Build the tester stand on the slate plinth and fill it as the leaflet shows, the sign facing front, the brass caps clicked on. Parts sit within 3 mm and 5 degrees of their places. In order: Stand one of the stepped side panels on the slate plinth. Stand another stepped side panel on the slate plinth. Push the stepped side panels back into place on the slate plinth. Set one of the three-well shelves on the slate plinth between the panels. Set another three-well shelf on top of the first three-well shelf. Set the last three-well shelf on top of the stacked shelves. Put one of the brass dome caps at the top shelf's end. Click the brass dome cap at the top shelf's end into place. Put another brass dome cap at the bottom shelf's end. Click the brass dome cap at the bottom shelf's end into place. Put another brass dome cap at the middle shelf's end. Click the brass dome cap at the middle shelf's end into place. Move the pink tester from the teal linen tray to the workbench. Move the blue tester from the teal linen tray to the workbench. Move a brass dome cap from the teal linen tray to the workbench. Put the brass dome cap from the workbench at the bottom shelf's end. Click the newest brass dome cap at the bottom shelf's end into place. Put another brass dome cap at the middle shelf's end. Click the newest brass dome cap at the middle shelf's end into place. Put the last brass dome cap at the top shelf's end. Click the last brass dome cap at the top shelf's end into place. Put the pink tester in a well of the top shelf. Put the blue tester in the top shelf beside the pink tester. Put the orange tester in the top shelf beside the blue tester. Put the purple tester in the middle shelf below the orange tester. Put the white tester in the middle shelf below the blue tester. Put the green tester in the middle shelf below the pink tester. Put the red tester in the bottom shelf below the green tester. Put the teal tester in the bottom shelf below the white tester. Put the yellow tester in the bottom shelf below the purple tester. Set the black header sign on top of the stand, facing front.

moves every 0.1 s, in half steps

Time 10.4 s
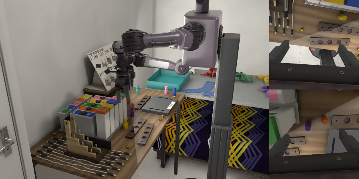C522 R487686704500600500533500594110e576643692 L481664617500600500533500594110e499569550

R503498503 L504498501
R503486513500504503500
R504468529504512508500
R509450549505520512500 L502498501
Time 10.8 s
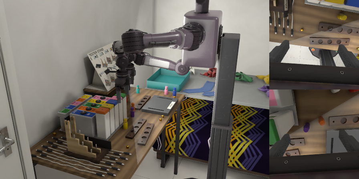C522 R487682708496600502539500592110e576643692 L481664617500600500533500594110e499569550

R514438565507526516500
R523430570509530518500
R538430565509530518500
R544426554512530517500
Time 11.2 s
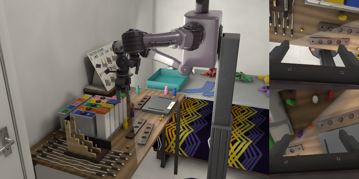C522 R493667723484598511558501581110e582645696 L481664617500600500533500594110e499569550

R543420543513530516500
R537412533513530513500
R530406530513528513500
R522422523511520509500
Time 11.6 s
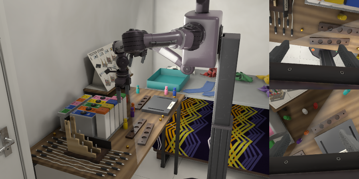C522 R499649729478595523573500568110e587645703 L481664617500600500533500594110e499569550

R516450516505510504500
R511466509
R509472508e499488548
R509484505e509488559
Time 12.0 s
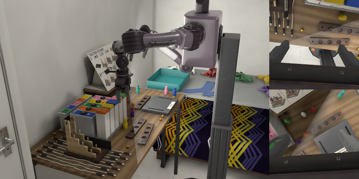C522 R502640732478594526576500565110e586644709 L481664617500600500533500594110e499569550

Re504494529
hold
hold
hold
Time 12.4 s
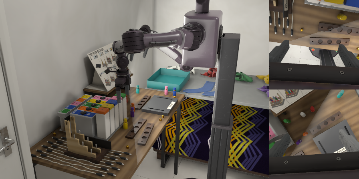C522 R502640732478594526576500565110e587643712 L481664617500600500533500594110e499569550

hold
R503502500 L503502500
R503512500e497512500 L503512500e497514503
R503526500e496528499 L504526501e497528503
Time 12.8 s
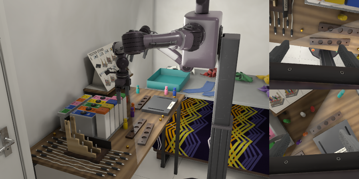C522 R502641732478594526576500565110e587644712 L481666617500600500533500594110e499570550

R502538501e497538500 L503538500e499540504
R502548501e503542500 L502548501e498544506
R503548500e503542500 L503548500e498546506
R504542501e498540499 L503542500e497542503
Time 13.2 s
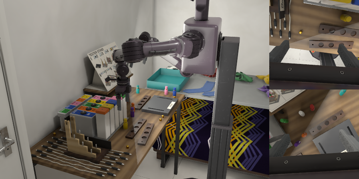C522 R502651732478594526576500565110e588653712 L481676617501600500533500594110e499579551

R504536501e497538500 L503536500e497540503
R503536500e497538500 L503534500e497538503
R503536500e494538501 L503534500e497538503
R503538500e496540499 L502538501e497540503
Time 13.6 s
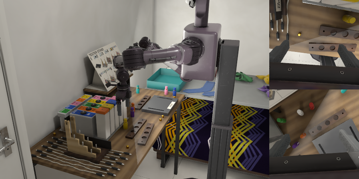C522 R502661732478594526576500565110e588661712 L481685617500600500533500594110e499588551

R503538500e497540500 L503540500e497542503
R503538500e497540500 L503538500e497540503
R503530500e492538501 L503528500e499536502
R503516500e487528503 L502516501e499526502
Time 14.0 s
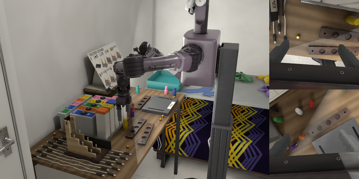C522 R502669732478594526576500565110e587670712 L482693617500600500533500594110e499596550

Re490512502
L503498500
hold
hold
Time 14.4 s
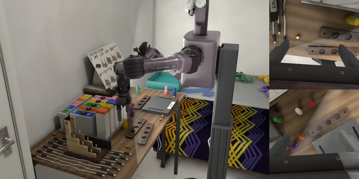C522 R502669732478594526576500565110e586672712 L482693617500600500533500594110e499598550

hold
L493488502504500508460
L482474506506500518460
L468462507508500525460
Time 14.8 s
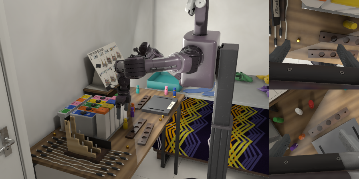C522 R502669732478594526576500565110e586672712 L478689618492600503533500594098e500597548

L457460509510500529463
L451460506510500532500
L448462504510500532500
L451460503510500532500
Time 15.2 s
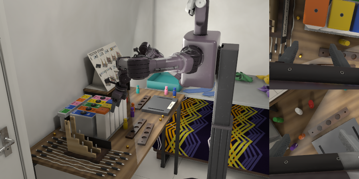C522 R502669732478594526576500565110e586672712 L467681619469594511533500594068e504595543

L458456504510500532500
L471460504510500526500e516490480
L486470504508500519500e511492486
L497482503504500511500
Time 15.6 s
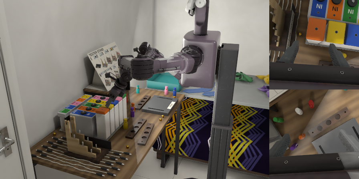C522 R502669732478594526576500565110e586672712 L461674619454587516533500594068e507594538

L502494501
hold
R502500501
hold
hold
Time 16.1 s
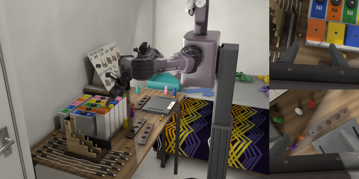C522 R502669732478594526576500565110e587672712 L461673620453587517533500594068e508594537

L506498502
L507498501
hold
hold
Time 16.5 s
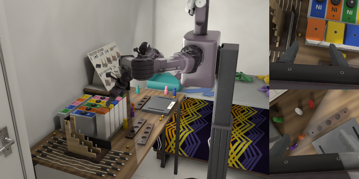C522 R502669732478594526576500565110e587672712 L462673620453587517533500594068e508594537

hold
B500502500
B500507502
B500514504
B500522506
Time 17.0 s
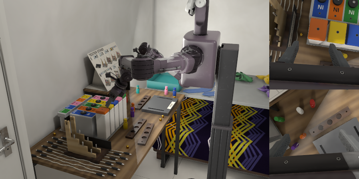C522 R501669730477594525575501566110e585672709 L461673617453587516532500595068e507594534

B500530507
B499537509
B499542510
L503498497 B499547512
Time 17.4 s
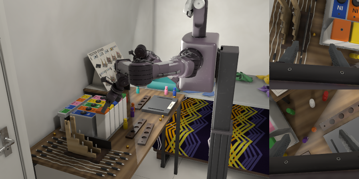C522 R493669711477594525574500568110e578672694 L457673598452587515530500595068e505594517

B499552513
B499556514
B499558514
B499560515
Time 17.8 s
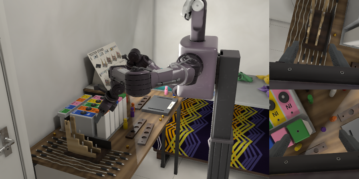C522 R483669684476594524571500571110e569672670 L451673569452587513526500597068e503594490

B499562515
B499562515
B499561515
B499559515
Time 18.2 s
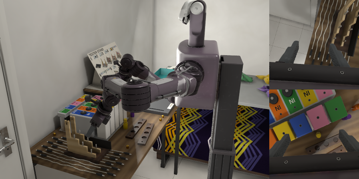C522 R472669652475594523568500574110e559672643 L445673536451587511522500598068e501594460

B499557514
B499553513
B499548512
B500543511
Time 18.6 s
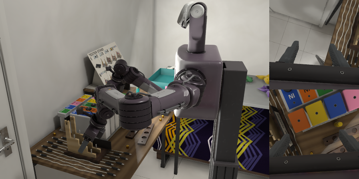C522 R464669624474594522564500576110e551672619 L442673507451587509518500598068e501594433

B500538510
B500531508
B499524506
B500516504
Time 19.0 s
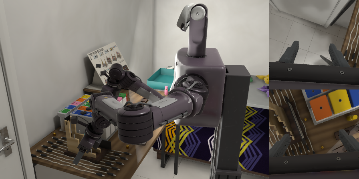C522 R460669607473594521562500578110e547672604 L441673489451587508515500599068e501594418

B500509502
hold
hold
hold
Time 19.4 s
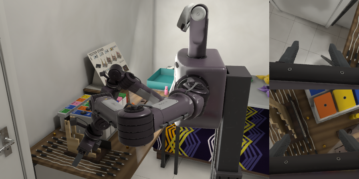C522 R459669605473594521562500578110e546672602 L441673487451587507515500599068e501594415

hold
hold
hold
hold
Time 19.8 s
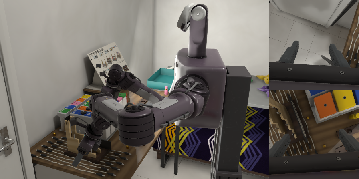C522 R459669605473594521562500578110e546672602 L441673487451587508515500599068e501594415

hold
hold
R486510489500500500460
R468520473500500500460
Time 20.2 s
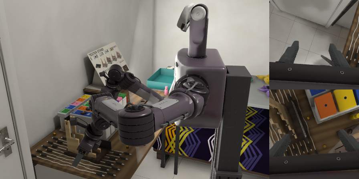C522 R458670604473594521562500578110e545671602 L441673487451587507515500599068e501594415

R449534458498494499460
R438542449498488499500
R432536441498486499460
R430526437497484497460
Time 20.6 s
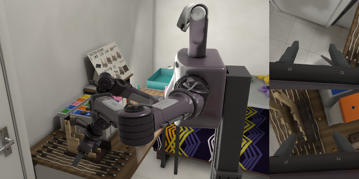C522 R444678593474595519557500582076e537669598 L441673487451587507515500599068e501594415

R431526436497484497460
R433530437497484497471
R435542447497484497500
R440552456497484497500
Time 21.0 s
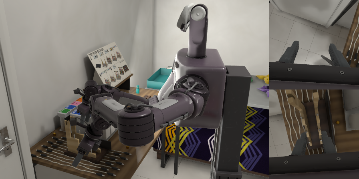C522 R429685580475596514547500588033e526665590 L441673487451587508515500599068e502594415

R458554473498486499500
R475548490498490499500
R490534500497494500500
R497518503499498502500
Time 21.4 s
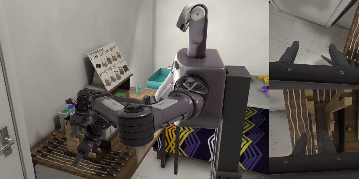C522 R422696576475596511540500592033e523663587 L441673487451587508515500599068e501594415

R500508503
R500504503
hold
hold
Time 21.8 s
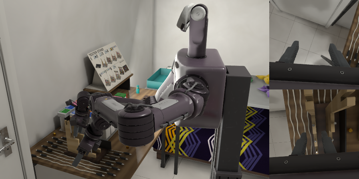C522 R421697576475596511540500592033e523663587 L441673487451587508515500599068e502594415

hold
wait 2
R505498504
R507496504
hold
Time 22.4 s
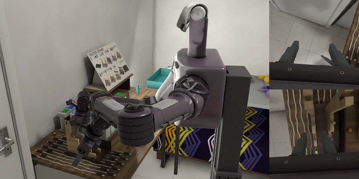C522 R422697577475596511540500592033e523663587 L441673487451587508515500599068e502594415

hold
R502500501
hold
R497512503
R491538505
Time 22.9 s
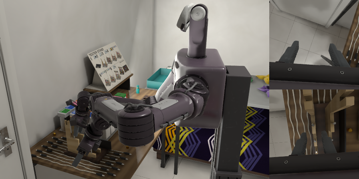C522 R421698577475596511540500592033e523663587 L441673487451587508515500599068e502594415

R485554509500500500490
R485556509
R488552508
R489548507
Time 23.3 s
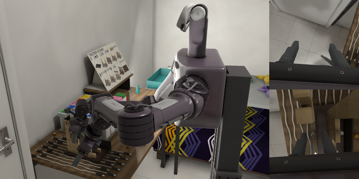C522 R418710578475596511540500592030e521662586 L441673487451587507515500599068e501594415

R493534505
R500514503
hold
hold
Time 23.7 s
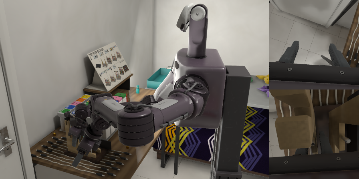C522 R417715579475596511540500592023e521661586 L441673487451587508515500599068e502594415

R502498501499498502478
hold
R503498500500500500500
hold
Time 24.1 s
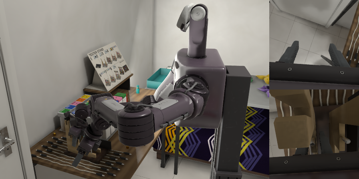C522 R417715579475596511539500592023e521662586 L441673487451587508515500599068e502594415

R503498503
hold
hold
hold
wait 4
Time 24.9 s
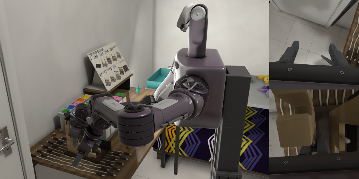C522 R417715579475596511539500592010e521662586 L441673487451587508515500599068e502594415

R502480501
R504458501
R514438501
R532426503
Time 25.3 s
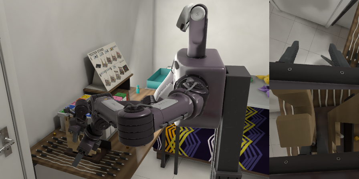C522 R417709579475596511539500592010e522662587 L441673487451587508515500599068e502594415

R551420503
R569422505
R582432508
R587446514
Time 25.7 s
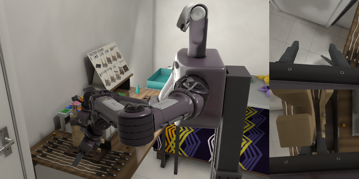C522 R431691579474596511539500592010e530667589 L441673487451587508515500599068e502594415

R578470528
R567494542
R556522558
R547544569
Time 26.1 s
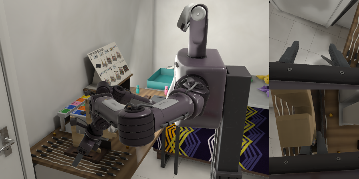C522 R446689588475596511539500592010e543672591 L441673487451587508515500599068e501594415

R552550566
R564546555
R583532534
R597516515
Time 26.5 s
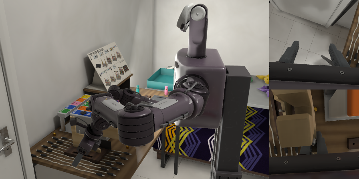C522 R459699599475596510539500592010e559676591 L441673487451587507515500599068e501594415

R601508500
R597510492
R572516492
R542522496
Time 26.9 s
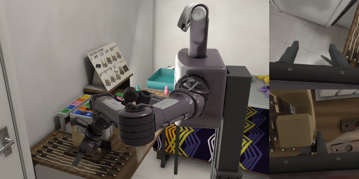C522 R479702598474596511539500592010e580675590 L441673487450587508515500599068e501594415

R518516500
hold
hold
hold
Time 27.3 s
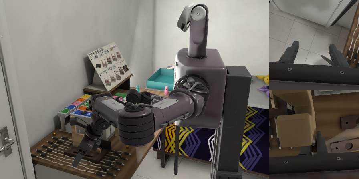C522 R481704598475596511539500592010e583674590 L441673487451587507515500599068e501594415

hold
hold
hold
hold
hold
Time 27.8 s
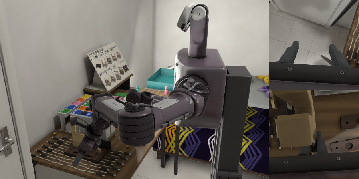C522 R481704598475596511539500592010e583674590 L441673487451587507515500599068e501594415

B501499497
B502494490
R502500501 B504488478
B506482467
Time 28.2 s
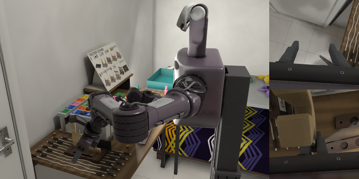C522 R484704605475596512543500590010e584674592 L439673496451587510519499598068e497594420

B508476456
B510471447
B511467438
B512463432
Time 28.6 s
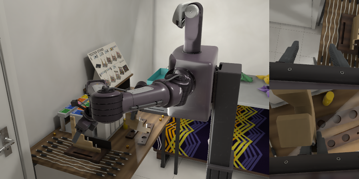C522 R496704634478596516558500581010e592674602 L433673534453587518536500593068e479594447

B512460428
B513459425
R504498501 B513458423
B513458423
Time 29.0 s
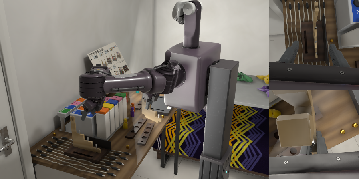C522 R521704668482596521575500566010e608674615 L437673586459587528556500583068e462594489

B512460425
B511462429
B511465435
B510469443
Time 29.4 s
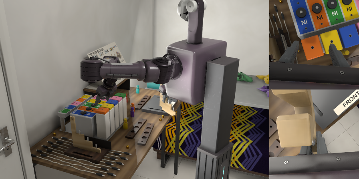C522 R551704693486596524587500549010e624674623 L451673630465587536572500569068e455594531

B509474451
B507479461
B506485471
B504491483
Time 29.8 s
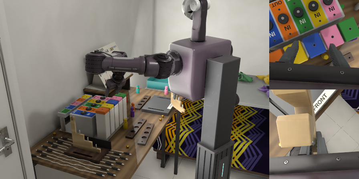C522 R568704704489596525592501539010e635674626 L462673652469587540579500561068e455594557

B501497493
hold
hold
hold
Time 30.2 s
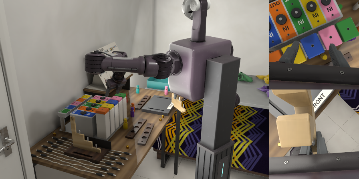C522 R568704703489596525592500538010e636674627 L462673652470587540580500560068e455594559

hold
hold
hold
hold
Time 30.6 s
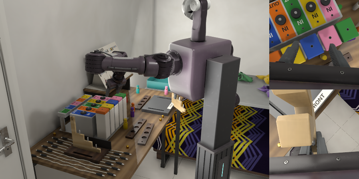C522 R569704704489596525592500538010e635674627 L462673653470587540580500560068e455594559

hold
hold
R492496516
R481494539
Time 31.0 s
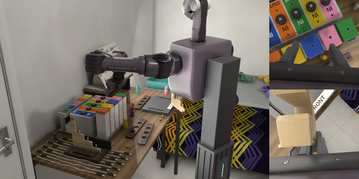C522 R567703706489596525592500538010e634675628 L462673652470587540580500560068e455594559

R468500564
R460510581
R460512589500496500500
R468510590502488501500
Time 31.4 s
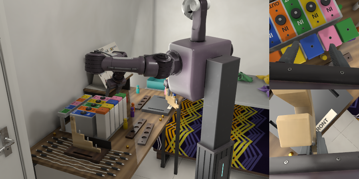C522 R559706724489596524591500540010e621676640 L462673653470587540580500560068e455594559

R480508587502478501500
R490506585502470501500
R496502584502466501500
R500502585502464501500
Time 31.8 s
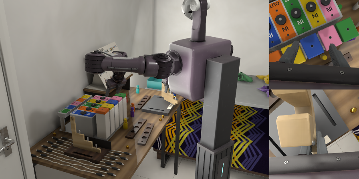C522 R556707743483596522580500560010e607674651 L462673653470587540580500560068e455594559

R504500586502464501500
R507498583501464498500
R505496582501466498500
R499496574500470500500
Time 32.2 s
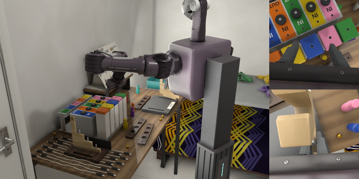C522 R556708762479596516561500579010e600666667 L462673653470587540580500560068e455594559

R491492552502476501500
R481488526502482501500
R468486495502482501500
R461486475500480500500
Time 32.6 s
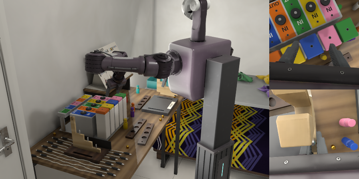C522 R550706766476596513548500588010e597660675 L463673653470587540580500560068e455594558

R466502472500482500500
R480514481500486500500
R492518491500490500500
R500514497
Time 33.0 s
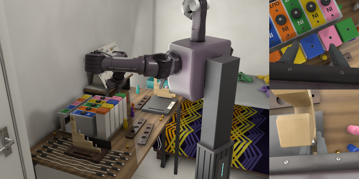C522 R546709763475596511539500592010e595660674 L462673653470587540580500560068e455594558

R504508498
R503502497
R501500498
hold
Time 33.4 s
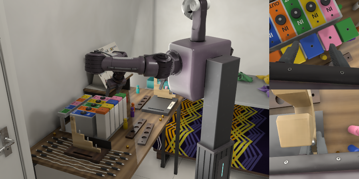C522 R546710763475596511539500592010e596660674 L462673653470587540580500560068e455594559

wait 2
R503498497
R503502497
R503508497
R503510497
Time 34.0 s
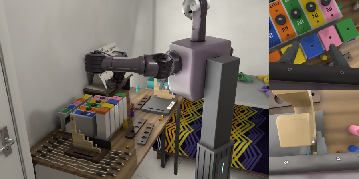C522 R546711763475596511539500592010e596660674 L462673653470587540580500560068e455594559

R503506497
hold
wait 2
R501498498
R501500498
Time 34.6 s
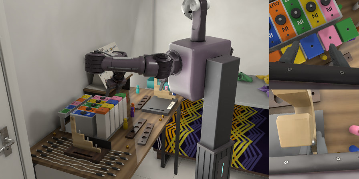C522 R546712762475596511539500592010e596660674 L462673653470587540580500560068e455594559

R503510500
R504518498
R503512497
hold
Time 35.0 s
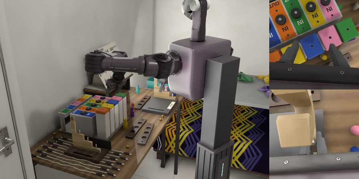C522 R546715762475596511539500592010e597661674 L462673653470587540580500560068e455594559

hold
hold
hold
R500498497
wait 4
R501498498500500500510
R501498498500500500504
hold
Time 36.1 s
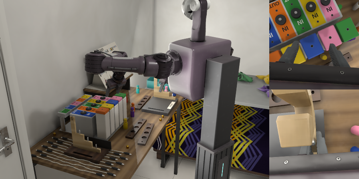C522 R546715762475596511539500592010e597661675 L462673653470587540580500560068e455594559

hold
hold
hold
hold
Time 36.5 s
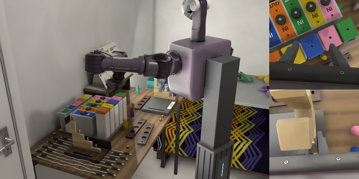C522 R546715762475596511539500592014e597660675 L462673653470587540580500560068e455594559

hold
R503498497
R505488497
R511462493
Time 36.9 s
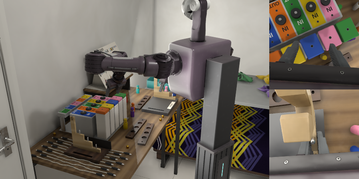C522 R547713762475596511539500592014e597661674 L462673653470587540580500560068e455594559

R516440490502502501519
R520428488500504503500
R520438482500504503500
R516466471502506504500
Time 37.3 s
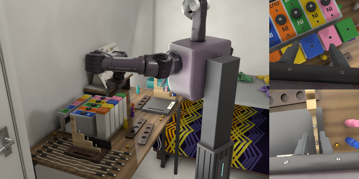C522 R550700759473596513542500591031e594662670 L462673653470587540580500560068e455594559

R508494462502506504500
R492508462503506505500
R467508468503508505500
R433498474504512508500
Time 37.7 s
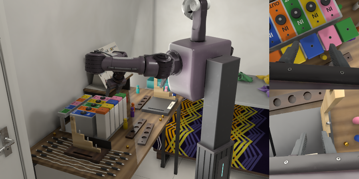C522 R545701751471594516548500588033e594667661 L462673653470587540580500560068e455594559

R409486482505516509500
R398480486507516511500
R396472487507516511500
R400466480507516511500
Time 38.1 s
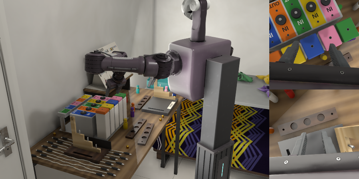C522 R522696748466591525558500581033e592666662 L462673653470587540580500560068e455594559

R407460468508516512500
R418456451508516512500
R429450439507516511500
R439448429508516509500
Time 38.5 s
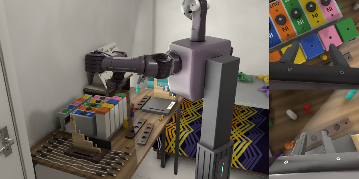C522 R504686737463586534568500573033e591665662 L462673653470587540580500560068e455594559

R450448423510516510500
R459448417510516510500
R465450414508516509500
R466454412509516508500
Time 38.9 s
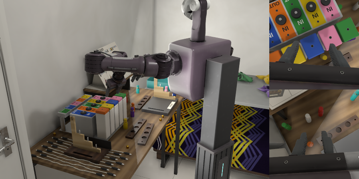C522 R495675719462581545577500564033e595665665 L462673653470587540580500560068e455594559

R469464421508512506500
R477482443
R486496463
R496500483500500500500
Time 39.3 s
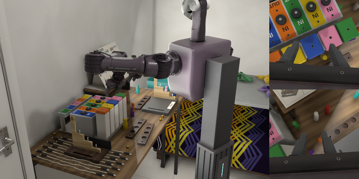C522 R490672708463579549579500561033e594662670 L462673653470587540580500560068e455594559

hold
hold
hold
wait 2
R504498501
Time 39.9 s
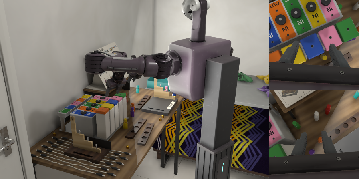C522 R490672708463579549579500561033e594662670 L462673653470587540580500560068e455594559

hold
hold
hold
B499502502
B495508511
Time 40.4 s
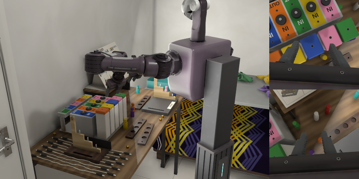C522 R490672708463579549579500561033e594662670 L462673652470587540580500560068e455594558

R503498497 B490518525
B483529540
B477538552
B473545562
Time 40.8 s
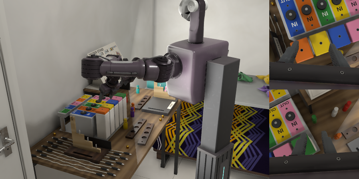C522 R476673690458579545574500568033e580662658 L454673633466587537574501567068e454594531

B470549569
B468550572
B468550571
B470548567
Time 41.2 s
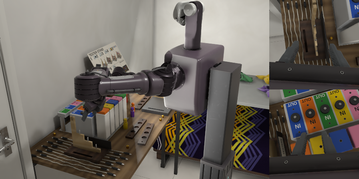C522 R445672632449579535556500583033e556662631 L437673571459587528556500583068e461594480

B473543561
B478536552
B483528540
B489518525
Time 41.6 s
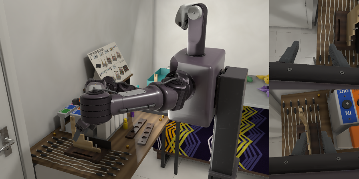C522 R434672591444579526542499591033e543662607 L435673529455586522542499591068e472594444

B496507511
hold
hold
hold
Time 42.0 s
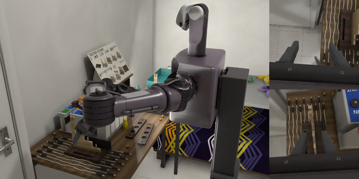C522 R433673588444579525540500592033e542663605 L435673526454587520540500592068e474594441

hold
hold
hold
hold
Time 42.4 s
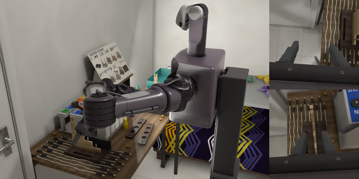C522 R433672586443579525540500592033e541662605 L435673524454587520540500592068e475594439

hold
hold
R501526498
R502556494
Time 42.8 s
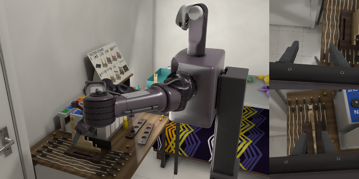C522 R432674587444579525540500592033e542663605 L435673525454587520540500592068e475594440

R508584491
R509596489
R509590495
R503568503
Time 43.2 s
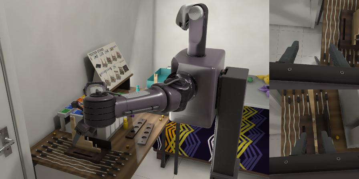C522 R433694585444579525540500592033e547666604 L435673525454587520540500592068e475594440

R499540504
R497518503
R497506503
R500502503
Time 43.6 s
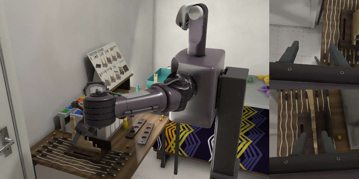C522 R432700586444579525540500592033e548667602 L435673525454587520540500592068e475594440

hold
hold
R488520508
R473542514499498502490
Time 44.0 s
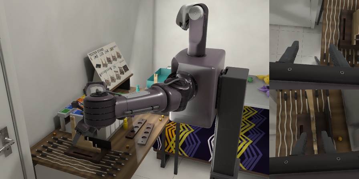C522 R430704587443579525540500592033e547666602 L435673525454587520540500592068e475594440

R467548515
R470544514
R473538514
R478532511
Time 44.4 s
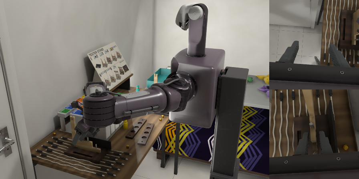C522 R424712589443579524539500592023e543665598 L435673525454587520540500592068e475594440

R491518505
R499504504
hold
R503496503500500500478
hold
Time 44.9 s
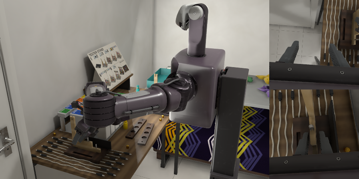C522 R422715590443579524539500592023e542664597 L435673525454587520540500592068e475594440

R503498500
R503498500
hold
hold
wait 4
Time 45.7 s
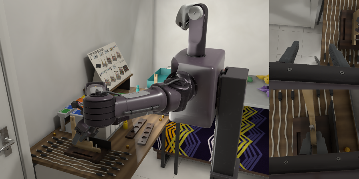C522 R422715590443579524539500592010e542664597 L435673525454587520540500592068e475594440

R502480501
R503458503
R512438505
R524430509
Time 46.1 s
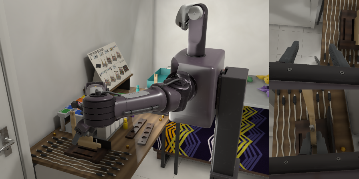C522 R423705591443579524539500592010e542665598 L435673525454587520540500592068e475594440

R546432520
R570440529
R586454534
R595466536
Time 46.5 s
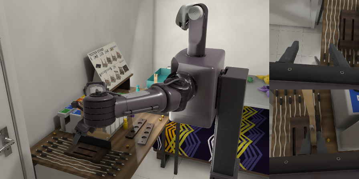C522 R436694596443579524539501592010e554668605 L435673525454587520540500592068e475594439

R600478536
R603484533
R604488531
R605494529
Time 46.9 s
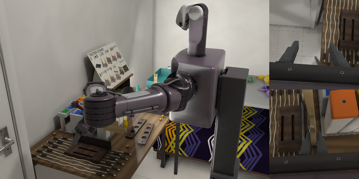C522 R458690603443579524539501592010e574672611 L435673525454587520540500592068e475594439

R604506531
R600514536
R598522542
R594528543
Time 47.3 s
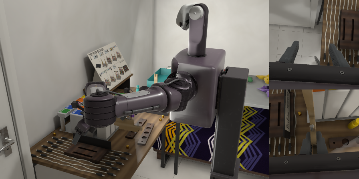C522 R482694611443579523539501592010e598671608 L435673525454587520540500592068e475594439

R590534545e600484429
R586536547e583480418
R572532541e559482425
R553526530e536486447
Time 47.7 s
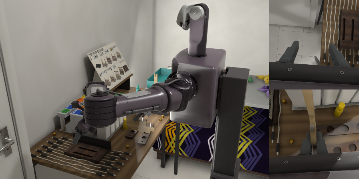C522 R499701620443579524539500592010e617667590 L435673525454587520540500592068e475594440

R530516517e516492474
Re504498493
hold
hold
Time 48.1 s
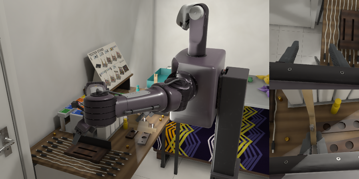C522 R501702622443579524539500592010e620666587 L435673525454587520540500592068e475594440

hold
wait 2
R501498498
hold
hold
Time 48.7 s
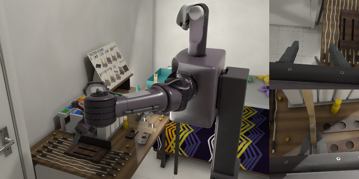C522 R501702622443579524539500592010e620666587 L435673525454587520540500592068e475594440

hold
B501500498
B502498490
B505496478
B508494466
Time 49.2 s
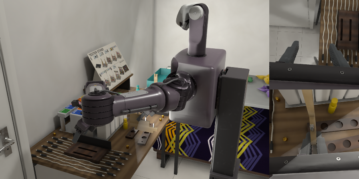C522 R503702624444579526542500591010e621666587 L435673530455587522543500590068e471594444

B510491456
B512489447
R503500503 B513488439
B515487433
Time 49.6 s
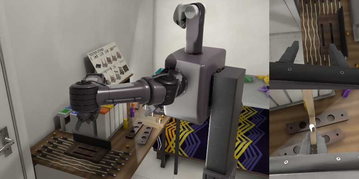C522 R516702641449579534556500583010e627666585 L434673559459587528557500582068e457594468

B516485428
B516485425
B516484423
B516484423
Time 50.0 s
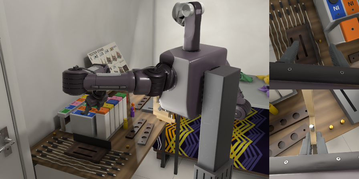C522 R540702660458579545573500568010e635666581 L441673599467587537574500567068e443594505

B516485425
B515486429
B514487435
B513489443
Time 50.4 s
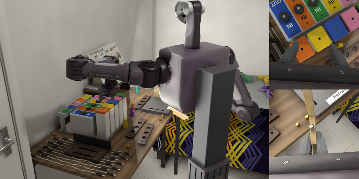C522 R567702673468579553586500551010e643666575 L457673635475587543587500550068e438594542

B511491451
B509492460
B507494470
B504497481
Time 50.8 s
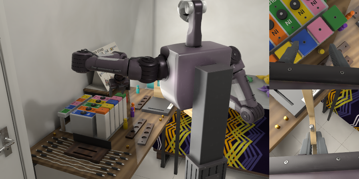C522 R584702678475579556592501540010e646666571 L470673654481587546592500538068e439594565

hold
hold
hold
hold
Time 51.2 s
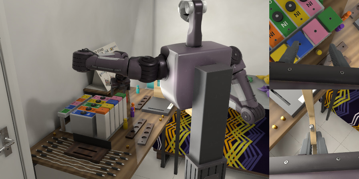C522 R585702678476579557592500538010e646666570 L471673655482587547593500537068e439594567

hold
hold
hold
hold
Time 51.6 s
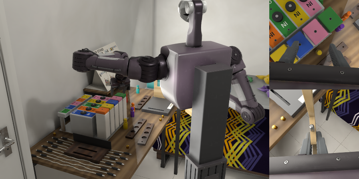C522 R585702678476579557592500538010e646666570 L471673655482587546593500537068e439594567

hold
R486502517500492500500
R467506540500482500500
R447512558500476500500
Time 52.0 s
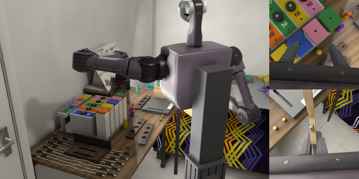C522 R582703682473579555590500544010e640669574 L471673655481587547593500537068e439594567

R433516566500470500500
R421510565500466500500
R416502558500466500500
R413496550502468501500
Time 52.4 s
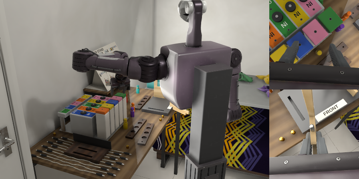C522 R565706697461579547576500564010e625676594 L471673656482587546593500537068e439594567

R411494546502468501500
R408496543500468500500
R406498542500468500500
R406500539500466500500
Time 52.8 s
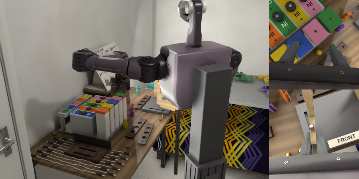C522 R544706707450579536558500581010e613674613 L471673655482587546593500537068e439594567

R410504534500468500500
R424506526502474501500
R446508518502480501500
R475510508
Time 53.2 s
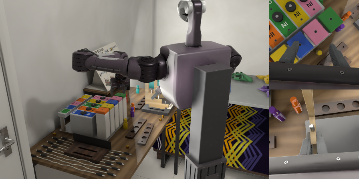C522 R527708714444579525540500592010e605668628 L471673655482587546593500537068e439594566

R496510502
R504508498500500500500
R504504498
hold
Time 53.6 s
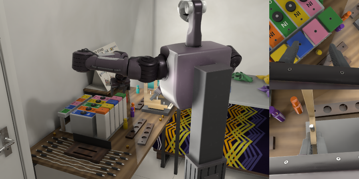C522 R526710714444579524539500592010e604667629 L471673655482587547593500537068e439594566

hold
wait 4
R504498498
hold
hold
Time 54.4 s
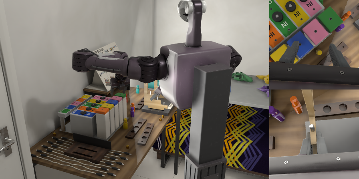C522 R526710714444579524539500592010e605668629 L471673655482587546593500537068e439594566

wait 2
R503502500500500503500
R503508500
R504512498
hold
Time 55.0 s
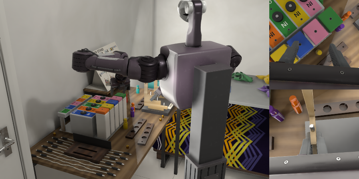C522 R526711714443578524539500592010e605668629 L471673655482587546593500537068e439594566

hold
R503500497
hold
hold
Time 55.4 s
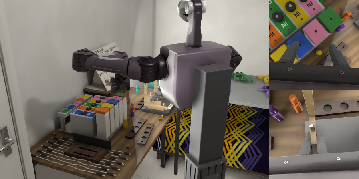C522 R526712714443578524539500592010e605668629 L471673655482587546593500537068e439594566

R504508498
R504518498
R504514498
R504504498
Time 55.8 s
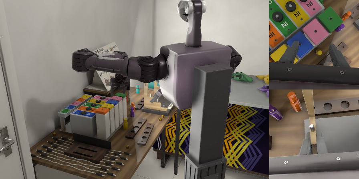C522 R526715714442578524539500592010e606668629 L471673655482587546593500537068e439594566

hold
hold
R504498498
R504498498500500500510
R504498498500500500504
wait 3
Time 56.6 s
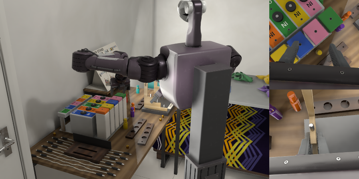C522 R526715714443578524539500592014e606668629 L471673655482587546593500537068e439594566

hold
hold
hold
hold
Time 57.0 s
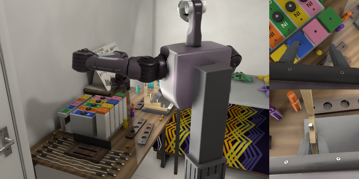C522 R526715714443578524539500592014e606668629 L471673655482587546593500537068e439594566

hold
R500498497
hold
R501498498
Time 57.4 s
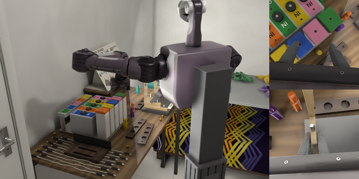C522 R526715714443578524539500592014e606668629 L471673655482587546593500537068e439594566

hold
hold
hold
hold
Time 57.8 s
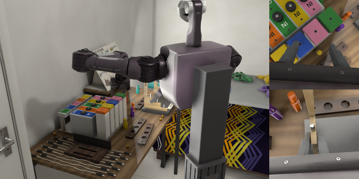C522 R526715714443578524539500592014e606668629 L471673655482587546593500537068e439594566

hold
hold
hold
hold
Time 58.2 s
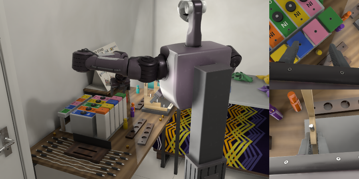C522 R526715714443578524539500592014e606668629 L471673655482587546593500537068e439594566

hold
hold
hold
hold
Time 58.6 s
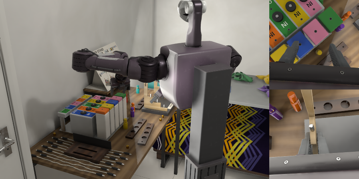C522 R526715714443578524539500592014e606668629 L471673655482587546593500537068e439594566

R518476491
R535452485500502500540
R545438480498508499540
R546438473498516496540
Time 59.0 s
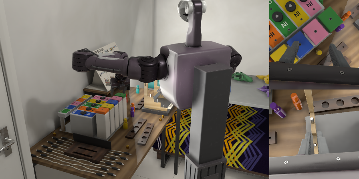C522 R533705711444579526543500590014e607670625 L471673655482587546593500537068e439594566

R539446459498524496540
R527460445497534495540
R511476434495538493533
R498488426495538493500
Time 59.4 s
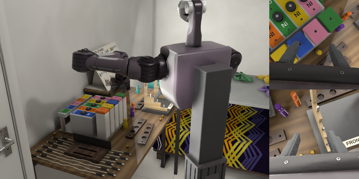C522 R537697698456582537564500577068e610674612 L471673655482587547593500537068e439594566

R490498424495538496500
R484506425495536496500
R479512428494536495500
R475518430493538496500
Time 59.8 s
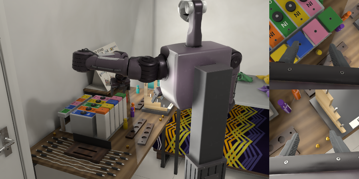C522 R533699682471585544583500555068e624674614 L471673655482587546593500537068e439594567

R471522432494538498500
R468526432494536498500
R469522431493536496500
R469518428491536498500
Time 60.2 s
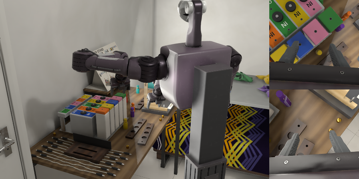C522 R526704668486588546596500529068e624669627 L471673655482587546593500537068e439594567

R470514426493536499500
R474510424493536499500
R477508424493536499500
R478512425492538501500
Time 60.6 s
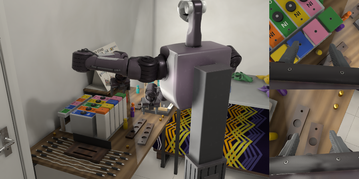C522 R520707652500590543600500501068e612668631 L471673655482587546593500537068e439594567

R481530432492538501500
R484544443492536501500
R494548464494530501500
R500544484496522502500
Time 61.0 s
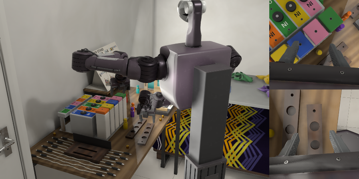C522 R517717642510592538597500476068e602668626 L471673655482587547593500537068e439594567

R502532494496512502500
R504518498
R503510500
hold
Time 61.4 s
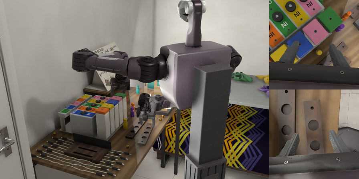C522 R517721641511593536596500473068e601669624 L471673655482587546593500537068e439594567

R501500498
hold
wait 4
R504500498
hold
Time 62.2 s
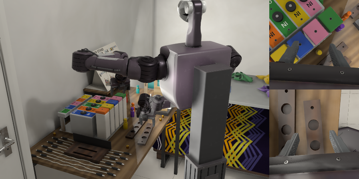C522 R517721641510593536596500473068e601669624 L471673655482587546593500537068e439594567

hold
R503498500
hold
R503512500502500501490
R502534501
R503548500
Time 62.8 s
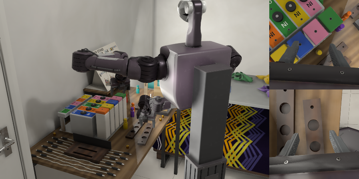C522 R517725642510592537596500473068e601669623 L471673655482587546593500537068e439594567

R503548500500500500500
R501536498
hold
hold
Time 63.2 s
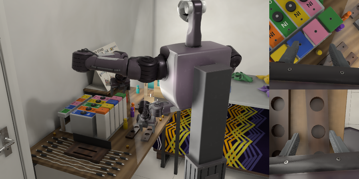C522 R517732641510592537596500473060e601670621 L471673655482587546593500537068e439594567

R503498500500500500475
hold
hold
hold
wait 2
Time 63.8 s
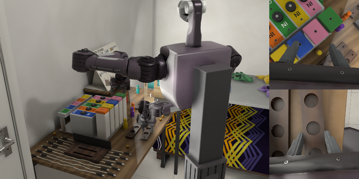C522 R517732642510592537596500473046e601670621 L471673655482587546593500537068e439594567

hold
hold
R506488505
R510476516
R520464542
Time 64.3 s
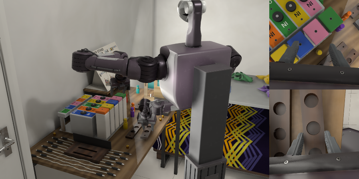C522 R518729644510593536596500473046e602670622 L471673655482587547593500537068e439594567

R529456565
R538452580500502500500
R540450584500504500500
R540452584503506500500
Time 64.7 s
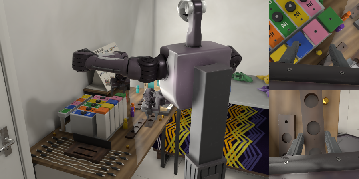C522 R526719662511593536596500471046e608669626 L471673655482587546593500537068e439594567

R541454583503508500500
R545456584501508498500
R551460583500506500500
R561472581500508500500
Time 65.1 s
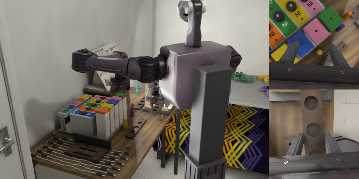C522 R534709678511593535595500468046e612669628 L470673654482586547593500537068e439594566

R575486595504510498500
R580500602504512498500
R573506606504512498500
R562508608
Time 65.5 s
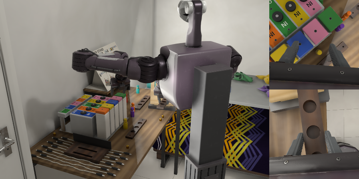C522 R548708697513593535593500464047e616669629 L471673655482587547593500537068e439594568

R553506608
R546504608
R544504611
R542506612
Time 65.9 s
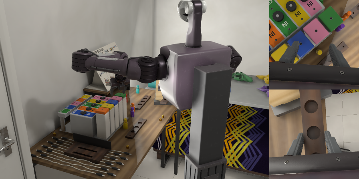C522 R555709715515593534592499462046e612666634 L471673655482587547593500537068e439594567

R541508614
R534508598
R526508576
R516510544
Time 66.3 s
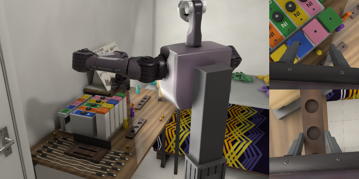C522 R562711735515593534592499460046e607660642 L471673655482587546593500537068e439594567

R508512519504500501500
R502510510
R502506510
R504502511
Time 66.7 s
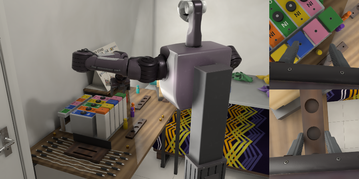C522 R562713735516593534592499460046e607659643 L471673655482587547593500537068e439594567

hold
hold
R495500488
R484500463
R469502433
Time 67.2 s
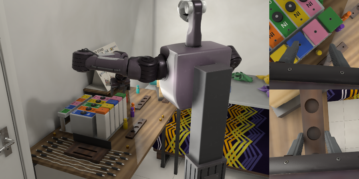C522 R561713732515592535592500461046e608661640 L471673656482587546593500537068e439594567

R463502410
R459502399
R456506399
R453512399
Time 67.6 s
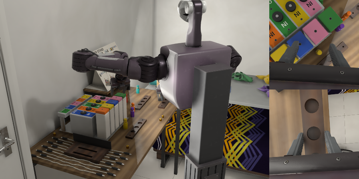C522 R552714711515592536592500461046e612666633 L471673655482587547593500537068e439594566

R455514401
R458514400
R458512400
R460514397
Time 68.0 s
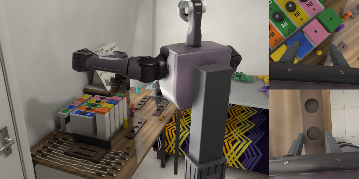C522 R541717690515592536592500461046e614668630 L471673655482587546593500537068e439594566

R460516397
R459514399
R456514399
R455512401
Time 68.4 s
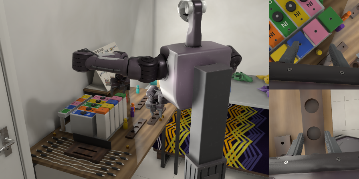C522 R532721667515592536592500461046e611669628 L471673655482587546593500537068e439594567

R455512401
R455512401
R456512402
R464512418
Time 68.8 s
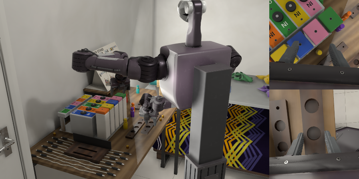C522 R521724646515592536592500461046e602669625 L471673655482587546593500537068e439594567

R473516439
R487526466
R499534489
R503528500
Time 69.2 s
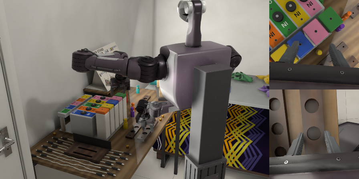C522 R517730637515592535592500461046e597669621 L471673655482587546593500537068e439594567

R503516500
R501506498
hold
hold
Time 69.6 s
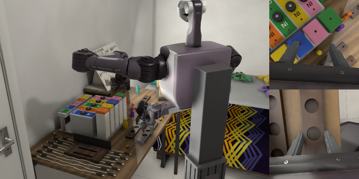C522 R517732637515592535592500461046e597670620 L471673655482587546593500537068e439594567

hold
R503498500500500500514
hold
hold
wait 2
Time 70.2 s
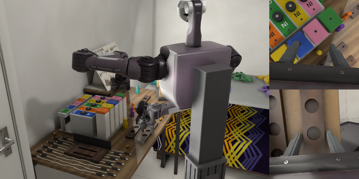C522 R517732637515592535592500461060e597670620 L471673655482587546593500537068e439594567

hold
hold
hold
R503472500
R504448501500500500486
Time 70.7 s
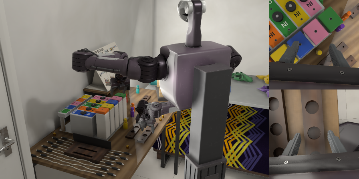C522 R517728638515592535592500461060e597669621 L471673655482587546593500537068e439594567

R508452506
R516466518500496500500
R534474544502484501500
R552480569503474500500
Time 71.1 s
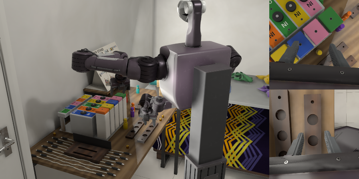C522 R522721645512592537595500468046e603669626 L471673655482587547593500537068e439594567

R564484583501468498500
R565486587500466500500
R564490589500466500500
R563496588503466500500
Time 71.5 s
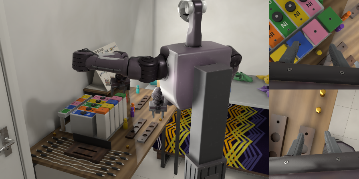C522 R536719664502592539600500494046e621670626 L471673655482587546593500537068e439594567

R563498588503466500500
R563498588502466501500
R563494588502466501500e523514447
R564486586503466500500e502512453
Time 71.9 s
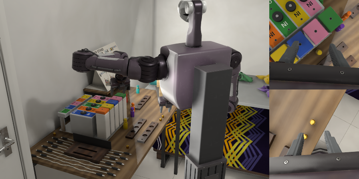C522 R549718684492592539598501520046e631673615 L471673655482587546593500537068e439594566

R565478587503466500500e477514455
R564476583500468500500e455512466
R555480568500474500500e452508486
R541486551503480500500e460504501
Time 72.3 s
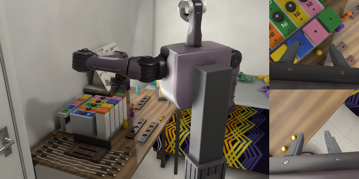C522 R561714700483591536591501542046e623675607 L471673655482587546593500537068e439594567

R524492527503488500500e478502505
Re492498506
hold
R501498498
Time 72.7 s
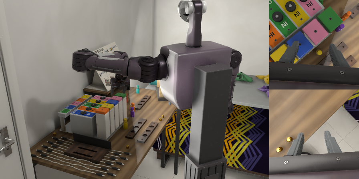C522 R563713702481591536589500545046e621676607 L471673655482587547593500537068e439594566

hold
B503494504
B507483511
B513470520
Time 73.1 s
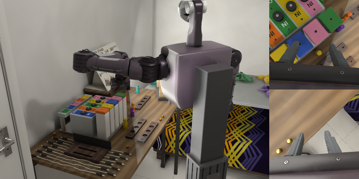C522 R562713705481591537588499547046e622676611 L471673656481587546592499539068e441594567

B517460526
B521452531
B524447535
B526444538
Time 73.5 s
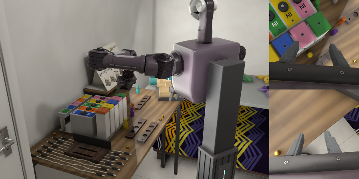C522 R565713719478591534584500554046e632676631 L479673663477587544588500547068e456594572

B526444538
B525446536
B522451533
B519458528
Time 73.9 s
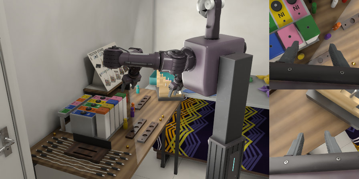C522 R565714739474591531577500564046e642676657 L486673672471587541582500557068e473594577

B514468522
B509478514
B504490506
hold
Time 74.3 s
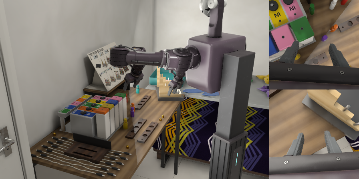C522 R565713745472591530575500567046e645676668 L488673675470587540580500560068e480594580

hold
hold
hold
hold
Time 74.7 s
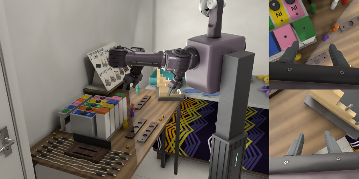C522 R564713744473591531575500567046e645676668 L487673674470587540580500560068e480594581

hold
R503498500
hold
hold
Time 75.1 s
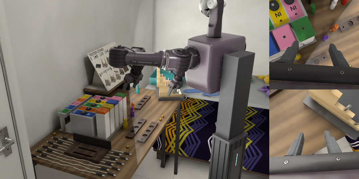C522 R564713744473591531575500567046e645676668 L488673675470587540580500560068e480594581

R509478508
R516456521
R527448543
R536450563
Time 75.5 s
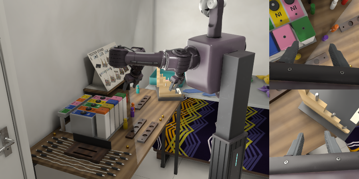C522 R569704751473591531575500566046e639676667 L488673675470587540580500560068e480594581

R532458581
R524468587500498500500
R515480570500484500500
R506488543500472500500
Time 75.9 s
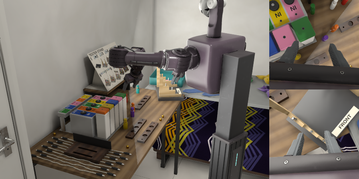C522 R573699767470591528569501573046e627672675 L488673675470587540580500560068e480594581

R504492529502466501500
R504492527503464500500
R504494529502466501500
R503496528500466500500
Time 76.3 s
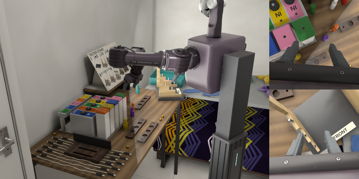C522 R573698774463591520547500588046e619667682 L488673675470587540580500560068e480594581

R503504515500468500500
R506510502502470501500
R506514484502468501500
R504516470500466500500
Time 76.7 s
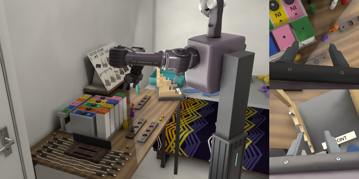C522 R573701773459591510524500597046e615663687 L488673675470587540580500560068e480594581

R502518466500466500500
R503518468500466500500
R503516474500472500500
R502512481500478500500
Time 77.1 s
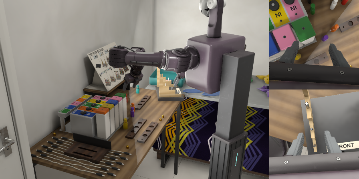C522 R573705767458591501501500600046e611661687 L488673675470587540580500560068e480594581

R503516490
R503516497
R504512498499500502500
R504506498
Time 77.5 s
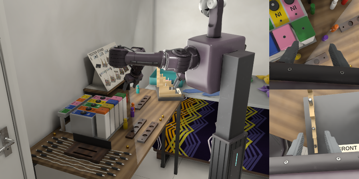C522 R574708767457590499498500600046e612662687 L488673675470587540580500560068e480594581

R501502498
hold
hold
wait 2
R491520498
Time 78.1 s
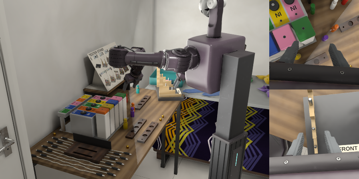C522 R573708767457590499498500600046e613662687 L488673675470587540580500560068e480594581

R478544498501500498478
R477556497
R478554498
R481550498
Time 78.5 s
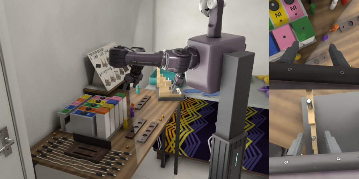C522 R568719766458591499498500600046e621665689 L488673675470587540580500560068e480594581

R484540497
R491522498
hold
R501498498
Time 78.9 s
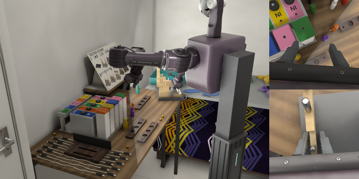C522 R566725766458591499498500600024e624665690 L488673675470587540580500560068e480594581

R501498498502500501476
hold
hold
hold
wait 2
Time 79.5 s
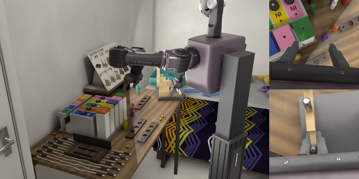C522 R566725766458591500498499600010e624665690 L488673675470587540580500560068e480594581

hold
hold
R495498481500504500500
R488496461500508500500
R482498444497510500500
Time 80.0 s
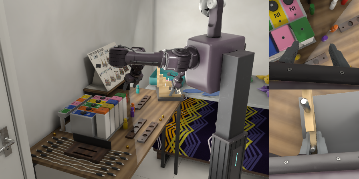C522 R564725764458591503502497600010e625667686 L488673676470587540580500560068e480594581

R479500434494510501500
R476500434496510502500
R475500436496508502500
R475500438496508502500
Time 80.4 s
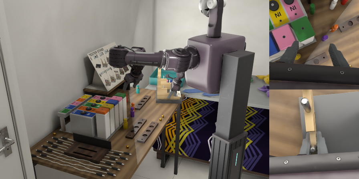C522 R560725753459591507510497599010e625672675 L488673675470587540580500560068e480594580

R474500443496508502500
R473500442495508503500
R471500440495506503500
R470500439496506502500
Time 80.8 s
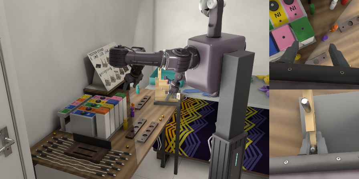C522 R556725744459591510517497598010e628674667 L488673675470587540580500560068e480594581

R469500441496508502500
R469500441495508503500
R469500441495506503500
R469500443496506502500
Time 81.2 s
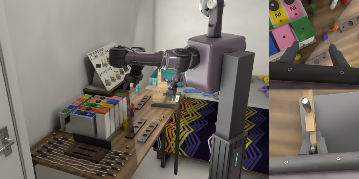C522 R550725734460591512525498597010e632675662 L488673675470587540580500560068e480594581

R469500443496506502500
R469500443496504502500
R466500444496504502500
R466500444497504503500
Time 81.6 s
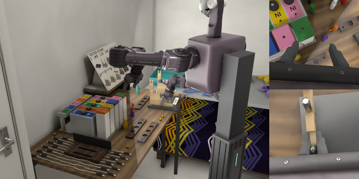C522 R544725725461591516532498595010e636676661 L488673675470587540580500560068e480594581

R463500444497504503500
R462500445496504502500
R462500445496504502500
R462500445495504503500
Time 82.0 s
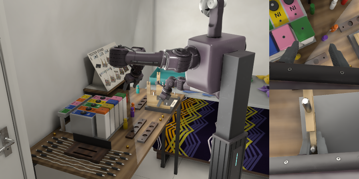C522 R538725717462591519539497592010e638676662 L488673675470587540580500560068e480594581

R464500450495502503500
R474500463496500502500
hold
R490500481
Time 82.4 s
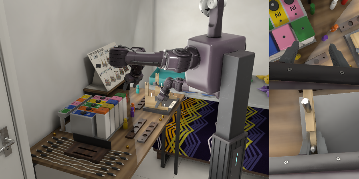C522 R535725714463591519541497591010e637676664 L488673675470587540580500560068e480594581

hold
R493500484
R496498489499498502500
R501498496500500500530
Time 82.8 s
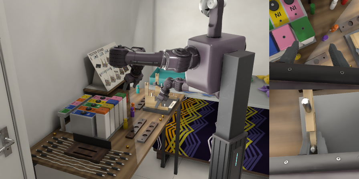C522 R535725714463591520541497591010e637676664 L488673675470587540580500560068e480594581

R503498497
hold
hold
hold
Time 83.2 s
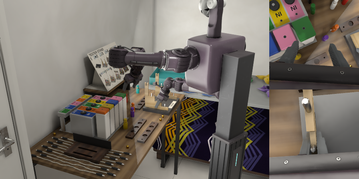C522 R535725714463591520541497591010e637676664 L487673675470587540580500560068e480594580

hold
hold
hold
hold
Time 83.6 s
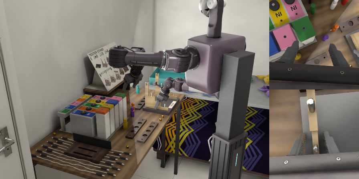C522 R535725713463591519541498591040e637676663 L487673674470587540580500560068e480594581

hold
hold
hold
hold
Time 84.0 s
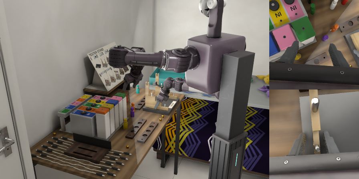C522 R535725714463591519541498591040e637676663 L488673675470587540580500560068e480594581

R512474495
R522448489
R530434486500502500500
R533430485500506500528
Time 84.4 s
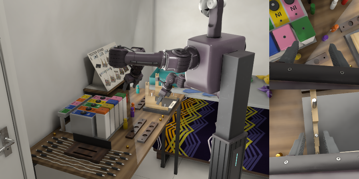C522 R540714711463591520542498591040e640676661 L488673675470587540580500560068e480594581

R538436482500518497500
R542446477497530495500
R548462470495534496500
R553478461495536496500
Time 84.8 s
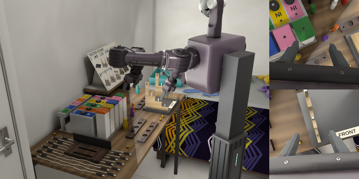C522 R549703705470592525560498580068e648676665 L487673675470587540580500560068e480594581

R552494452495536496500
R545506449494536498500
R539526452493536496500
R534542458493534496500
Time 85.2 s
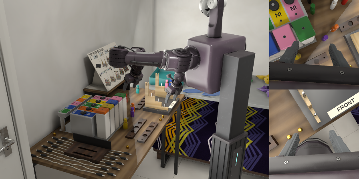C522 R557706696478594528578499563068e657673675 L488673675470587540580500560068e480594581

R523544472495528496500
R513536485497522497500
R508520494
hold
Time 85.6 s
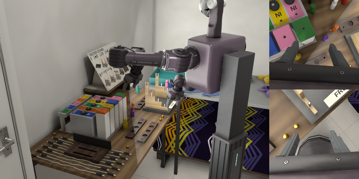C522 R560713692485595528587499549068e658672679 L487673675470587540580500560068e480594581

hold
hold
hold
hold
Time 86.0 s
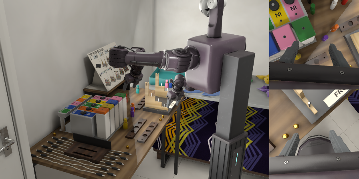C522 R561713692485595528587499549068e658672679 L488673675470587540580500560068e480594581

hold
hold
hold
B499505497
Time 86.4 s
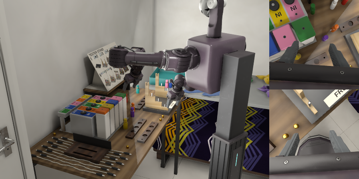C522 R560713692485595528587499549068e658672679 L488673675470587540580500560068e480594581

B498515491
B496526484
B495535479
B494543475
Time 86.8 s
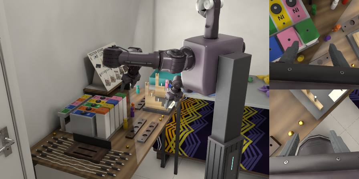C522 R557713686486595529589500545068e654672669 L483673673472587541583500556068e472594579

B494550471
B493554468
B493556467
B493556467
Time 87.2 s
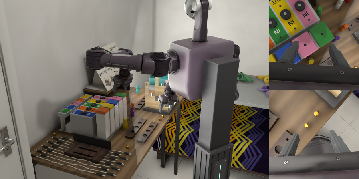C522 R548713675489595530593499537068e643672649 L473673668476587544587500549068e453594577

B493555467
B494551469
B494546472
B495539477
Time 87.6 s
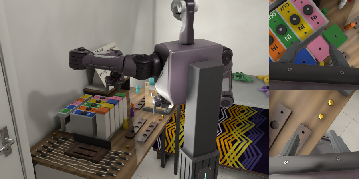C522 R537713665492595531596499528068e630672630 L462673665480587546592500540068e434594576

B496530482
B497520488
B498510494
hold
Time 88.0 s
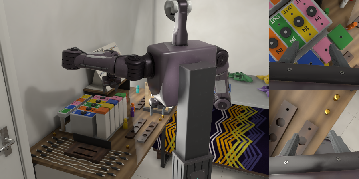C522 R533713661493595531597499524068e624672622 L458673664482587547593500536068e426594577

hold
hold
hold
hold
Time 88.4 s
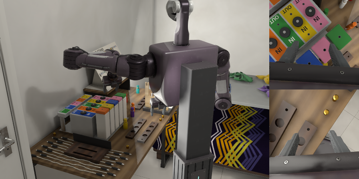C522 R533713661493595531597499524068e624672622 L458673665482587547593500536068e426594576

hold
hold
hold
R503496500500502500500
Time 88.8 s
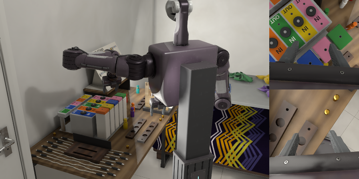C522 R533713661493595531597499524068e624672622 L458673664482587547593500536068e426594576

R499482494500508500500
R495466488497516500500
R483460473496524499500
R472462459494532501500
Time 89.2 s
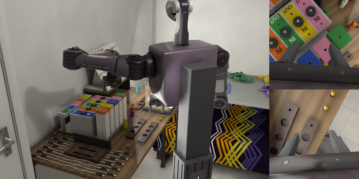C522 R530706657498595530600499510068e620671627 L458673664482587547593500536068e426594576

R467476449494534501500
R463494444494532501500
R465514445494532501500
R468530448493534502500
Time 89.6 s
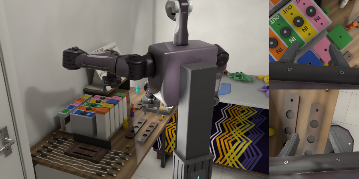C522 R522707646504597525599500484068e609671632 L458673664482587547593500536068e426594576

R476544454493534502500
R482552465495532503500
R492550478496526502500
R498540490496518502500
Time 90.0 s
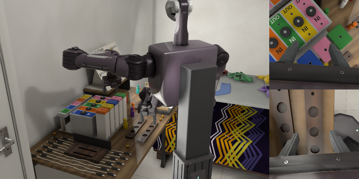C522 R518718639509598520593499463068e602673628 L458673664482587547593500536068e426594576

R501528496
R501516498
R503508500502500501500
R501504498
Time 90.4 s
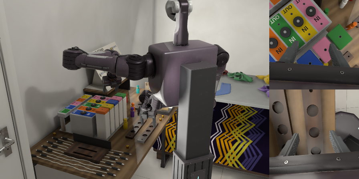C522 R518721639508598520592500461068e602673626 L458673664482587547593500536068e426594576

hold
hold
hold
R504522501500502500490
R504546501
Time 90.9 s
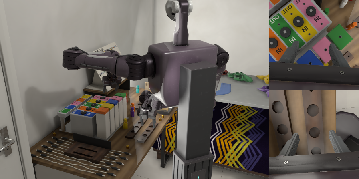C522 R518723639508598520592500460068e602673625 L458673664482587547593500536068e426594576

R503552500
R503544500
R504526498
hold
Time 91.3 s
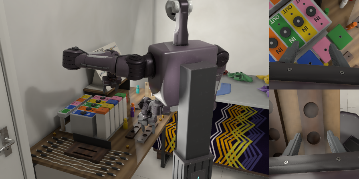C522 R518733639509598520592500460058e602674621 L458673664482587547593500536068e426594576

hold
R500498500499500502477
hold
R501498498500500500500
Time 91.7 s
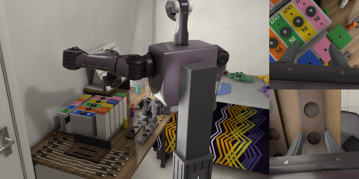C522 R518733639508598519592500460046e602675621 L458673664482587547593500536068e426594576

hold
hold
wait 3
R503480500
R503464500
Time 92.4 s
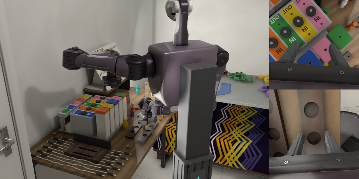C522 R518731639508598519592500460045e602674622 L458673664482587547593500536068e426594576

R503458500
R504462498
R501476498
hold
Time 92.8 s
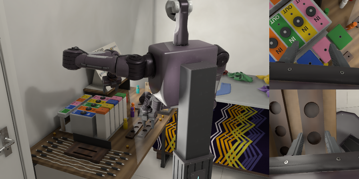C522 R518724640508598519592500460045e602674625 L458673664482587547593500536068e426594576

hold
hold
R515484520
R527472543
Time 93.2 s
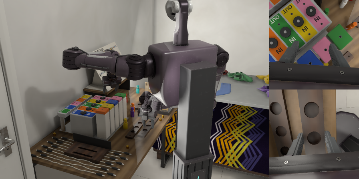C522 R519723641508598519592500460045e603673625 L458673664482587547593500536068e426594576

R535464565
R543464577
R548466586
R549474589
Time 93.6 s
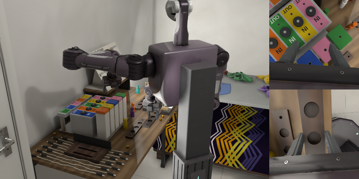C522 R528716658508598519592500460045e609673626 L458673665482587547593500536068e426594576

R549480589
R551482589
R550486590
R550488590500502500500
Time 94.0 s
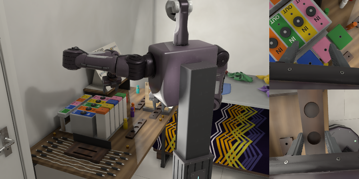C522 R537712675508598519592500460045e611673625 L458673664482587547593500536068e426594576

R549490589
R547492591
R546494592
R546494592
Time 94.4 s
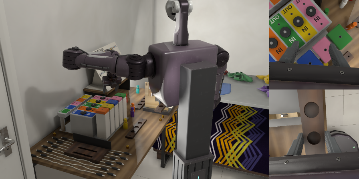C522 R548711698508598518591500459045e608673627 L458673664482587547593500536068e426594576

R542494594
R541498595
R539500594
R537500590
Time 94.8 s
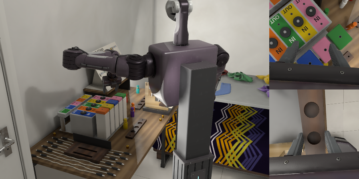C522 R557711719508598518591500459045e601670634 L458673664482587547593500536068e426594576

R530502577
R523506557
R513508529
R505508507
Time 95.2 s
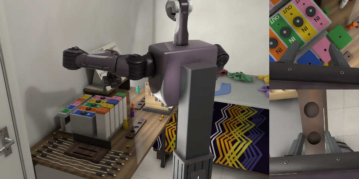C522 R562712732508598518591500459045e597667641 L458673665482587547593500536068e426594576

R503506497
R503504497
hold
hold
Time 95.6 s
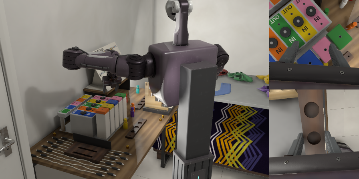C522 R562714732508598519591500459045e597667640 L458673664482587547593500536068e426594576

hold
hold
R498500499
R494502501
R496508499503500500500
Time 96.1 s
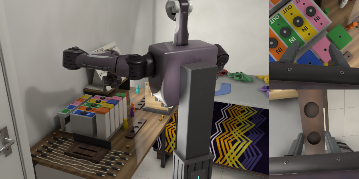C522 R561714732508598519591500459045e596666641 L458673664482587547593500536068e426594576

R498512499
R503508497500500500500
hold
hold
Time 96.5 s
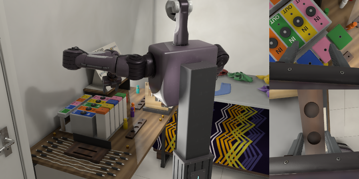C522 R561716732509598519591500459045e596667640 L458673664482587547593500536068e426594576

hold
R501510498
R501520498
R501524498
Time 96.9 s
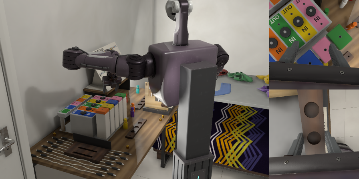C522 R561719732509598519591500459045e596667640 L458673664482587547593500536068e426594576

R503520500
R504510498
R503502497
hold
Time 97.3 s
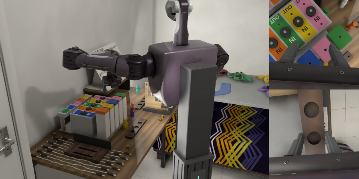C522 R561721732508598519591500459045e595667640 L458673664482587547593500536068e426594576

hold
hold
R503500500500500500510
hold
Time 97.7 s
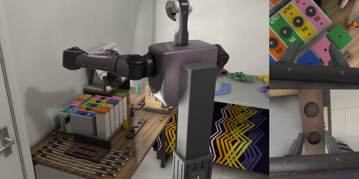C522 R561721732508598519591500459045e595667640 L458673664482587547593500536068e426594576

hold
hold
hold
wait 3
R503484497 L521494481496506499500
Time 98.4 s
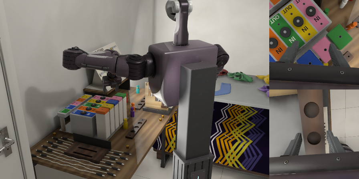C522 R561722732508598519591500459055e595667640 L458673664482587547593500536068e426594576

R504468493 L542492465491514498500
R513460472504500498500 L562498455487520497500
R522460448507500498500 L578508455484526494500
R527456429508500496500 L592518467481528495500
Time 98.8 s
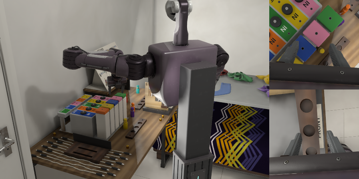C522 R563714727509597522591500459055e601670635 L470673656491591540598500522068e426594577

R532454417512500495500 L596530481481528498500e524488582
R534456414512500495500 L593542491480528499500e532494593
R535456413511500493500 L583552493480528499500
R537456411511500493500 L570568493480528499500
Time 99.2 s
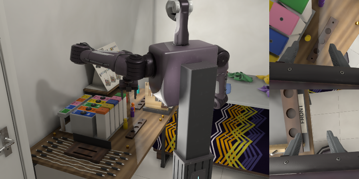C522 R570704708513594531591500459055e621671626 L490682653499596527600500501068e432593595

R539460408512500495500 L553580492482528500500
R536466405512500495500 L536588491480530502500
R532470404511500493500 L522592492480530502500e535536552
R530474403511500493500 L512594492482528503500
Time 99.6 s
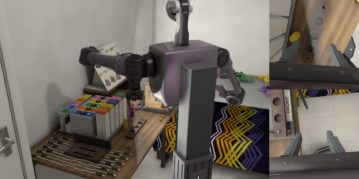C522 R578696688517590539592500460055e644663622 L499702652503599512598500479068e440602609

R528478406512502495500 L507592495483526504500
R522484420509502495500 L502576494486522504500
R515492440505500497500 L499556494491516505500
R507496467 L498536496
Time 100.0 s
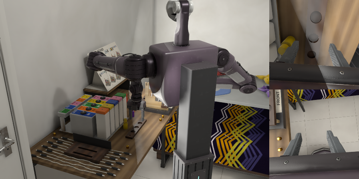C522 R583693671520587546591500460055e659648627 L500719651500600500593500463068e447610616

L500518497500502500500
R498500496 L500508497
R500500497 L498504499500500500500
hold
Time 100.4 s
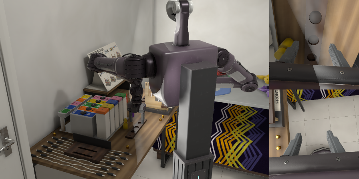C522 R583693670520587546591500460055e659647627 L500722651500600500592500462068e448612617

hold
hold
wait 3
R497498497 L498500499
R495498496503500500500 L496500499
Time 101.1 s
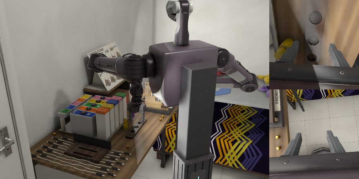C522 R583693670520587546591500459055e659647627 L500722651500600500592500462068e448612617

hold
R497500497500500500500
L500498497
hold
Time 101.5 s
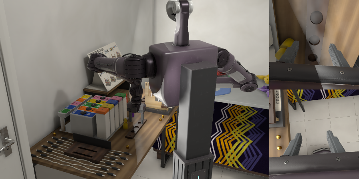C522 R582693670520586546591500459055e659647628 L499722651500600500592500462068e448612617

L500508497500500500490
L500532497e511514506
R500498497 L501548496e515524507
L501548498e513526506
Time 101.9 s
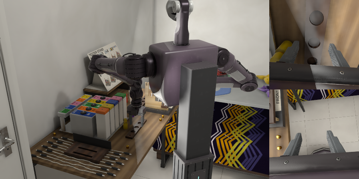C522 R582693670520586546591500459055e659646628 L499728651500600500592500462060e450615618

L500538497e510524503
L500518497e504510501
L500502497
hold
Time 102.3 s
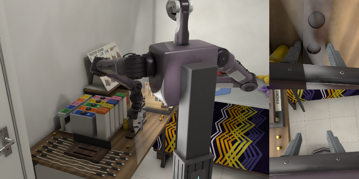C522 R582693670520586546591500459055e659646628 L499733651500600500592500462058e451618618

L498498499501500498477
hold
hold
hold
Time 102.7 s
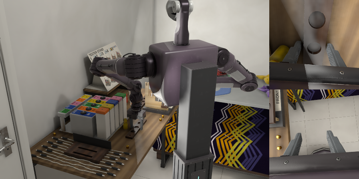C522 R582693670520586546591500459055e659646628 L499733651500600500592500462052e451618618

hold
hold
hold
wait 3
L501482498
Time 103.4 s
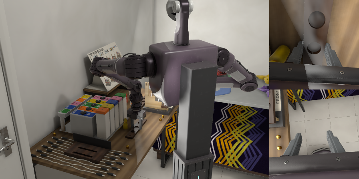C522 R582693670520586546591500459055e659646628 L499733651500600500592500462046e451618618

L501464498
L500456497
L500462497
L498476499
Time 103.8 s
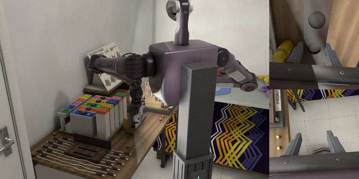C522 R582693670520586546591500459055e659646628 L499725651500600500592500462046e448613617

hold
hold
hold
L509474505
L518446512
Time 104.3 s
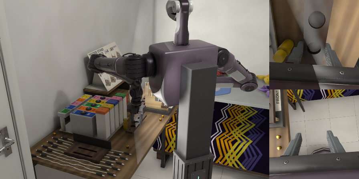C522 R582693670520586546591500459055e659646628 L500723651501600500592500462046e448612617

L526424522e515456520
L533414529e521450525
Re498506496 L539412537499502502500e530458527
L544416541e536462529
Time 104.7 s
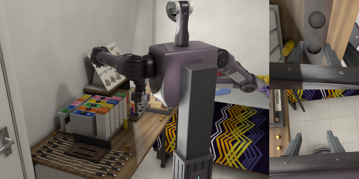C522 R582693670520586546591500459055e659648628 L507705658500600500592500461046e452603621

L544414541500502500500e541446529
L540416533e541436523
L533428522e539438516
L525446513e529448508
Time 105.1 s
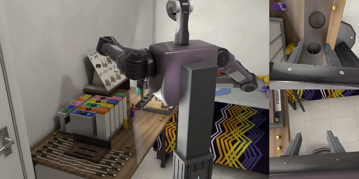C522 R582693670520586546591500459055e659647628 L516688666500600500592500460046e461590626

L512470505e517472504
hold
L497500497
hold
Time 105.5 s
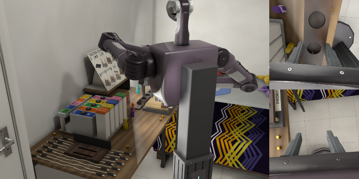C522 R582693670520586546591500459055e659647628 L518684667500600500592500460046e463586627

B501499500
B504496500
B511488500
B520479499
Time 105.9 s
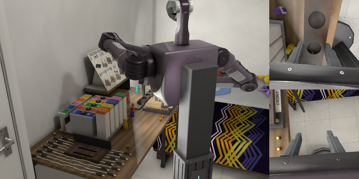C522 R583692671520586546591500459055e660647630 L519684669500600500592500460046e464586629

B528471499
B534465499
B539460499
B542456499
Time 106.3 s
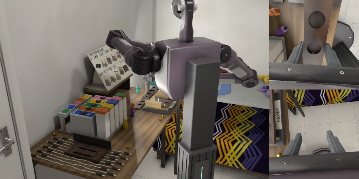C522 R591693688521586546591500459055e669648649 L526684686500600500592500460046e473586648

B544454499
B544454499
B544455499
B541457499
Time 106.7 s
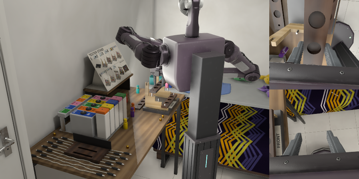C522 R605693717521586546591500459055e681647674 L540684714500600500592500460046e485586674

B537462499
B531468499
B525474499
B518481499
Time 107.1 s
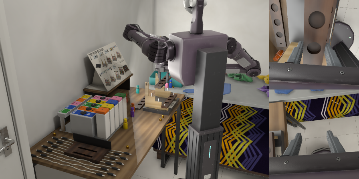C522 R614693736521587546591500458055e690647692 L549684733500600500591500459046e493586693

B510490500
hold
hold
hold
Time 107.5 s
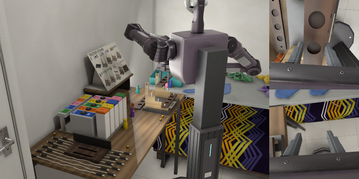C522 R615693739521586546591500458055e692647696 L551684736500600500591500459046e495586696

hold
hold
hold
hold
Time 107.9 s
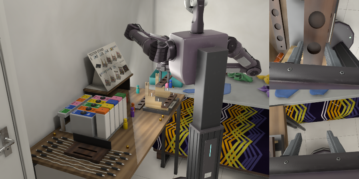C522 R615693738521586546591500459055e691647695 L551684736500600500591500459046e495586696

hold
hold
L498516496
L498538499
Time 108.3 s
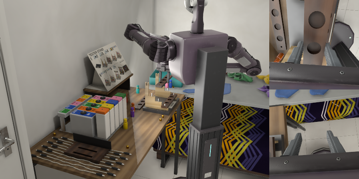C522 R615693738521586546591500459055e691647695 L551685736500600500591500459046e495587697

L498562499
L496574499
L495568496
L497548495e508526506
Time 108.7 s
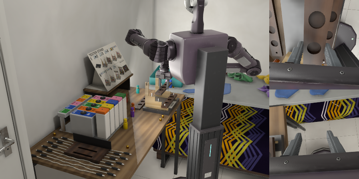C522 R615693738521586546591500458055e691647695 L550700736500600499591500459046e497596699

L498530496503500500500e505510504
L500516497e503506503
L500506497e506508502
L500504497
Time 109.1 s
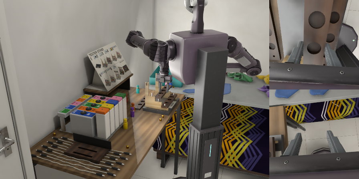C522 R615693738521586546591500459055e692647695 L550705736500600501591500459046e497598699

hold
hold
hold
L496500499
L493502499
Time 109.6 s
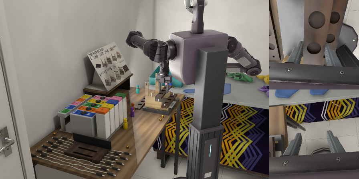C522 R615693738521586546591500459055e691647695 L550706736500600501591500459046e497598699

L496510499498500499500
L497514497
hold
hold
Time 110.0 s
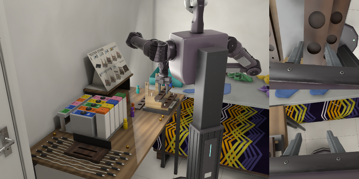C522 R615693738521586546591500459055e691647695 L549708736500600500591500459046e497600699

L500498497
hold
L500500497
L498508499
L498518499
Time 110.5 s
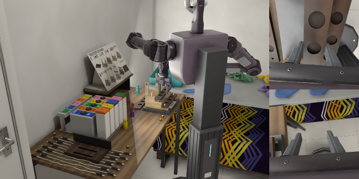C522 R615693738521586546591500459055e691647695 L549710736500600500591500459046e498600699

L498524496
L498522496
hold
L500502497
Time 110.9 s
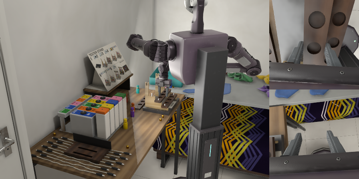C522 R615693738521586546591500459055e691647695 L549713736500600500591500459046e498603700

hold
hold
L498500496500500500510
hold
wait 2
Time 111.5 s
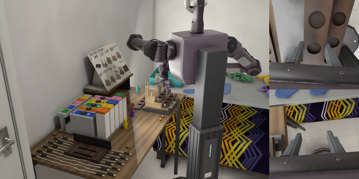C522 R615693738521586546591500459055e691647695 L549713736500600500591500459049e498603700

hold
hold
hold
hold
L498482499500500500512
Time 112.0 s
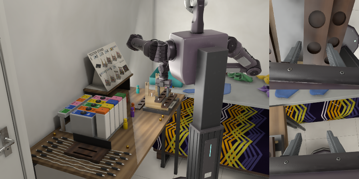C522 R615693738521586546591500459055e691647695 L549713736500600500591500459056e498603700

L493466502
L474466512
L453476523
L432488535500498500500e480486489
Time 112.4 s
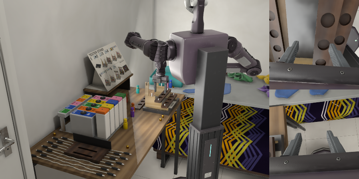C522 R615693738521586546591500459055e691647695 L542707740500600500591500459068e495600698

L420500543500496500500e488488493
L419514545e491506495
L422526545500498500500e497520500
L426540540500496500500e503528505
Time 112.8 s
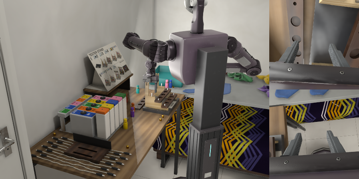C522 R615693738521586546591500459055e692647695 L525711751501600499592499462068e493600697

Re496506499 L430544535
R500498497 L446538528502498501500e509542502
L464532519e507546501
L479528503
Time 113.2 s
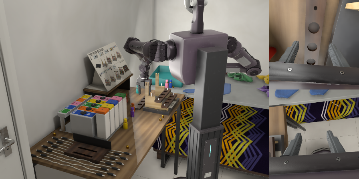C522 R615693738521586546591500458055e692647695 L514720756500600499593500463068e494608697

L494514501
L500508497
L500504497
hold
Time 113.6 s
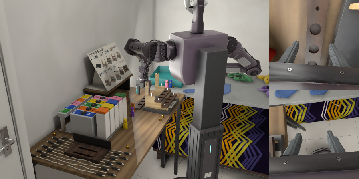C522 R615693738521586546591500459055e692647695 L514722757500600500593500463068e495610697

L500500497
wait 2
L501522496501500498490
L503544497
L500552497
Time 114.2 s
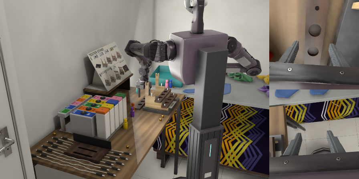C522 R615693738521586546591500459055e692647695 L514727756501600500593499463068e496614697

L498544499
L500526497
hold
hold
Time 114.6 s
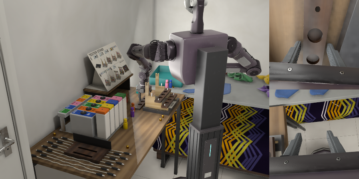C522 R615693738521586546591500458055e692647695 L514734757501600500593499463058e499618698

L498498496502500501477
hold
hold
hold
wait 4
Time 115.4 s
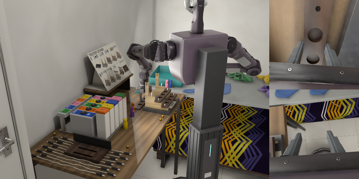C522 R615693738521586546591500459055e692647695 L514733756500600501593500463046e499618698

L498480499
L498464499
L500456497
L501460496
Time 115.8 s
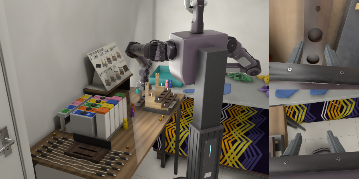C522 R615693738521586546591500459055e692647695 L514728757500600501593500463046e496614697

L500476497
L500492497
hold
hold
L500468497
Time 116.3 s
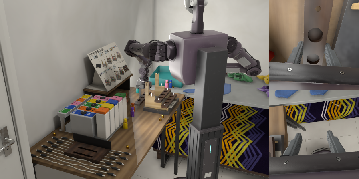C522 R615693738521586546591500459055e692647695 L514725757500600501593500463046e495613697

L501436496
L503410497
L505400497
L507392498498502499500e488440493
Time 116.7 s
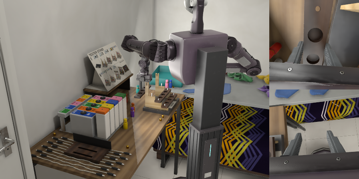C522 R615693738521586546591500459055e692647695 L515707757500600501593500463046e490602695

L511392496e497438495
L519394495e501444496
L528398494500502500500e505450497
L540410492e514450499
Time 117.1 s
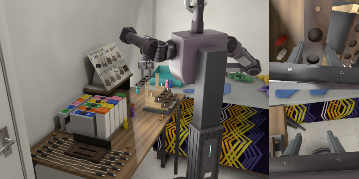C522 R615693738521586546591500458055e692647695 L519684756501600501592500462046e488589693

L554428485500502500500e526446503
L570456475e526466509
L580484465500502500500e525488513
L587510457498504499500
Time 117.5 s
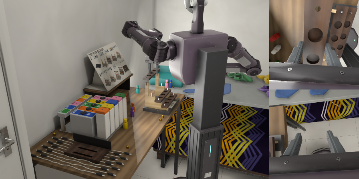C522 R615693738521586546591500459055e692647695 L534674751500600501592500460046e492581693

L585526453
L574536457
L556538466
L523532485
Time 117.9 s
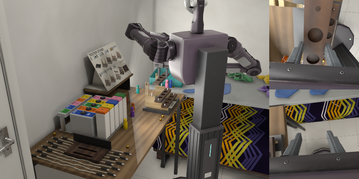C522 R615693738521586546591500459055e691647695 L550681743500600500591500459046e497586697

L493526499
L465530515
L450536523
L459544518e500516503
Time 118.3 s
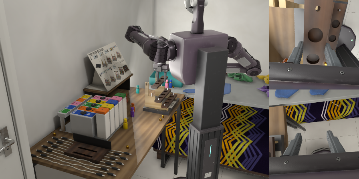C522 R615693738521586546591500459055e691647695 L544689746501600500591499459046e496590697

L478546508e503520505
L493532502502500501500e503524505
L500518497e502522504
L500508497e499514502
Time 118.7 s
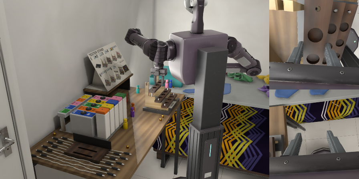C522 R615693738521586546591500458055e692647695 L542696748500600500591500459046e496594698

hold
L497500497
hold
hold
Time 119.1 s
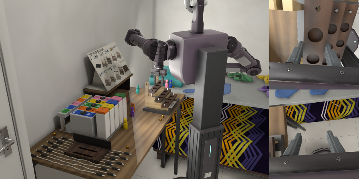C522 R615693738521586546591500458055e692647695 L542697748501600500591500459046e496595698

hold
L497500497
L496504499
L496510499
L497514497
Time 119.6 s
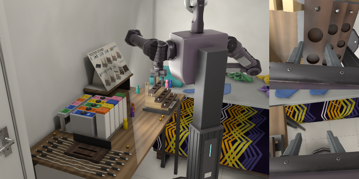C522 R615693738521586546591500459055e692647695 L541698748500600500591500459046e496596698

hold
hold
hold
L500498497
hold
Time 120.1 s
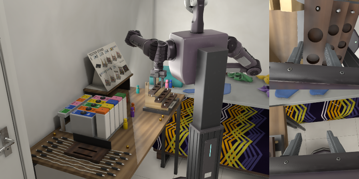C522 R615693738521586546591500459055e692647695 L541700748500600500591500459046e496597698

L500504497
L500514497
L500522497
L500522497
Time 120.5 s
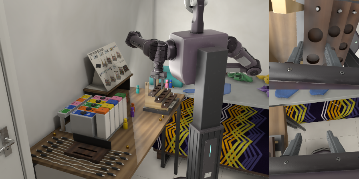C522 R615693738521586546591500459055e692647695 L541703748500600500591500459046e497599699

L498516496
hold
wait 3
L500498497500500500510
hold
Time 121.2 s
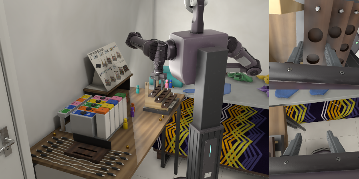C522 R615693738521586546591500459055e692647695 L541705748500600500591500459046e497600699

hold
hold
hold
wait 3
R516496516500504500500 L500480497500504500478
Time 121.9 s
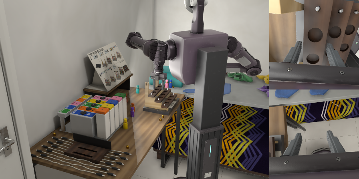C522 R615693738521586546591500459055e692647695 L541705748500600500591500459056e497600699

R534494538500510500500 L498458499501510498500
R550494556500516500500 L492448506504518498500
R558496568500518500500 L487450513505526497500e488464490
R564496573501520498500 L482450516507532495500e489460488
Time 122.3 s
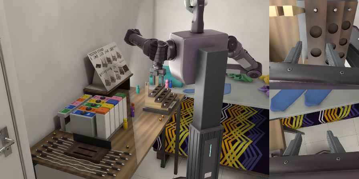C522 R625692750525587543586500449055e691650689 L540695750502600503585500448046e494593697

R568496574501520498500 L480448512507534495500
R570492573501520498500 L482448500505532497500
R568486571501520498500 L486446489504532495500
R568476569501520498500 L493444484505532494500
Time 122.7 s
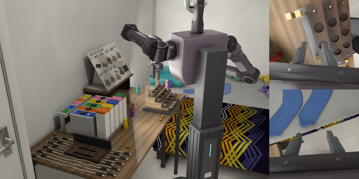C522 R640691767532587539578500437055e685658685 L536684751506600506569500428034e489585692

R570468566500520500500 L497446485505530494500
R570464563500520500500 L502458488504526495500
R569460561501520498500 L502470494503518497500
R567458563501520498500 L501484498501510498500
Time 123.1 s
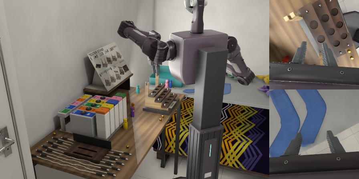C522 R656684781537587533567500426055e679661691 L536675749511599507554500416034e485580688

R566458565501518498500
R565458563503518500500
R560460559503520500500
R549468551501516498500
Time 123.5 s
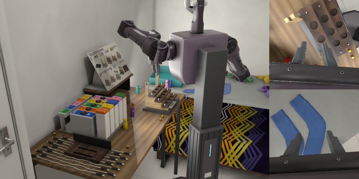C522 R670676796542587528555500417055e675659702 L537674749511599507553500415034e485580688

R536478538500510500500
R519488518500506500500
R506494502
hold
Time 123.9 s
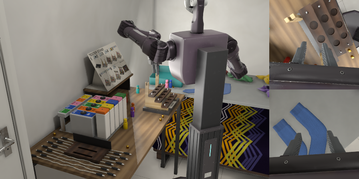C522 R676673801543587525550500414055e673657707 L536674749511599507553500415034e485580688

hold
hold
hold
B499502503
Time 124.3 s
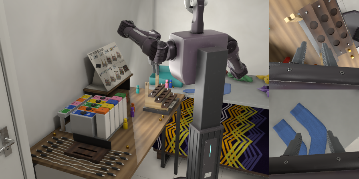C522 R676673801543587525551500414055e673657707 L536674749511599507553500415034e485580688

B497507510
B494514521
L494498492 B491521533
B488527544
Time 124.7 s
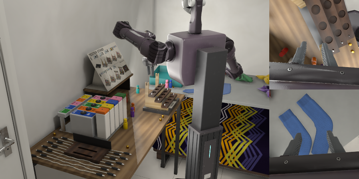C522 R658673802541587528557500418055e665656708 L523674739511599508559500419034e478580677

B484533553
L498498496500500500500 B482538561
B480542568
B478544572
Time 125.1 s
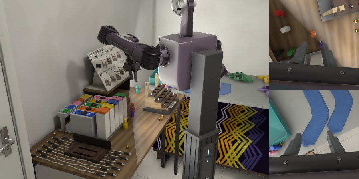C522 R611673798535587536572500430055e639656707 L491674710509599509574500432034e461580643

B476546575
L502498494 B476547577
B477547577
B478546575
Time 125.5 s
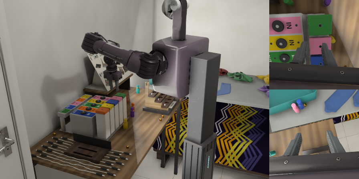C522 R558673780526587543586500449055e606657699 L462674667507599512587500451034e448580595

B478544571
B480540566
B483536559
B485531550
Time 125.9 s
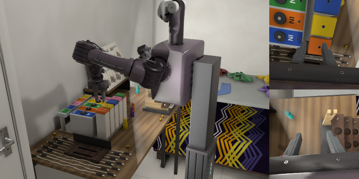C522 R518672756517586547594500467055e580657686 L446674627504599513595500469034e446580552

B488526541
B491519531
B495512520
hold
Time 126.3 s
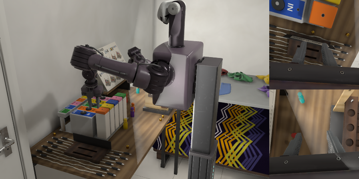C522 R503672744513586549597500475055e568657677 L441674608503599513597500477034e448580531

hold
hold
hold
hold
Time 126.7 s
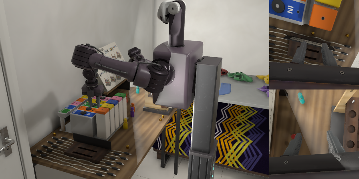C522 R503673746513587548597500474055e568657677 L442674611503599512597500477034e448580531

hold
hold
hold
hold
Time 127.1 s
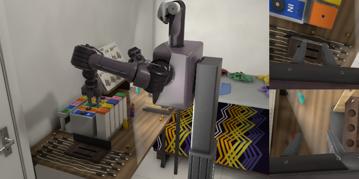C522 R503673745513587548597500475055e568657677 L441674610503599513597500477034e448580531

hold
L501524496500502500500
L499554494502504501500
L501582493503508500500
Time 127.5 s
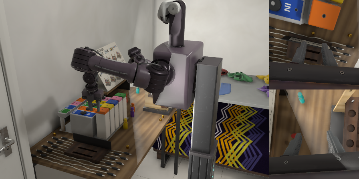C522 R503673745513587548597500474055e568657677 L441682610503599513597500475034e448583531

L500596490504512498500
L500604487504514498500e493552515
L500604490503514500500
L501602493503514500500
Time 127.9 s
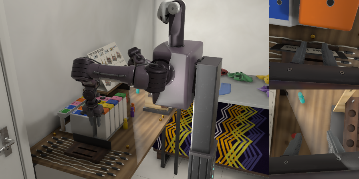C522 R503673745513587548597500475055e568656677 L441702608506599514594499466034e446594534

L498600496504514501500
L497582497503510500500
L498562499
L498538499
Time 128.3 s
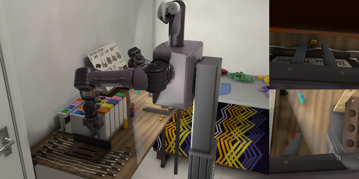C522 R503673745513587548597500475055e568656677 L441722608508599515591499459034e446606538

L501520498502500501500
L500508497
L501504496
hold
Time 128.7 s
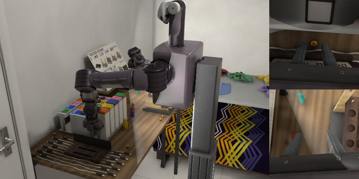C522 R503673745513587548597500475055e568656677 L440724608507598516591500459034e447609539

hold
hold
L501492498500492500500e501494506
L501486498500482500500
L501486496500474500500
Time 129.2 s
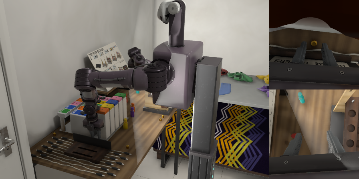C522 R503673745513587548597500475055e568656677 L440723608506599516594500465034e447608539

L501488493500472500500
L501494496500476500500
L500502500500480500500
L503508500
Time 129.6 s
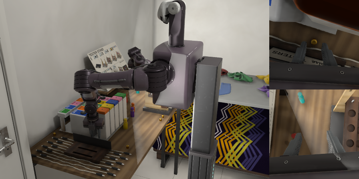C522 R503673745513587548597500475055e568656677 L440722608503599517598500481034e446609536

L503510500
L501508498502500501500
L500504497
L501502496
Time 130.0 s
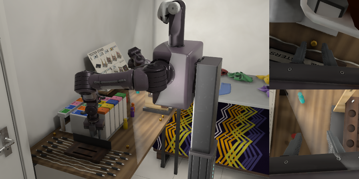C522 R503673745513587548597500475055e568656677 L440724608503599517599500484034e446610536

hold
hold
hold
L501516498500500500495
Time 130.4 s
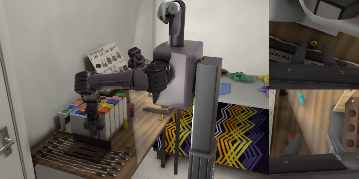C522 R503673745513587548597500475055e568656677 L440724608503599517599500484034e446610536

L500534500
L503540500
L501534498
L500518497
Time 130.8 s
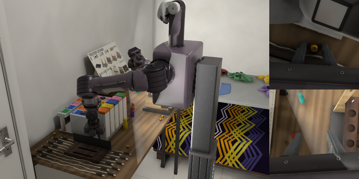C522 R503673745513587548597500475055e568656677 L440733608503599517599500484034e448616539

hold
L503498497
L503498497501500498479
hold
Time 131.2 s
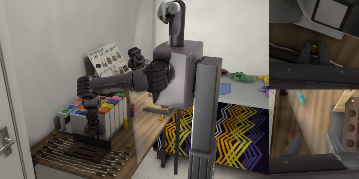C522 R503673745513587548597500475055e568656677 L441733608503598517599500484016e448616539

L500498497500500500500
hold
hold
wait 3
L508478491e495482496
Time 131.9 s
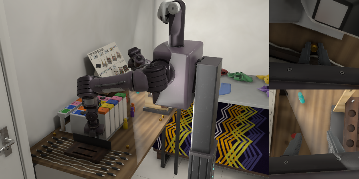C522 R503673745513587548597500475055e568656677 L441732608503598517599499484015e448616539

L517456483e490466484
L526436472500498500500
L531424469
L516416480500494500500
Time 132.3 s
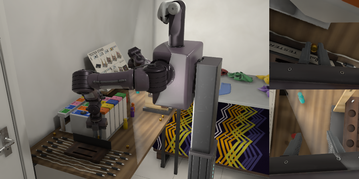C522 R503673745513587548597500475055e568657677 L446718603503598517599500486015e445607531

L496412499500490500500e497452482
L475410518498490499500e499450502
L463410532498488499500e503456518
L465408536500488500500e505458519
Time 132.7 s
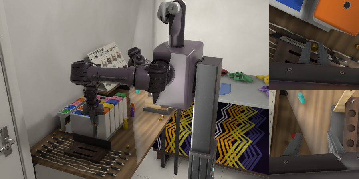C522 R503673745513587548597500474055e568657677 L440699608501599517600500495015e445596529

L475406531500492500500e506458518
L495406519e506456508
L519416505e507460498
L531430497e506466492
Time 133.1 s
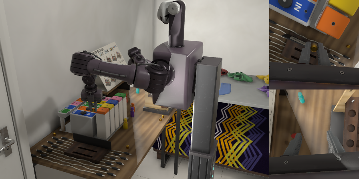C522 R503673745513587548597500474055e568657677 L440679612501598517600500497015e447587530

L531446494
L519470495
hold
hold
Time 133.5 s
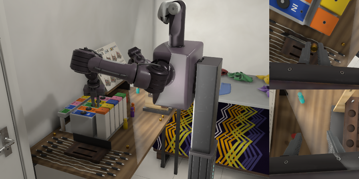C522 R503673745513587548597500475055e568657677 L443674612501598517600500497015e447583528

hold
hold
hold
hold
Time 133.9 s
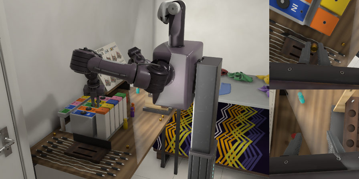C522 R503673745513587548597500475055e568657677 L443674612501598517600500497015e447583528

L503500497
hold
hold
hold
B500499500
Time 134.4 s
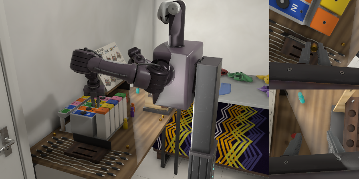C522 R503673745513587548597500475055e568657677 L443674612501598517600500497015e447583528

B499494500
L503498497 B497487500
B495480500
B493474500
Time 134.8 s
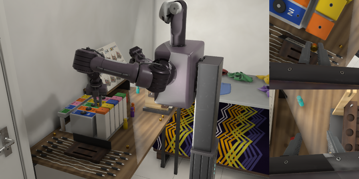C522 R507673750513586549597500475055e571657681 L447674616501598518600499497015e450583532

B492469500
B490463500
B489458499
B488454499
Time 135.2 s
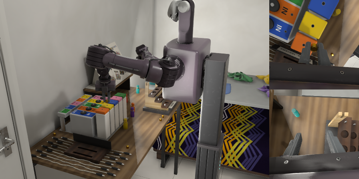C522 R518673764513587548597500474055e581657694 L458674630501598517600500497015e461583545

L503498500 B488450500
B487447500
B486444500
B485442499
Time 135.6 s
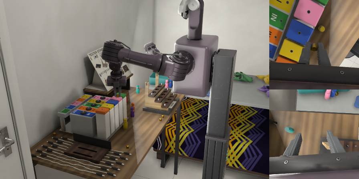C522 R534673783513587548597500474055e596657713 L474674650501598517600500497015e475583564

B485440499
B485440499
B485440500
B485441500
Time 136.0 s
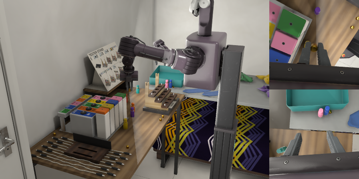C522 R551673805513587548597500474055e614657734 L491674672501599517600500497015e492583585

B486443500
B486446499
B487449499
B488452500
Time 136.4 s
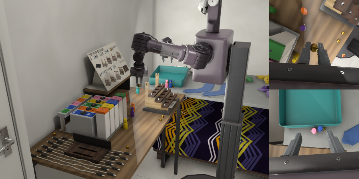C522 R567673824513587548597500474055e629657753 L506674691501599517600500496015e508583605

B489456500
B490461500
B491466500
B493472500
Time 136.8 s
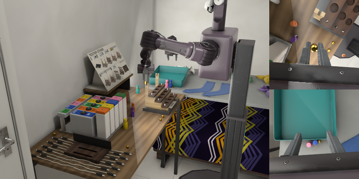C522 R578673838513587548597500474055e641657768 L517674704501599517600500496015e519583619

B495478500
B496485500
B498491500
hold
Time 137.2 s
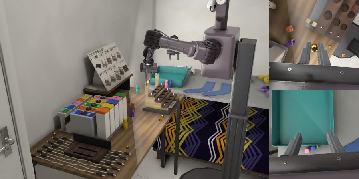C522 R581673842513587548597500474055e645657774 L521674709501599517600500496015e524583625

hold
hold
hold
hold
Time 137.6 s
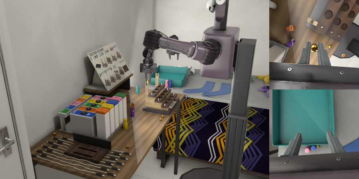C522 R581673842513587548597500474055e645657774 L520674708501598517600500496015e524583625

L504520498
L505542497500498500500
L506556499500486500500
L509556505502472501500
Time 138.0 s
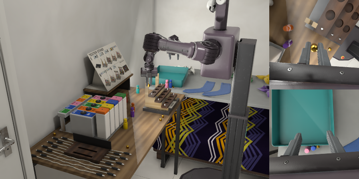C522 R581673842513587548597500474055e645657774 L521684709500599517600500504015e523588627

L522550518502468501500
L531540531500468500500
L532528537500468500500e507522555
L529520534500472500500
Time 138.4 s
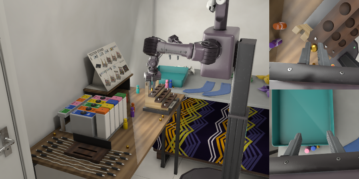C522 R581673842513587548597500474055e645657774 L527692716495599516596500528015e523594635

L512518520502480501500
L498518506502488501500
L494514498500494500500
L497512497
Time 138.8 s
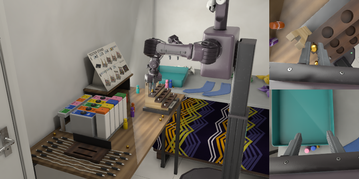C522 R581673842513587548597500474055e645657774 L527696718494599516593500536015e524598639

L501508498
L503504497
hold
hold
hold
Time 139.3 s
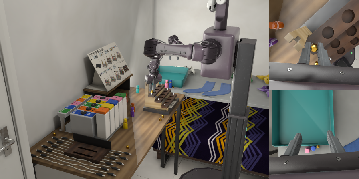C522 R581673842513587548597500474055e645657774 L528697718494599516593500536015e524598639

hold
hold
L498498499
hold
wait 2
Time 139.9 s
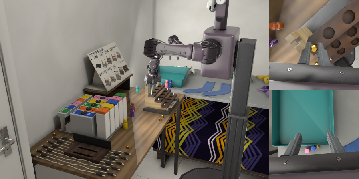C522 R581673842513587548597500474055e645657774 L527697718494599516593500536015e524598640

L503502497
L501506496503500500500
L501510496
L501512496
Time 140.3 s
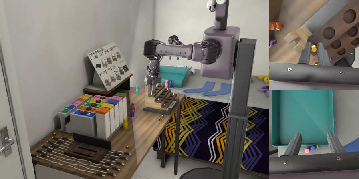C522 R581673842513587548597500474055e645657774 L527699718494598517593500536015e524599639

hold
hold
hold
hold
L501504496
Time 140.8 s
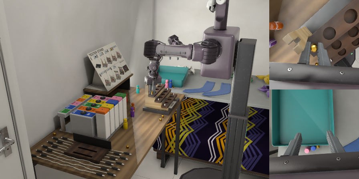C522 R581673842513587548597500474055e645657774 L527699718494598517593500536015e524600639

L501510496
L501514496
L503514497
hold
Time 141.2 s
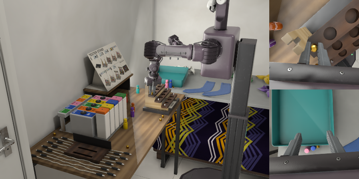C522 R581673842513587548597500474055e645656774 L527701718493598518593500536015e524601639

hold
L501504496
L501494496
hold
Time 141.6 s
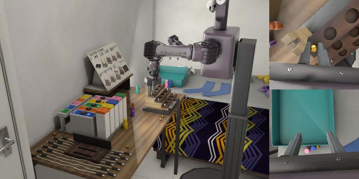C522 R581673842513587548597500474055e645657774 L527700718494598517593500536015e524601639

L503494497
hold
hold
hold
hold
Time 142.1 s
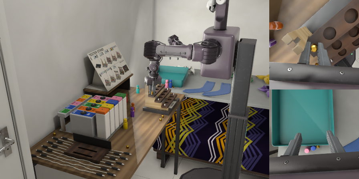C522 R581673842513587548597500474055e646657774 L527700718494598517593500536015e524601639

L501502498
L501504498500500500510
L500502497500500500509
hold
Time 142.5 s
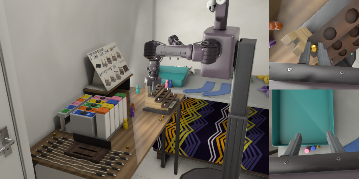C522 R581673842513587548597500474055e645657774 L527701718494598517593500536015e524601639

hold
hold
L503498497
L503496497
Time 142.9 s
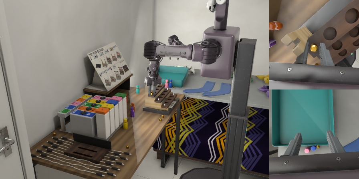C522 R581673842513587548597500474055e645657774 L527701718494598517593500536024e524601639

L503484497
L501472498
L499476502e502484507
L498486506
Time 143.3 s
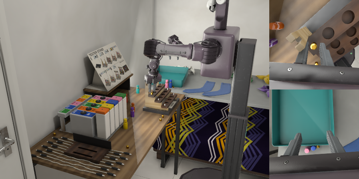C522 R581673842513587548597500474055e645656773 L527696719494598517593500536024e524599639

hold
L500496500
hold
L500498497500500500476
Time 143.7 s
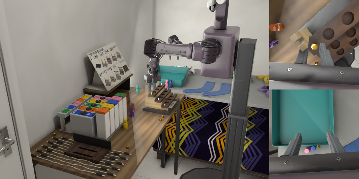C522 R581673842513587548597500474055e645656773 L527696719494598516593500536024e524598640

hold
hold
hold
hold
hold
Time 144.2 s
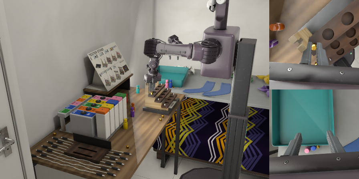C522 R581673842513587548597500474055e645656773 L527696719494598516593500536003e524598640

hold
hold
L503502497
L503508497
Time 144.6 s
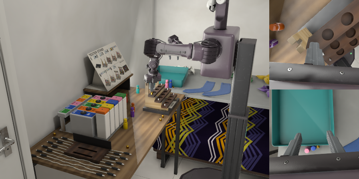C522 R581673842513587548597500474055e645656773 L527696719494598516593500536000e524598640

L500510497
hold
hold
hold
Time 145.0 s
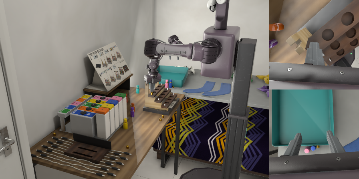C522 R581673842513587548597500474055e645656773 L527697719494598517593500536000e524599640

L501518496
L502530491
R500498497 L500532490
hold
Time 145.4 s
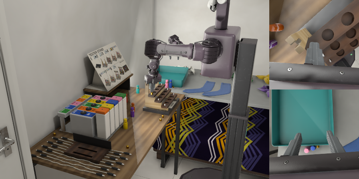C522 R582672842513587548597500474055e645656773 L527697720493598518593500536000e524599640

hold
L500528490
L501516493
L499506494
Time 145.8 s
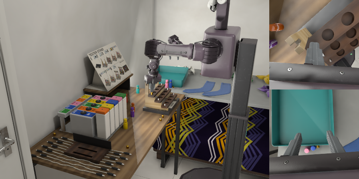C522 R581673842513587548597500474055e645656773 L527697719494598517593500536000e524599640

L500502497
hold
hold
hold
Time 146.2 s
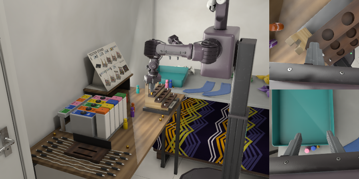C522 R581673842513587548597500474055e645656773 L527697719494599516593499536000e524599640

hold
L503496487502500501534
L510494472502498501500
Re494502501 L526510449500490500500e493502468
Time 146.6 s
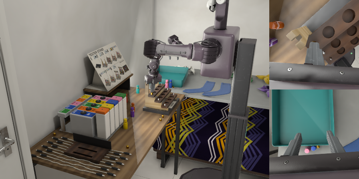C522 R581673842513587548597500474055e645656773 L528697717494598517593500536000e524599637

L543532429500482500500e492514462
L553548422500476500500e492528460
L557556425500476500500e495538465
L550568430500476500500e497544469
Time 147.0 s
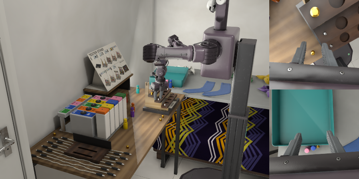C522 R581673842513587548597500474055e645657774 L538706701491598515586500551034e522604628

L539576436500480500500e500548474
L528568450500488500500e502542481
L519556464e503534487
L509536479e502520494
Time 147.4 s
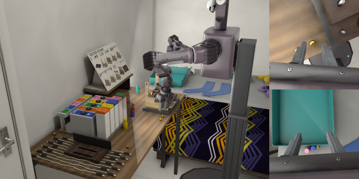C522 R581673842513587548597500474055e645657774 L545721691490598515581500559034e522613624

L502520491
L501508498
L501504498
L501502498
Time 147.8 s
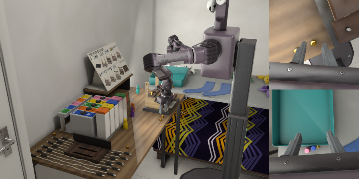C522 R581673842513587548597500474055e645657774 L545724690490598514581500559034e523615624

hold
hold
hold
L500516497500500500494
L500534497
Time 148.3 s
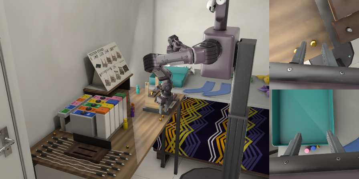C522 R581673842513587548597500474055e645657774 L545726690490598514581500559034e523616624

L501540498
L501534498
L501520498
hold
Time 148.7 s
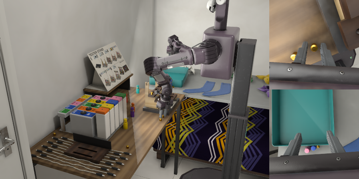C522 R581673842513587548597500474055e645657774 L545733690490598514581500559028e524620625

hold
L501498498500500500479
hold
hold
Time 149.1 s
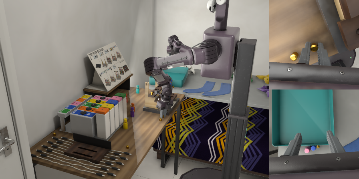C522 R581673842513587548597500474055e645657774 L545733690490598514581500559015e524620625

L500498497
hold
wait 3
L502478501e496484502
L503454505e495474503
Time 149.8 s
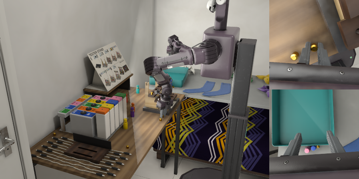C522 R581673842513587548597500474055e645657774 L545731690490598514581500559015e524619625

L506434521e494466513
L509426536e496464527
L515430554
L522444562
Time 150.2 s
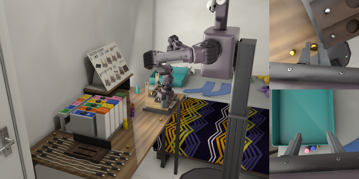C522 R581673842513587548597500474055e645657774 L547716698490598514581500559015e523612631

L520466555
L515486541
L508500522
L502508504
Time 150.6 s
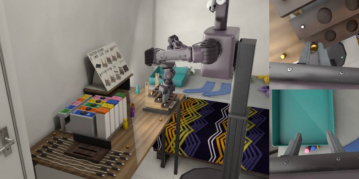C522 R581673842513587548597500474055e645657774 L550712708490599514581500559015e525612639

L500508497
L501506496
hold
hold
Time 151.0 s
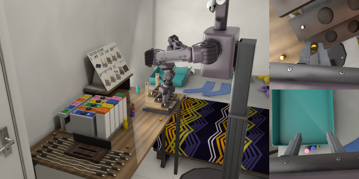C522 R581673842513587548597500474055e645657774 L550714708490598514581500559015e525613639

hold
hold
L503502497
L501504496
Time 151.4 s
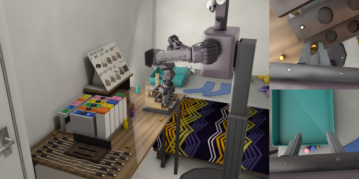C522 R581673842513587548597500474055e645657774 L550714708490598514581500559015e525613640

L501508496
L501512496
L501508498
L501502498
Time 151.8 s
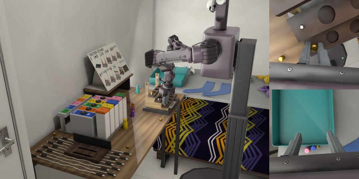C522 R581673842513587548597500474055e645657774 L550716708490598514581500559015e525614640

hold
hold
L503502497e501496506
L501508498500500500510
L501506498500500500509
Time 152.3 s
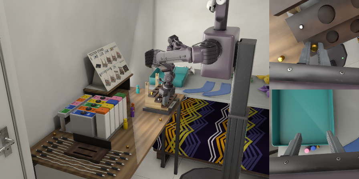C522 R581673842513587548597500474055e645657774 L550717708490598514581500559015e525614640

hold
hold
hold
hold
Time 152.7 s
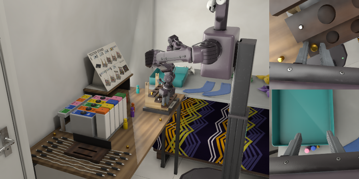C522 R581673842513587548597500474055e645657774 L550718708490599514581500559024e525614640

L500496497
L500482497
L501470498
L497474503
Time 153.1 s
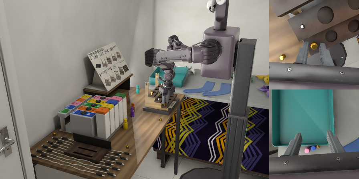C522 R581673842513587548597500474055e645657774 L550714708490598514581500559024e525613640

L495486506
L497494503
hold
hold
L500498497502500501476
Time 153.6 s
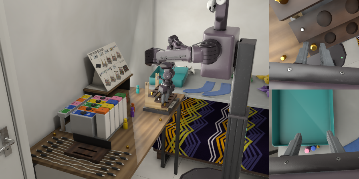C522 R581673842513587548597500474055e645657774 L549713709490599514581500559024e525612640

hold
L501500498500500500500
L501500498
hold
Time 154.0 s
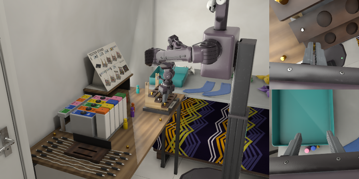C522 R581673842513587548597500474055e645657774 L549713709490598514581500559000e525612640

hold
L501502496
L501508496
L501510498
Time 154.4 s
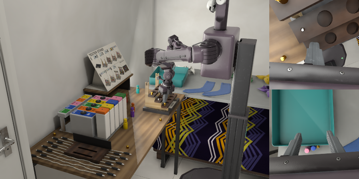C522 R581673842513587548597500474055e645657774 L549714709490598514581500559000e525612640

L501506498
hold
hold
hold
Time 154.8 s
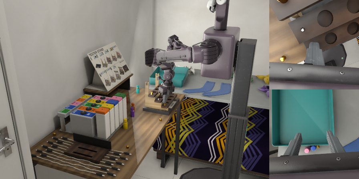C522 R581673842513587548597500474055e645657774 L549714709490598514581500559000e525613640

L501516496
L501526493
L501526493
hold
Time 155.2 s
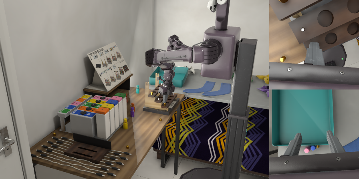C522 R582673842513587548597500474055e645657774 L549714709489598515581500559000e525613640

hold
L499524494
L501514496
L503504497e501496506
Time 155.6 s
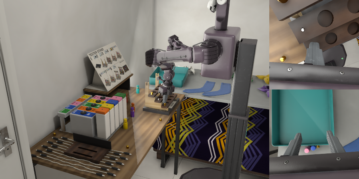C522 R581673842513587548597500474055e645657774 L549714709490598514581500559000e525613640

L501502498
hold
hold
hold
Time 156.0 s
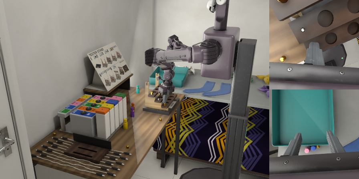C522 R581673842513587548597500474055e645657774 L549714709490598514581500559000e525612641

L499492486500500500534
L494486469500496500500
L483492439503486500500
L474508409502478501500
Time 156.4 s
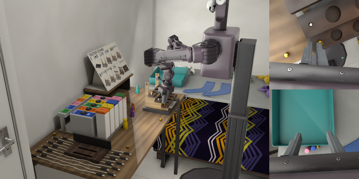C522 R581673842513587548597500474055e645657774 L547713702489598514578500562016e523611633

L470522395500472500500e491502413
L472532399500472500500e498504418
L477538421500480500500
L486538445500488500500
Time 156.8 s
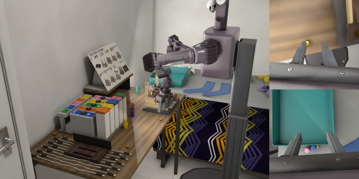C522 R581673842513587548597500474055e645657774 L541719682487598512565500576034e523613615

L493528471500494500500
L498518490
L501510498
L503504500
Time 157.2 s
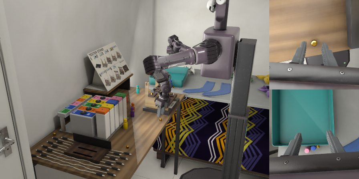C522 R581673842513587548597500474055e645657774 L540724678486598511563500578034e523615612

hold
hold
L500518497500498500494
L500536497
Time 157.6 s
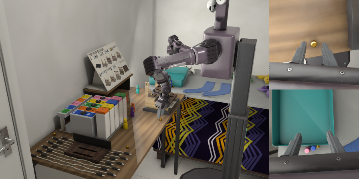C522 R581673842513587548597500474055e645657774 L540727678486598511562500578034e523616613

L501540498
L501534498e508532496
L503520497e508528491
Le502510494
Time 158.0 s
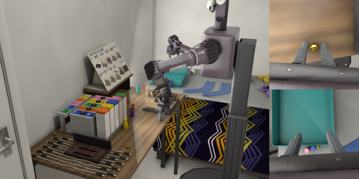C522 R581673842513587548597500474055e645657774 L540733678487598511562500578028e525622613

hold
L501498498500500500479
hold
hold
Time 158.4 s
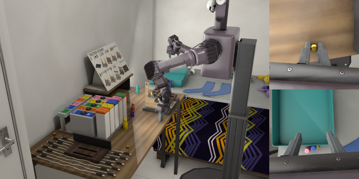C522 R581673842513587548597500474055e645657774 L540733678487599511562500578015e525622613

hold
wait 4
L499472502502504501500
L501442508502510501500
L502424530500514500500e489460517
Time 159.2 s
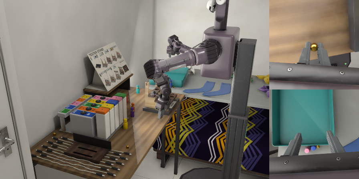C522 R581673842513587548597500474055e645657774 L540727680486598512565500576015e524619611

L502420551498516499500e487458541
L501424571498518499500e490462559
L500434582500520500500
L496444590500520500500
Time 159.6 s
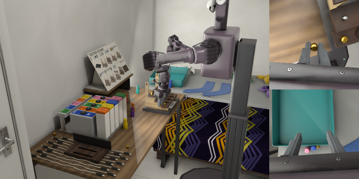C522 R581673842513587548597500474055e645657774 L540711694489598513575500566015e522611622

L496454590500518500500
L497468580500512500500
L497482560
L499496530
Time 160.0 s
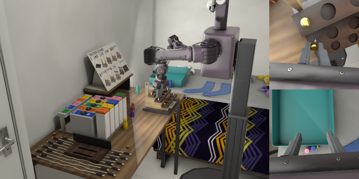C522 R581673842513587548597500474055e645657774 L539704712490599513581500559015e524609637

L501506508
L503510497502500501500e501498506
L501506496e502500507
Le502504504
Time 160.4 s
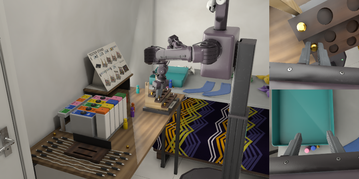C522 R581673842513587548597500474055e645657774 L539705713490598514581500559015e524609638

hold
hold
hold
L499502494
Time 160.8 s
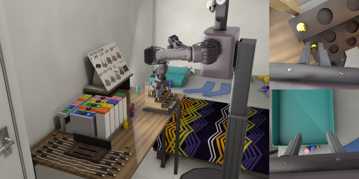C522 R581673842513587548597500474055e645657774 L539705713490598514581500559015e524609638

L501506493
L501510496
L503512497
hold
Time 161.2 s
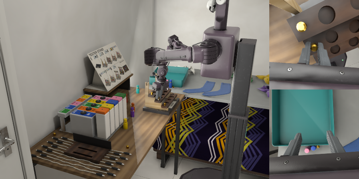C522 R581673842513587548597500474055e645657774 L539708713490598514581500559015e524610638

hold
L500498497
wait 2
L501504498
L501508498500500500510
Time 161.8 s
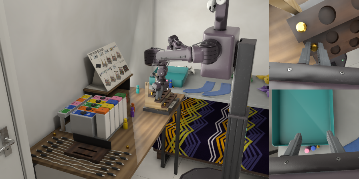C522 R581673842513587548597500474055e645657774 L538709713490598514581500559015e524611638

L501506498500500500509
hold
hold
hold
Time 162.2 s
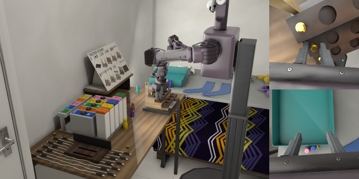C522 R581673842513587548597500474055e645657774 L538709713490598514581500559025e524611638

hold
L503496497
L503482497
L500470497
L496474502
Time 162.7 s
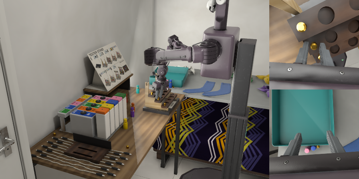C522 R581673842513587548597500474055e645657774 L538706713490598514581500559024e524610638

L495486506
hold
hold
L500498497
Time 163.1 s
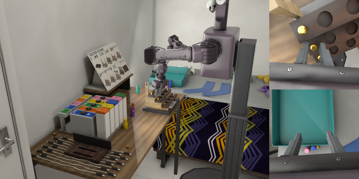C522 R581673842513587548597500474055e645657774 L538704714490599514581500559024e524609638

L500498497500500500476
hold
hold
hold
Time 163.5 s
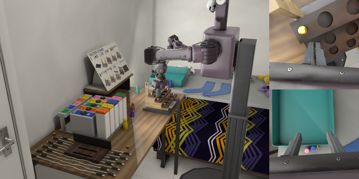C522 R581673842513587548597500474055e645657774 L537704714490599514581500559000e524609639

hold
hold
L503502497
L503508497
L501510496
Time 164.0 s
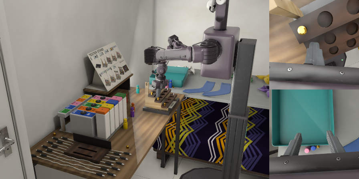C522 R581673842513587548597500474055e645657774 L538705714490599514581500559000e524610639

hold
hold
hold
L499516494e500500503
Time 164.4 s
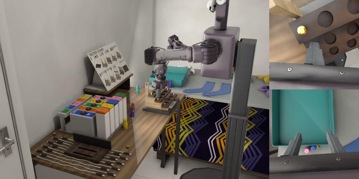C522 R581673842513587548597500474055e645657774 L538705714490599514581500559000e524610639

L501526493
L499526492500500500500
hold
hold
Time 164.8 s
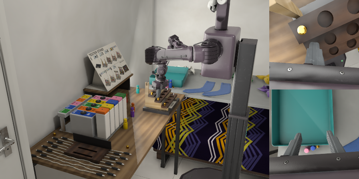C522 R582673842513587548597500474055e645657774 L538706714490598515581500559000e524609639

hold
L499514494
L501504496
L500502497
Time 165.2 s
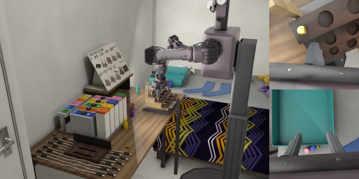C522 R581673842513587548597500474055e645657774 L538706714490599514581500559000e524609639

hold
hold
hold
R497514497496508502476 L498490490502500501534
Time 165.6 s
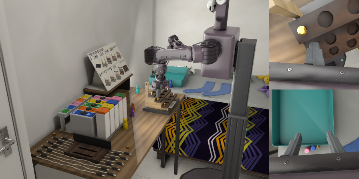C522 R581673842513587548597500474055e645657774 L538706714490599514581500559000e524609639

R493530496489516504500 L495478481503500503500
R489544494484522507500 L484468456506500505500
R488554490481526508500 L473466432511500509500
R486556483481528508500 L466470415515500510500e493480386
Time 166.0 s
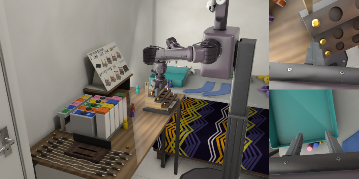C522 R579683842516592535591500459043e638658772 L534700706486597519581500559000e522606626

R482556478481528510500 L461478409515500510500e500482373
R481554476483528512500 L457488408515500510500e516488371
R479556475481528513500 L454498411514500511500
R478552477483528514500 L455498414514500511500
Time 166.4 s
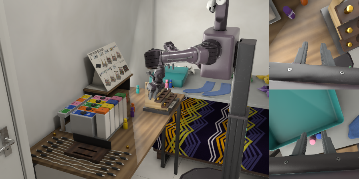C522 R575694838515597520582500442031e629660768 L526697688480594529581499559028e525603597

R476552473484528516500 L460498410514500511500
R473548470486528514500 L469488405515500510500
R472546472487528515500 L478478404514500509500
R480540481489524514500 L486480419508500506500
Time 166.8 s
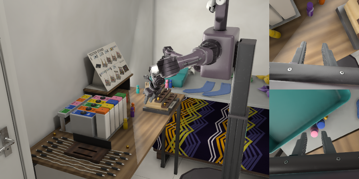C522 R569705832507600506567500426031e620662762 L518695669473588538581499559034e542604569

R489532488491518511500 L493488442
R495520496 L497496472
R499508502499502502500 L499498492500500500500
hold
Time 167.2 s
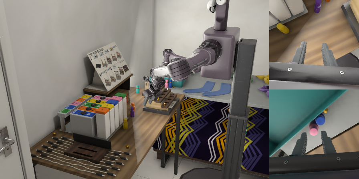C522 R566711830501600500559500419031e616661760 L516693658471587541581499559034e551604561

hold
L504500498
hold
R503496500
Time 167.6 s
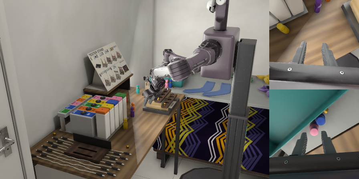C522 R566711830500600500559500419031e617661760 L516693658471587541581500559034e551604561

R504496501
hold
hold
hold
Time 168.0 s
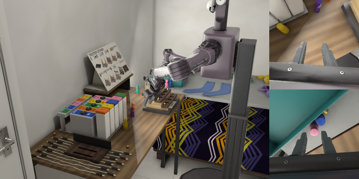C522 R566711830500600500559500419031e617661760 L516693658471587541581499559034e551604561

R500520497
R498542496
R498548496
R500542497
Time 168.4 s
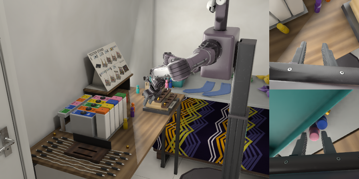C522 R566719830501600500559500419031e614662758 L516693658471587541581499559034e551604561

R503524497502500501500
hold
R503498500
R501500498500500500480
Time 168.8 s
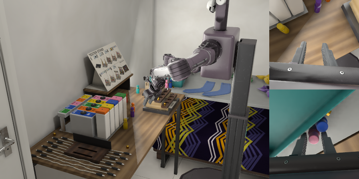C522 R566722830500600500559500419031e614662757 L516693658471587541581500559034e551604561

hold
R503498500
hold
R503498500
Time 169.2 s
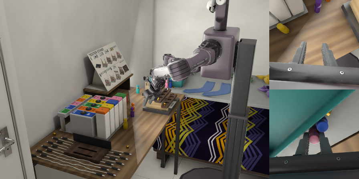C522 R566722830500600500559500419021e614662757 L516693658471587541581499559034e551604561

hold
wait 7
R502500501
hold
hold
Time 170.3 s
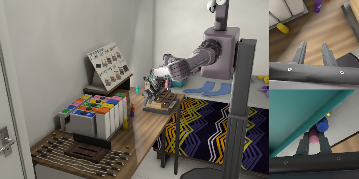C522 R566722830500600500559500419021e613662757 L516693658471587541581499559034e551604561

R500484497
R496470489
R485472462
R475484430
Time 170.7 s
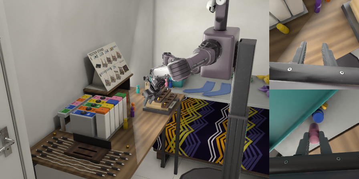C522 R563717824500600501559500419021e615663756 L516693659471587541581500559034e551604561

R467490408
R463492400
R462494399
R465496407
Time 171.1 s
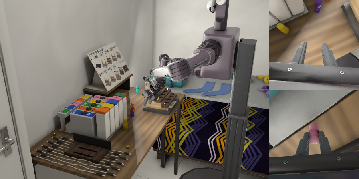C522 R555716803500600501559501419021e620668750 L516693658471587541581499559034e551604561

R475506433
R486512463
R494508485
R500502497
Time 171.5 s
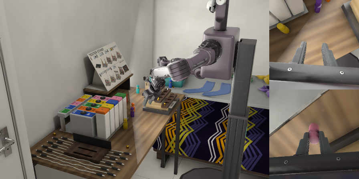C522 R552718795500600500559500419021e620669746 L516693658471587541581499559034e551604561

hold
hold
R503514500
R503526500
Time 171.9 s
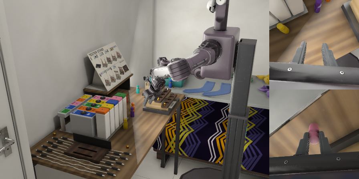C522 R552720795500600500559500419021e620670745 L516693658471587541581499559034e551604561

R503520500
hold
hold
R503500500500500500511
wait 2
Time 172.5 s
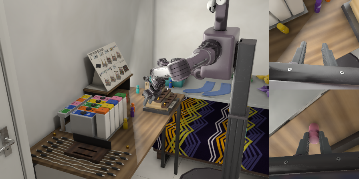C522 R552722795500600500559500419021e619670744 L516693658471587541581499559034e551604561

hold
R503498500
hold
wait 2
R502476501500500500505
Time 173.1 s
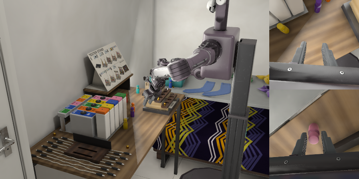C522 R552722795500600500559500419032e619670744 L516693658471587541581499559034e551604561

R503454505500498500500
R511454527500486500500
R519468549500476500500
R533488564500468500500
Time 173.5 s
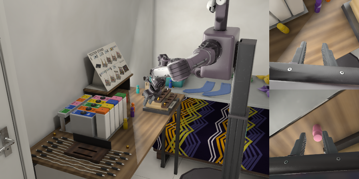C522 R553713801500600501566500425037e621668750 L516693658471587541581499559034e551604561

R547506569500464500500
R555518568500462500500
R559520567500462500500
R558502568500462500500
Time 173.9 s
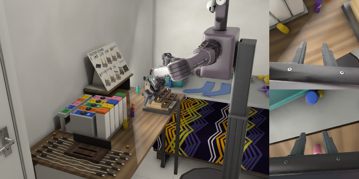C522 R563715814500600500583500444037e622668751 L516693658471587541581499559034e551604561

R551480567500462500500
R540472559502468501500
R529476544502476501500
R515484523500486500500
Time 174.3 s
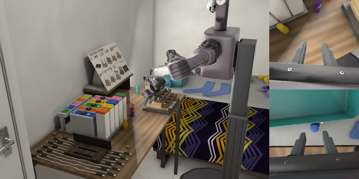C522 R573712829500600501595500469037e623666756 L516693658471587541581500559034e551604561

hold
hold
hold
hold
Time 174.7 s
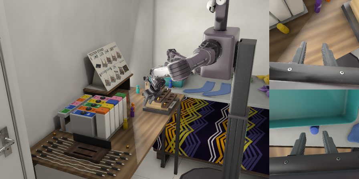C522 R574711830500600500596500471037e623666757 L516693658471587541581499559034e551604561

hold
R501522498500500500497
R504544498
R504548498
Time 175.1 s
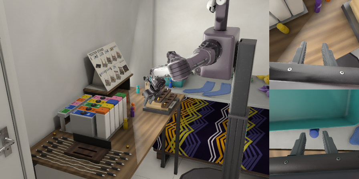C522 R574716830500600500596500471037e622666755 L516693658471587541581500559034e551604561

R503540500
R501524498
hold
hold
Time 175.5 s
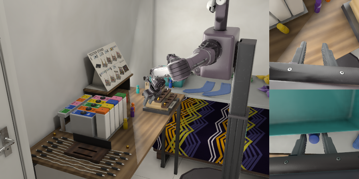C522 R574722830500600500596500471034e621666754 L516693658471587541581499559034e551604561

R501498498502500501478
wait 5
R503498500
hold
hold
R501484498
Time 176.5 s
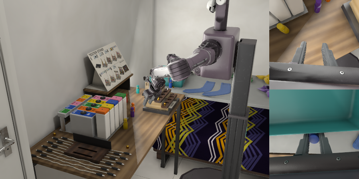C522 R574722830500600501596501471021e621667754 L516693658471587541581499559034e551604561

R501472493
R497476469
R494490441
R490496417
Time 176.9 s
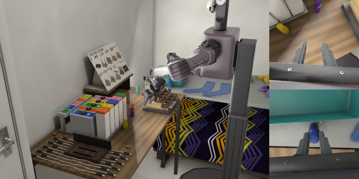C522 R573718823500600501596501471021e625669751 L516693658471587541581500559034e551604561

R489496403
R490494399
R492492400
R493492404
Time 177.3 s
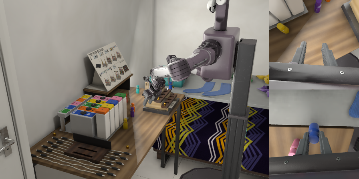C522 R570717802500600502596501471021e634674742 L516693658471587541581499559034e551604561

R498494411
R502504437
R503512468
R502508488
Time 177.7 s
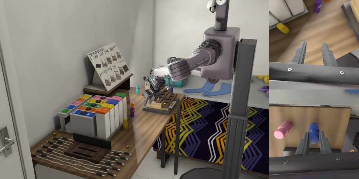C522 R570717787500600501596501471021e641676737 L516693658471587541581499559034e550604561

hold
hold
hold
R503514500
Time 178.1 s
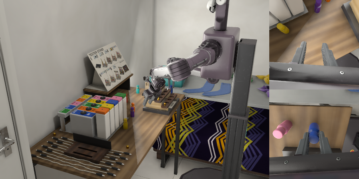C522 R570718787500600501596501471021e641676737 L516693658471587541581499559034e550604561

R503528500
R500522500
R502506501
hold
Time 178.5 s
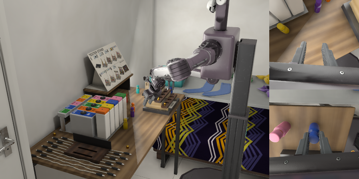C522 R570722787500600501596500471021e640676735 L516693658471587541581499559034e550604561

hold
R503500500500500500510
hold
hold
hold
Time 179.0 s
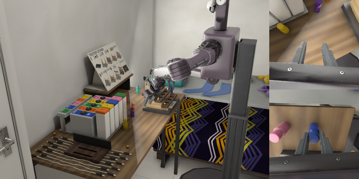C522 R570722787500600501596501471023e640676735 L516693658471587541581499559034e550604561

hold
hold
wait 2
R502476501
R503458505501500498496
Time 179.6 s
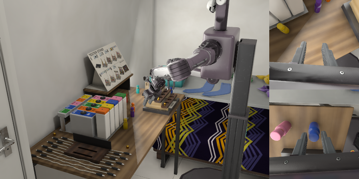C522 R570718787500600501596501471031e640676736 L516693658471587541581499559034e550604561

R512466533505496497500
R519486565510488498500
R522502593518482497500
R525514608525478495500
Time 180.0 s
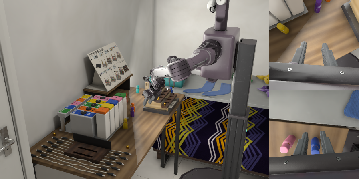C522 R574717803502599512598500481027e641675742 L516693658471587541581499559034e550604561

R527518615528474497500
R528520611527476499500
R527520587517486498500
R523520563506494499500
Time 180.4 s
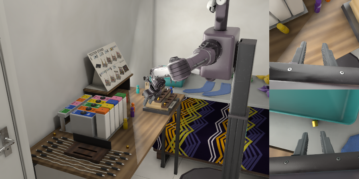C522 R579721824502597526600500495027e639674744 L516693658471587541581500559034e550604561

R513516534
R505514509
R503508500
R501504498
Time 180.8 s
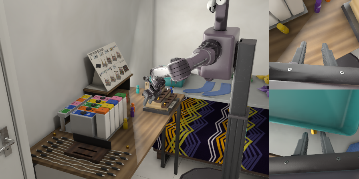C522 R580724827501597526600500495027e637674744 L516693658471587541581499559034e550604561

hold
hold
hold
R503518500
R503534500
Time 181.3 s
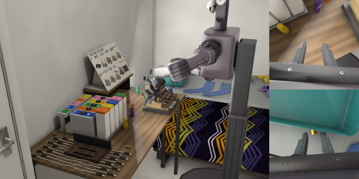C522 R580726827501597526600500495027e636674744 L516693658471587541581499559034e550604561

R501540498
R501534498
R503520500
R503506500
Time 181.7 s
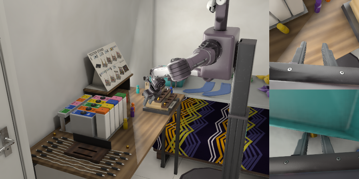C522 R580733827501597526600500495027e634674743 L516693658471587541581499559034e550604561

hold
R501498498500500500481
hold
hold
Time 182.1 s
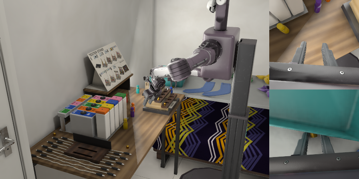C522 R580733827501597526600500495026e634674743 L516693658471587541581499559034e550604561

hold
hold
hold
R503500500
hold
R503500500
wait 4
R503502500
hold
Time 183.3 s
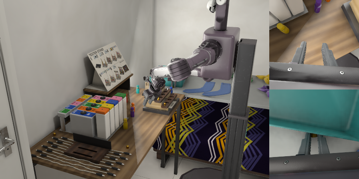C522 R580733827501596526600500495014e634674743 L516693658471587541581499559034e550604561

hold
R502480491500506500500
R497454482500512500500
R476432475500522500500
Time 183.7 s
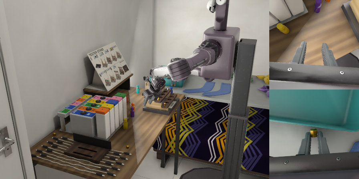C522 R579727825503596526599500489014e636674743 L516693658471587541581499559034e550604561

R453424469500532500500
R430430471500538500500
R415446474499538502500
R407460475499538502500
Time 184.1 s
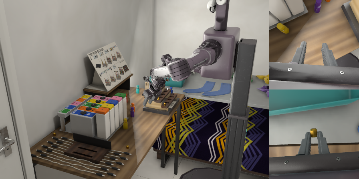C522 R565714819509596525594500465014e631669755 L516693658471587541581500559034e550604561

R402470471500538500500
R405490464500538500500
R411514458502538501500
R422540457502538501500
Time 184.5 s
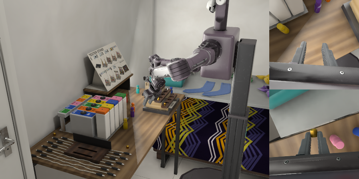C522 R542714811517596521577500436014e610660757 L516693658471587541581499559034e551604561

R438556462502534501500
R465562474499528502500
R487560484499522502500
R499542492500512503500
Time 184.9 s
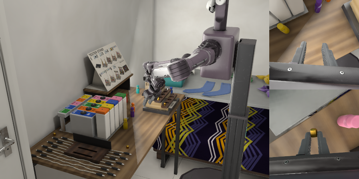C522 R534727806521596517563500422014e594651751 L516693658471587541581499559034e551604561

R503522497
R504508501
R504504498
hold
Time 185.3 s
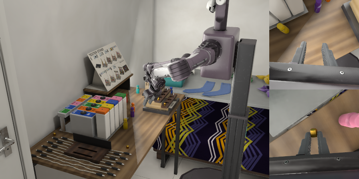C522 R534729806520596517562501422014e593650750 L516693658471587541581499559034e551604561

hold
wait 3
R507496501
hold
hold
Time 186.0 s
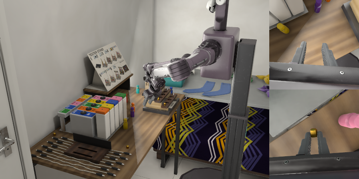C522 R535729806520596517562501422014e593651750 L516693658471587541581499559034e551604561

hold
R503510500
R503524500
R504518498
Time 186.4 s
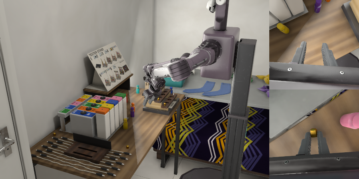C522 R535733806521596517562500422014e592649750 L516693658471587541581499559034e551604561

hold
hold
hold
R504498498500500500512
hold
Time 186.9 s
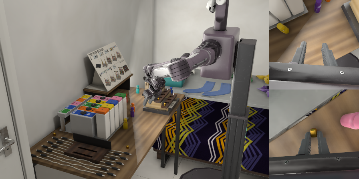C522 R535733806520596517562501422014e592649750 L516693658471587541581499559034e551604561

hold
hold
hold
hold
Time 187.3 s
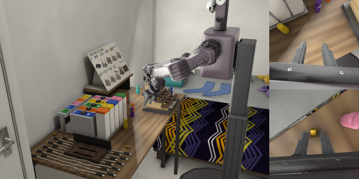C522 R535733806520596517562501422026e592649750 L516693658471587541581499559034e551604561

hold
hold
hold
R503476500497500503503
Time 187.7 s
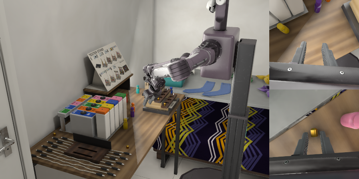C522 R535733806520596517562501422026e592649750 L516693658471587541581499559034e551604561

R503458497492500509500
R504458493485500519500
R505466491478500526500
R507468495476500529500
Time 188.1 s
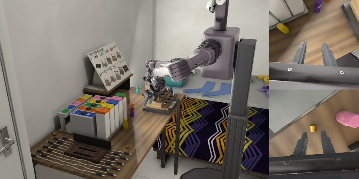C522 R534725804507599507562501422029e598656749 L516693658471587541581499559034e551604561

R507468498476500529500
R503470503476500529500
R504472508476500529500
R510478510476500529500
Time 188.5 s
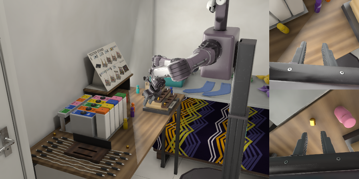C522 R535718805485598489562501422029e601659746 L516693658471587541581499559034e551604561

R515488513476498529500
R512504510476498529500
R506516505477500528500
R503522500481500523500
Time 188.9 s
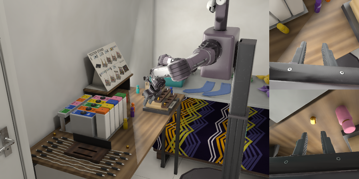C522 R537719807464589471563500422029e598657746 L516693658471587541581499559034e551604561

R501518498485500519500
R501514498
R503512500497502503500
R503508500
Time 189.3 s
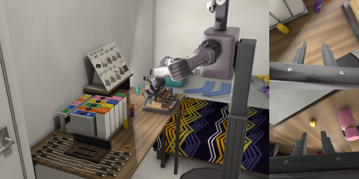C522 R537723807457583465563500422029e596655748 L516693658471587541581499559034e551604561

R503504500500500500500
hold
hold
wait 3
R500500497
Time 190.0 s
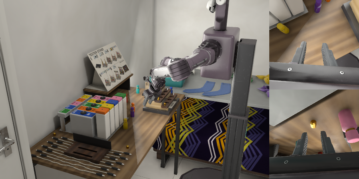C522 R537723807457583465563500422029e596655748 L516693658471587541581499559034e551604561

hold
hold
hold
R503516500
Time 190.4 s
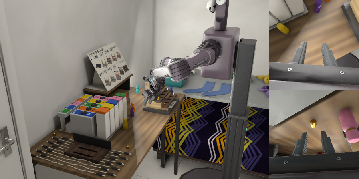C522 R536724807457583465563500422029e596655748 L516693658471587541581499559034e551604561

R503534500
R503538500
R503534500
R503518500
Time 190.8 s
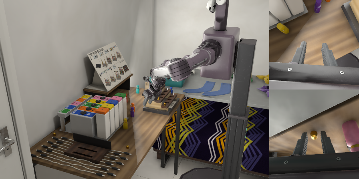C522 R536732807457583465563500422029e597654751 L516693658471587541581499559034e551604561

hold
hold
R503498497500500500479
hold
hold
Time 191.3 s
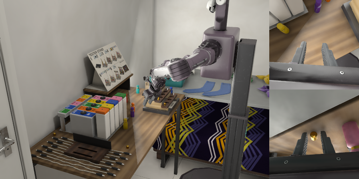C522 R536732807457583465563500422029e597654751 L516693658471587541581499559034e551604561

hold
hold
hold
hold
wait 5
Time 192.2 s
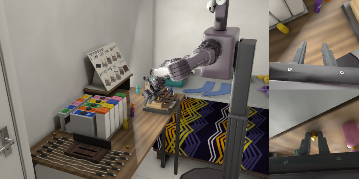C522 R536732807457583465563500422015e597654751 L516693658471587541581499559034e551604561

R504482501504496495500
R506464499509490489500
R506450492514484483500
R506444487518480481500
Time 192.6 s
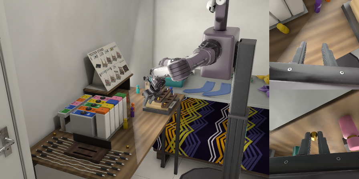C522 R537726806466588468568500427015e597655748 L516693658471587541581499559034e551604561

R504444480521478481500
R502448473521478481500
R499456466521478481500
R500460462522478482500
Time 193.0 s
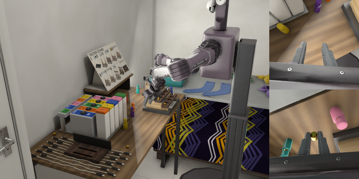C522 R537715801484596479579500439015e602661745 L516693658471587541581499559034e551604561

R511466458524478483500
R523470457523478485500
R537478461524478486500
R548484467524478486500
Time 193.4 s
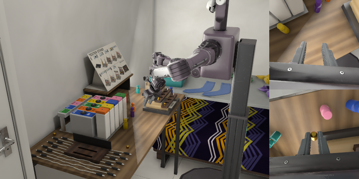C522 R541708792497600496588501453015e615667746 L516693658471587541581499559034e551604561

R556490473526480488500
R559492479525480489500
R561494483526478490500
R560496484526478490500
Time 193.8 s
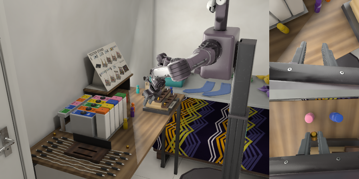C522 R553706786505598517595501468015e633670752 L516693658471587541581499559034e551604561

R561498485528478492500
R560498484528478492500
R556498482528478494500
R555500478529480496500
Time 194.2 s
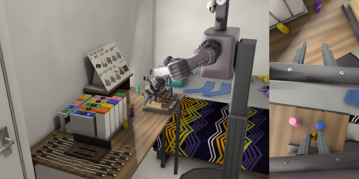C522 R566706782506592539599500485015e650666762 L516693658471587541581499559034e550604561

R548500470528480497500
R540502463527478499500
R528504456527478499500
R519506451528478500500
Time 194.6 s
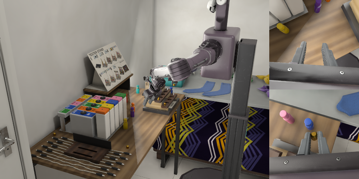C522 R574707774499581558600500501015e656652778 L516693658471587541581500559034e550604561

R505508447527480502500
R494510444527480502500
R486510442527478504500
R485510446526478506500
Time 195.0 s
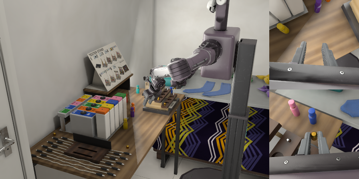C522 R574709763487566574598500518015e640644785 L516693658471587541581499559034e550604561

R488510454522482505500
R493510468517488504500
R496510483510494503500
R499512494
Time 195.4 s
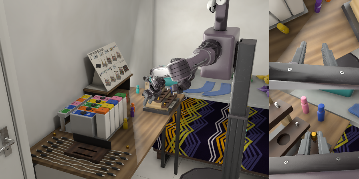C522 R571711755477555580596500527015e627645782 L516693658471587541581499559034e550604561

R503510500
hold
hold
R502500501
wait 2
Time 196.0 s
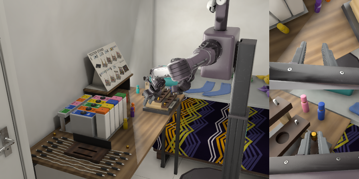C522 R571713756477556580596500527015e627645782 L516693658471587541581499559034e550604561

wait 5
R502502501
R502504501502500501500
R502508501
R502510501
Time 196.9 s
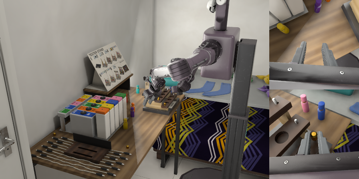C522 R571714756477555580596500527015e626645782 L516693658471587541581499559034e550604561

R503508500
hold
hold
hold
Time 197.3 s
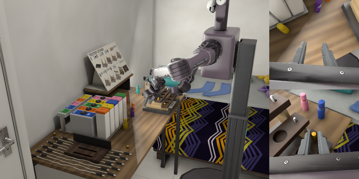C522 R571715756477555580596500527015e626645781 L516693658471587541581499559034e550604561

hold
R503504500
R502508501502500501510
R502506501
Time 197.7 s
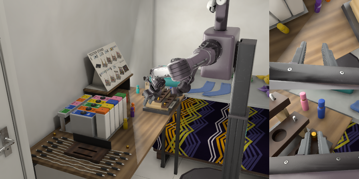C522 R571716756477554581596501527015e625646781 L516693658471587541581499559034e550604561

hold
hold
R503496500
R503478500
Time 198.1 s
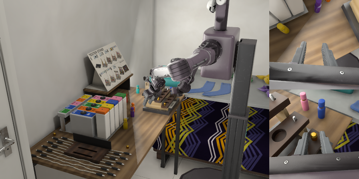C522 R571716756477554581596501527025e625646781 L516693658471587541581499559034e550604561

R503460500498500499500
R502466501496500499500
R503484503491500498500
R503496503482500493500
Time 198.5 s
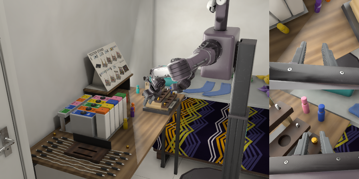C522 R571710756478559578596500527025e629644783 L516693658471587541581499559034e550604561

R503504503474500491500
R500506503468500492500
R500506503465500492500
R500504503465500492500
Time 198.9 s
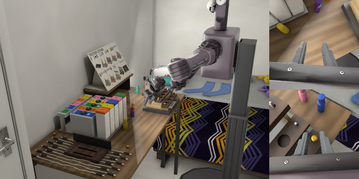C522 R571711756483578560596500527025e644648782 L516693658471587541581499559034e550604561

R499502502466498491500
R499502502468498492500
R502504504469500490500
R503504505474500491500
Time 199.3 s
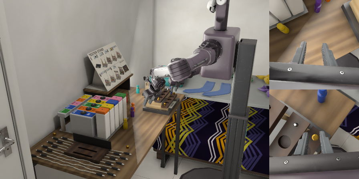C522 R571712757489591539596500527025e661661766 L516693658471587541581499559034e550604561

R503502505481500495500
R502500504491500498500
hold
R502498501500500500500
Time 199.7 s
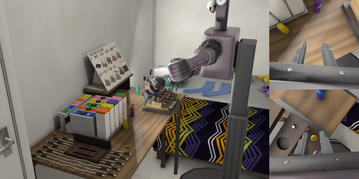C522 R571712757491594533596500527025e664666756 L516693658471587541581499559034e550604561

R502498501500500500475
hold
hold
hold
hold
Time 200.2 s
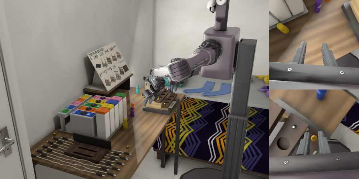C522 R571712757491594533596500527011e664667756 L516693658471587541581499559034e550604561

hold
R503500500
R503506500
R503512500
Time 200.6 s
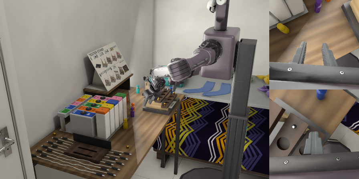C522 R571713757491594533596500527000e664667756 L516693658471587541581499559034e550604561

hold
R503504500
hold
hold
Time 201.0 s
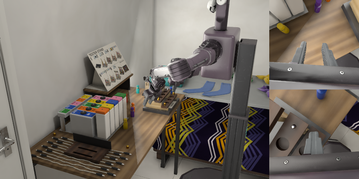C522 R571713757490594533596500527000e664667755 L516693658471587541581499559034e550604561

L502498501
R504510501
R507522501
R507528501
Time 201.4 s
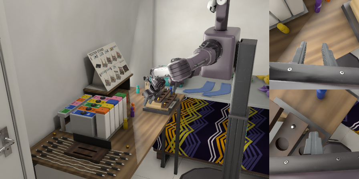C522 R571714757490594533596501527000e664667755 L516693658471587541581499559034e550604561

hold
hold
hold
R506520502
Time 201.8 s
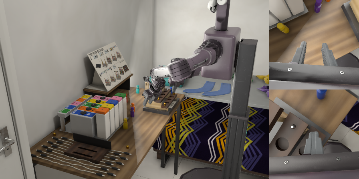C522 R571714757490594534596501527000e664667755 L516693658471587541581499559034e550604561

R504508501
R503502500
hold
hold
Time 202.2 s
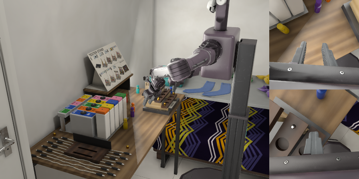C522 R571714757491594533596500527000e663667756 L516693658471587541581499559034e550604561

R503502500
hold
R503494503500500500540
R504478508500500500540e504500493
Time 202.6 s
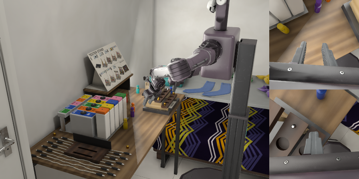C522 R571713758491594533596500527000e664667756 L516693658471587541581499559034e550604561

R504466529497504500540e502506478
R509468559491514498540
R512478583487520497540
R511486597487524497540
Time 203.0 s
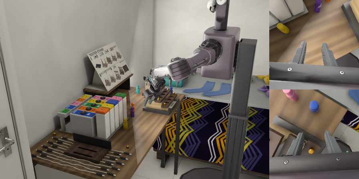C522 R572707769494596528598500518046e663670747 L516693658471587541581499559034e550604561

R506494603487526497540
R498500607486526499539
R491504606484526500500
R485506604486526501500
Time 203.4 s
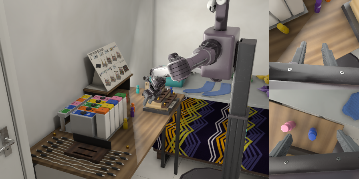C522 R571707795500599516600500496100e648674742 L516693658471587541581499559034e550604561

R483506603486524501500
R485504604486524501500
R486500605487526503500
R489498608487526503500
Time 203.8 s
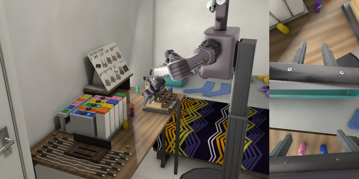C522 R568708814501600505598500480100e629671749 L516693658471587541581499559034e550604561

R491496609490520502500
R492492610496512502500
R497494598
R500496582502502501500
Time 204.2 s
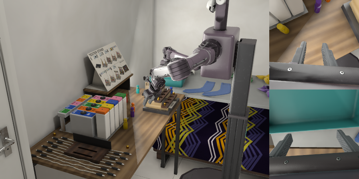C522 R566708837501600499595499470100e616659763 L516693659471587541581500559034e550604561

R501500555
R501504524
R502508504
R503504500
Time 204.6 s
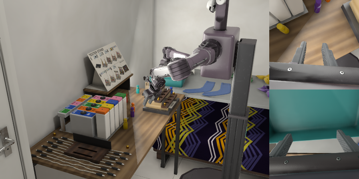C522 R566710844500600500595500470100e613654767 L516693658471587541581500559034e551604561

R503502500
hold
hold
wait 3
R503496497
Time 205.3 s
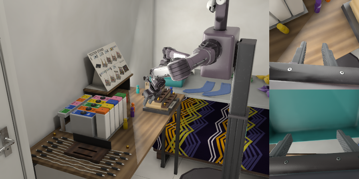C522 R566710844500600500595500470100e613654767 L516693658471587541581500559034e550604561

R501496496
R501498496
hold
hold
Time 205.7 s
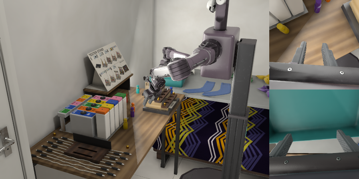C522 R566710844500600500595500470100e613654767 L516693658471587541581500559034e550604561

R503522497
R502546494
R501558493
R499556494
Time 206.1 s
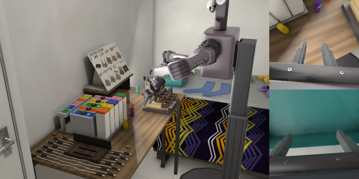C522 R566720843500600500595500470100e612654766 L516693658471587541581500559034e550604561

R498542490
R497524485
R495510475502502501500
R493504468
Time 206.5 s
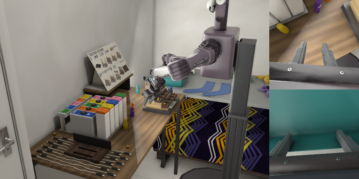C522 R565725840500600500595500469100e612655764 L516693659471587541581500559034e550604561

R490502458500504500500
R487500453500506500500
R484498450500508500500
R485498452500508500500
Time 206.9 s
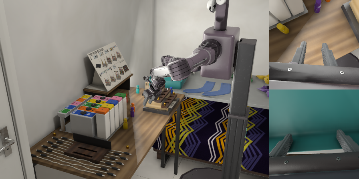C522 R561726830500600500594500465100e613661758 L516693658471587541581500559034e550604561

R486498455500508500500
R486498455500508500500
R487500456500508500500
R488500461500506500500
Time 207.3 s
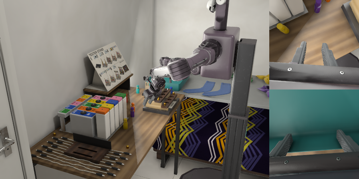C522 R558726820500600501592500460100e614664752 L516693658471587541581499559034e550604561

R495494481
R503492500
R506494505
hold
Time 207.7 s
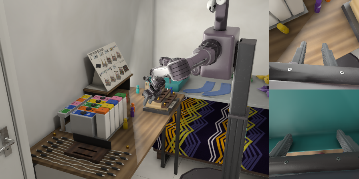C522 R558725819500600500591500459100e615665751 L516693658471587541581499559034e550604561

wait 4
R502498501
hold
R502500501
hold
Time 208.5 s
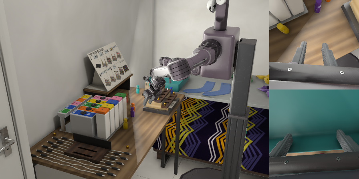C522 R558725820500600501591500459100e614665751 L516693658471587541581499559034e550604561

R503498500
hold
R503484500 L500486497500506500500
R503456500 L497466495500514500500
R501432498500500500460 L486452489500524500500
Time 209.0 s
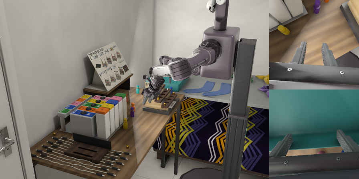C522 R558721820500600501591500459100e615665752 L515690658473587542584499555034e552603560

R501422493500500500460 L470446480500534500500
R491426480500494500460 L455446473500538500500
R477438458504482498500 L449450471500538500500
R464454437507472498460 L443456474500538500500
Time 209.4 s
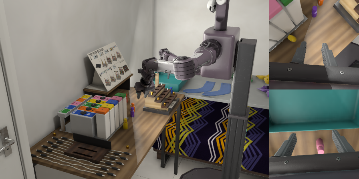C522 R556707817500600501593500462080e619665754 L508680654483587547594500534034e555602557

R455468419508466496461 L437464479500538500500
R447478413508464496500 L439476483500534500500e459480531
R439482416508464499500 L449488489500526500500
R431482423509464502500 L468494495499518502500
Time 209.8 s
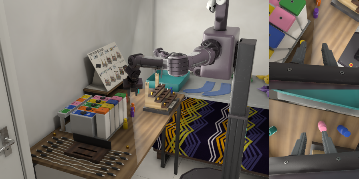C522 R543700797501600509600500491034e619667751 L493673649498586550600499505034e548599563

R422480431509464502500 L490498497
R418478436510464500500
R417476437509464502500
R427472432507464504500
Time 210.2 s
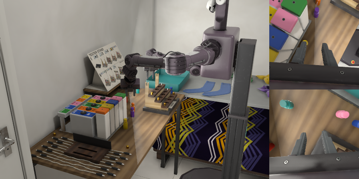C522 R525695782497599517598500518034e610664749 L491673648499587550600500502034e547598564

R444466420507464504500
R466464410509464505500
R483462404509464505500
R497464399507464504500
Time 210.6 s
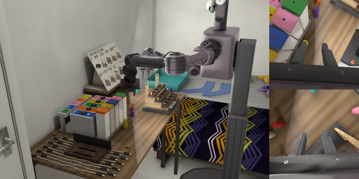C522 R515688762489597522589500545034e607663745 L491673648499587550600500502034e547598564

R506464399506464505500
R510466400508464506500
R514466401508464506500
R517464400505468507500
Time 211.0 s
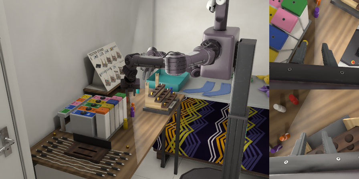C522 R517680740479595523574500568034e609665743 L491673648499587550600500502034e547598564

R518466399503474505500
R518472406503482503500
R515478425
R511488452
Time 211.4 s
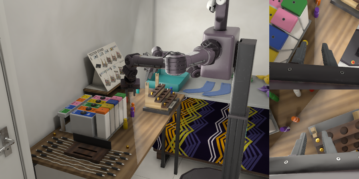C522 R520674720473594523564499577034e607665741 L491673648499587550600500502034e547598564

R505494481
R504498498
hold
hold
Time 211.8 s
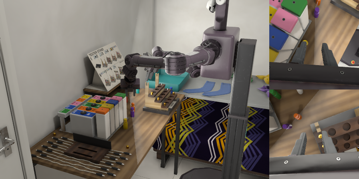C522 R520673717473594522564500577034e606665740 L491673649499587550600500502034e547598564

hold
L504498501
L505500504
hold
hold
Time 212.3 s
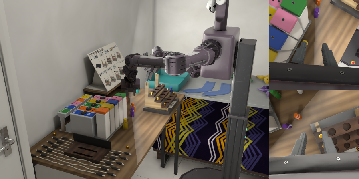C522 R520673717474594522564500577034e606665740 L491673649499587550600500502034e547598564

hold
B501503503
B502510513
B505519526
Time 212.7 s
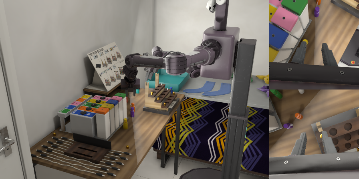C522 R519674715473594521563500578034e604665738 L491673646498587550600500504034e547598561

R499498494500500500500 B507529539
B509538550
B509545559
B510550565
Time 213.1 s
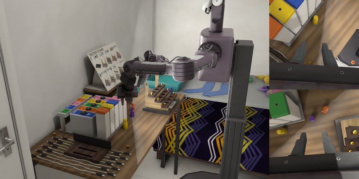C522 R503674684470594517551500586034e584665720 L485673612491587549598500518034e554598537

L507496498 B510553569
B510553571
R506498502 B510552570
B510549565
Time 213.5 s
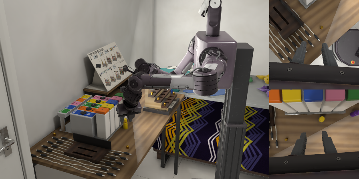C522 R489673634467594511531500595034e561665688 L487673560481587546592500539034e570598502

B509543557
B508536548
B506528537
B504518525
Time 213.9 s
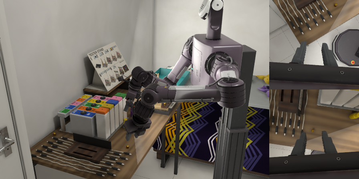C522 R486674598466594506516500599034e548665662 L495673525474586543585500552034e586598480

B502508511
hold
hold
hold
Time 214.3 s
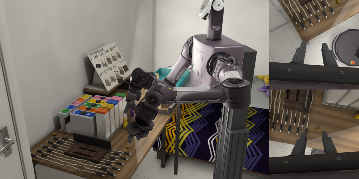C522 R486674595466594505515500599034e547665659 L496673522473587542584500554034e588598478

hold
hold
hold
hold
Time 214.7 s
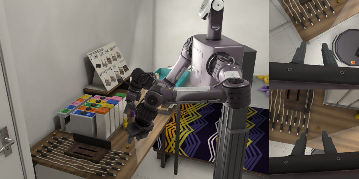C522 R486673594466594505514500599034e547665659 L496673520473587542584500554034e588598478

hold
hold
R501526506
R501556506
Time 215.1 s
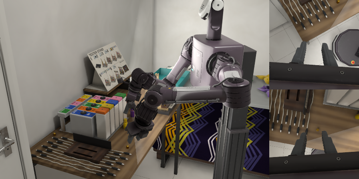C522 R485676595466594505515500599034e548665659 L496673521473587542584500554034e588598478

R501580508
R501594511
R503602513
R504604511
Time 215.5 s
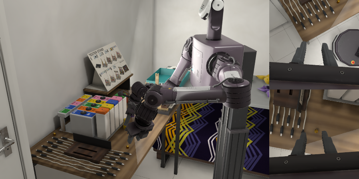C522 R485696596466594505514500599034e555669663 L496673521473587542584500554034e588598478

R504604508500502500500
R501600506
R500584503
R500562503
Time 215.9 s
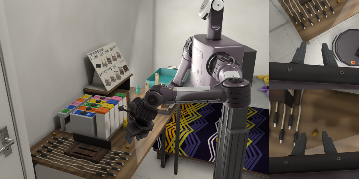C522 R485717597466594506515499599034e561672664 L496673521473587542584500554034e588598478

R503538503
R503518503
R502508501 L503498503
R502504501
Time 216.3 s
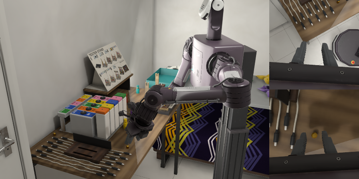C522 R485724597466594506515500599034e563673663 L496673521473587542584500554034e588598478

hold
hold
hold
R500516503500500500494
R500532503
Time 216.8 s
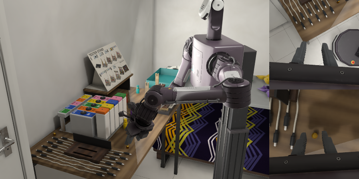C522 R485725597466594506515500599034e563673662 L496673521473587542584500554034e588598478

R503538503
R503534503
R503520503
hold
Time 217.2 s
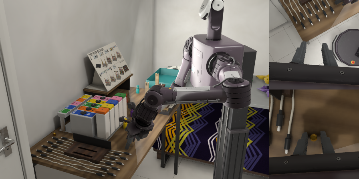C522 R485732597466594506515499599028e564673661 L496673521473587542584500554034e588598478

hold
R502498501499500502480
hold
hold
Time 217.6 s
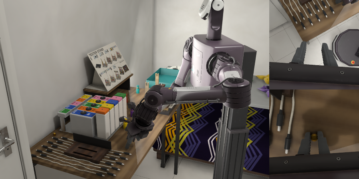C522 R485732597466594505515500599015e564673662 L496673521473587542584500554034e588598478

hold
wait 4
R500472503
R497442503500498500500
R497416503500494500500
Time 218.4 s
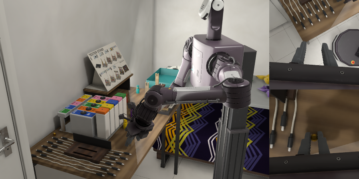C522 R485726597466594505515500599015e563673663 L496673521473587542584500554034e588598478

R499402504500494500500
R500396503500492500500
R502396501500492500500
R504396501501492498500
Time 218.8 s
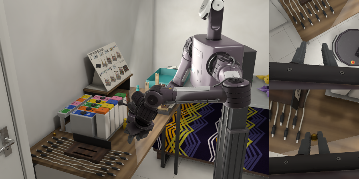C522 R485704597465594502509501600015e560672665 L496673521473587542584500554034e588598478

R504396501501492498500
R503396500500492500500
R503398500500494500500
R503414500500496500500
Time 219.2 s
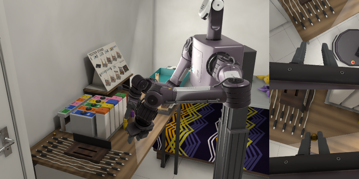C522 R485682597466594501503500600015e554669662 L496673521473587542584500554034e588598478

R502438501
R502466501
hold
hold
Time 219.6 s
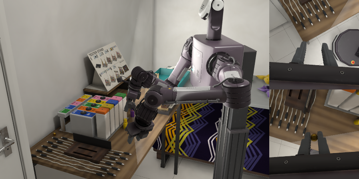C522 R485673597466594501502500600015e551667659 L496673521473587542584500554034e588598478

R502500504
hold
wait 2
R502500504
hold
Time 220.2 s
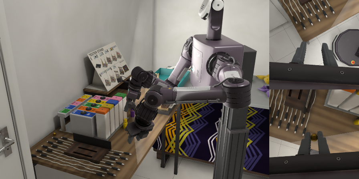C522 R485673597466594501502500600015e551667660 L496673521473587542584500554034e588598478

hold
hold
B500500498
B501498492
B502496483
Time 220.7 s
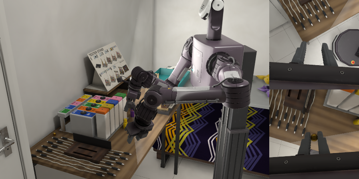C522 R485673598466594501503500600015e551667661 L496673521474587542585500553034e586598478

B503494473
B504492464
B505490456
B505489449
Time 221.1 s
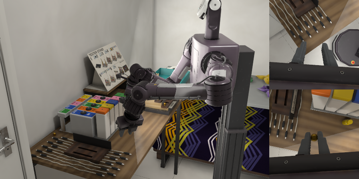C522 R482673615466594505514500599015e555667670 L485673538478587545590500544034e571598485

B506488443
B506486436
B507484431
B507483426
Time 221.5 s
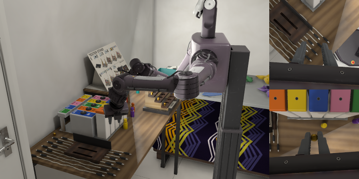C522 R483673645468594511532500595015e564667685 L470673569487587548597500526034e544598501

B507483423
B507483421
B508482420
B508482420
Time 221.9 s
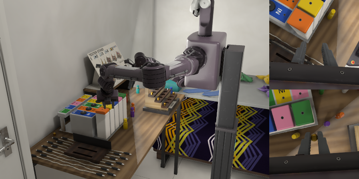C522 R491673683471594518554500584015e580667702 L461673612499587550600500502034e517598527

B508483421
B507483423
B507483426
B507484430
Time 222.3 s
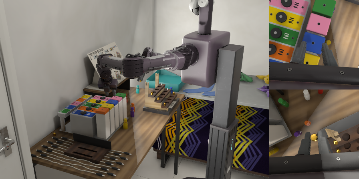C522 R508674717476594525572500569015e599667714 L462673655511587549598500478034e496598559

B507486435
B506487440
B505489447
B504490455
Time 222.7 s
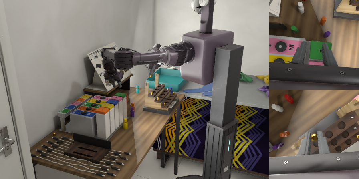C522 R527674740481594529584500554015e615667720 L470673688520587546592500461034e486598587

B504492463
B503494471
B502496480
B501497489
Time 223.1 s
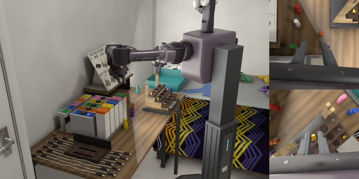C522 R538673750484594530589500546015e624667722 L476673703524587544588500452034e483598602

hold
hold
hold
hold
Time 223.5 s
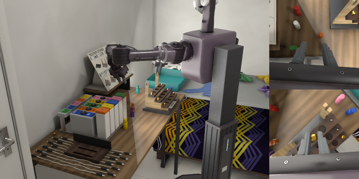C522 R538673750484594531589500546015e625667723 L477673704524587544588500452034e482598603

hold
R514524509500496500500
R526552516500492500500
R539574522502490501500
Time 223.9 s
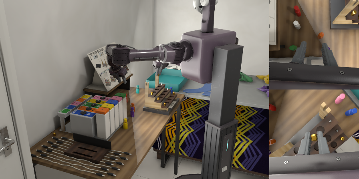C522 R541679752484594530587500548015e629669720 L477673704524587544588500452034e482598603

R552582525502490501500
R567578529500488500500
R574568532500488500500
R562558528502490501500
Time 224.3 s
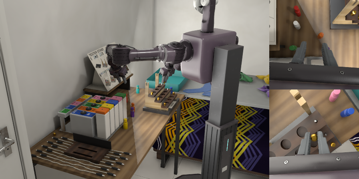C522 R554696759481594528583500556015e643675710 L477673704524587544588500452034e482598603

R545550521500492500500
R524534512500496500500
R507518504
R503508500
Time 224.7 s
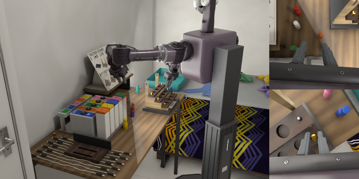C522 R560704761479594528581500559015e647676703 L477673704524587544588500452034e482598603

R503504500
hold
hold
hold
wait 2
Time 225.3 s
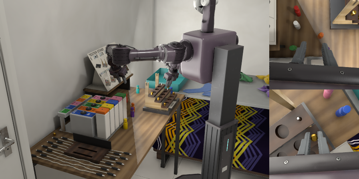C522 R560705761479594528581500559015e648676703 L477673704524587544588500452034e482598603

R501500498
R500504497
R501508498
R503512500
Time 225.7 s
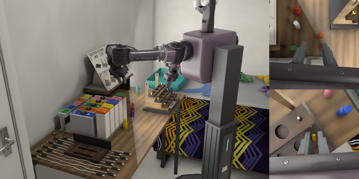C522 R559706761479594528581500559015e648676703 L477673704524587544588500452034e482598603

hold
hold
hold
R503504500
R503508500500500500510
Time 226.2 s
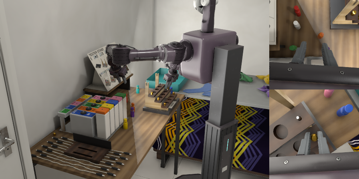C522 R559708761479594528581500559015e648676703 L477673704524587544588500452034e482598603

R503506500500500500509
R501502498
hold
hold
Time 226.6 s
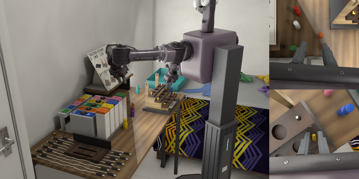C522 R559709761480594528581500559022e648676703 L477673704524587544588500452034e482598603

hold
R503496500
R503484500
R503474500
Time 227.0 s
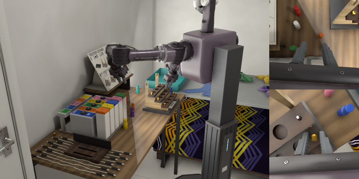C522 R559707761479594528581500559024e648676703 L477673704524587544588500452034e482598603

R503476503
R499484504
R500492503
hold
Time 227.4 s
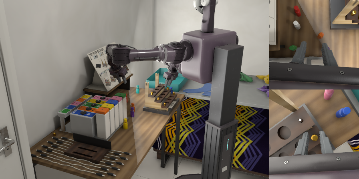C522 R559704762480594528581500559024e647676704 L477673704524587544588500452034e482598603

R503498500
R501498498500500500476
hold
hold
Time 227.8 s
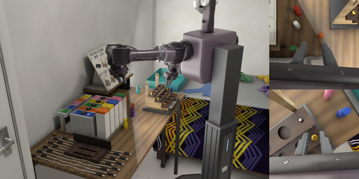C522 R559704762480594528581500559024e646676704 L477673704524587544588500452034e482598603

hold
hold
hold
R503500500
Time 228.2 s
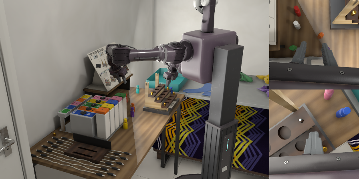C522 R559704762480594528581500559000e646676704 L477673704524587544588500452034e482598603

R503506500
R503510500
R503508500
hold
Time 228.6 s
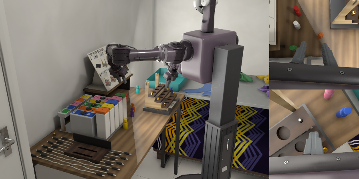C522 R559705762479594528581500559000e647676704 L477673704524587544588500452034e482598603

hold
hold
R504516498
R507526498
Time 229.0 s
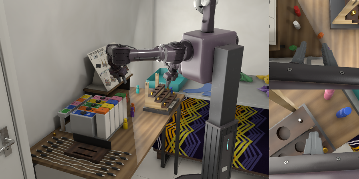C522 R559705762479594528581500559000e647676704 L477673704524587544588500452034e482598603

R508528496
hold
hold
R506524499
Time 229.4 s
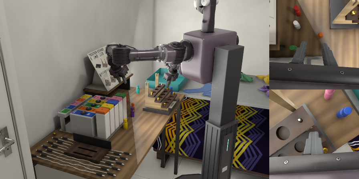C522 R559705762478593529581500559000e647676703 L477673704524587544588500452034e482598603

R506514499
R503504500
R503502500
hold
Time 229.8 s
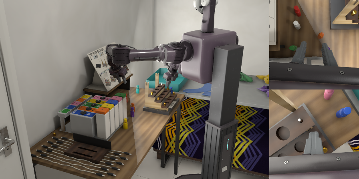C522 R559705762480594528581500559000e647676704 L477673704524587544588500452034e482598603

hold
hold
hold
R511490496500504500534
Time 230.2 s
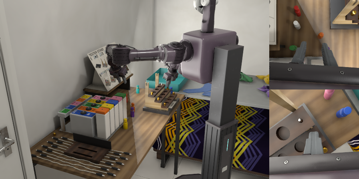C522 R559705762480594528581500559000e647676704 L477673704524587544588500452034e482598603

R523476491500508500500
R550470484500518500500
R577474475500528500500
R594486474500532500500
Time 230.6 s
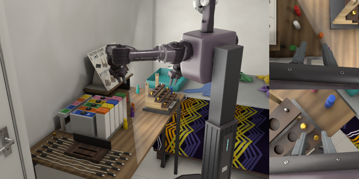C522 R571699758484594531589500545034e656675706 L477673704524587544588500452034e482598603

R600496476500534500500
R601498477500534500500
R601492477500534500500
R599480477498536499500
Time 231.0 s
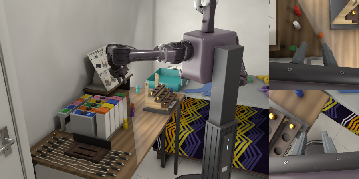C522 R593698753493594534598500520034e677669705 L477673704524587544588500452034e482598603

R593472475498534499500
R577476478500526500500
R558484483500518500500
R532490493500510500500
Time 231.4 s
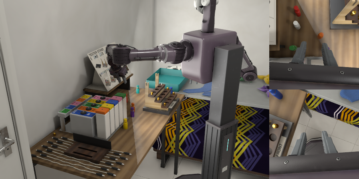C522 R608693748498594534600501503034e691660705 L477673704524587544588500452034e482598603

hold
hold
hold
hold
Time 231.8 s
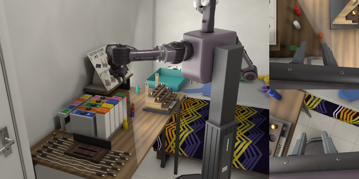C522 R608693749499594534600501502034e692659705 L477673704524587544588500452034e482598603

R504500498
B500502501
B500509506
B501520512
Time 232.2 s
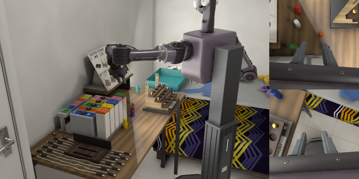C522 R606694748498594534600501503034e691659704 L475673702523587544588500453034e481598601

B502531517
B502539522
B501546527
B501552530
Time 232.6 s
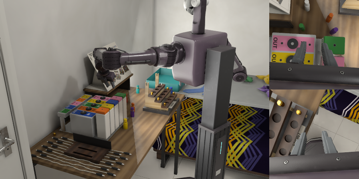C522 R582693737496594534599500511034e673659701 L455673681521587545591500459034e471598584

B502556531
B502557532
B502556533
B501554532
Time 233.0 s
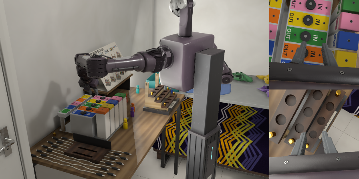C522 R552693719493594534598500520034e647659692 L432673651516587547595500469034e457598556

B501550529
R506500499500500500500 B502545526
B502537522
B501528516
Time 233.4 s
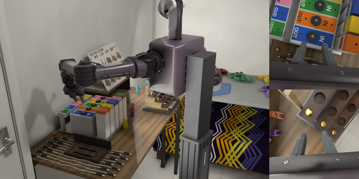C522 R531693703491594533596500528034e626659684 L416673627513586549597500476034e448598533

B500518510
B500508505
hold
hold
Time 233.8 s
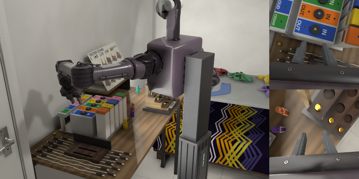C522 R529693701490594533596500529034e622659681 L414673623512587549597500477034e446598527

hold
hold
hold
hold
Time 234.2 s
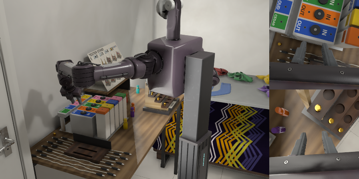C522 R528693701490594533596500529034e621659682 L414673623512587549597500477034e447598527

hold
hold
L489516504
L474536507500498500500
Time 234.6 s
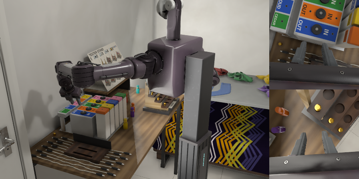C522 R529693701490594533596500529034e621659682 L413674623512587549597500477034e446598528

L458558510500490500500
L446570512500480500500
L436570518500474500500
L431564524500472503500
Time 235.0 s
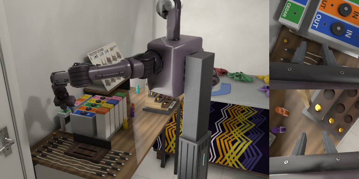C522 R528693701490594533596500529034e621659682 L399691627505587550600499492034e441601536

L429560527500470503500
L429558527500468500500
L427558526500468500500e481530567
L427560523500470503500e484532570
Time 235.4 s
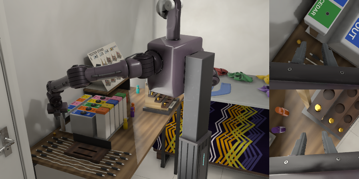C522 R528693701490594533596500529034e621659682 L383704633493587549599499515034e437607549

L432566517500470503500
L444570511502470501500
L464564506502476501500
L483552502499482502500
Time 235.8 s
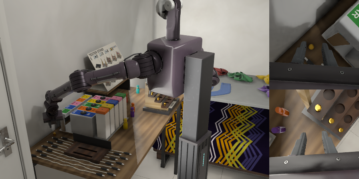C522 R528693701490594533596500529034e621659682 L372719635484587547594499533034e436617562

L496532502499490502500
L501516498
L503506500502498501500
L503504500
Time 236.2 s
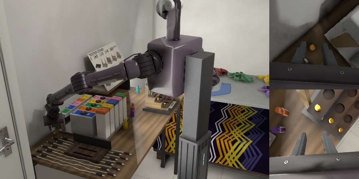C522 R528693701490594533596500529034e621659682 L372723635482586547593500536034e436621564

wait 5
L503496500
hold
hold
hold
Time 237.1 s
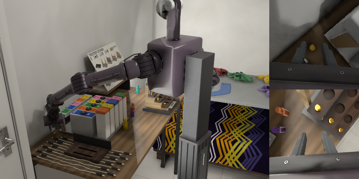C522 R528693701490594533596500529034e621659682 L372723635482586547593500536034e436621564

L499514502500500500494
L497532503
L499540502
L502536501499500502500
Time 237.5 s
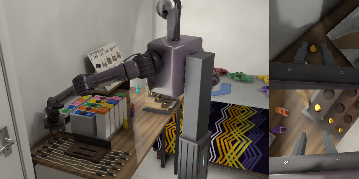C522 R528693701490594533596500529034e621659682 L371729636482586547593500536028e438626569

L503520500
hold
L503496497500500500500
L504496498500500500479
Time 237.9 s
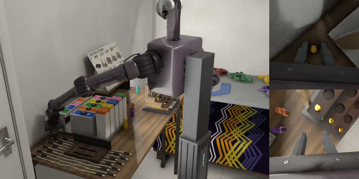C522 R528693701490594533596500529034e621659682 L371732636482587547593500536028e438628571

hold
hold
L501498498
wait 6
L504500498
hold
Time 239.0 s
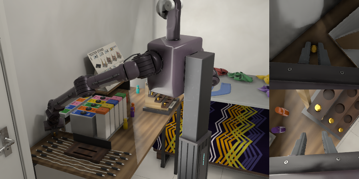C522 R528693701490594533596500529034e621659682 L371732636482586547593500536015e438628571

hold
L504472498
L506442499
L506414502e485442465
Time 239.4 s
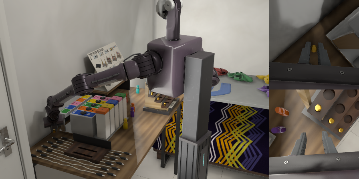C522 R528693701490594533596500529034e621659682 L371726636482587547593500536015e437623566

L512400505
L519394508
L527396512500498500500
L536402519500496500500
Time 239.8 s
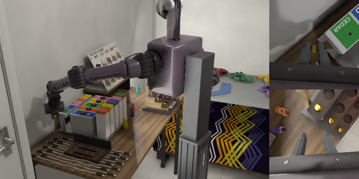C522 R528693701490594533596500529034e621659682 L375702638481586546593501537015e436611556

L547408525e499458476
L561420532500498500500
L573434537500496500500
L582448542500496500500
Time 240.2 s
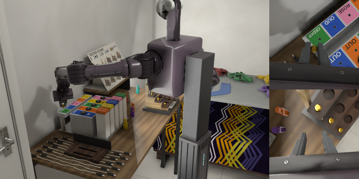C522 R528693701490594533596500529034e621659682 L389686645479586546592501540015e436603549

L587458545501496498500
L590464548501496498500
L589468550498496499500e493486531
L590472551e492484538
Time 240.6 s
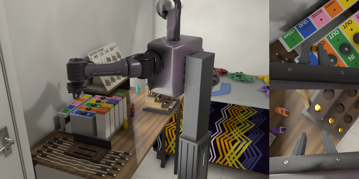C522 R528693701490594533596500529034e621659682 L408678655478587545590500543015e436601552

L592478549500496500500e491490542
L592482549e491496549
L592484552500496500500e492496563
Re496504499 L591484554500496500500e494494570
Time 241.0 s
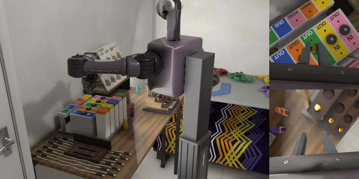C522 R529694701490594533596500529034e621660682 L428675667477587544589500546015e434599562

L586484553500496500500e497492576
L571488546
L555496534500498500500
L530498517
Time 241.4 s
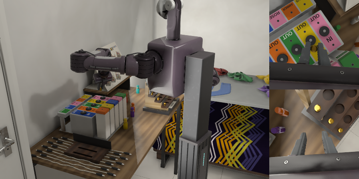C522 R529693701490594533596500529034e621659682 L442673676476587544588501547015e434598576

hold
hold
hold
hold
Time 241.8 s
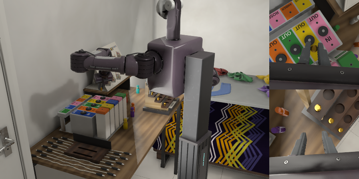C522 R529693701490594533596500529034e621659682 L442673676476587544588500547015e434598577

hold
hold
L500500497
hold
hold
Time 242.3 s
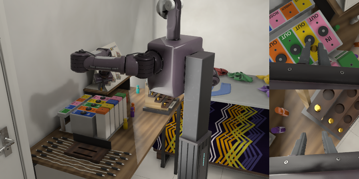C522 R529693701490594533596500529034e621659682 L442673676476587544588500547015e434598577

L501498498
hold
B500498500
B499493500
B498485500
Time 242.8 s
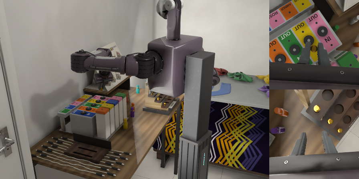C522 R529693702490594533596500529034e622659683 L443673677476587544588500547015e435598578

B497477500
B496470501
B495464501
B494457500
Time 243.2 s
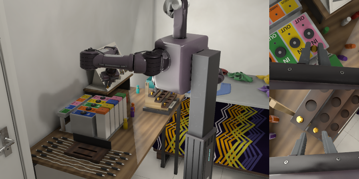C522 R538693710490594533596500529034e631659691 L452673685476587544588500548015e444598587

B493452500
B493447501
B493444501
B492440501
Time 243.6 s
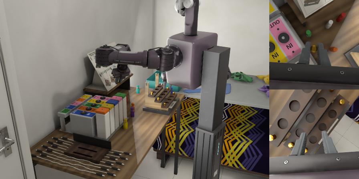C522 R557693728490594533596500529034e648659708 L471673703476587544588500548015e461598602

B492438501
B492437501
B491437500
B491438500
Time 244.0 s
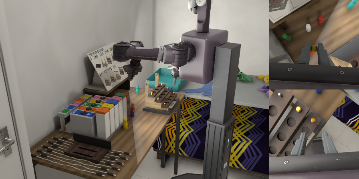C522 R575693746490594533596500529034e668659727 L489673720476587543588500548015e481598621

B492440501
B493442501
B493445501
B493450500
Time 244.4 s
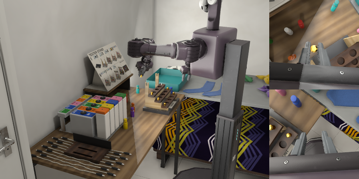C522 R596694766489594533595500530034e686659745 L510673740476587543588501548015e500598639

B494455500
B495460501
B495467501
B496474500
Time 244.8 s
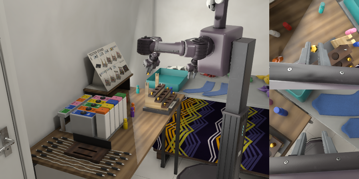C522 R608694777489594533595500530034e699659758 L522673751476587543588501548015e513598651

B497481500
B499488500
hold
hold
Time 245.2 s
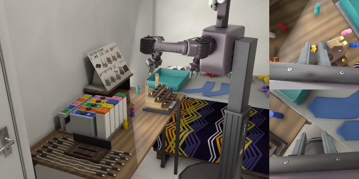C522 R611693780489594533595500530034e703659762 L525673754476587543588501548015e518598655

hold
hold
hold
hold
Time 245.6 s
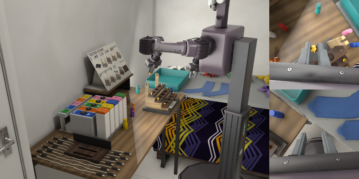C522 R610693780490594533595500530034e703659761 L524673754476587543588500548015e517598655

hold
hold
hold
L523510498
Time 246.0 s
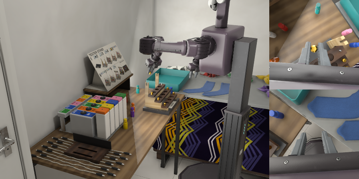C522 R611693780490594533595500530034e704659762 L525673754476587543588500548015e517598655

L547524500
L565542509
L573554521500496500500
L573560537500488500500
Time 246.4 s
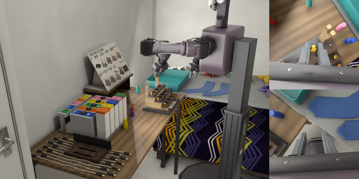C522 R611693780490594533595500530034e704659762 L539684757475587543586500550015e519603664

L562558548502484501500e529534594
L546550545503486500500e530526577
L529538534501490498500e525526552
L513524516500494500500e516520528
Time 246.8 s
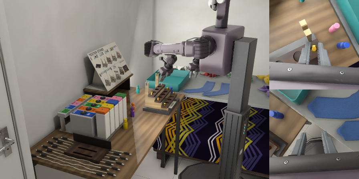C522 R611693780489594533595500530034e703659762 L548694767471587540581500558015e525610680

L504514501e504512508
L498508496e500504500
L500504497
L501502498
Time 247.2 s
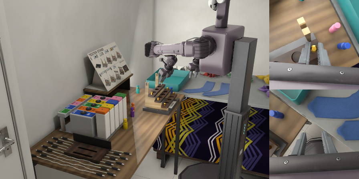C522 R611693780490594533595500530034e704659762 L548696767470587540581500559015e526611682

hold
hold
hold
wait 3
L499496494
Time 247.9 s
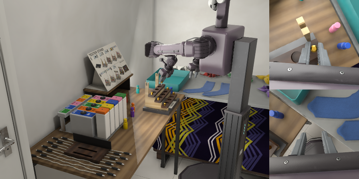C522 R611693780490594533595500530034e704659762 L548696767470587540581500559015e526612682

hold
L500498497
hold
hold
L501502496
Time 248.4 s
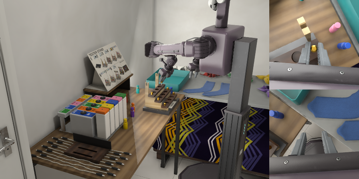C522 R611693780490594533595500530034e704659762 L548696767470587540581500559015e526611681

L501504496
L500510497501500498500
L500512497
hold
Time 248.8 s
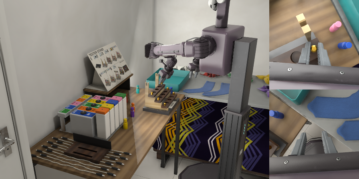C522 R611693780490594533595500530034e704659762 L548698767471587541581500559015e526613681

L500500497
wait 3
L501504498
L503508497500500500510
L501506496500500500509
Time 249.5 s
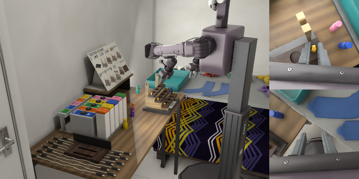C522 R611693780490594533595500530034e704659762 L548699767471587540581500559015e526613681

L500500497
hold
L500496497
L500480497
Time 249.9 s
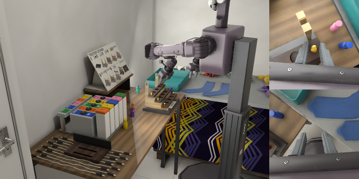C522 R611693780490594533595500530034e704659762 L548700767471587540581500559024e526613681

L500466497
L500474497
hold
hold
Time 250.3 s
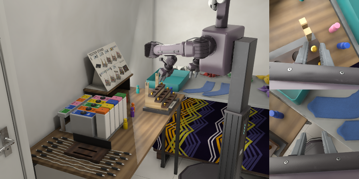C522 R611693780489594533595500530034e704659762 L547695767471587541581500559024e525612680

L501500498500500500476
hold
hold
hold
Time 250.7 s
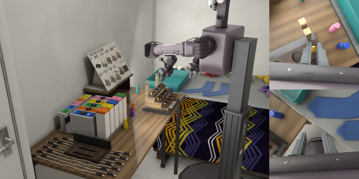C522 R611693780490594533595500530034e704659762 L547695767471587540581500559003e525612681

hold
hold
hold
L500504497
L500510497
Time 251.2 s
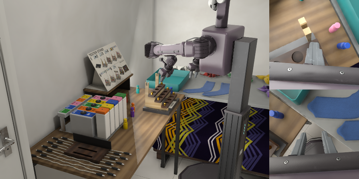C522 R611693780489594533595500530034e704659762 L547696767471587540581500559000e526612681

L500508497
L501504496
hold
hold
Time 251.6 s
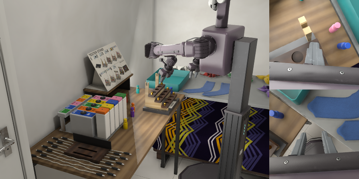C522 R611693780489594533595500530034e704659762 L547696767471587541581500559000e526612681

L499518494e503504503
L499532492e502506501
L499534489e503512500
hold
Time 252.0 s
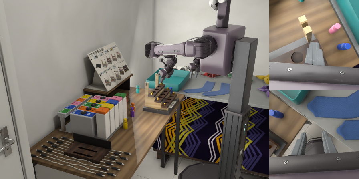C522 R611693780489594533595500530034e703659761 L547696767470585543581499559000e525612680

hold
L499530492
L501518493
L501504496
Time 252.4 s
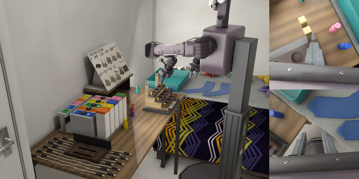C522 R611694780489594533595500530034e703659761 L547696767470586542581499559000e525612680

L501502498
hold
L501502496
hold
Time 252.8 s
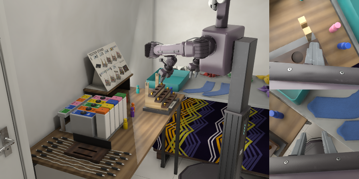C522 R611693780489594533595500530034e703659762 L547696767471587541581500559000e526612681

L503500497500500500540
L513490497500500500540
L526478500500500500540
L534478528500502500540
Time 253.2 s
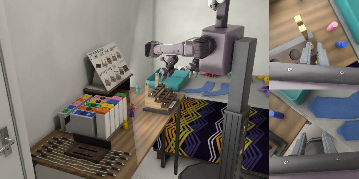C522 R611693780490594533595500530034e704659762 L551694768471587541581500559019e526612682

L537490556500506500530e531498554
L529504578498516499500e535498555
L517518589497528497500e536506548
L498544584497532497500e535514542
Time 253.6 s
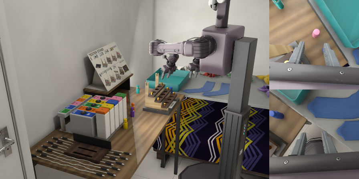C522 R611693780489594533595500530034e704659762 L556696786478588543589500546042e533612693

L480566572498528499500
L474566554500518500500
L478554536
L487532515
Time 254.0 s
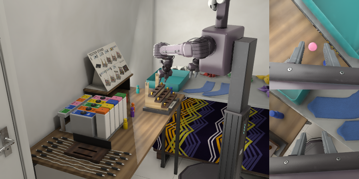C522 R611693780490594533595500530034e703659762 L551710797483588544593500536042e541618700

hold
L500498497
hold
L500502497500500500492
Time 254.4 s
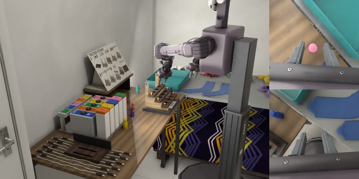C522 R611693780490594533595500530034e703659762 L551710797483588544593500536042e541619700

L500522497
L500540497
L500546497
L501540498e519520508
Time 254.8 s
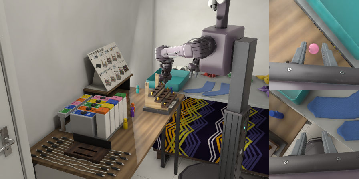C522 R611693780490594533595500530034e703659762 L551719797483588544593500536034e544623701

L501524498
hold
hold
L501498496500500500477
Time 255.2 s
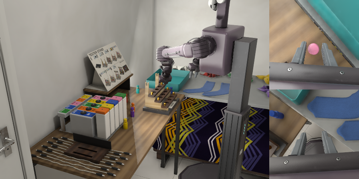C522 R611693780490594533595500530034e704659762 L551721797483588544593500536027e545624702

hold
hold
hold
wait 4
L500468497
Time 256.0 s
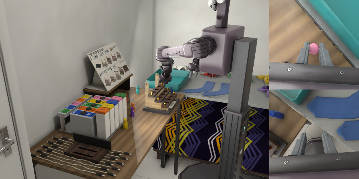C522 R611693780489594533595500530034e703659762 L551720797483588543593500536021e545624702

L498438496
L496412492500506500500e469450487
L497398487501512498500e464438484
L492392481500516500500
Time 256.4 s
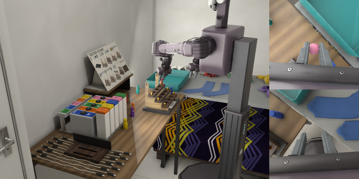C522 R611693780489594533595500530034e704659762 L550700796486588545595500531021e538614698

L493396471500522500500
L501408452500524500500
L510422428500524500500
L511438411500526500500e453458425
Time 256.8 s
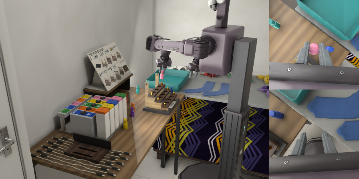C522 R611693780489594533595500530034e704659762 L551682784494588547599500513021e528603687

L503456402498526499500e458466416
L487474399498524499500e461482403
L472492402500524500500e467490398
L469512418500522500500
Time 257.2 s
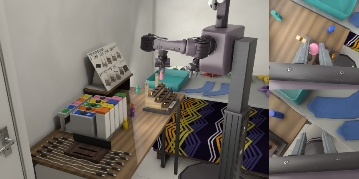C522 R611694780490594533595500530034e704659761 L547678763502588547600500495021e519597666

L475534436498518499500
L485544465498514499500
L496548483500510500500
L499530494502506501500
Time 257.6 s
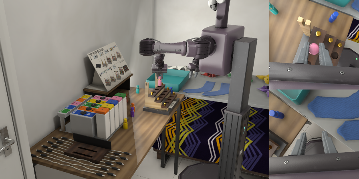C522 R610693780490594533595500530034e703659762 L544687756507588546599500485021e518601656

hold
L501498498500500500500
hold
hold
L501500498
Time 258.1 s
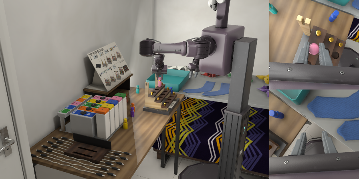C522 R611693780490594533595500530034e704659762 L544687756507588546599500485021e518602656

L501504498
L503508497
L503510497
L501514498
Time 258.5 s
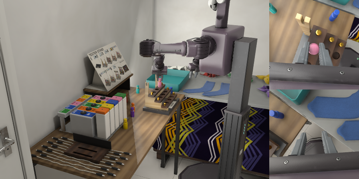C522 R611693780490594533595500530034e704659762 L544689756507588546599500485021e518603656

L501516498
hold
hold
L500500497
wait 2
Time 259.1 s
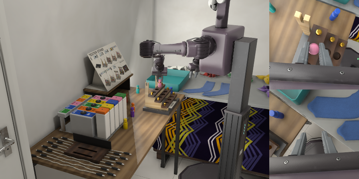C522 R611693780490594533595500530034e704659762 L544691756508588546599500485021e518604657

hold
L501500498500500500511
hold
hold
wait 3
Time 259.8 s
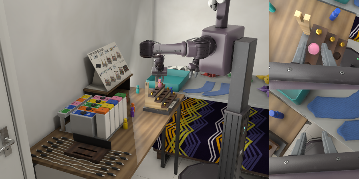C522 R611693780490594533595500530034e703659762 L544691756508588546599500485032e518604657

hold
L501498498
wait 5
L500498500
hold
hold
hold
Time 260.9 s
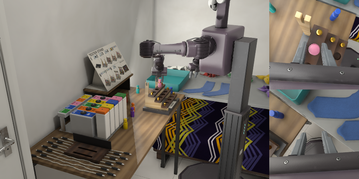C522 R611693780490594533595500530034e704659762 L544691757507588546599500485032e518604657

R479504501502500501508 L503478497
R453514503504498501500 L502460494500500500503e498476496
R430526510507496501500 L502462476
R416534517509496502500 L503472449500498500500
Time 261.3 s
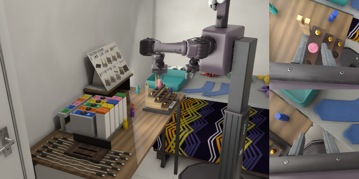C522 R601697781489593535595500531042e695662765 L544685754507588546599500485032e517601654

R409536519509496505500 L503476420500490500500
R408534520509494505500 L500480399500478500500
R409532519509494505500 L492492390500470500500e511498398
R412530519509496505500e423516509 L482506390500466500500e519504394
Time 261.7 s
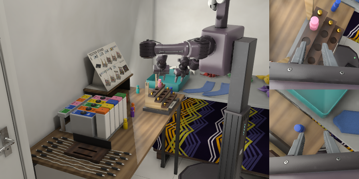C522 R581705786485590541594499534042e678668769 L544682734500588547600500499035e518599635

R428528516505496504500e436504502 L468520397500464500500e528512394
R448522509503496503500e453500498 L454530405500462500500e534514401
R475516502 L440536412500462500500e541518409
L433532421500464500500e541512422
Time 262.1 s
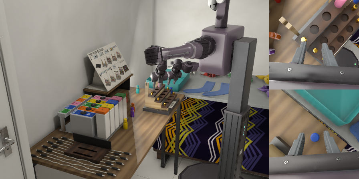C522 R569710789483588544593499536042e668668770 L533688713487588546596499527035e526603612

L440530438500470500500
R504498501 L455526458499476502500
L475516480
L492504494500496500500
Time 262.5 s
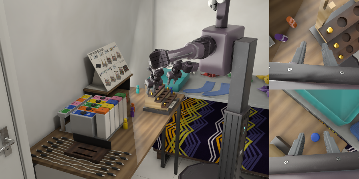C522 R569710789483588544593500536042e668668770 L523693703479588543590500544035e531604603

hold
hold
hold
hold
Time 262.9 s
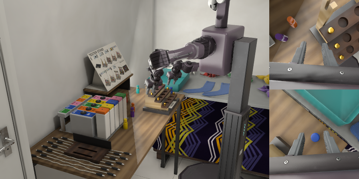C522 R569710789483588544593500536042e668668770 L523693703479588543590499544035e532604603

L503498503
L505498504
hold
hold
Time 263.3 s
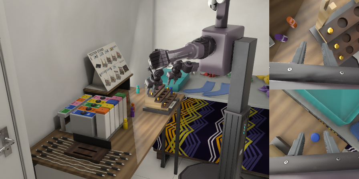C522 R569710789483588544593500536042e668668770 L523693703479588543590499544035e531604603

hold
R503520500499502502492
R503542503
R504548501
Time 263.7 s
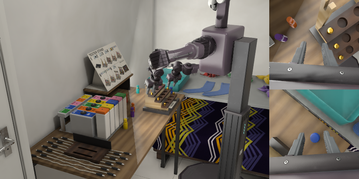C522 R569715789483588543594500535042e668669769 L523693703479588543590499544035e531604603

R503542500 L502498501
R503524500
hold
hold
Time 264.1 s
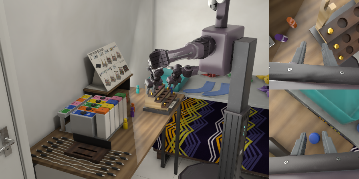C522 R569720789483588544593500535034e669669768 L523693704479588543590499544035e531604603

R503498500500500500477
hold
hold
hold
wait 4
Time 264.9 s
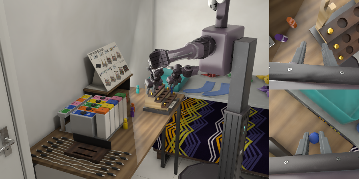C522 R569720789483588544594500535021e669669768 L523693704479588543590499544035e531604603

R507480501
R516458503
R534444502
R553438502
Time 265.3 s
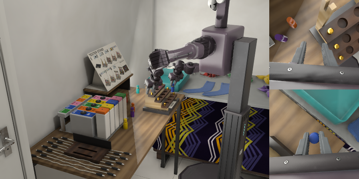C522 R574711789483588543593501536021e672668769 L523693704480588543590499544035e531604603

R565436499
R571438499
R571442504
R568446509
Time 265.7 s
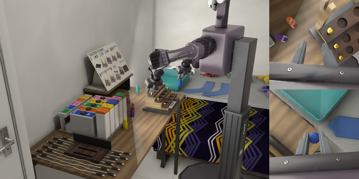C522 R589698790483588543593501536021e685665769 L523693704479588543590499544035e531604603

R556458510
R542474511
R523488506
R509496502
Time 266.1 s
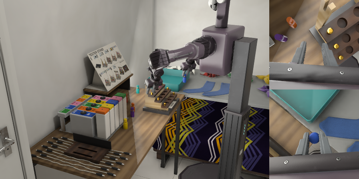C522 R596693791483588543593500536021e693663767 L523693704479588543590499544035e531604604

hold
hold
hold
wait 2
R503500497
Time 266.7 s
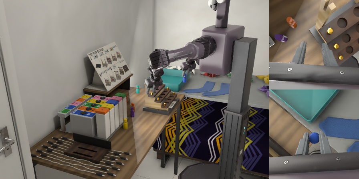C522 R596693791483588544594500535021e693663767 L523693704479588543590499544035e531604604

hold
R501498498
hold
hold
B502500505
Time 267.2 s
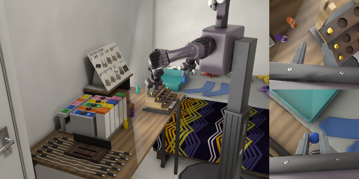C522 R596693791483588544593500536021e693662767 L523693704479588543590499544035e531604604

B507502518
B514503536
B520504551
B524505558
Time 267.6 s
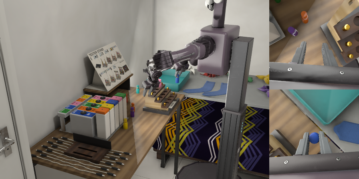C522 R577693788478588541589500547021e679663774 L515693692474588540584500555035e534604596

B524506558
B520505550
B514503537
B507502519
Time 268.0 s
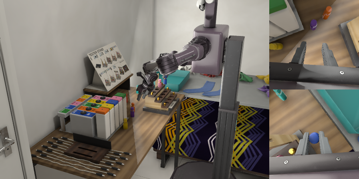C522 R555693781473588538581500558021e657662783 L506693678470588536575499566035e540604584

hold
hold
hold
hold
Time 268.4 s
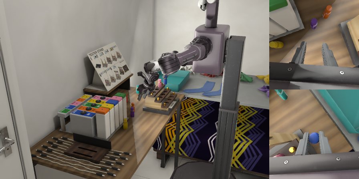C522 R556693781472588538581500558021e656662783 L507693678469588536575500566035e541604583

hold
hold
hold
hold
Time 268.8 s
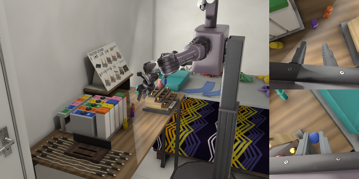C522 R555693781473588538581500558021e655662783 L507693678469588536575499566035e541604583

hold
R502472494
R501448486
R501448464500498500500
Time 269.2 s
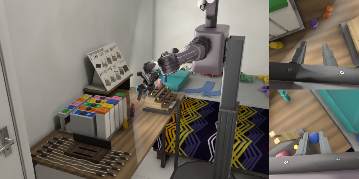C522 R555686779472588538581500558021e653662784 L507693678469588536575499566035e541604583

R500460440500494500500
R497478415500480500500
R495496395500468500500
R488506389500464500500
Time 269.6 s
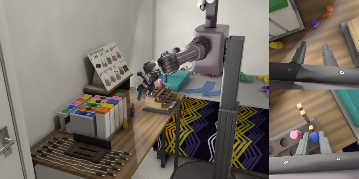C522 R554683760467588534570499571021e646662788 L507693678469588536575499566035e541604583

R477508393497464500500
R462504414497466500500
R449498440499470502500
R440494466500474500500
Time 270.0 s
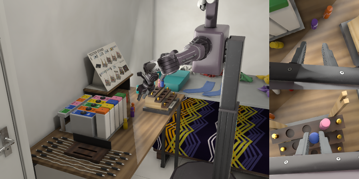C522 R544683743460588524551500586021e635667782 L507693678469588536575499566035e541604583

R442496486500478500500
R461512497499482502500
R484526500499488502500
R499520502500494500500
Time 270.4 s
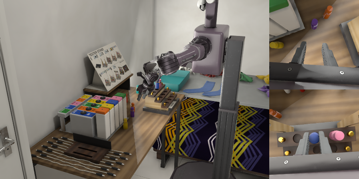C522 R537687742457589519541500591021e633671774 L507693678469588536575499566035e541604583

hold
R502500501
hold
hold
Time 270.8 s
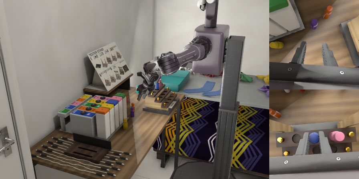C522 R536687742458589519541500591021e633671774 L507693678469588536575499566035e541604583

hold
hold
R503498503
hold
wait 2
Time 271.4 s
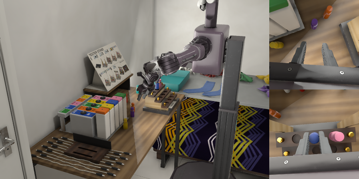C522 R536687742458589519541500591021e633671774 L507693678469588536575499566035e541604583

R504502501500500503500
R504504501
R504508501
R503512500
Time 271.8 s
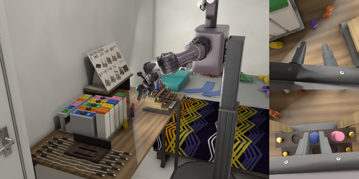C522 R537688742457588519541500591021e634670775 L507693678469588536575499566035e541604583

R502514501
R502514501
R504510501
hold
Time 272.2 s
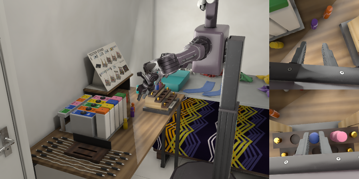C522 R537691742457588519541500591021e635670776 L507693678469588536575499566035e541604583

hold
hold
R502498501500500500511
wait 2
R504498501
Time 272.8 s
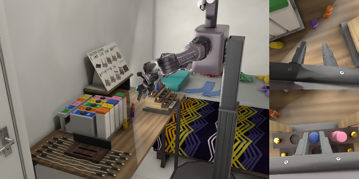C522 R537691742456588519541500591029e635670776 L507693678469588536575499566035e541604583

hold
hold
hold
hold
R502474501 L493506521500500500508
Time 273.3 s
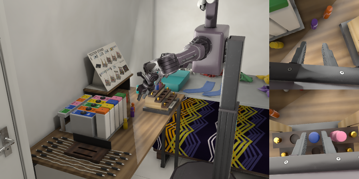C522 R537690742457588519541500591032e635670776 L507693678469588536575499566035e541604583

R502450504500500500503 L486518543
R502444520500504500500 L478530562495502496500
R501448542500510500500 L472536575489504491500
R502458574500518500500 L471530585486506491500
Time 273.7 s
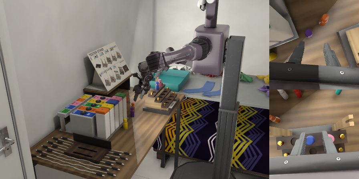C522 R536678749457588521545500589035e632671773 L501700692474591532577499564043e527606598

R504470596500524500500 L472524588485508490500e434504624
R506482606502528501500 L473526584486506489500e448502623
R505490610502528501500 L473532577486506491500e463510617
R504500612500528500500 L479536558488506493500e479522594
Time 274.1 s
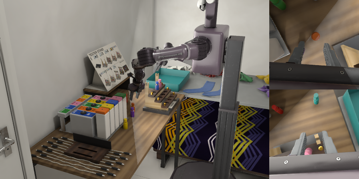C522 R537675772463588529562501578035e634671773 L494707710482596523580500560043e515607625

R501506609500528500500 L484530541492504494500e490518569
R498512607502528501500 L492516519497502497500
R496520603502528501500
R494528601502528501500
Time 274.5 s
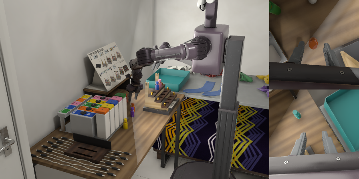C522 R536679796470588536578501563035e634671773 L493711714485597521581500559043e514610634

R491536599502526501500 L501498498
R490540598501520498500
R490542598501514498500
R496536600
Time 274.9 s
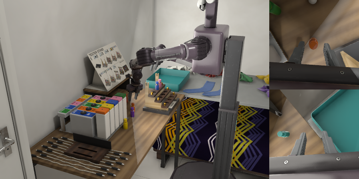C522 R534689818476588540586500552035e629671772 L492711714485597521581500559043e514610634

R504528596502502501500
R508520579
R509514559
R506504531
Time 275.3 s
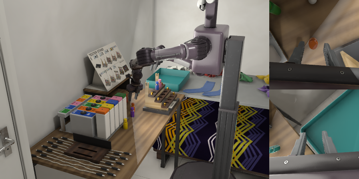C522 R535693835476588541586500551035e624672769 L493711714485597521581500559043e514610633

R504500508
hold
hold
hold
hold
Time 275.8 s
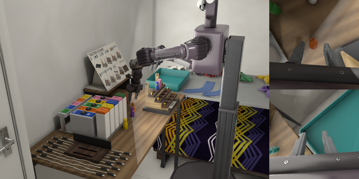C522 R535693835475588541586500552035e624672769 L492711714485597521581500559043e514610633

R500498497
L501500496
hold
hold
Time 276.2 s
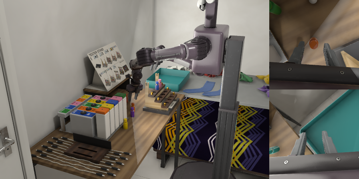C522 R535693835475588541586500552035e624672769 L492711714485597521581500559043e514610633

hold
L501520498500500500492
L501540498
L501546498
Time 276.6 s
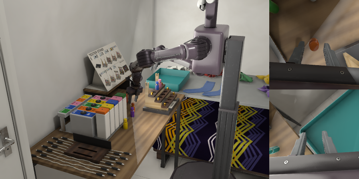C522 R535693835475588541586500552035e624672769 L492717714485597521581500559037e514612634

L501540498
L501524498
L501506498
R503498497
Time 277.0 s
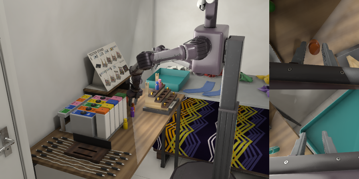C522 R535693835475588541586500552035e624672769 L492721714485597521581500559035e515615636

L503498497500500500477
hold
hold
hold
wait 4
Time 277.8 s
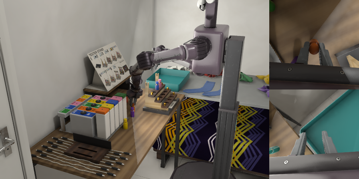C522 R535693835475588541586500552035e624672769 L492721714485597521581500559021e515615636

L506472499500508500500
L511442499500516500500e496464486
L516418503500526500500e495448488
L521408509500534500500
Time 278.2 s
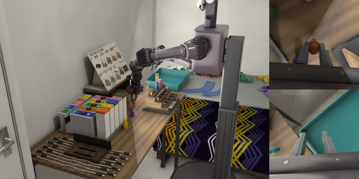C522 R535693835475588541586500552035e624672769 L494711714487597523587500549021e514609633

L524408530500536500500
R501498498 L529418553500538500500
L535428568500538500500
L544436567498536499500
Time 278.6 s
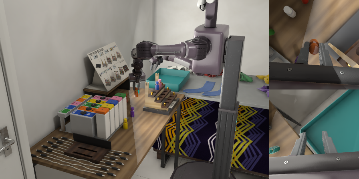C522 R535693834475588541586500552035e624672769 L500692724494597525597500522021e513600637

L563444552500536500500e502466545
L581452530500536500500
L594462505500536500500
L597474489500534500500
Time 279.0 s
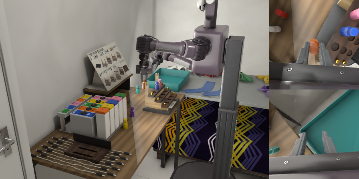C522 R535693835475588541586500552035e624673770 L517682732501597525600500495021e514593643

L586494483500522500500
L570512485500508500500
L543530491501502498500e497514503
L521538497
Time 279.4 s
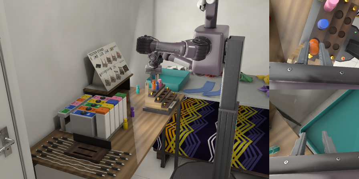C522 R535693835475588541586500552035e624672770 L531683730503597525599500485021e513595643

L508526496
hold
hold
hold
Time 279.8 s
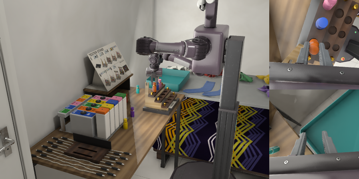C522 R535693835475588541586500552035e624672770 L532688729504597525599500485021e513596643

hold
L500500500499500502500
L498504499
L500508497
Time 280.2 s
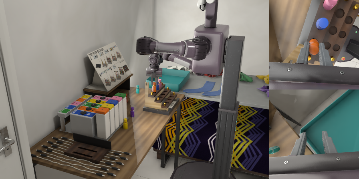C522 R535693835475588541586500552035e624672770 L532688729503597525599500485021e513596644

L503512497
L503514497
L503514497
L501508498
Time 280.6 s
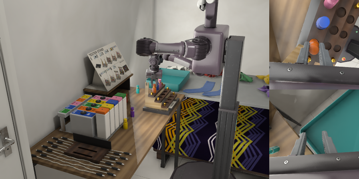C522 R535693835475588541586500552035e624672770 L532691729503597525599500485021e513598644

L501502498
hold
hold
L501500498500500500511
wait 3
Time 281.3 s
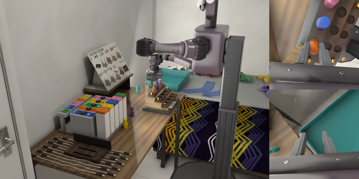C522 R535693835475588541586500552035e624672770 L532692729503597525599500485026e513599645

hold
hold
hold
hold
L501470496
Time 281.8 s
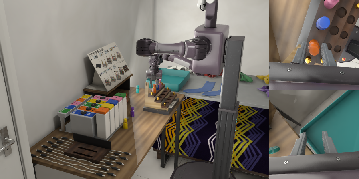C522 R535693835475588541586500552035e624672770 L532691729504597525599500485032e513599645

L499444494500500500511
L489436488497500500500
L475442477493500502500e505460488
L452458461490500502500e505464478
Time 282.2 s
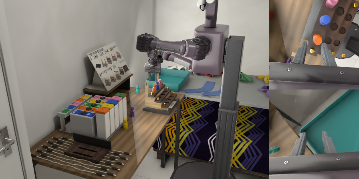C522 R535693835475588541586500552035e624672770 L528678726502598522599501485032e514591642

L434480445489500501500e504480467
L424506435489500501500e502498463
L424526432489500501500e501506467
L428546433489500501500e501510477
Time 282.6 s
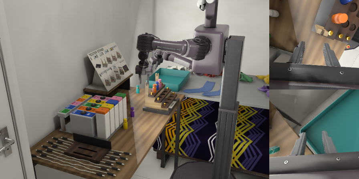C522 R535693834475588541586500552035e624672769 L511681713502599513599500485043e514589634

L434558435487500503500
L439564439487500503500
L442568445489500501500
L448576450490500502500
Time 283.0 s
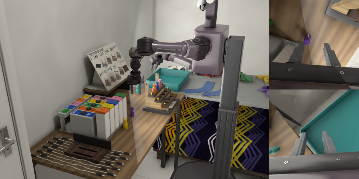C522 R535693835475588541586500552035e624672770 L497696700501600504599499485043e514594632

L457582454489500504500
L473574470e497534523
L489558485e499526520
L497532495499500502500
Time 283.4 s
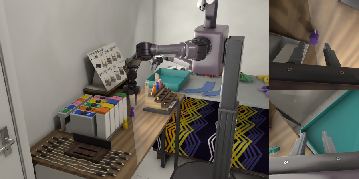C522 R535693834476588541586500552035e624672770 L492711694500600500599500485043e513601635

hold
hold
hold
hold
hold
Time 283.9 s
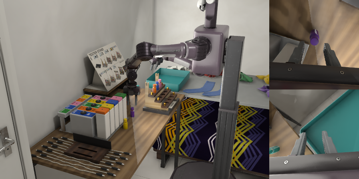C522 R535693834475588541586500552035e624672770 L492711694500600500599500485043e513602635

L503520500501500498492
L504542498
L504548498
L501540498
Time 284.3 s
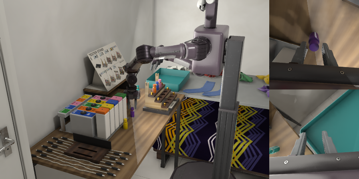C522 R535693834475588541586500552035e624672770 L492720695501600500599499485035e513606637

L501524498
hold
hold
L501498498502500501477
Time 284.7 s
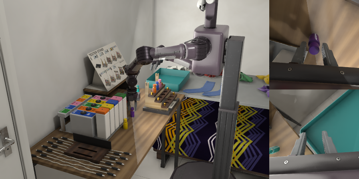C522 R535693834475588541586500552035e624672770 L492722694500600500599500485035e513608638

hold
hold
hold
hold
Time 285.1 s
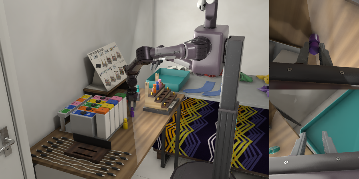C522 R535693834475588541586500552035e624672770 L492722694500600501599500485021e513608637

hold
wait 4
L509468502
L517438504
Re496496502 L537418512500506500500e499454492
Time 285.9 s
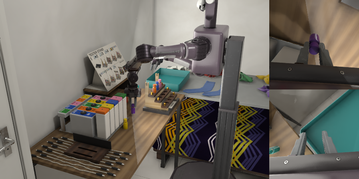C522 R535693835475588541586500552035e624672770 L493715695500600501599500485021e513605635

L557412519498510499500
L570412521498514499500
L576418524500516500500
L582424523500516500500
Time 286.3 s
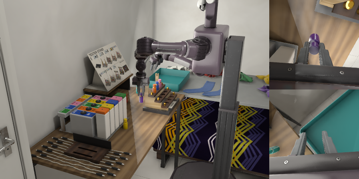C522 R535693835475588541586500552035e624672770 L510695701500600501596501473021e514595633

L586432524498516499500
L591442528498516499500e502468533
L593456538501514498500e505458551
L588480554501512498500e506468575
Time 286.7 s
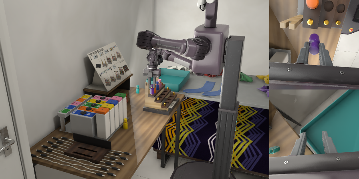C522 R535693834475588541586500552035e624672770 L529683708500600501593500463021e515587639

L581504569500510500500e507494596
L568528569e506520593
L553546559e506536578
L532554537e505536553
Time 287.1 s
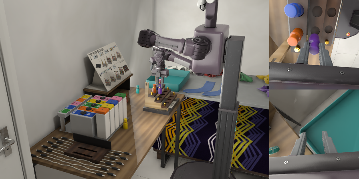C522 R535693835475588541586500552035e624672770 L543691722500600500592500460021e516589659

L514552514
L504532501
hold
hold
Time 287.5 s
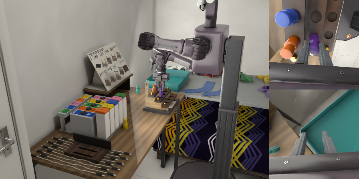C522 R535693834475588541586500552035e624672770 L544697723500600501592500460021e517594663

hold
L500502497
L500504497499500502500
L500508497
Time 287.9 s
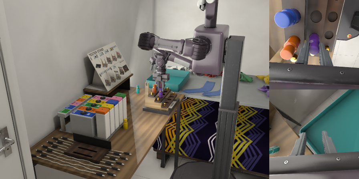C522 R535693835475588541586500552035e624672770 L543698723500600500592500460021e517594664

L500512497
L503514497
L503514497
L503508497
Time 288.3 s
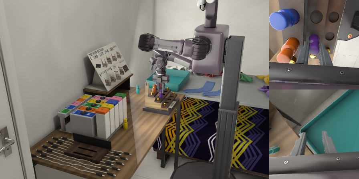C522 R535693835475588541586500552035e624672770 L543701723500600500592500460021e517596664

hold
hold
L503500497500500500511
hold
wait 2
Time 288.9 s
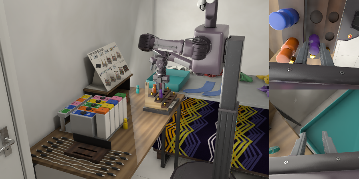C522 R535693835475588541586500552035e624672770 L544701723499600500592501460031e517596665

L500500497
hold
hold
hold
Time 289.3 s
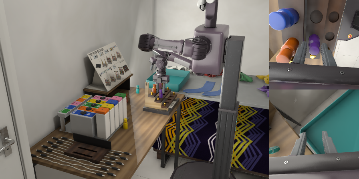C522 R535693835475588541586500552035e624672770 L543701723500600500592500460032e517596665

L501470498
L501438498501500498511
L497414497503496500500e501450477
L491402498504490498500e501444467
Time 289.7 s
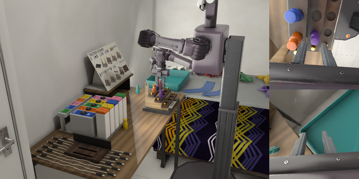C522 R535693835475588541586500552035e624672770 L543687723500600501592501462032e517590661

L479400503508482496500
L465408508511474496500e502450450
L450434511511472496500e506454458
L436460515513474497500e502478466
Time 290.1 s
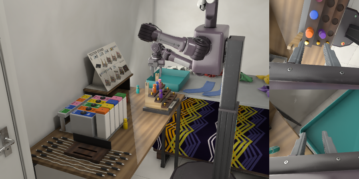C522 R535693835475588541586500552035e624672770 L534670726502600509598500480043e517578651

L421492518513474497500e494508472
L409518519514472499500e489526478
L404536519516470500500e489536485
L403542521516468500500
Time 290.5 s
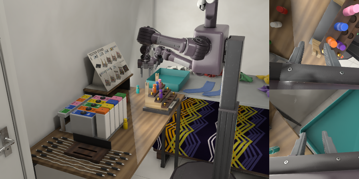C522 R535693835475588541586500552035e624672770 L514674731500598520600500502043e516582646

L407548522514468501500
L411554523516468503500
L416560524516468506500
L417564522516468506500
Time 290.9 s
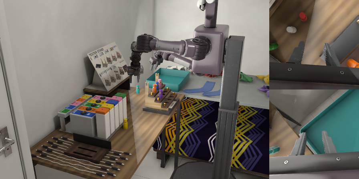C522 R535693835475588541586500552035e624672769 L494687736492595530597500526043e514593646

L412560519516468506500
L409554513515466507500
L416558508515468507500
L429566504514470509500
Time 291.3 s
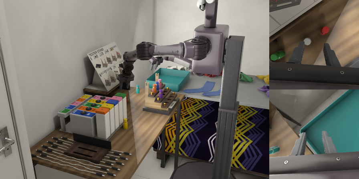C522 R535693835475588541586500552035e624672769 L474700739480591537587500548043e514605649

L456564503512474507500
L480556502508480506500e509540515
L494532501505488504500e504522517
hold
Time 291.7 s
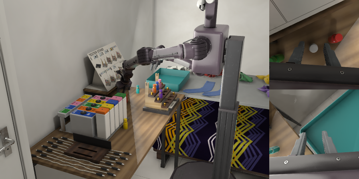C522 R535693835475588541586500552035e624672769 L469710740472588538581500559043e515613651

L503498500
hold
L501502498500500500492
L501520498
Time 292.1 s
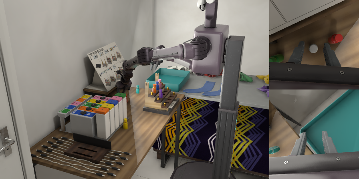C522 R535693835475588541586500552035e624672769 L469711740472588538581500559043e515613652

L503540497502502501500
L503548497
L501540498
L504524498
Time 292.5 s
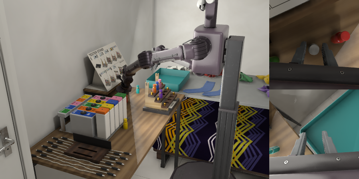C522 R535693835475588541586500552035e624672769 L469720740472588539581500558035e516619654

hold
hold
L501496498500500500477
hold
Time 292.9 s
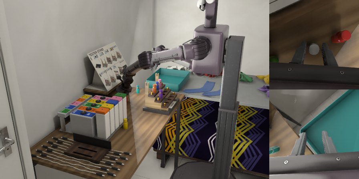C522 R535693835475588541586500552035e624672769 L470721740472588539581500558035e516620654

L501498498
hold
hold
L503498497
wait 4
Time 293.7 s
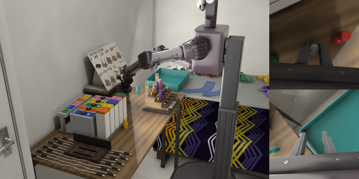C522 R535693835475588541586500552035e624672769 L469721740472588539581500558021e516620654

L507470498
L517442496e490464484
L539422496
L565420496500504500500
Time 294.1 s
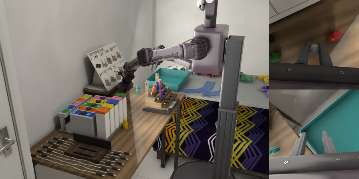C522 R535693835475588541586500552035e624672769 L474710740472588539581500559021e514613649

L581426496500508500500
L591434497500508500500e494462472
L595438495500508500500e497462479
L595438495498510499500
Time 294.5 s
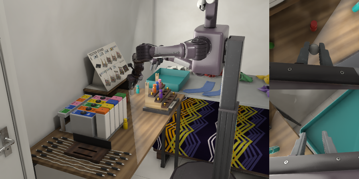C522 R535693834475588541586500552035e624672770 L492695739474588540584500554021e513605641

L592434495498510499500
L592432495500510500500
L592434495500508500500e500468503
L593436496500508500500e502464507
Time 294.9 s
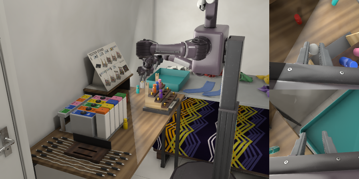C522 R535693835475588541586500552035e624672770 L512681738477588542588501548021e513598639

L599444499501510498500e502472517
L602454498498510499500e503476528
L598468500500508500500e502484538
L592488501500508500500e503492541
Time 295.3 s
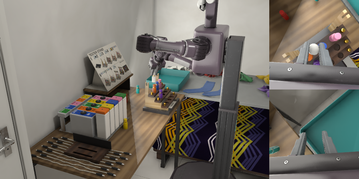C522 R535693835475588541586500552035e624672770 L533671738480588543591500542021e514592645

L577518501500508500500e503506541
L560548500500506500500
L541576497501506498500
L527594499501506498500
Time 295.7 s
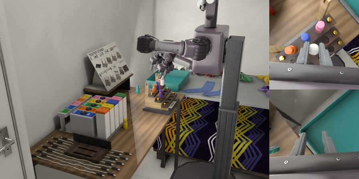C522 R535693835475588541586500552035e624672770 L546678739482588544593500537021e514598653

L513588497e499554507
L507566495e503534505
L504534495e501520498
L503510497
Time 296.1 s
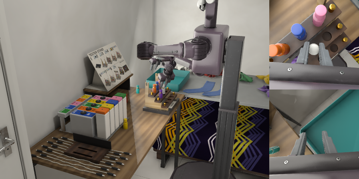C522 R535693835475588541586500552035e624672770 L549696738483588545593500536021e514606654

hold
hold
L500500497
L498504499
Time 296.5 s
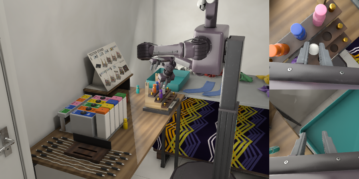C522 R535693835475588541586500552035e624672770 L549696738483588545593500536021e514607654

L500508497
L503510497
L503514497
L504514498
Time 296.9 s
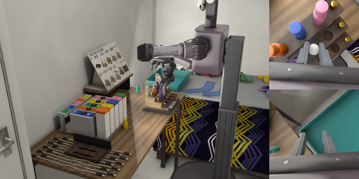C522 R535693835475588541586500552035e624672770 L549699738483588545593500536021e514608654

L503508497
hold
L500500497
hold
L500500497499500502510
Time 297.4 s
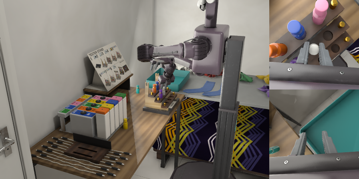C522 R535693835475588541586500552035e624672770 L549700738483588545593500536021e515609654

hold
hold
hold
hold
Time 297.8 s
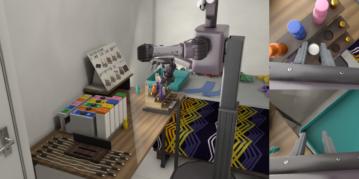C522 R535693835475588541586500552035e624672770 L549700738483588544593501536031e515609654

hold
hold
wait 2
L501468498502498501500
L500436497503494500511e497464497
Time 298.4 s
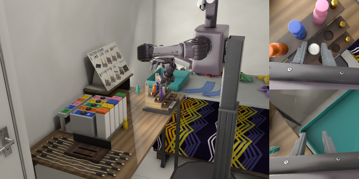C522 R535693835475588541586500552035e624672770 L549697738482588544593501536031e514608654

L488412493504484501500e497446497
L476402488503476503500
L454414480503474503500
L432436473503474503500
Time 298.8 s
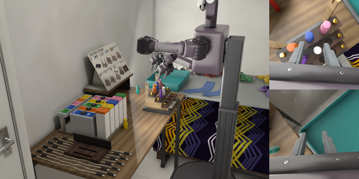C522 R535693835475588541586500552035e624672770 L543678736474586543587501550042e514597652

L413466465505472504500
L399492459505472504500
L393510457505472504500e499506432
L394522459505472504500e501510442
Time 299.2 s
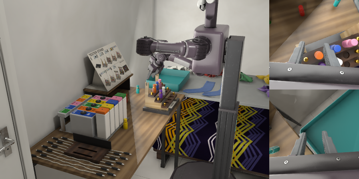C522 R535693835475588541586500552035e624672770 L521675728464584540574500567042e513596638

L396534466505470504500e501520457
L401544473505470504500e499528473
L406556485503472505500e498534496
L411566492503472505500e497536513
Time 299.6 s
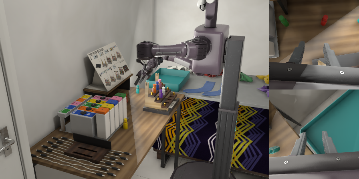C522 R535693834475588541586500552035e624672770 L499685723453582533558500582042e514601631

L410564490503472505500e499536517
L405556487502472507500e499536520
L403550480502472507500e501530524
L401544476503472505500e501526524
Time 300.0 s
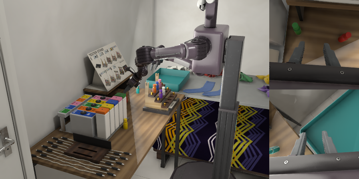C522 R535693835475588541586500552035e624672769 L477698720444579523539501592042e514608635

L401542473503472505500e503530528
L404540473502472507500e503534531
L420536478503478505500e505532535
L442530486502484504500e503522534
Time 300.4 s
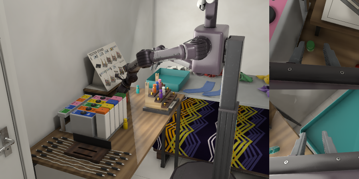C522 R535693835475588541586500552035e624672769 L456708714437577512519500598042e514614640

L471514492
L494502498502498501500
hold
hold
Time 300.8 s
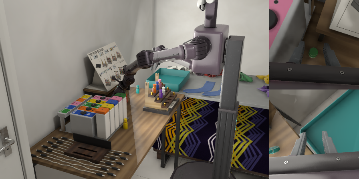C522 R535693835475588541586500552035e624672769 L452710713436576510516500599042e514616642

hold
hold
L502520501500500500492
L500540500
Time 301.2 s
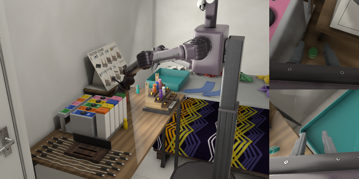C522 R535693835475588541586500552035e624672769 L452713713436576510516500599042e515617643

L501548498
L501540498500500500500
L504524498
hold
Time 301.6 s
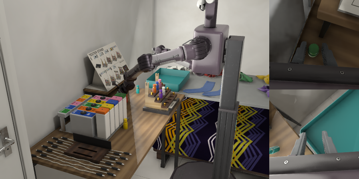C522 R535693835475588541586500552035e624672769 L452720713436576510516500599034e516622646

hold
L500496497500500500477
hold
L501498498
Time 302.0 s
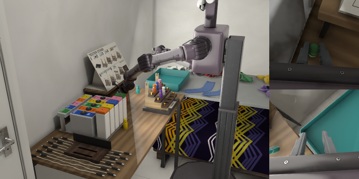C522 R535693835475588541586500552035e624672769 L452720713436576510516500599021e516622646

hold
hold
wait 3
L509484502
L521466507e496482499
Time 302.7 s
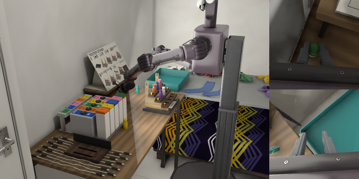C522 R535693835475588541586500552035e624672769 L453718714436576510516500599021e516621645

L543448517500506500500e492470491
L564438526500512500500e493470486
L574432532500518500500e492466481
L579430536500526500500e494462482
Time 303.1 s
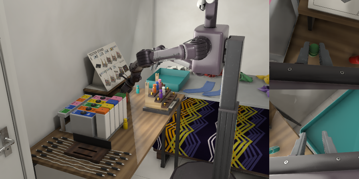C522 R535693835475588541586500552035e624672769 L467705720438576517527500596021e514614641

L582432536500528500500e496466483
L581434533500528500500e497468487
L583434532500528500500e498470490
L585434529500528500500e496468492
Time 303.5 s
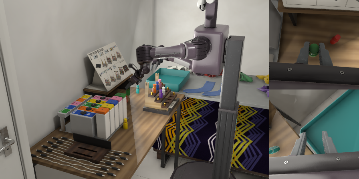C522 R535693835475588541586500552035e624672769 L485690728443576530547500588021e513606638

L586434524500528500500
L588436518500528500500
L592438514500528500500
L595444511500528500500e499470502
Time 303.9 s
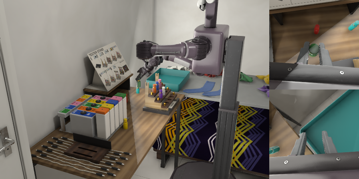C522 R535693835475588541586500552035e624672769 L505677732450576542565500576021e513600635

L598454516498528499500
L602464527498528499500
L602476537501528498500
L602486543501528498500e500496554
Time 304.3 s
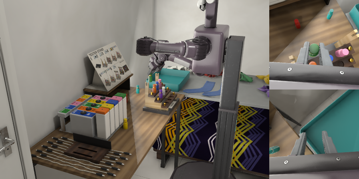C522 R535693835475588541586500552035e624672770 L526670738461577551579500561021e513596641

L603498545500528500500e503496569
L600508548500528500500
L591532544500528500500
L579552536502526501500
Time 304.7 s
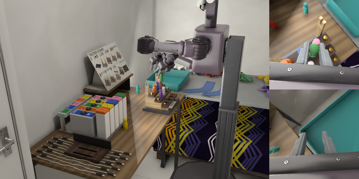C522 R535693835475588541586500552035e624672770 L547675749472577558590501543021e515598656

L558576524501518498500e507546532
L537588515501510498500e508548522
L519582505500506500500e505540512
L507564498e503528505
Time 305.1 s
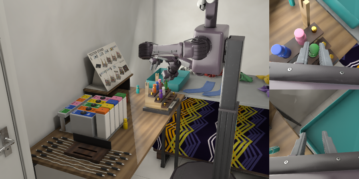C522 R535693835475588541586500552035e624672770 L554692752477577560593501536021e516608663

L501536496
L500510497
hold
hold
L501500496503500500500
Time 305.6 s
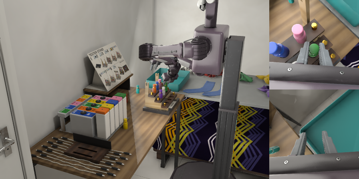C522 R535693835475588541586500552035e624672770 L554695752477577560593500536021e517610663

L501504496
L501508496
L501510496
L503514497
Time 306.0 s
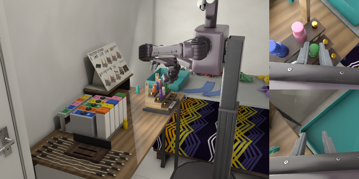C522 R535693835475588541586500552035e624672770 L554697752477576561593500536021e517611662

L503516497
hold
L501500498
hold
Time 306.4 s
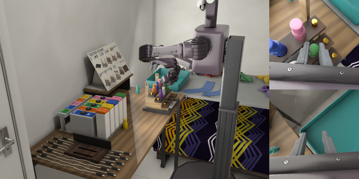C522 R535693835475588541586500552035e624672770 L554699752477576561593500536021e517612663

hold
hold
L501500498500500500511
hold
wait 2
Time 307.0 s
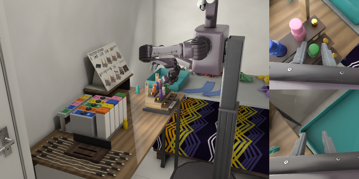C522 R535693835475588541586500552035e624672770 L555699752477576560593500536032e517612663

hold
hold
L501468496e495486493
L500436497500498500511e495476493
L491412498498490499500e497470500
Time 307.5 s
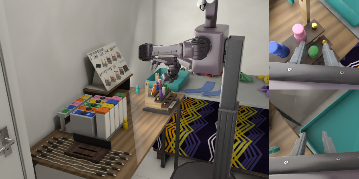C522 R535693835475588541586500552035e624672770 L554693752477576560593500536043e516609662

L480404496494482498500e498466512
L460416495493480496500e497462503
L440440497493480496500
L419472498493480496500
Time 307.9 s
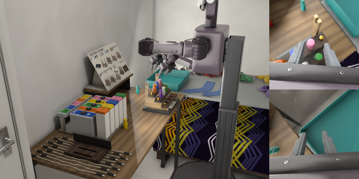C522 R535693835475588541586500552035e624672770 L546676752471580553587500549043e516602662

L403500498493478496500
L395518499491476495500e496502483
L393528501492476494500e496504489
L397536506494476495500
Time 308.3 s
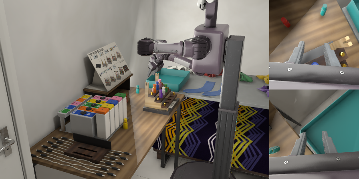C522 R535693835475588541586500552035e624672769 L523679752466584542578500563043e515602658

L400538511494476495500
L402542513492478494500
L401546510494478495500e508522528
L402550505498484496500e508520522
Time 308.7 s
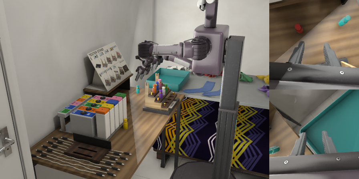C522 R535693835475588541586500552035e624672769 L501689755463588531565500576043e516607662

L405552502500492497500e508522519
L410558499e509528520
L420564499
L449566499
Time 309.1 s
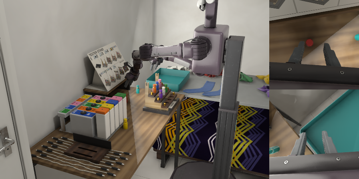C522 R535693835475588541586500552035e624672770 L483700756464589529562500578043e518613666

L476556498
L494532498
hold
hold
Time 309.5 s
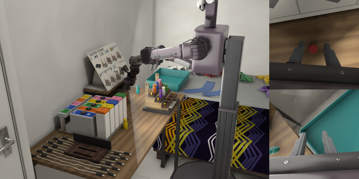C522 R535693835475588541586500552035e624672770 L477710756464588530563500578043e520617668

L503498497
L501502498500500500492
L503522497
L504540495
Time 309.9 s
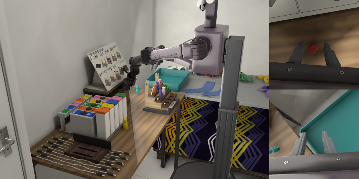C522 R535693835475588541586500552035e624672770 L477712756464588530563500578043e520619669

L503546497
L501542496
L503524497
hold
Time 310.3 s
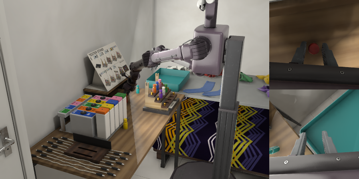C522 R535693835475588541586500552035e624672770 L477721756464588530563500578035e523624671

hold
L501498496500500500477
hold
hold
hold
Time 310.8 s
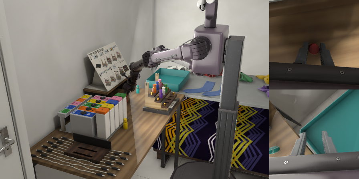C522 R535693835475588541586500552035e624672770 L477721756464588529563500578021e523624671

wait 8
L503496497
hold
hold
hold
L504468495e493478499
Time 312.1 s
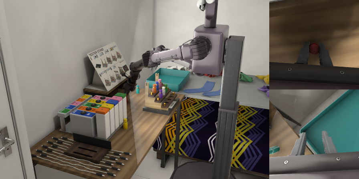C522 R535693835475588541586500552035e624672770 L477720756464588529563500578021e523624671

L509436495
L521410494
L539402490500502500500
L561410488500514500500e479450462
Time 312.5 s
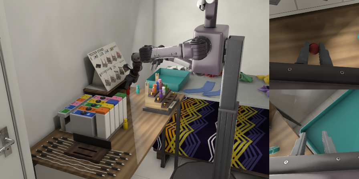C522 R535693835475588541586500552035e624672769 L483701755464588531564500577021e518614665

L581424486500528500500e483454460
L591434487500536500500e486460457
L595436488500538500500e489462463
L594434489498538499500e492464472
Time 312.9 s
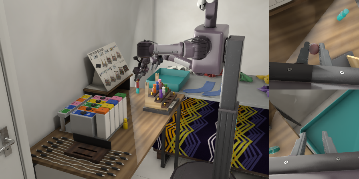C522 R535693835475588541586500552035e624672769 L503686752473588539582500557021e514604655

L589428493498540499500e496464476
L590432494500540500500e498466480
L599442493500540500500e500468487
L609458491500540500500e501478496
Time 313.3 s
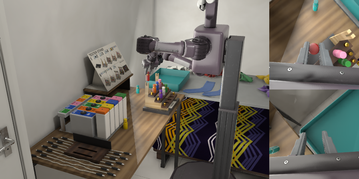C522 R535693835475588541586500552035e624672769 L523673751485588545595500531021e514596650

L613470489500540500500e502486501
L615482486498538499500e501496506
L614494485498538499500e501498511
L609514486500538500500e502508520
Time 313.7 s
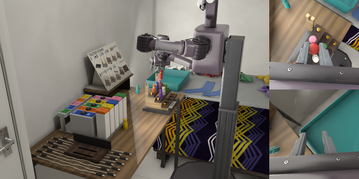C522 R535693835475588541586500552035e624672769 L548671749499588547600500502021e514594652

L602536486500540500500e502524525
L584562489501540498500e501536521
L564586491501538498500
L543598491501538498500
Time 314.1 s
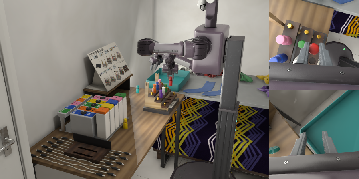C522 R535693835475588541586500552035e624672770 L565686747513588545596500472021e515601657

L528602492500536500500
L515588494500522500500e505546509
L507568495e507532511
L503536497e503520503
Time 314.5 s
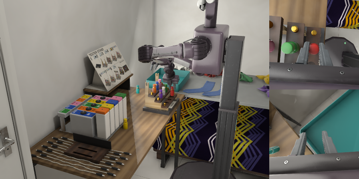C522 R535693835475588541586500552035e624672770 L568704746519588543591500459021e516612659

L500510497
hold
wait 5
L501498498
hold
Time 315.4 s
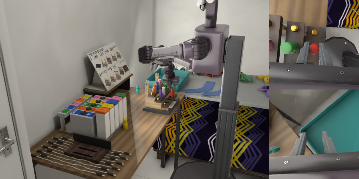C522 R535693835475588541586500552035e624672769 L568704746519588543592500460021e516613659

hold
hold
L500502497
L500504497502500501500
L500508497
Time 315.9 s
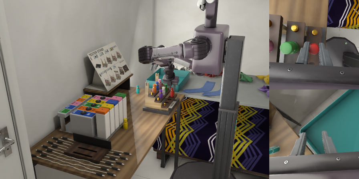C522 R535693835475588541586500552035e624672769 L567705746519588543592500460021e516613659

L500512497
L500514497
L503514497
L503508497
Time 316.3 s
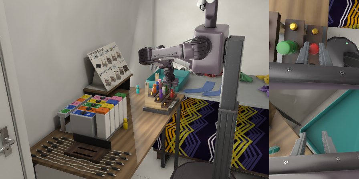C522 R535693835475588541586500552035e624672769 L567708746519588543592500460021e516615659

hold
hold
L501500498
L501500498500500500510
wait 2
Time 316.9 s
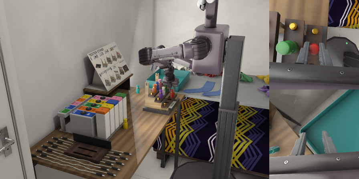C522 R535693835475588541586500552035e624672769 L567708746519588543592500460021e517616659

hold
hold
hold
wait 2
R482504480500500500508 L501468496
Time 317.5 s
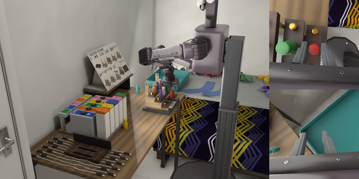C522 R535693835475588541586500552035e624672769 L567708746519588543592500460031e517616659

R461512460 L499438494500500500503
R442522442495498496500 L494424479e489452478
R431530433489494494500 L489426457e487450456
R426536426482492490500 L481440432e486456426
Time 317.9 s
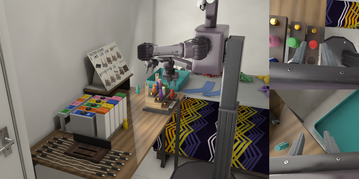C522 R523698824477590537585500553043e617670771 L566694742519588543592500460034e514607653

R427536422479490488500 L476458410e490466401
R428534420482490488500 L470476395e498476382
R433532424485492490500 L467488392e512486372
R444530439491496495500e459484487 L464496396e524490370
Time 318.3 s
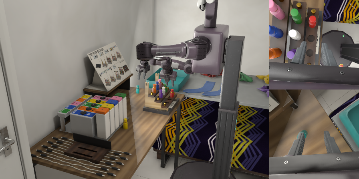C522 R507707807484596522581500558043e601666766 L559687721519588543592500460034e514601628

R459526456e460482485 L459502399e538492371
R481514479 L449504417e543492391
L438508434
R503500503500500500500 L424510448
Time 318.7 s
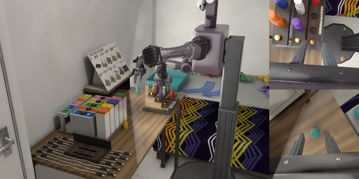C522 R501710801484596521581500559043e597664764 L547688702519588544591500460034e523599603

R503500503 L415512456
L408512451
L408508442
L410506436
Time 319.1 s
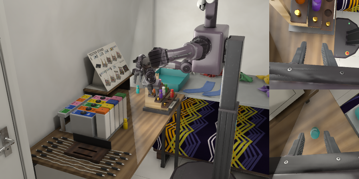C522 R501711802485597521581500559043e596664764 L527691691519588543591500460034e530600593

L414506437
L429508447e507494495
L449508461
L472504480
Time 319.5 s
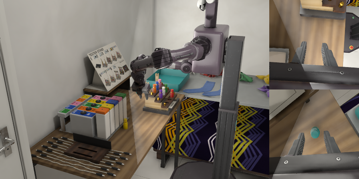C522 R501710801485597521581500559043e597664764 L512692680519588544591500460034e534599590

hold
hold
hold
hold
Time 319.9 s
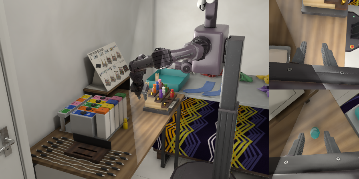C522 R501710801485597521581500559043e597664764 L510693678519588543592500460034e534599590

hold
L503500503
R503498503 L505500504
hold
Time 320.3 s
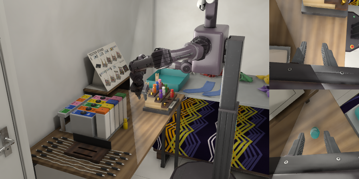C522 R501710802485597521581500559043e597664764 L510693678519588543591500460034e533599590

hold
hold
R504522501500500500491
R504542501
R503548500
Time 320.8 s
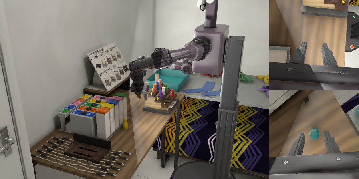C522 R502715802485597521581500559039e597664763 L510693678519588543591500460034e533599590

R502542501
R503524500
R503506500
hold
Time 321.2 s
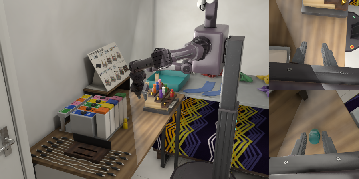C522 R501721802485597521581500559034e596664762 L510693678519588543592500460034e533599590

R504498501500500500477
hold
hold
hold
hold
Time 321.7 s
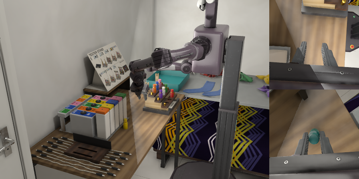C522 R501721802485597521581500559021e596664763 L510693678519588543592500460034e533599590

hold
hold
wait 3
R508478494
R517454483
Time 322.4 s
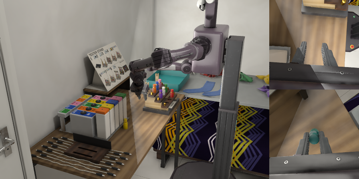C522 R502718801485597521581500559020e597665763 L510693679519588543591500460034e533599590

R530434470
R545426462
R565432458
R583446462
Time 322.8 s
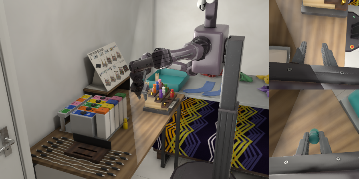C522 R513703792484596521581500559020e607669763 L510693678519588543592500460034e533599590

R598458466 L503498503
R603468468
R608476472
R610480474
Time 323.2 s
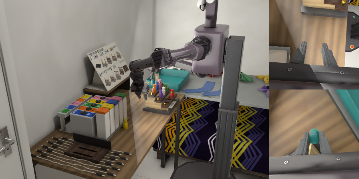C522 R535697785484596521581500559020e626674765 L510693679519588543591500460034e533599590

R607482471
R603482466
R599482452
R589480439500498500500
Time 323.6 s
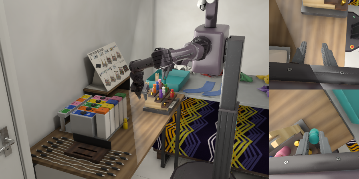C522 R557693776484596521581500559020e647672766 L510693679519588543591500460034e533599590

R569478422500486500500
R546478406498474499500
R518480396498468499500
R495486392500468500500
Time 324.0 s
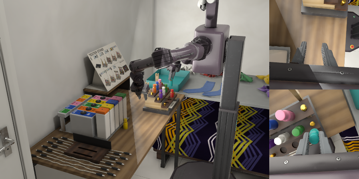C522 R564688755481596518568500574020e655668772 L511693679519588543591500460034e533599590

R483498395500468500500
R480514401498468499500
R485540418497470500500
R491562438499474502500
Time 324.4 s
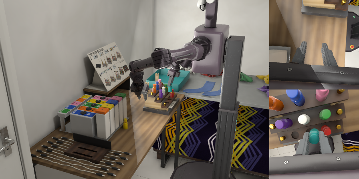C522 R560694735478597513550500587020e647670772 L510693678519588543592500460034e533599590

R495568465499478502500
R499562486499482502500
R501538496
hold
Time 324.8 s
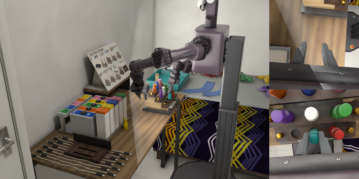C522 R560704732476597510541500591020e650670771 L510693679519588543592500460034e533599590

hold
hold
R502502501
R502506501
R502510501501498498500
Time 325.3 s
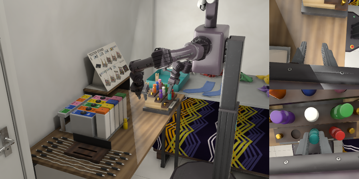C522 R560705732476597510541500591020e650670771 L510693679519588543592500460034e533599590

R502512501
R503514500500500500500
R504516498
R503510500
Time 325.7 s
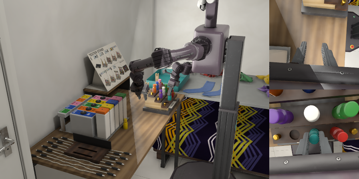C522 R560709732477597511540500591021e650670771 L510693679519588543592500460034e533599590

hold
hold
hold
R502502501500500500511
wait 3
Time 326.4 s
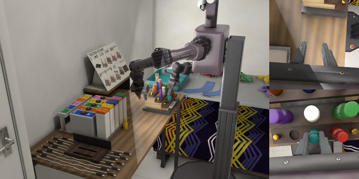C522 R560709732477597511540500591020e650670771 L510693679519588543592500460034e533599590

hold
hold
hold
R504498501
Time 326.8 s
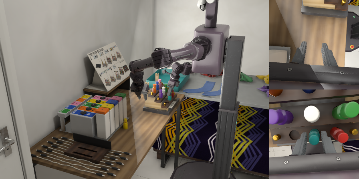C522 R560709732477597511540500592031e650670771 L510693679519588543591500460034e533599590

hold
hold
hold
R502472501
R503442503499500502503
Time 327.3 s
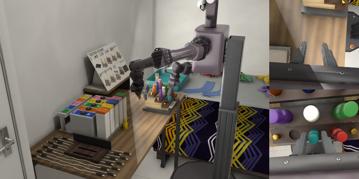C522 R560707732477597511540500592031e649670771 L510693679519588543592500460034e533599590

R508430509
R516434521
R527456540
R537482556
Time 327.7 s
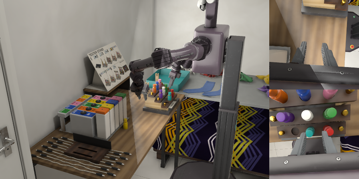C522 R562693737476597510540501592034e652670770 L510693678519588543592500460034e533599590

R545508571
R548526581
R543528590
R534522598
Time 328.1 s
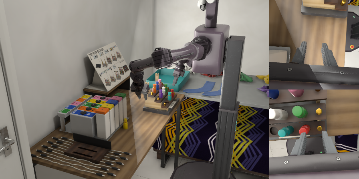C522 R572697754476597509540501592034e672664761 L511693679519588543591500460034e533599590

R523514604
R518506608
R512500608
R508496610
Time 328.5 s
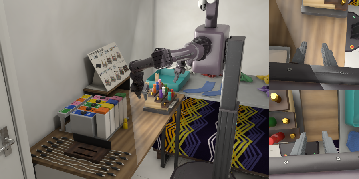C522 R576699777476597510540501592034e666668731 L510693678519588543592500460034e533599591

R504490609
R501486607
R498482607
R498480607
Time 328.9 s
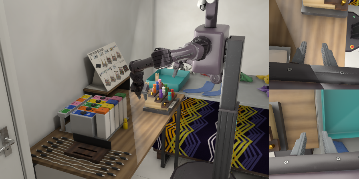C522 R576697797476597510540501592034e644675731 L510693679519588543592500460034e533599590

R503480606
R513482604
R527482602
R543484595
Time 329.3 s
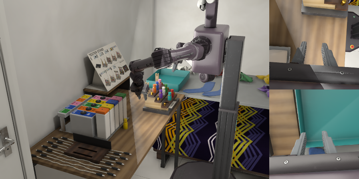C522 R579692823476597510540501592034e628677745 L510693679519588543592500460034e533599590

R562490576
R580494558
R594498531
R605502511
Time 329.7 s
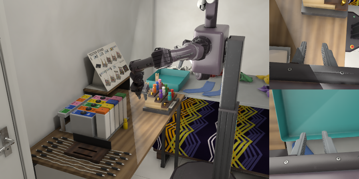C522 R595691836476597510540501592034e624676751 L511693679519588543592500460034e533599590

R607506499
R603510497
R588510497
R565510496
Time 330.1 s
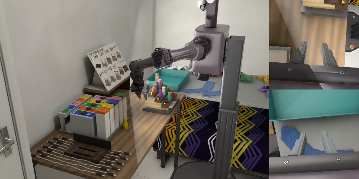C522 R617693836476596510540500592034e623676749 L511693679519588543592500460034e533599590

R535506498
R511502499
hold
hold
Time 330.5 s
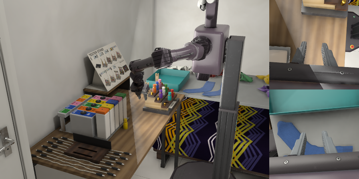C522 R621694835476597510540500592034e623676748 L510693679519588543592500460034e533599590

hold
B500500501
B504500510
B511499527
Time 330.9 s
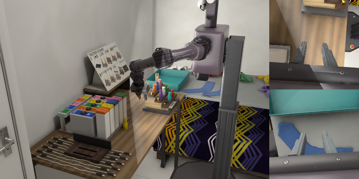C522 R618694836476597510538500592034e622676748 L510693677518588544592501462034e534599590

B517499545
B522499556
B523499559
B521499555
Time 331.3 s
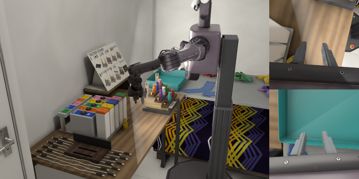C522 R583694836475597505522500597034e605676751 L504693662511588546597500478034e541599580

B517499544
B510499526
hold
hold
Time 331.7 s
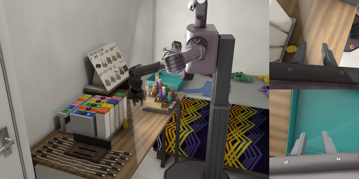C522 R570694834475597504516500599034e595676751 L503693655507588547599500484034e548599575

hold
hold
hold
hold
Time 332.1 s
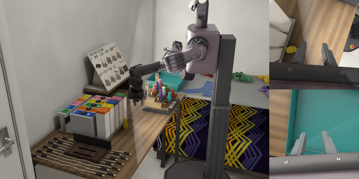C522 R571694835474597504516500599034e595676751 L503693655507588547599500484034e547599575

hold
hold
R503494505500510500500 L497504500500492500508
R501492514500522500500 L489514501500482500500
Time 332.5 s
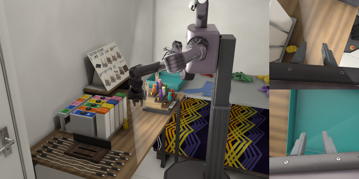C522 R571693835475597505521500598034e595676751 L502694655506588547599500488034e547599575

R501496521500530500500 L482524500500474500500
R500502526500534500500 L476526501500468500500
R500504518500538500500 L467520502500466500500
R501504506500538500500 L462514502500466500500
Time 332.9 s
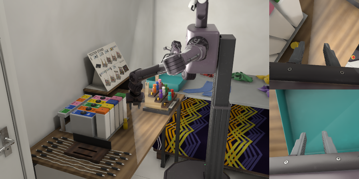C522 R570693840477597511543500590034e598676753 L497699655496588547600500509042e547602575

R504500493502538501500 L460514501500466503500
R507496482502536501500 L462516500500466503500
R508498481500530500500 L464520496500466500500
R507502485500524500500 L467524496500466500500
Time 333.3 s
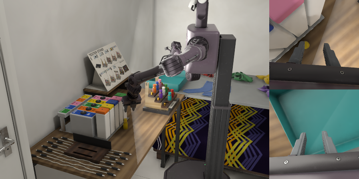C522 R571693836481597518567500574034e605677750 L487704655483588544593500537042e544604577

L468526497500466500500e480508515
R501502498500504500500 L470524499500468500500
R502500501 L477522497499474502500
L488518498499480502500
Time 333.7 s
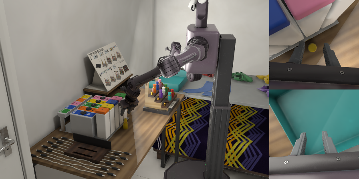C522 R571694836482597518570500571034e608677749 L481709655473588539583500556042e541606580

L497508497
L501500498502496501500
hold
hold
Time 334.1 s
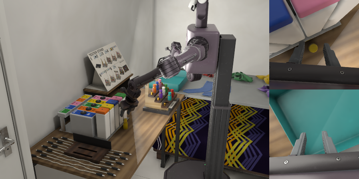C522 R571694836482597518570500572034e607677749 L481710655472588538580500559042e541607580

hold
hold
L501500498
hold
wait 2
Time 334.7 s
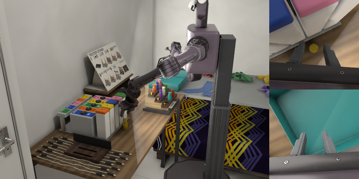C522 R571694836482597518570500572034e607677749 L480710654472588538581500559042e541607580

L502520501498502499492
L502542501
L503550503500500500500
L502542501
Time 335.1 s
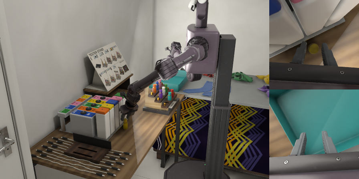C522 R571694836482597518570500572034e607677749 L480719655472588538581500559034e539610582

L503524500
hold
hold
L503498500500500500477
L500498500
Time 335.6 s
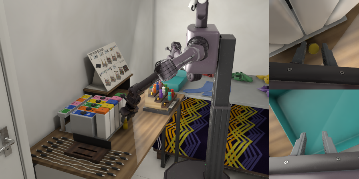C522 R571694836482597518570500572034e607677749 L481721655472588538581500559034e538612583

hold
hold
hold
hold
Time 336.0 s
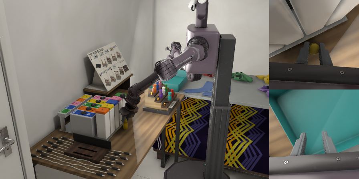C522 R571694836482597518570500572034e607677749 L480721655472588538581500559021e538612583

hold
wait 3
L509488505500504500500
L520476514500508500500
L540468533500516500500e500482497
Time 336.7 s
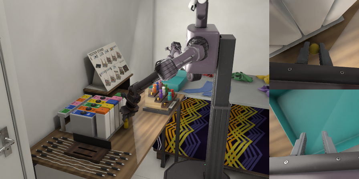C522 R571694836482597518570500572034e607677749 L482718656474588539583500556021e539611582

L562464551500524500500
L574460561500530500500
L580460563500532500500
L582462564500532500500
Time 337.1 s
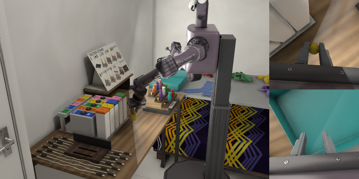C522 R571694836482597518570500572034e607677749 L497710668482588543593500538021e539608582

L582464564500532500500
L583464563500532500500e478488521
L584462561500532500500e473484527
L585462560500532500500
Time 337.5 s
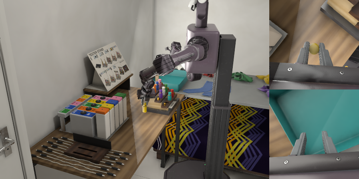C522 R571694836482597518570500572034e607677749 L515702682493588546599501514021e535605585

L588466557501532498500
L587468558501532498500
L584472561500530500500
L579478568500522500500e450498573
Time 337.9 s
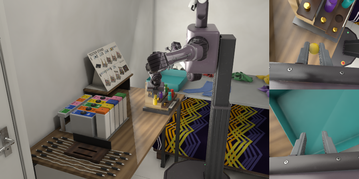C522 R571694836482597518570500572034e607677749 L534696695504588546600500491021e527605594

L576484575500514500500e447504586
L570492578e451516597
L566500580e458522605
L556518567e471530595
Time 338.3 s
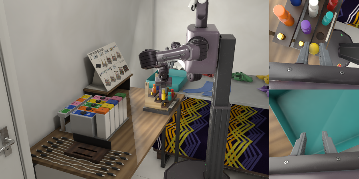C522 R571694836482597518570500572034e607677749 L549694712507589546599500484021e516607616

L542532550e484534573
L527544527
L512546510
L503528500
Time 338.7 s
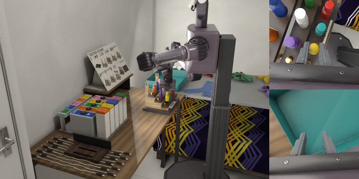C522 R571694836482597518570500572034e608677749 L555703720507589546599500485021e515615627

L501508496
hold
hold
L501500498
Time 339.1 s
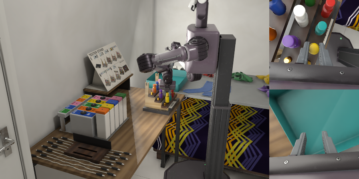C522 R571694836482597518570500572034e607677749 L555704720507589546599500485021e515616627

L500504497503500500500
L501508496
L503512497
L503516497
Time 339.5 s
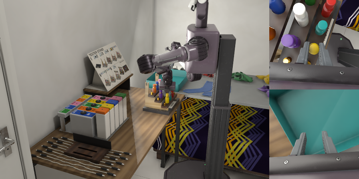C522 R571694836482597518570500572034e607677749 L555706720507588547599500485021e515617626

L503516497
L503508497
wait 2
L501500498500500500511
hold
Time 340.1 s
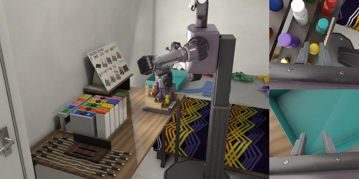C522 R571694836482597518570500572034e607677749 L555708720507588547599500485021e516619626

hold
hold
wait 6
L503498497
hold
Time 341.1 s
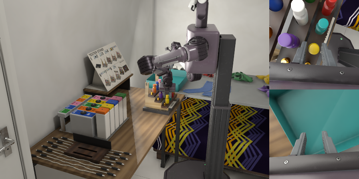C522 R571694836482597518570500572034e607677749 L555708720507588547599500485032e516619626

hold
hold
L503480497
L499462494500500500497e495472496
L488464483
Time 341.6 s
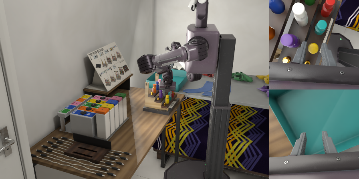C522 R571694836482597518570500572034e607677749 L555704719507588547599500485032e515616625

L474474466
L454478442
L438476421500498500500
L432476413500488500500e542460392
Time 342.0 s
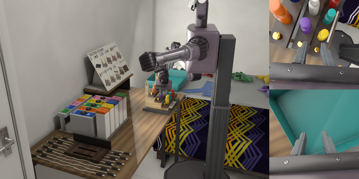C522 R571694836482597518570500572034e607677749 L545699708507588547599500485029e519609609

L429476413500478500500e552464398
L429476416500474500500e562472406
L428478415500472500500e570478412
L428478415502470501500e573480420
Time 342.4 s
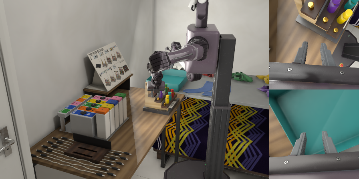C522 R571694836482597518570500572034e607677749 L529694689498588548600500504029e533602587

L425478415502470501500e574488432
L425478415500470500500e571494445
L425478415500470500500e564498457
L426478416500470500500e560496464
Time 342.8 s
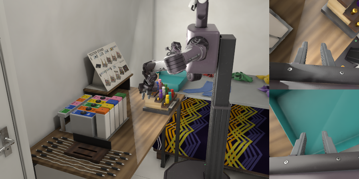C522 R571694836482597518570500572034e607677749 L513689671487587547596500527029e549600574

L426478416500470500500
L425478418500470500500
L422478418500470500500
L422478418499472502500
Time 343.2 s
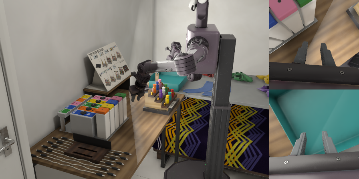C522 R571694836482597518570500572034e607677749 L496684652477587543588499548029e559601569

L421478420499472502500
L420482421502470501500
L417486422502470501500
L416488423500470500500
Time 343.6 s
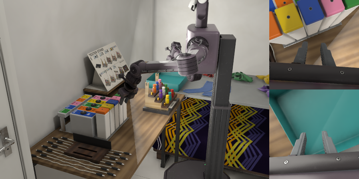C522 R571694836482597518570500572034e607677749 L477681634468587538575500566029e560601568

L416492426499470502500e472488516
L415496427499470502500
L412498428499470502500
L413506429500470500500
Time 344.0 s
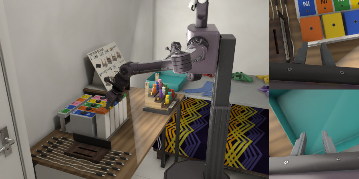C522 R571694836482597518570500572034e607677749 L458680618460587529558500581029e553599572

L413514429500472503500
L421530432500474503500
L429550439499478502500
L444574454499486502500e442524546
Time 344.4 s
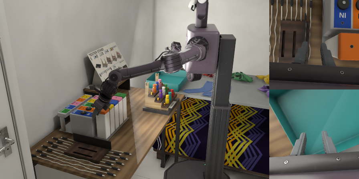C522 R571694836482597518570500572034e607677749 L440687603455587521542500591029e542601579

L460588470
L480584484
L495570493
L503544500
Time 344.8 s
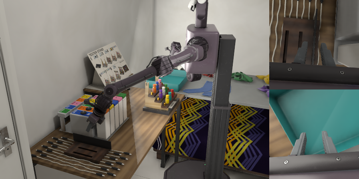C522 R571694836482597518570500572034e607677749 L433705598454586520540500592029e534609587

L504520501
L503508503
L503504503
hold
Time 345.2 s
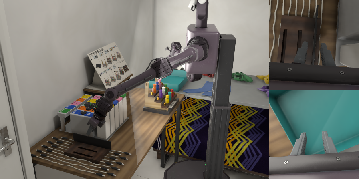C522 R571694836482597518570500572034e607677749 L433708598454586520540500592029e533611588

hold
hold
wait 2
L503496503
hold
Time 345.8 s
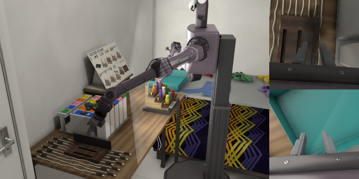C522 R571694836482597518570500572034e607677749 L433708598454586520540500592029e533611588

L503496503
hold
hold
L503524500500500500489
L502550501
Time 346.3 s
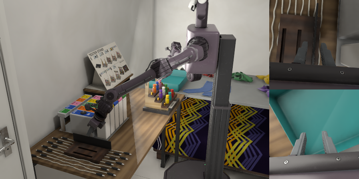C522 R571694836482597518570500572034e607677749 L434712598454587520539500592029e533612588

L503558503
L503548503
L504528501
hold
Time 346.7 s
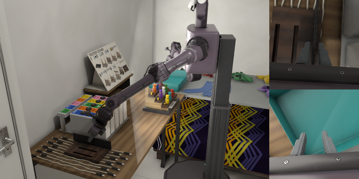C522 R571694836482597518570500572034e607677749 L434721599454586520540500592018e530619593

L503496500
L502496501500500500483
hold
hold
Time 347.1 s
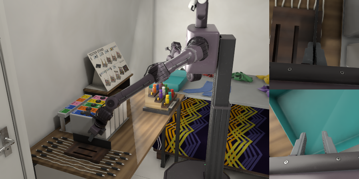C522 R571694836482597518570500572034e607677749 L433721599454586520540500592004e530619593

hold
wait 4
L504480501
L504462501
L500454500
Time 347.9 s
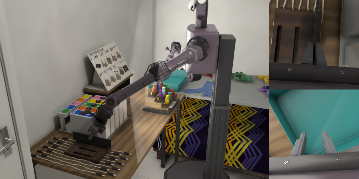C522 R571694836482597518570500572034e607677749 L434717599454586520540500592004e531616591

L502460501e499474494
L503476503
hold
L503498500
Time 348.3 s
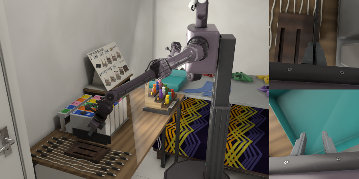C522 R571694836482597518570500572034e607677749 L434712599454586520540500592004e532612589

hold
hold
hold
L503468503
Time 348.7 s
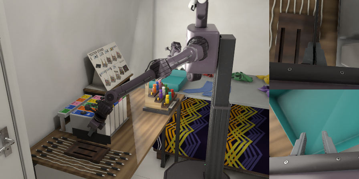C522 R571694836482597518570500572034e607677749 L434712599454587520540500592004e532612589

L505438504
L508412509
L512400517
L514394527
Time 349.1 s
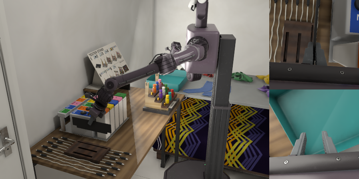C522 R571693836482597518570500572034e607677749 L435692601454586520539500592004e537604583

L520400539e522458482
L528410554498504499500e521460484
L535422568498508499500
L541438580500516500500
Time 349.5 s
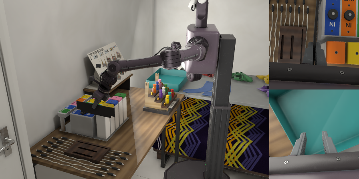C522 R571694836482597518570500572034e607677749 L441674613455587521543501590004e543596579

L546456589500526500500
L551472596501530498500
L552484600501530498500e497488503
L552492600500530500500
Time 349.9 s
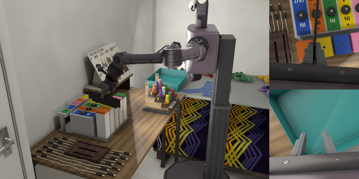C522 R571694836482597518570500572034e607677749 L452669634461587531562500578004e544594578

L552492600500530500500
L554492598500530500500
L555490597500530500500
L558488597501532498500e478490518
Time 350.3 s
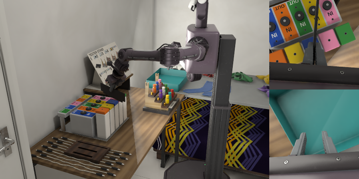C522 R571694836482597518570500572034e608677749 L463667656469587539578501562004e541593580

L559484595503532500500e477486522
L560480591502530501500e476484527
L563478588500530500500
L564478589500530500500
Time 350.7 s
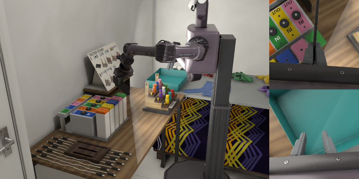C522 R571694836482597518570500572034e607677749 L476663676479587545591500542004e536590585

L567486589500530500500
L567492589500530500500
L568496587501530498500e465486546
L568500587501530498500e464486550
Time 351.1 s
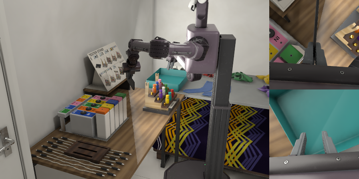C522 R571694836482597518570500572034e607677749 L489662693488587548597500523004e529587593

L568500587500530500500e462492559
L568502587502530501500e464494563
L567504586502530501500
L567504586500530500500
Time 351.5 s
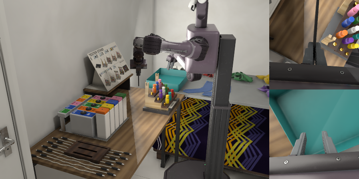C522 R571694836482597518570500572034e607677749 L505663715501587550600500498004e522586607

L567504586500530500500
L568504584500530500500e474496582
L568504584501530498500e479498586
L566504583502530501500e485498591
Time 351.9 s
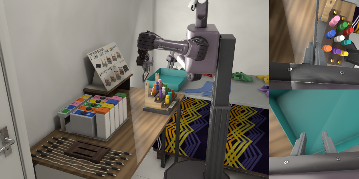C522 R571694836482597518570500572034e607677749 L520664734513587548597500475004e516585625

L566506580502528501500
L555506566500524500500
L540506546501518498500
L521508522
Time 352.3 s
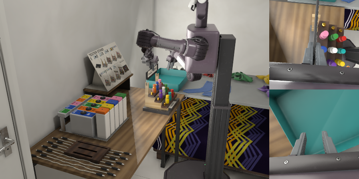C522 R571694836482597518570500572034e608677749 L530666748521587546591500459004e514586642

L506510502
L501508496
L501504496
hold
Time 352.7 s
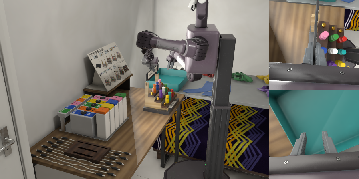C522 R571694836482597518570500572034e608677749 L530668748521586546591500459004e514588643

hold
hold
hold
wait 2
L501500496
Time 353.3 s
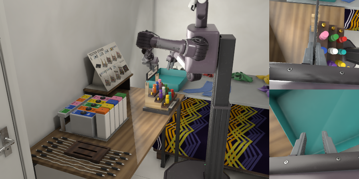C522 R571694836482597518570500572034e608677749 L530668748521586546591500459004e514588643

L502500494
hold
L501498496
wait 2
L501500498
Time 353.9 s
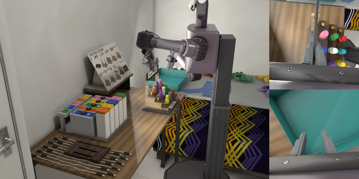C522 R571694836482597518570500572034e607677749 L530668747521586546591500459004e514588642

L501504498
L503514497
L503520497
L503520497
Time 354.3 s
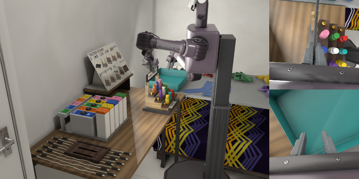C522 R571694836482597518570500572034e607677749 L530671747521586546591500459004e514589643

L503516497
L503508497
hold
hold
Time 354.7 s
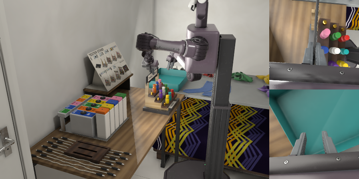C522 R571694836482597518570500572034e607677749 L530673747521586546591500459004e513591643

L503516497
L503532497e500510510
L503524497e501504511
L501504498500500500500e501502506
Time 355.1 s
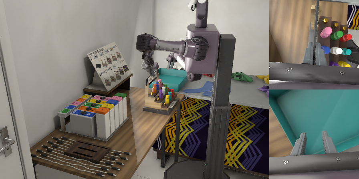C522 R571694836482597518570500572034e607677749 L530678747521586546591500459004e513592644

hold
hold
L503500497500500500510
hold
hold
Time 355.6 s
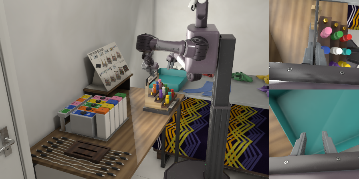C522 R571694836482597518570500572034e607677749 L530678747521586546591500459010e513592644

hold
hold
hold
L501476498
L499456494500500500520
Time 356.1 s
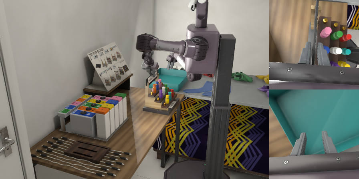C522 R571694836482597518570500572034e608677749 L530676747521586546591499459014e513591644

L497458482
L495472465500496500500
L484480435500488500500
L474484406500482500500e509490404
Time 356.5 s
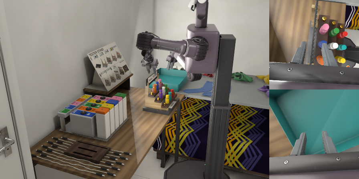C522 R571694836482597518570500572034e608677749 L528670740519587546593500463034e514588635

L469486392500480500500e518490393
L471488391500480500500e526494392
L474492390500480500500e536498393
L474496393500480500500e545504395
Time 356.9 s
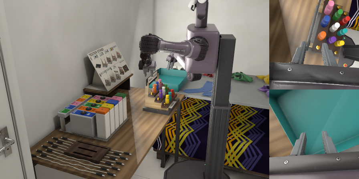C522 R571694836482597518570500572034e607677749 L521667716511586549598500478034e520586610

L474504396500480500500e552510403
L473510395500480500500e558514410
L471512393499480502500
L469510392499480502500
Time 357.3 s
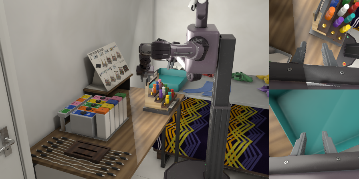C522 R571694836482597518570500572034e607677749 L515669693503586550600500494034e533590588

L468510391498480499500
L468508394500480500500
L467510395500480500500
L468510397500480500500
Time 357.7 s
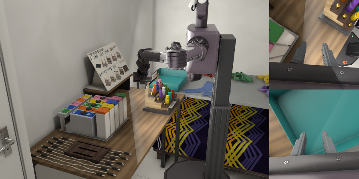C522 R571694836482597518570500572034e607677749 L507671669495586550600500509034e551596573

L473510413498482499500
L481510435497488500500
L488506464499494502500
hold
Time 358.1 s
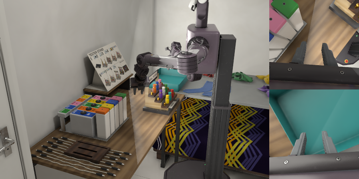C522 R571693836482597518570500572034e607677749 L502673654491586550598500518034e561599568

hold
hold
hold
hold
L503498503
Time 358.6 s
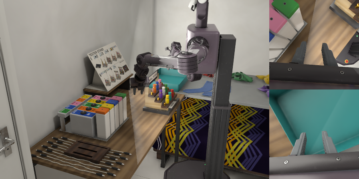C522 R571694836482597518570500572034e607677749 L502673655491586549598500519034e561599568

L502498504
hold
hold
hold
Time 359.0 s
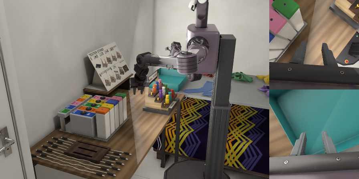C522 R571694836482597518570500572034e607677749 L502673655490586549598500519034e560599568

hold
hold
hold
hold
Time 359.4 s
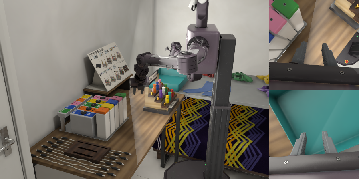C522 R571694836482597518570500572034e607677749 L502673655491586549598500519034e560599568

hold
hold
hold
hold
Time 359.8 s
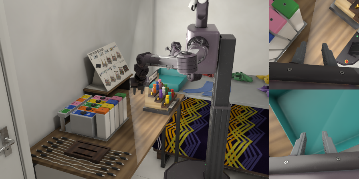C522 R571694836482597518570500572034e607677749 L502673655491586549598500519034e560599568

done
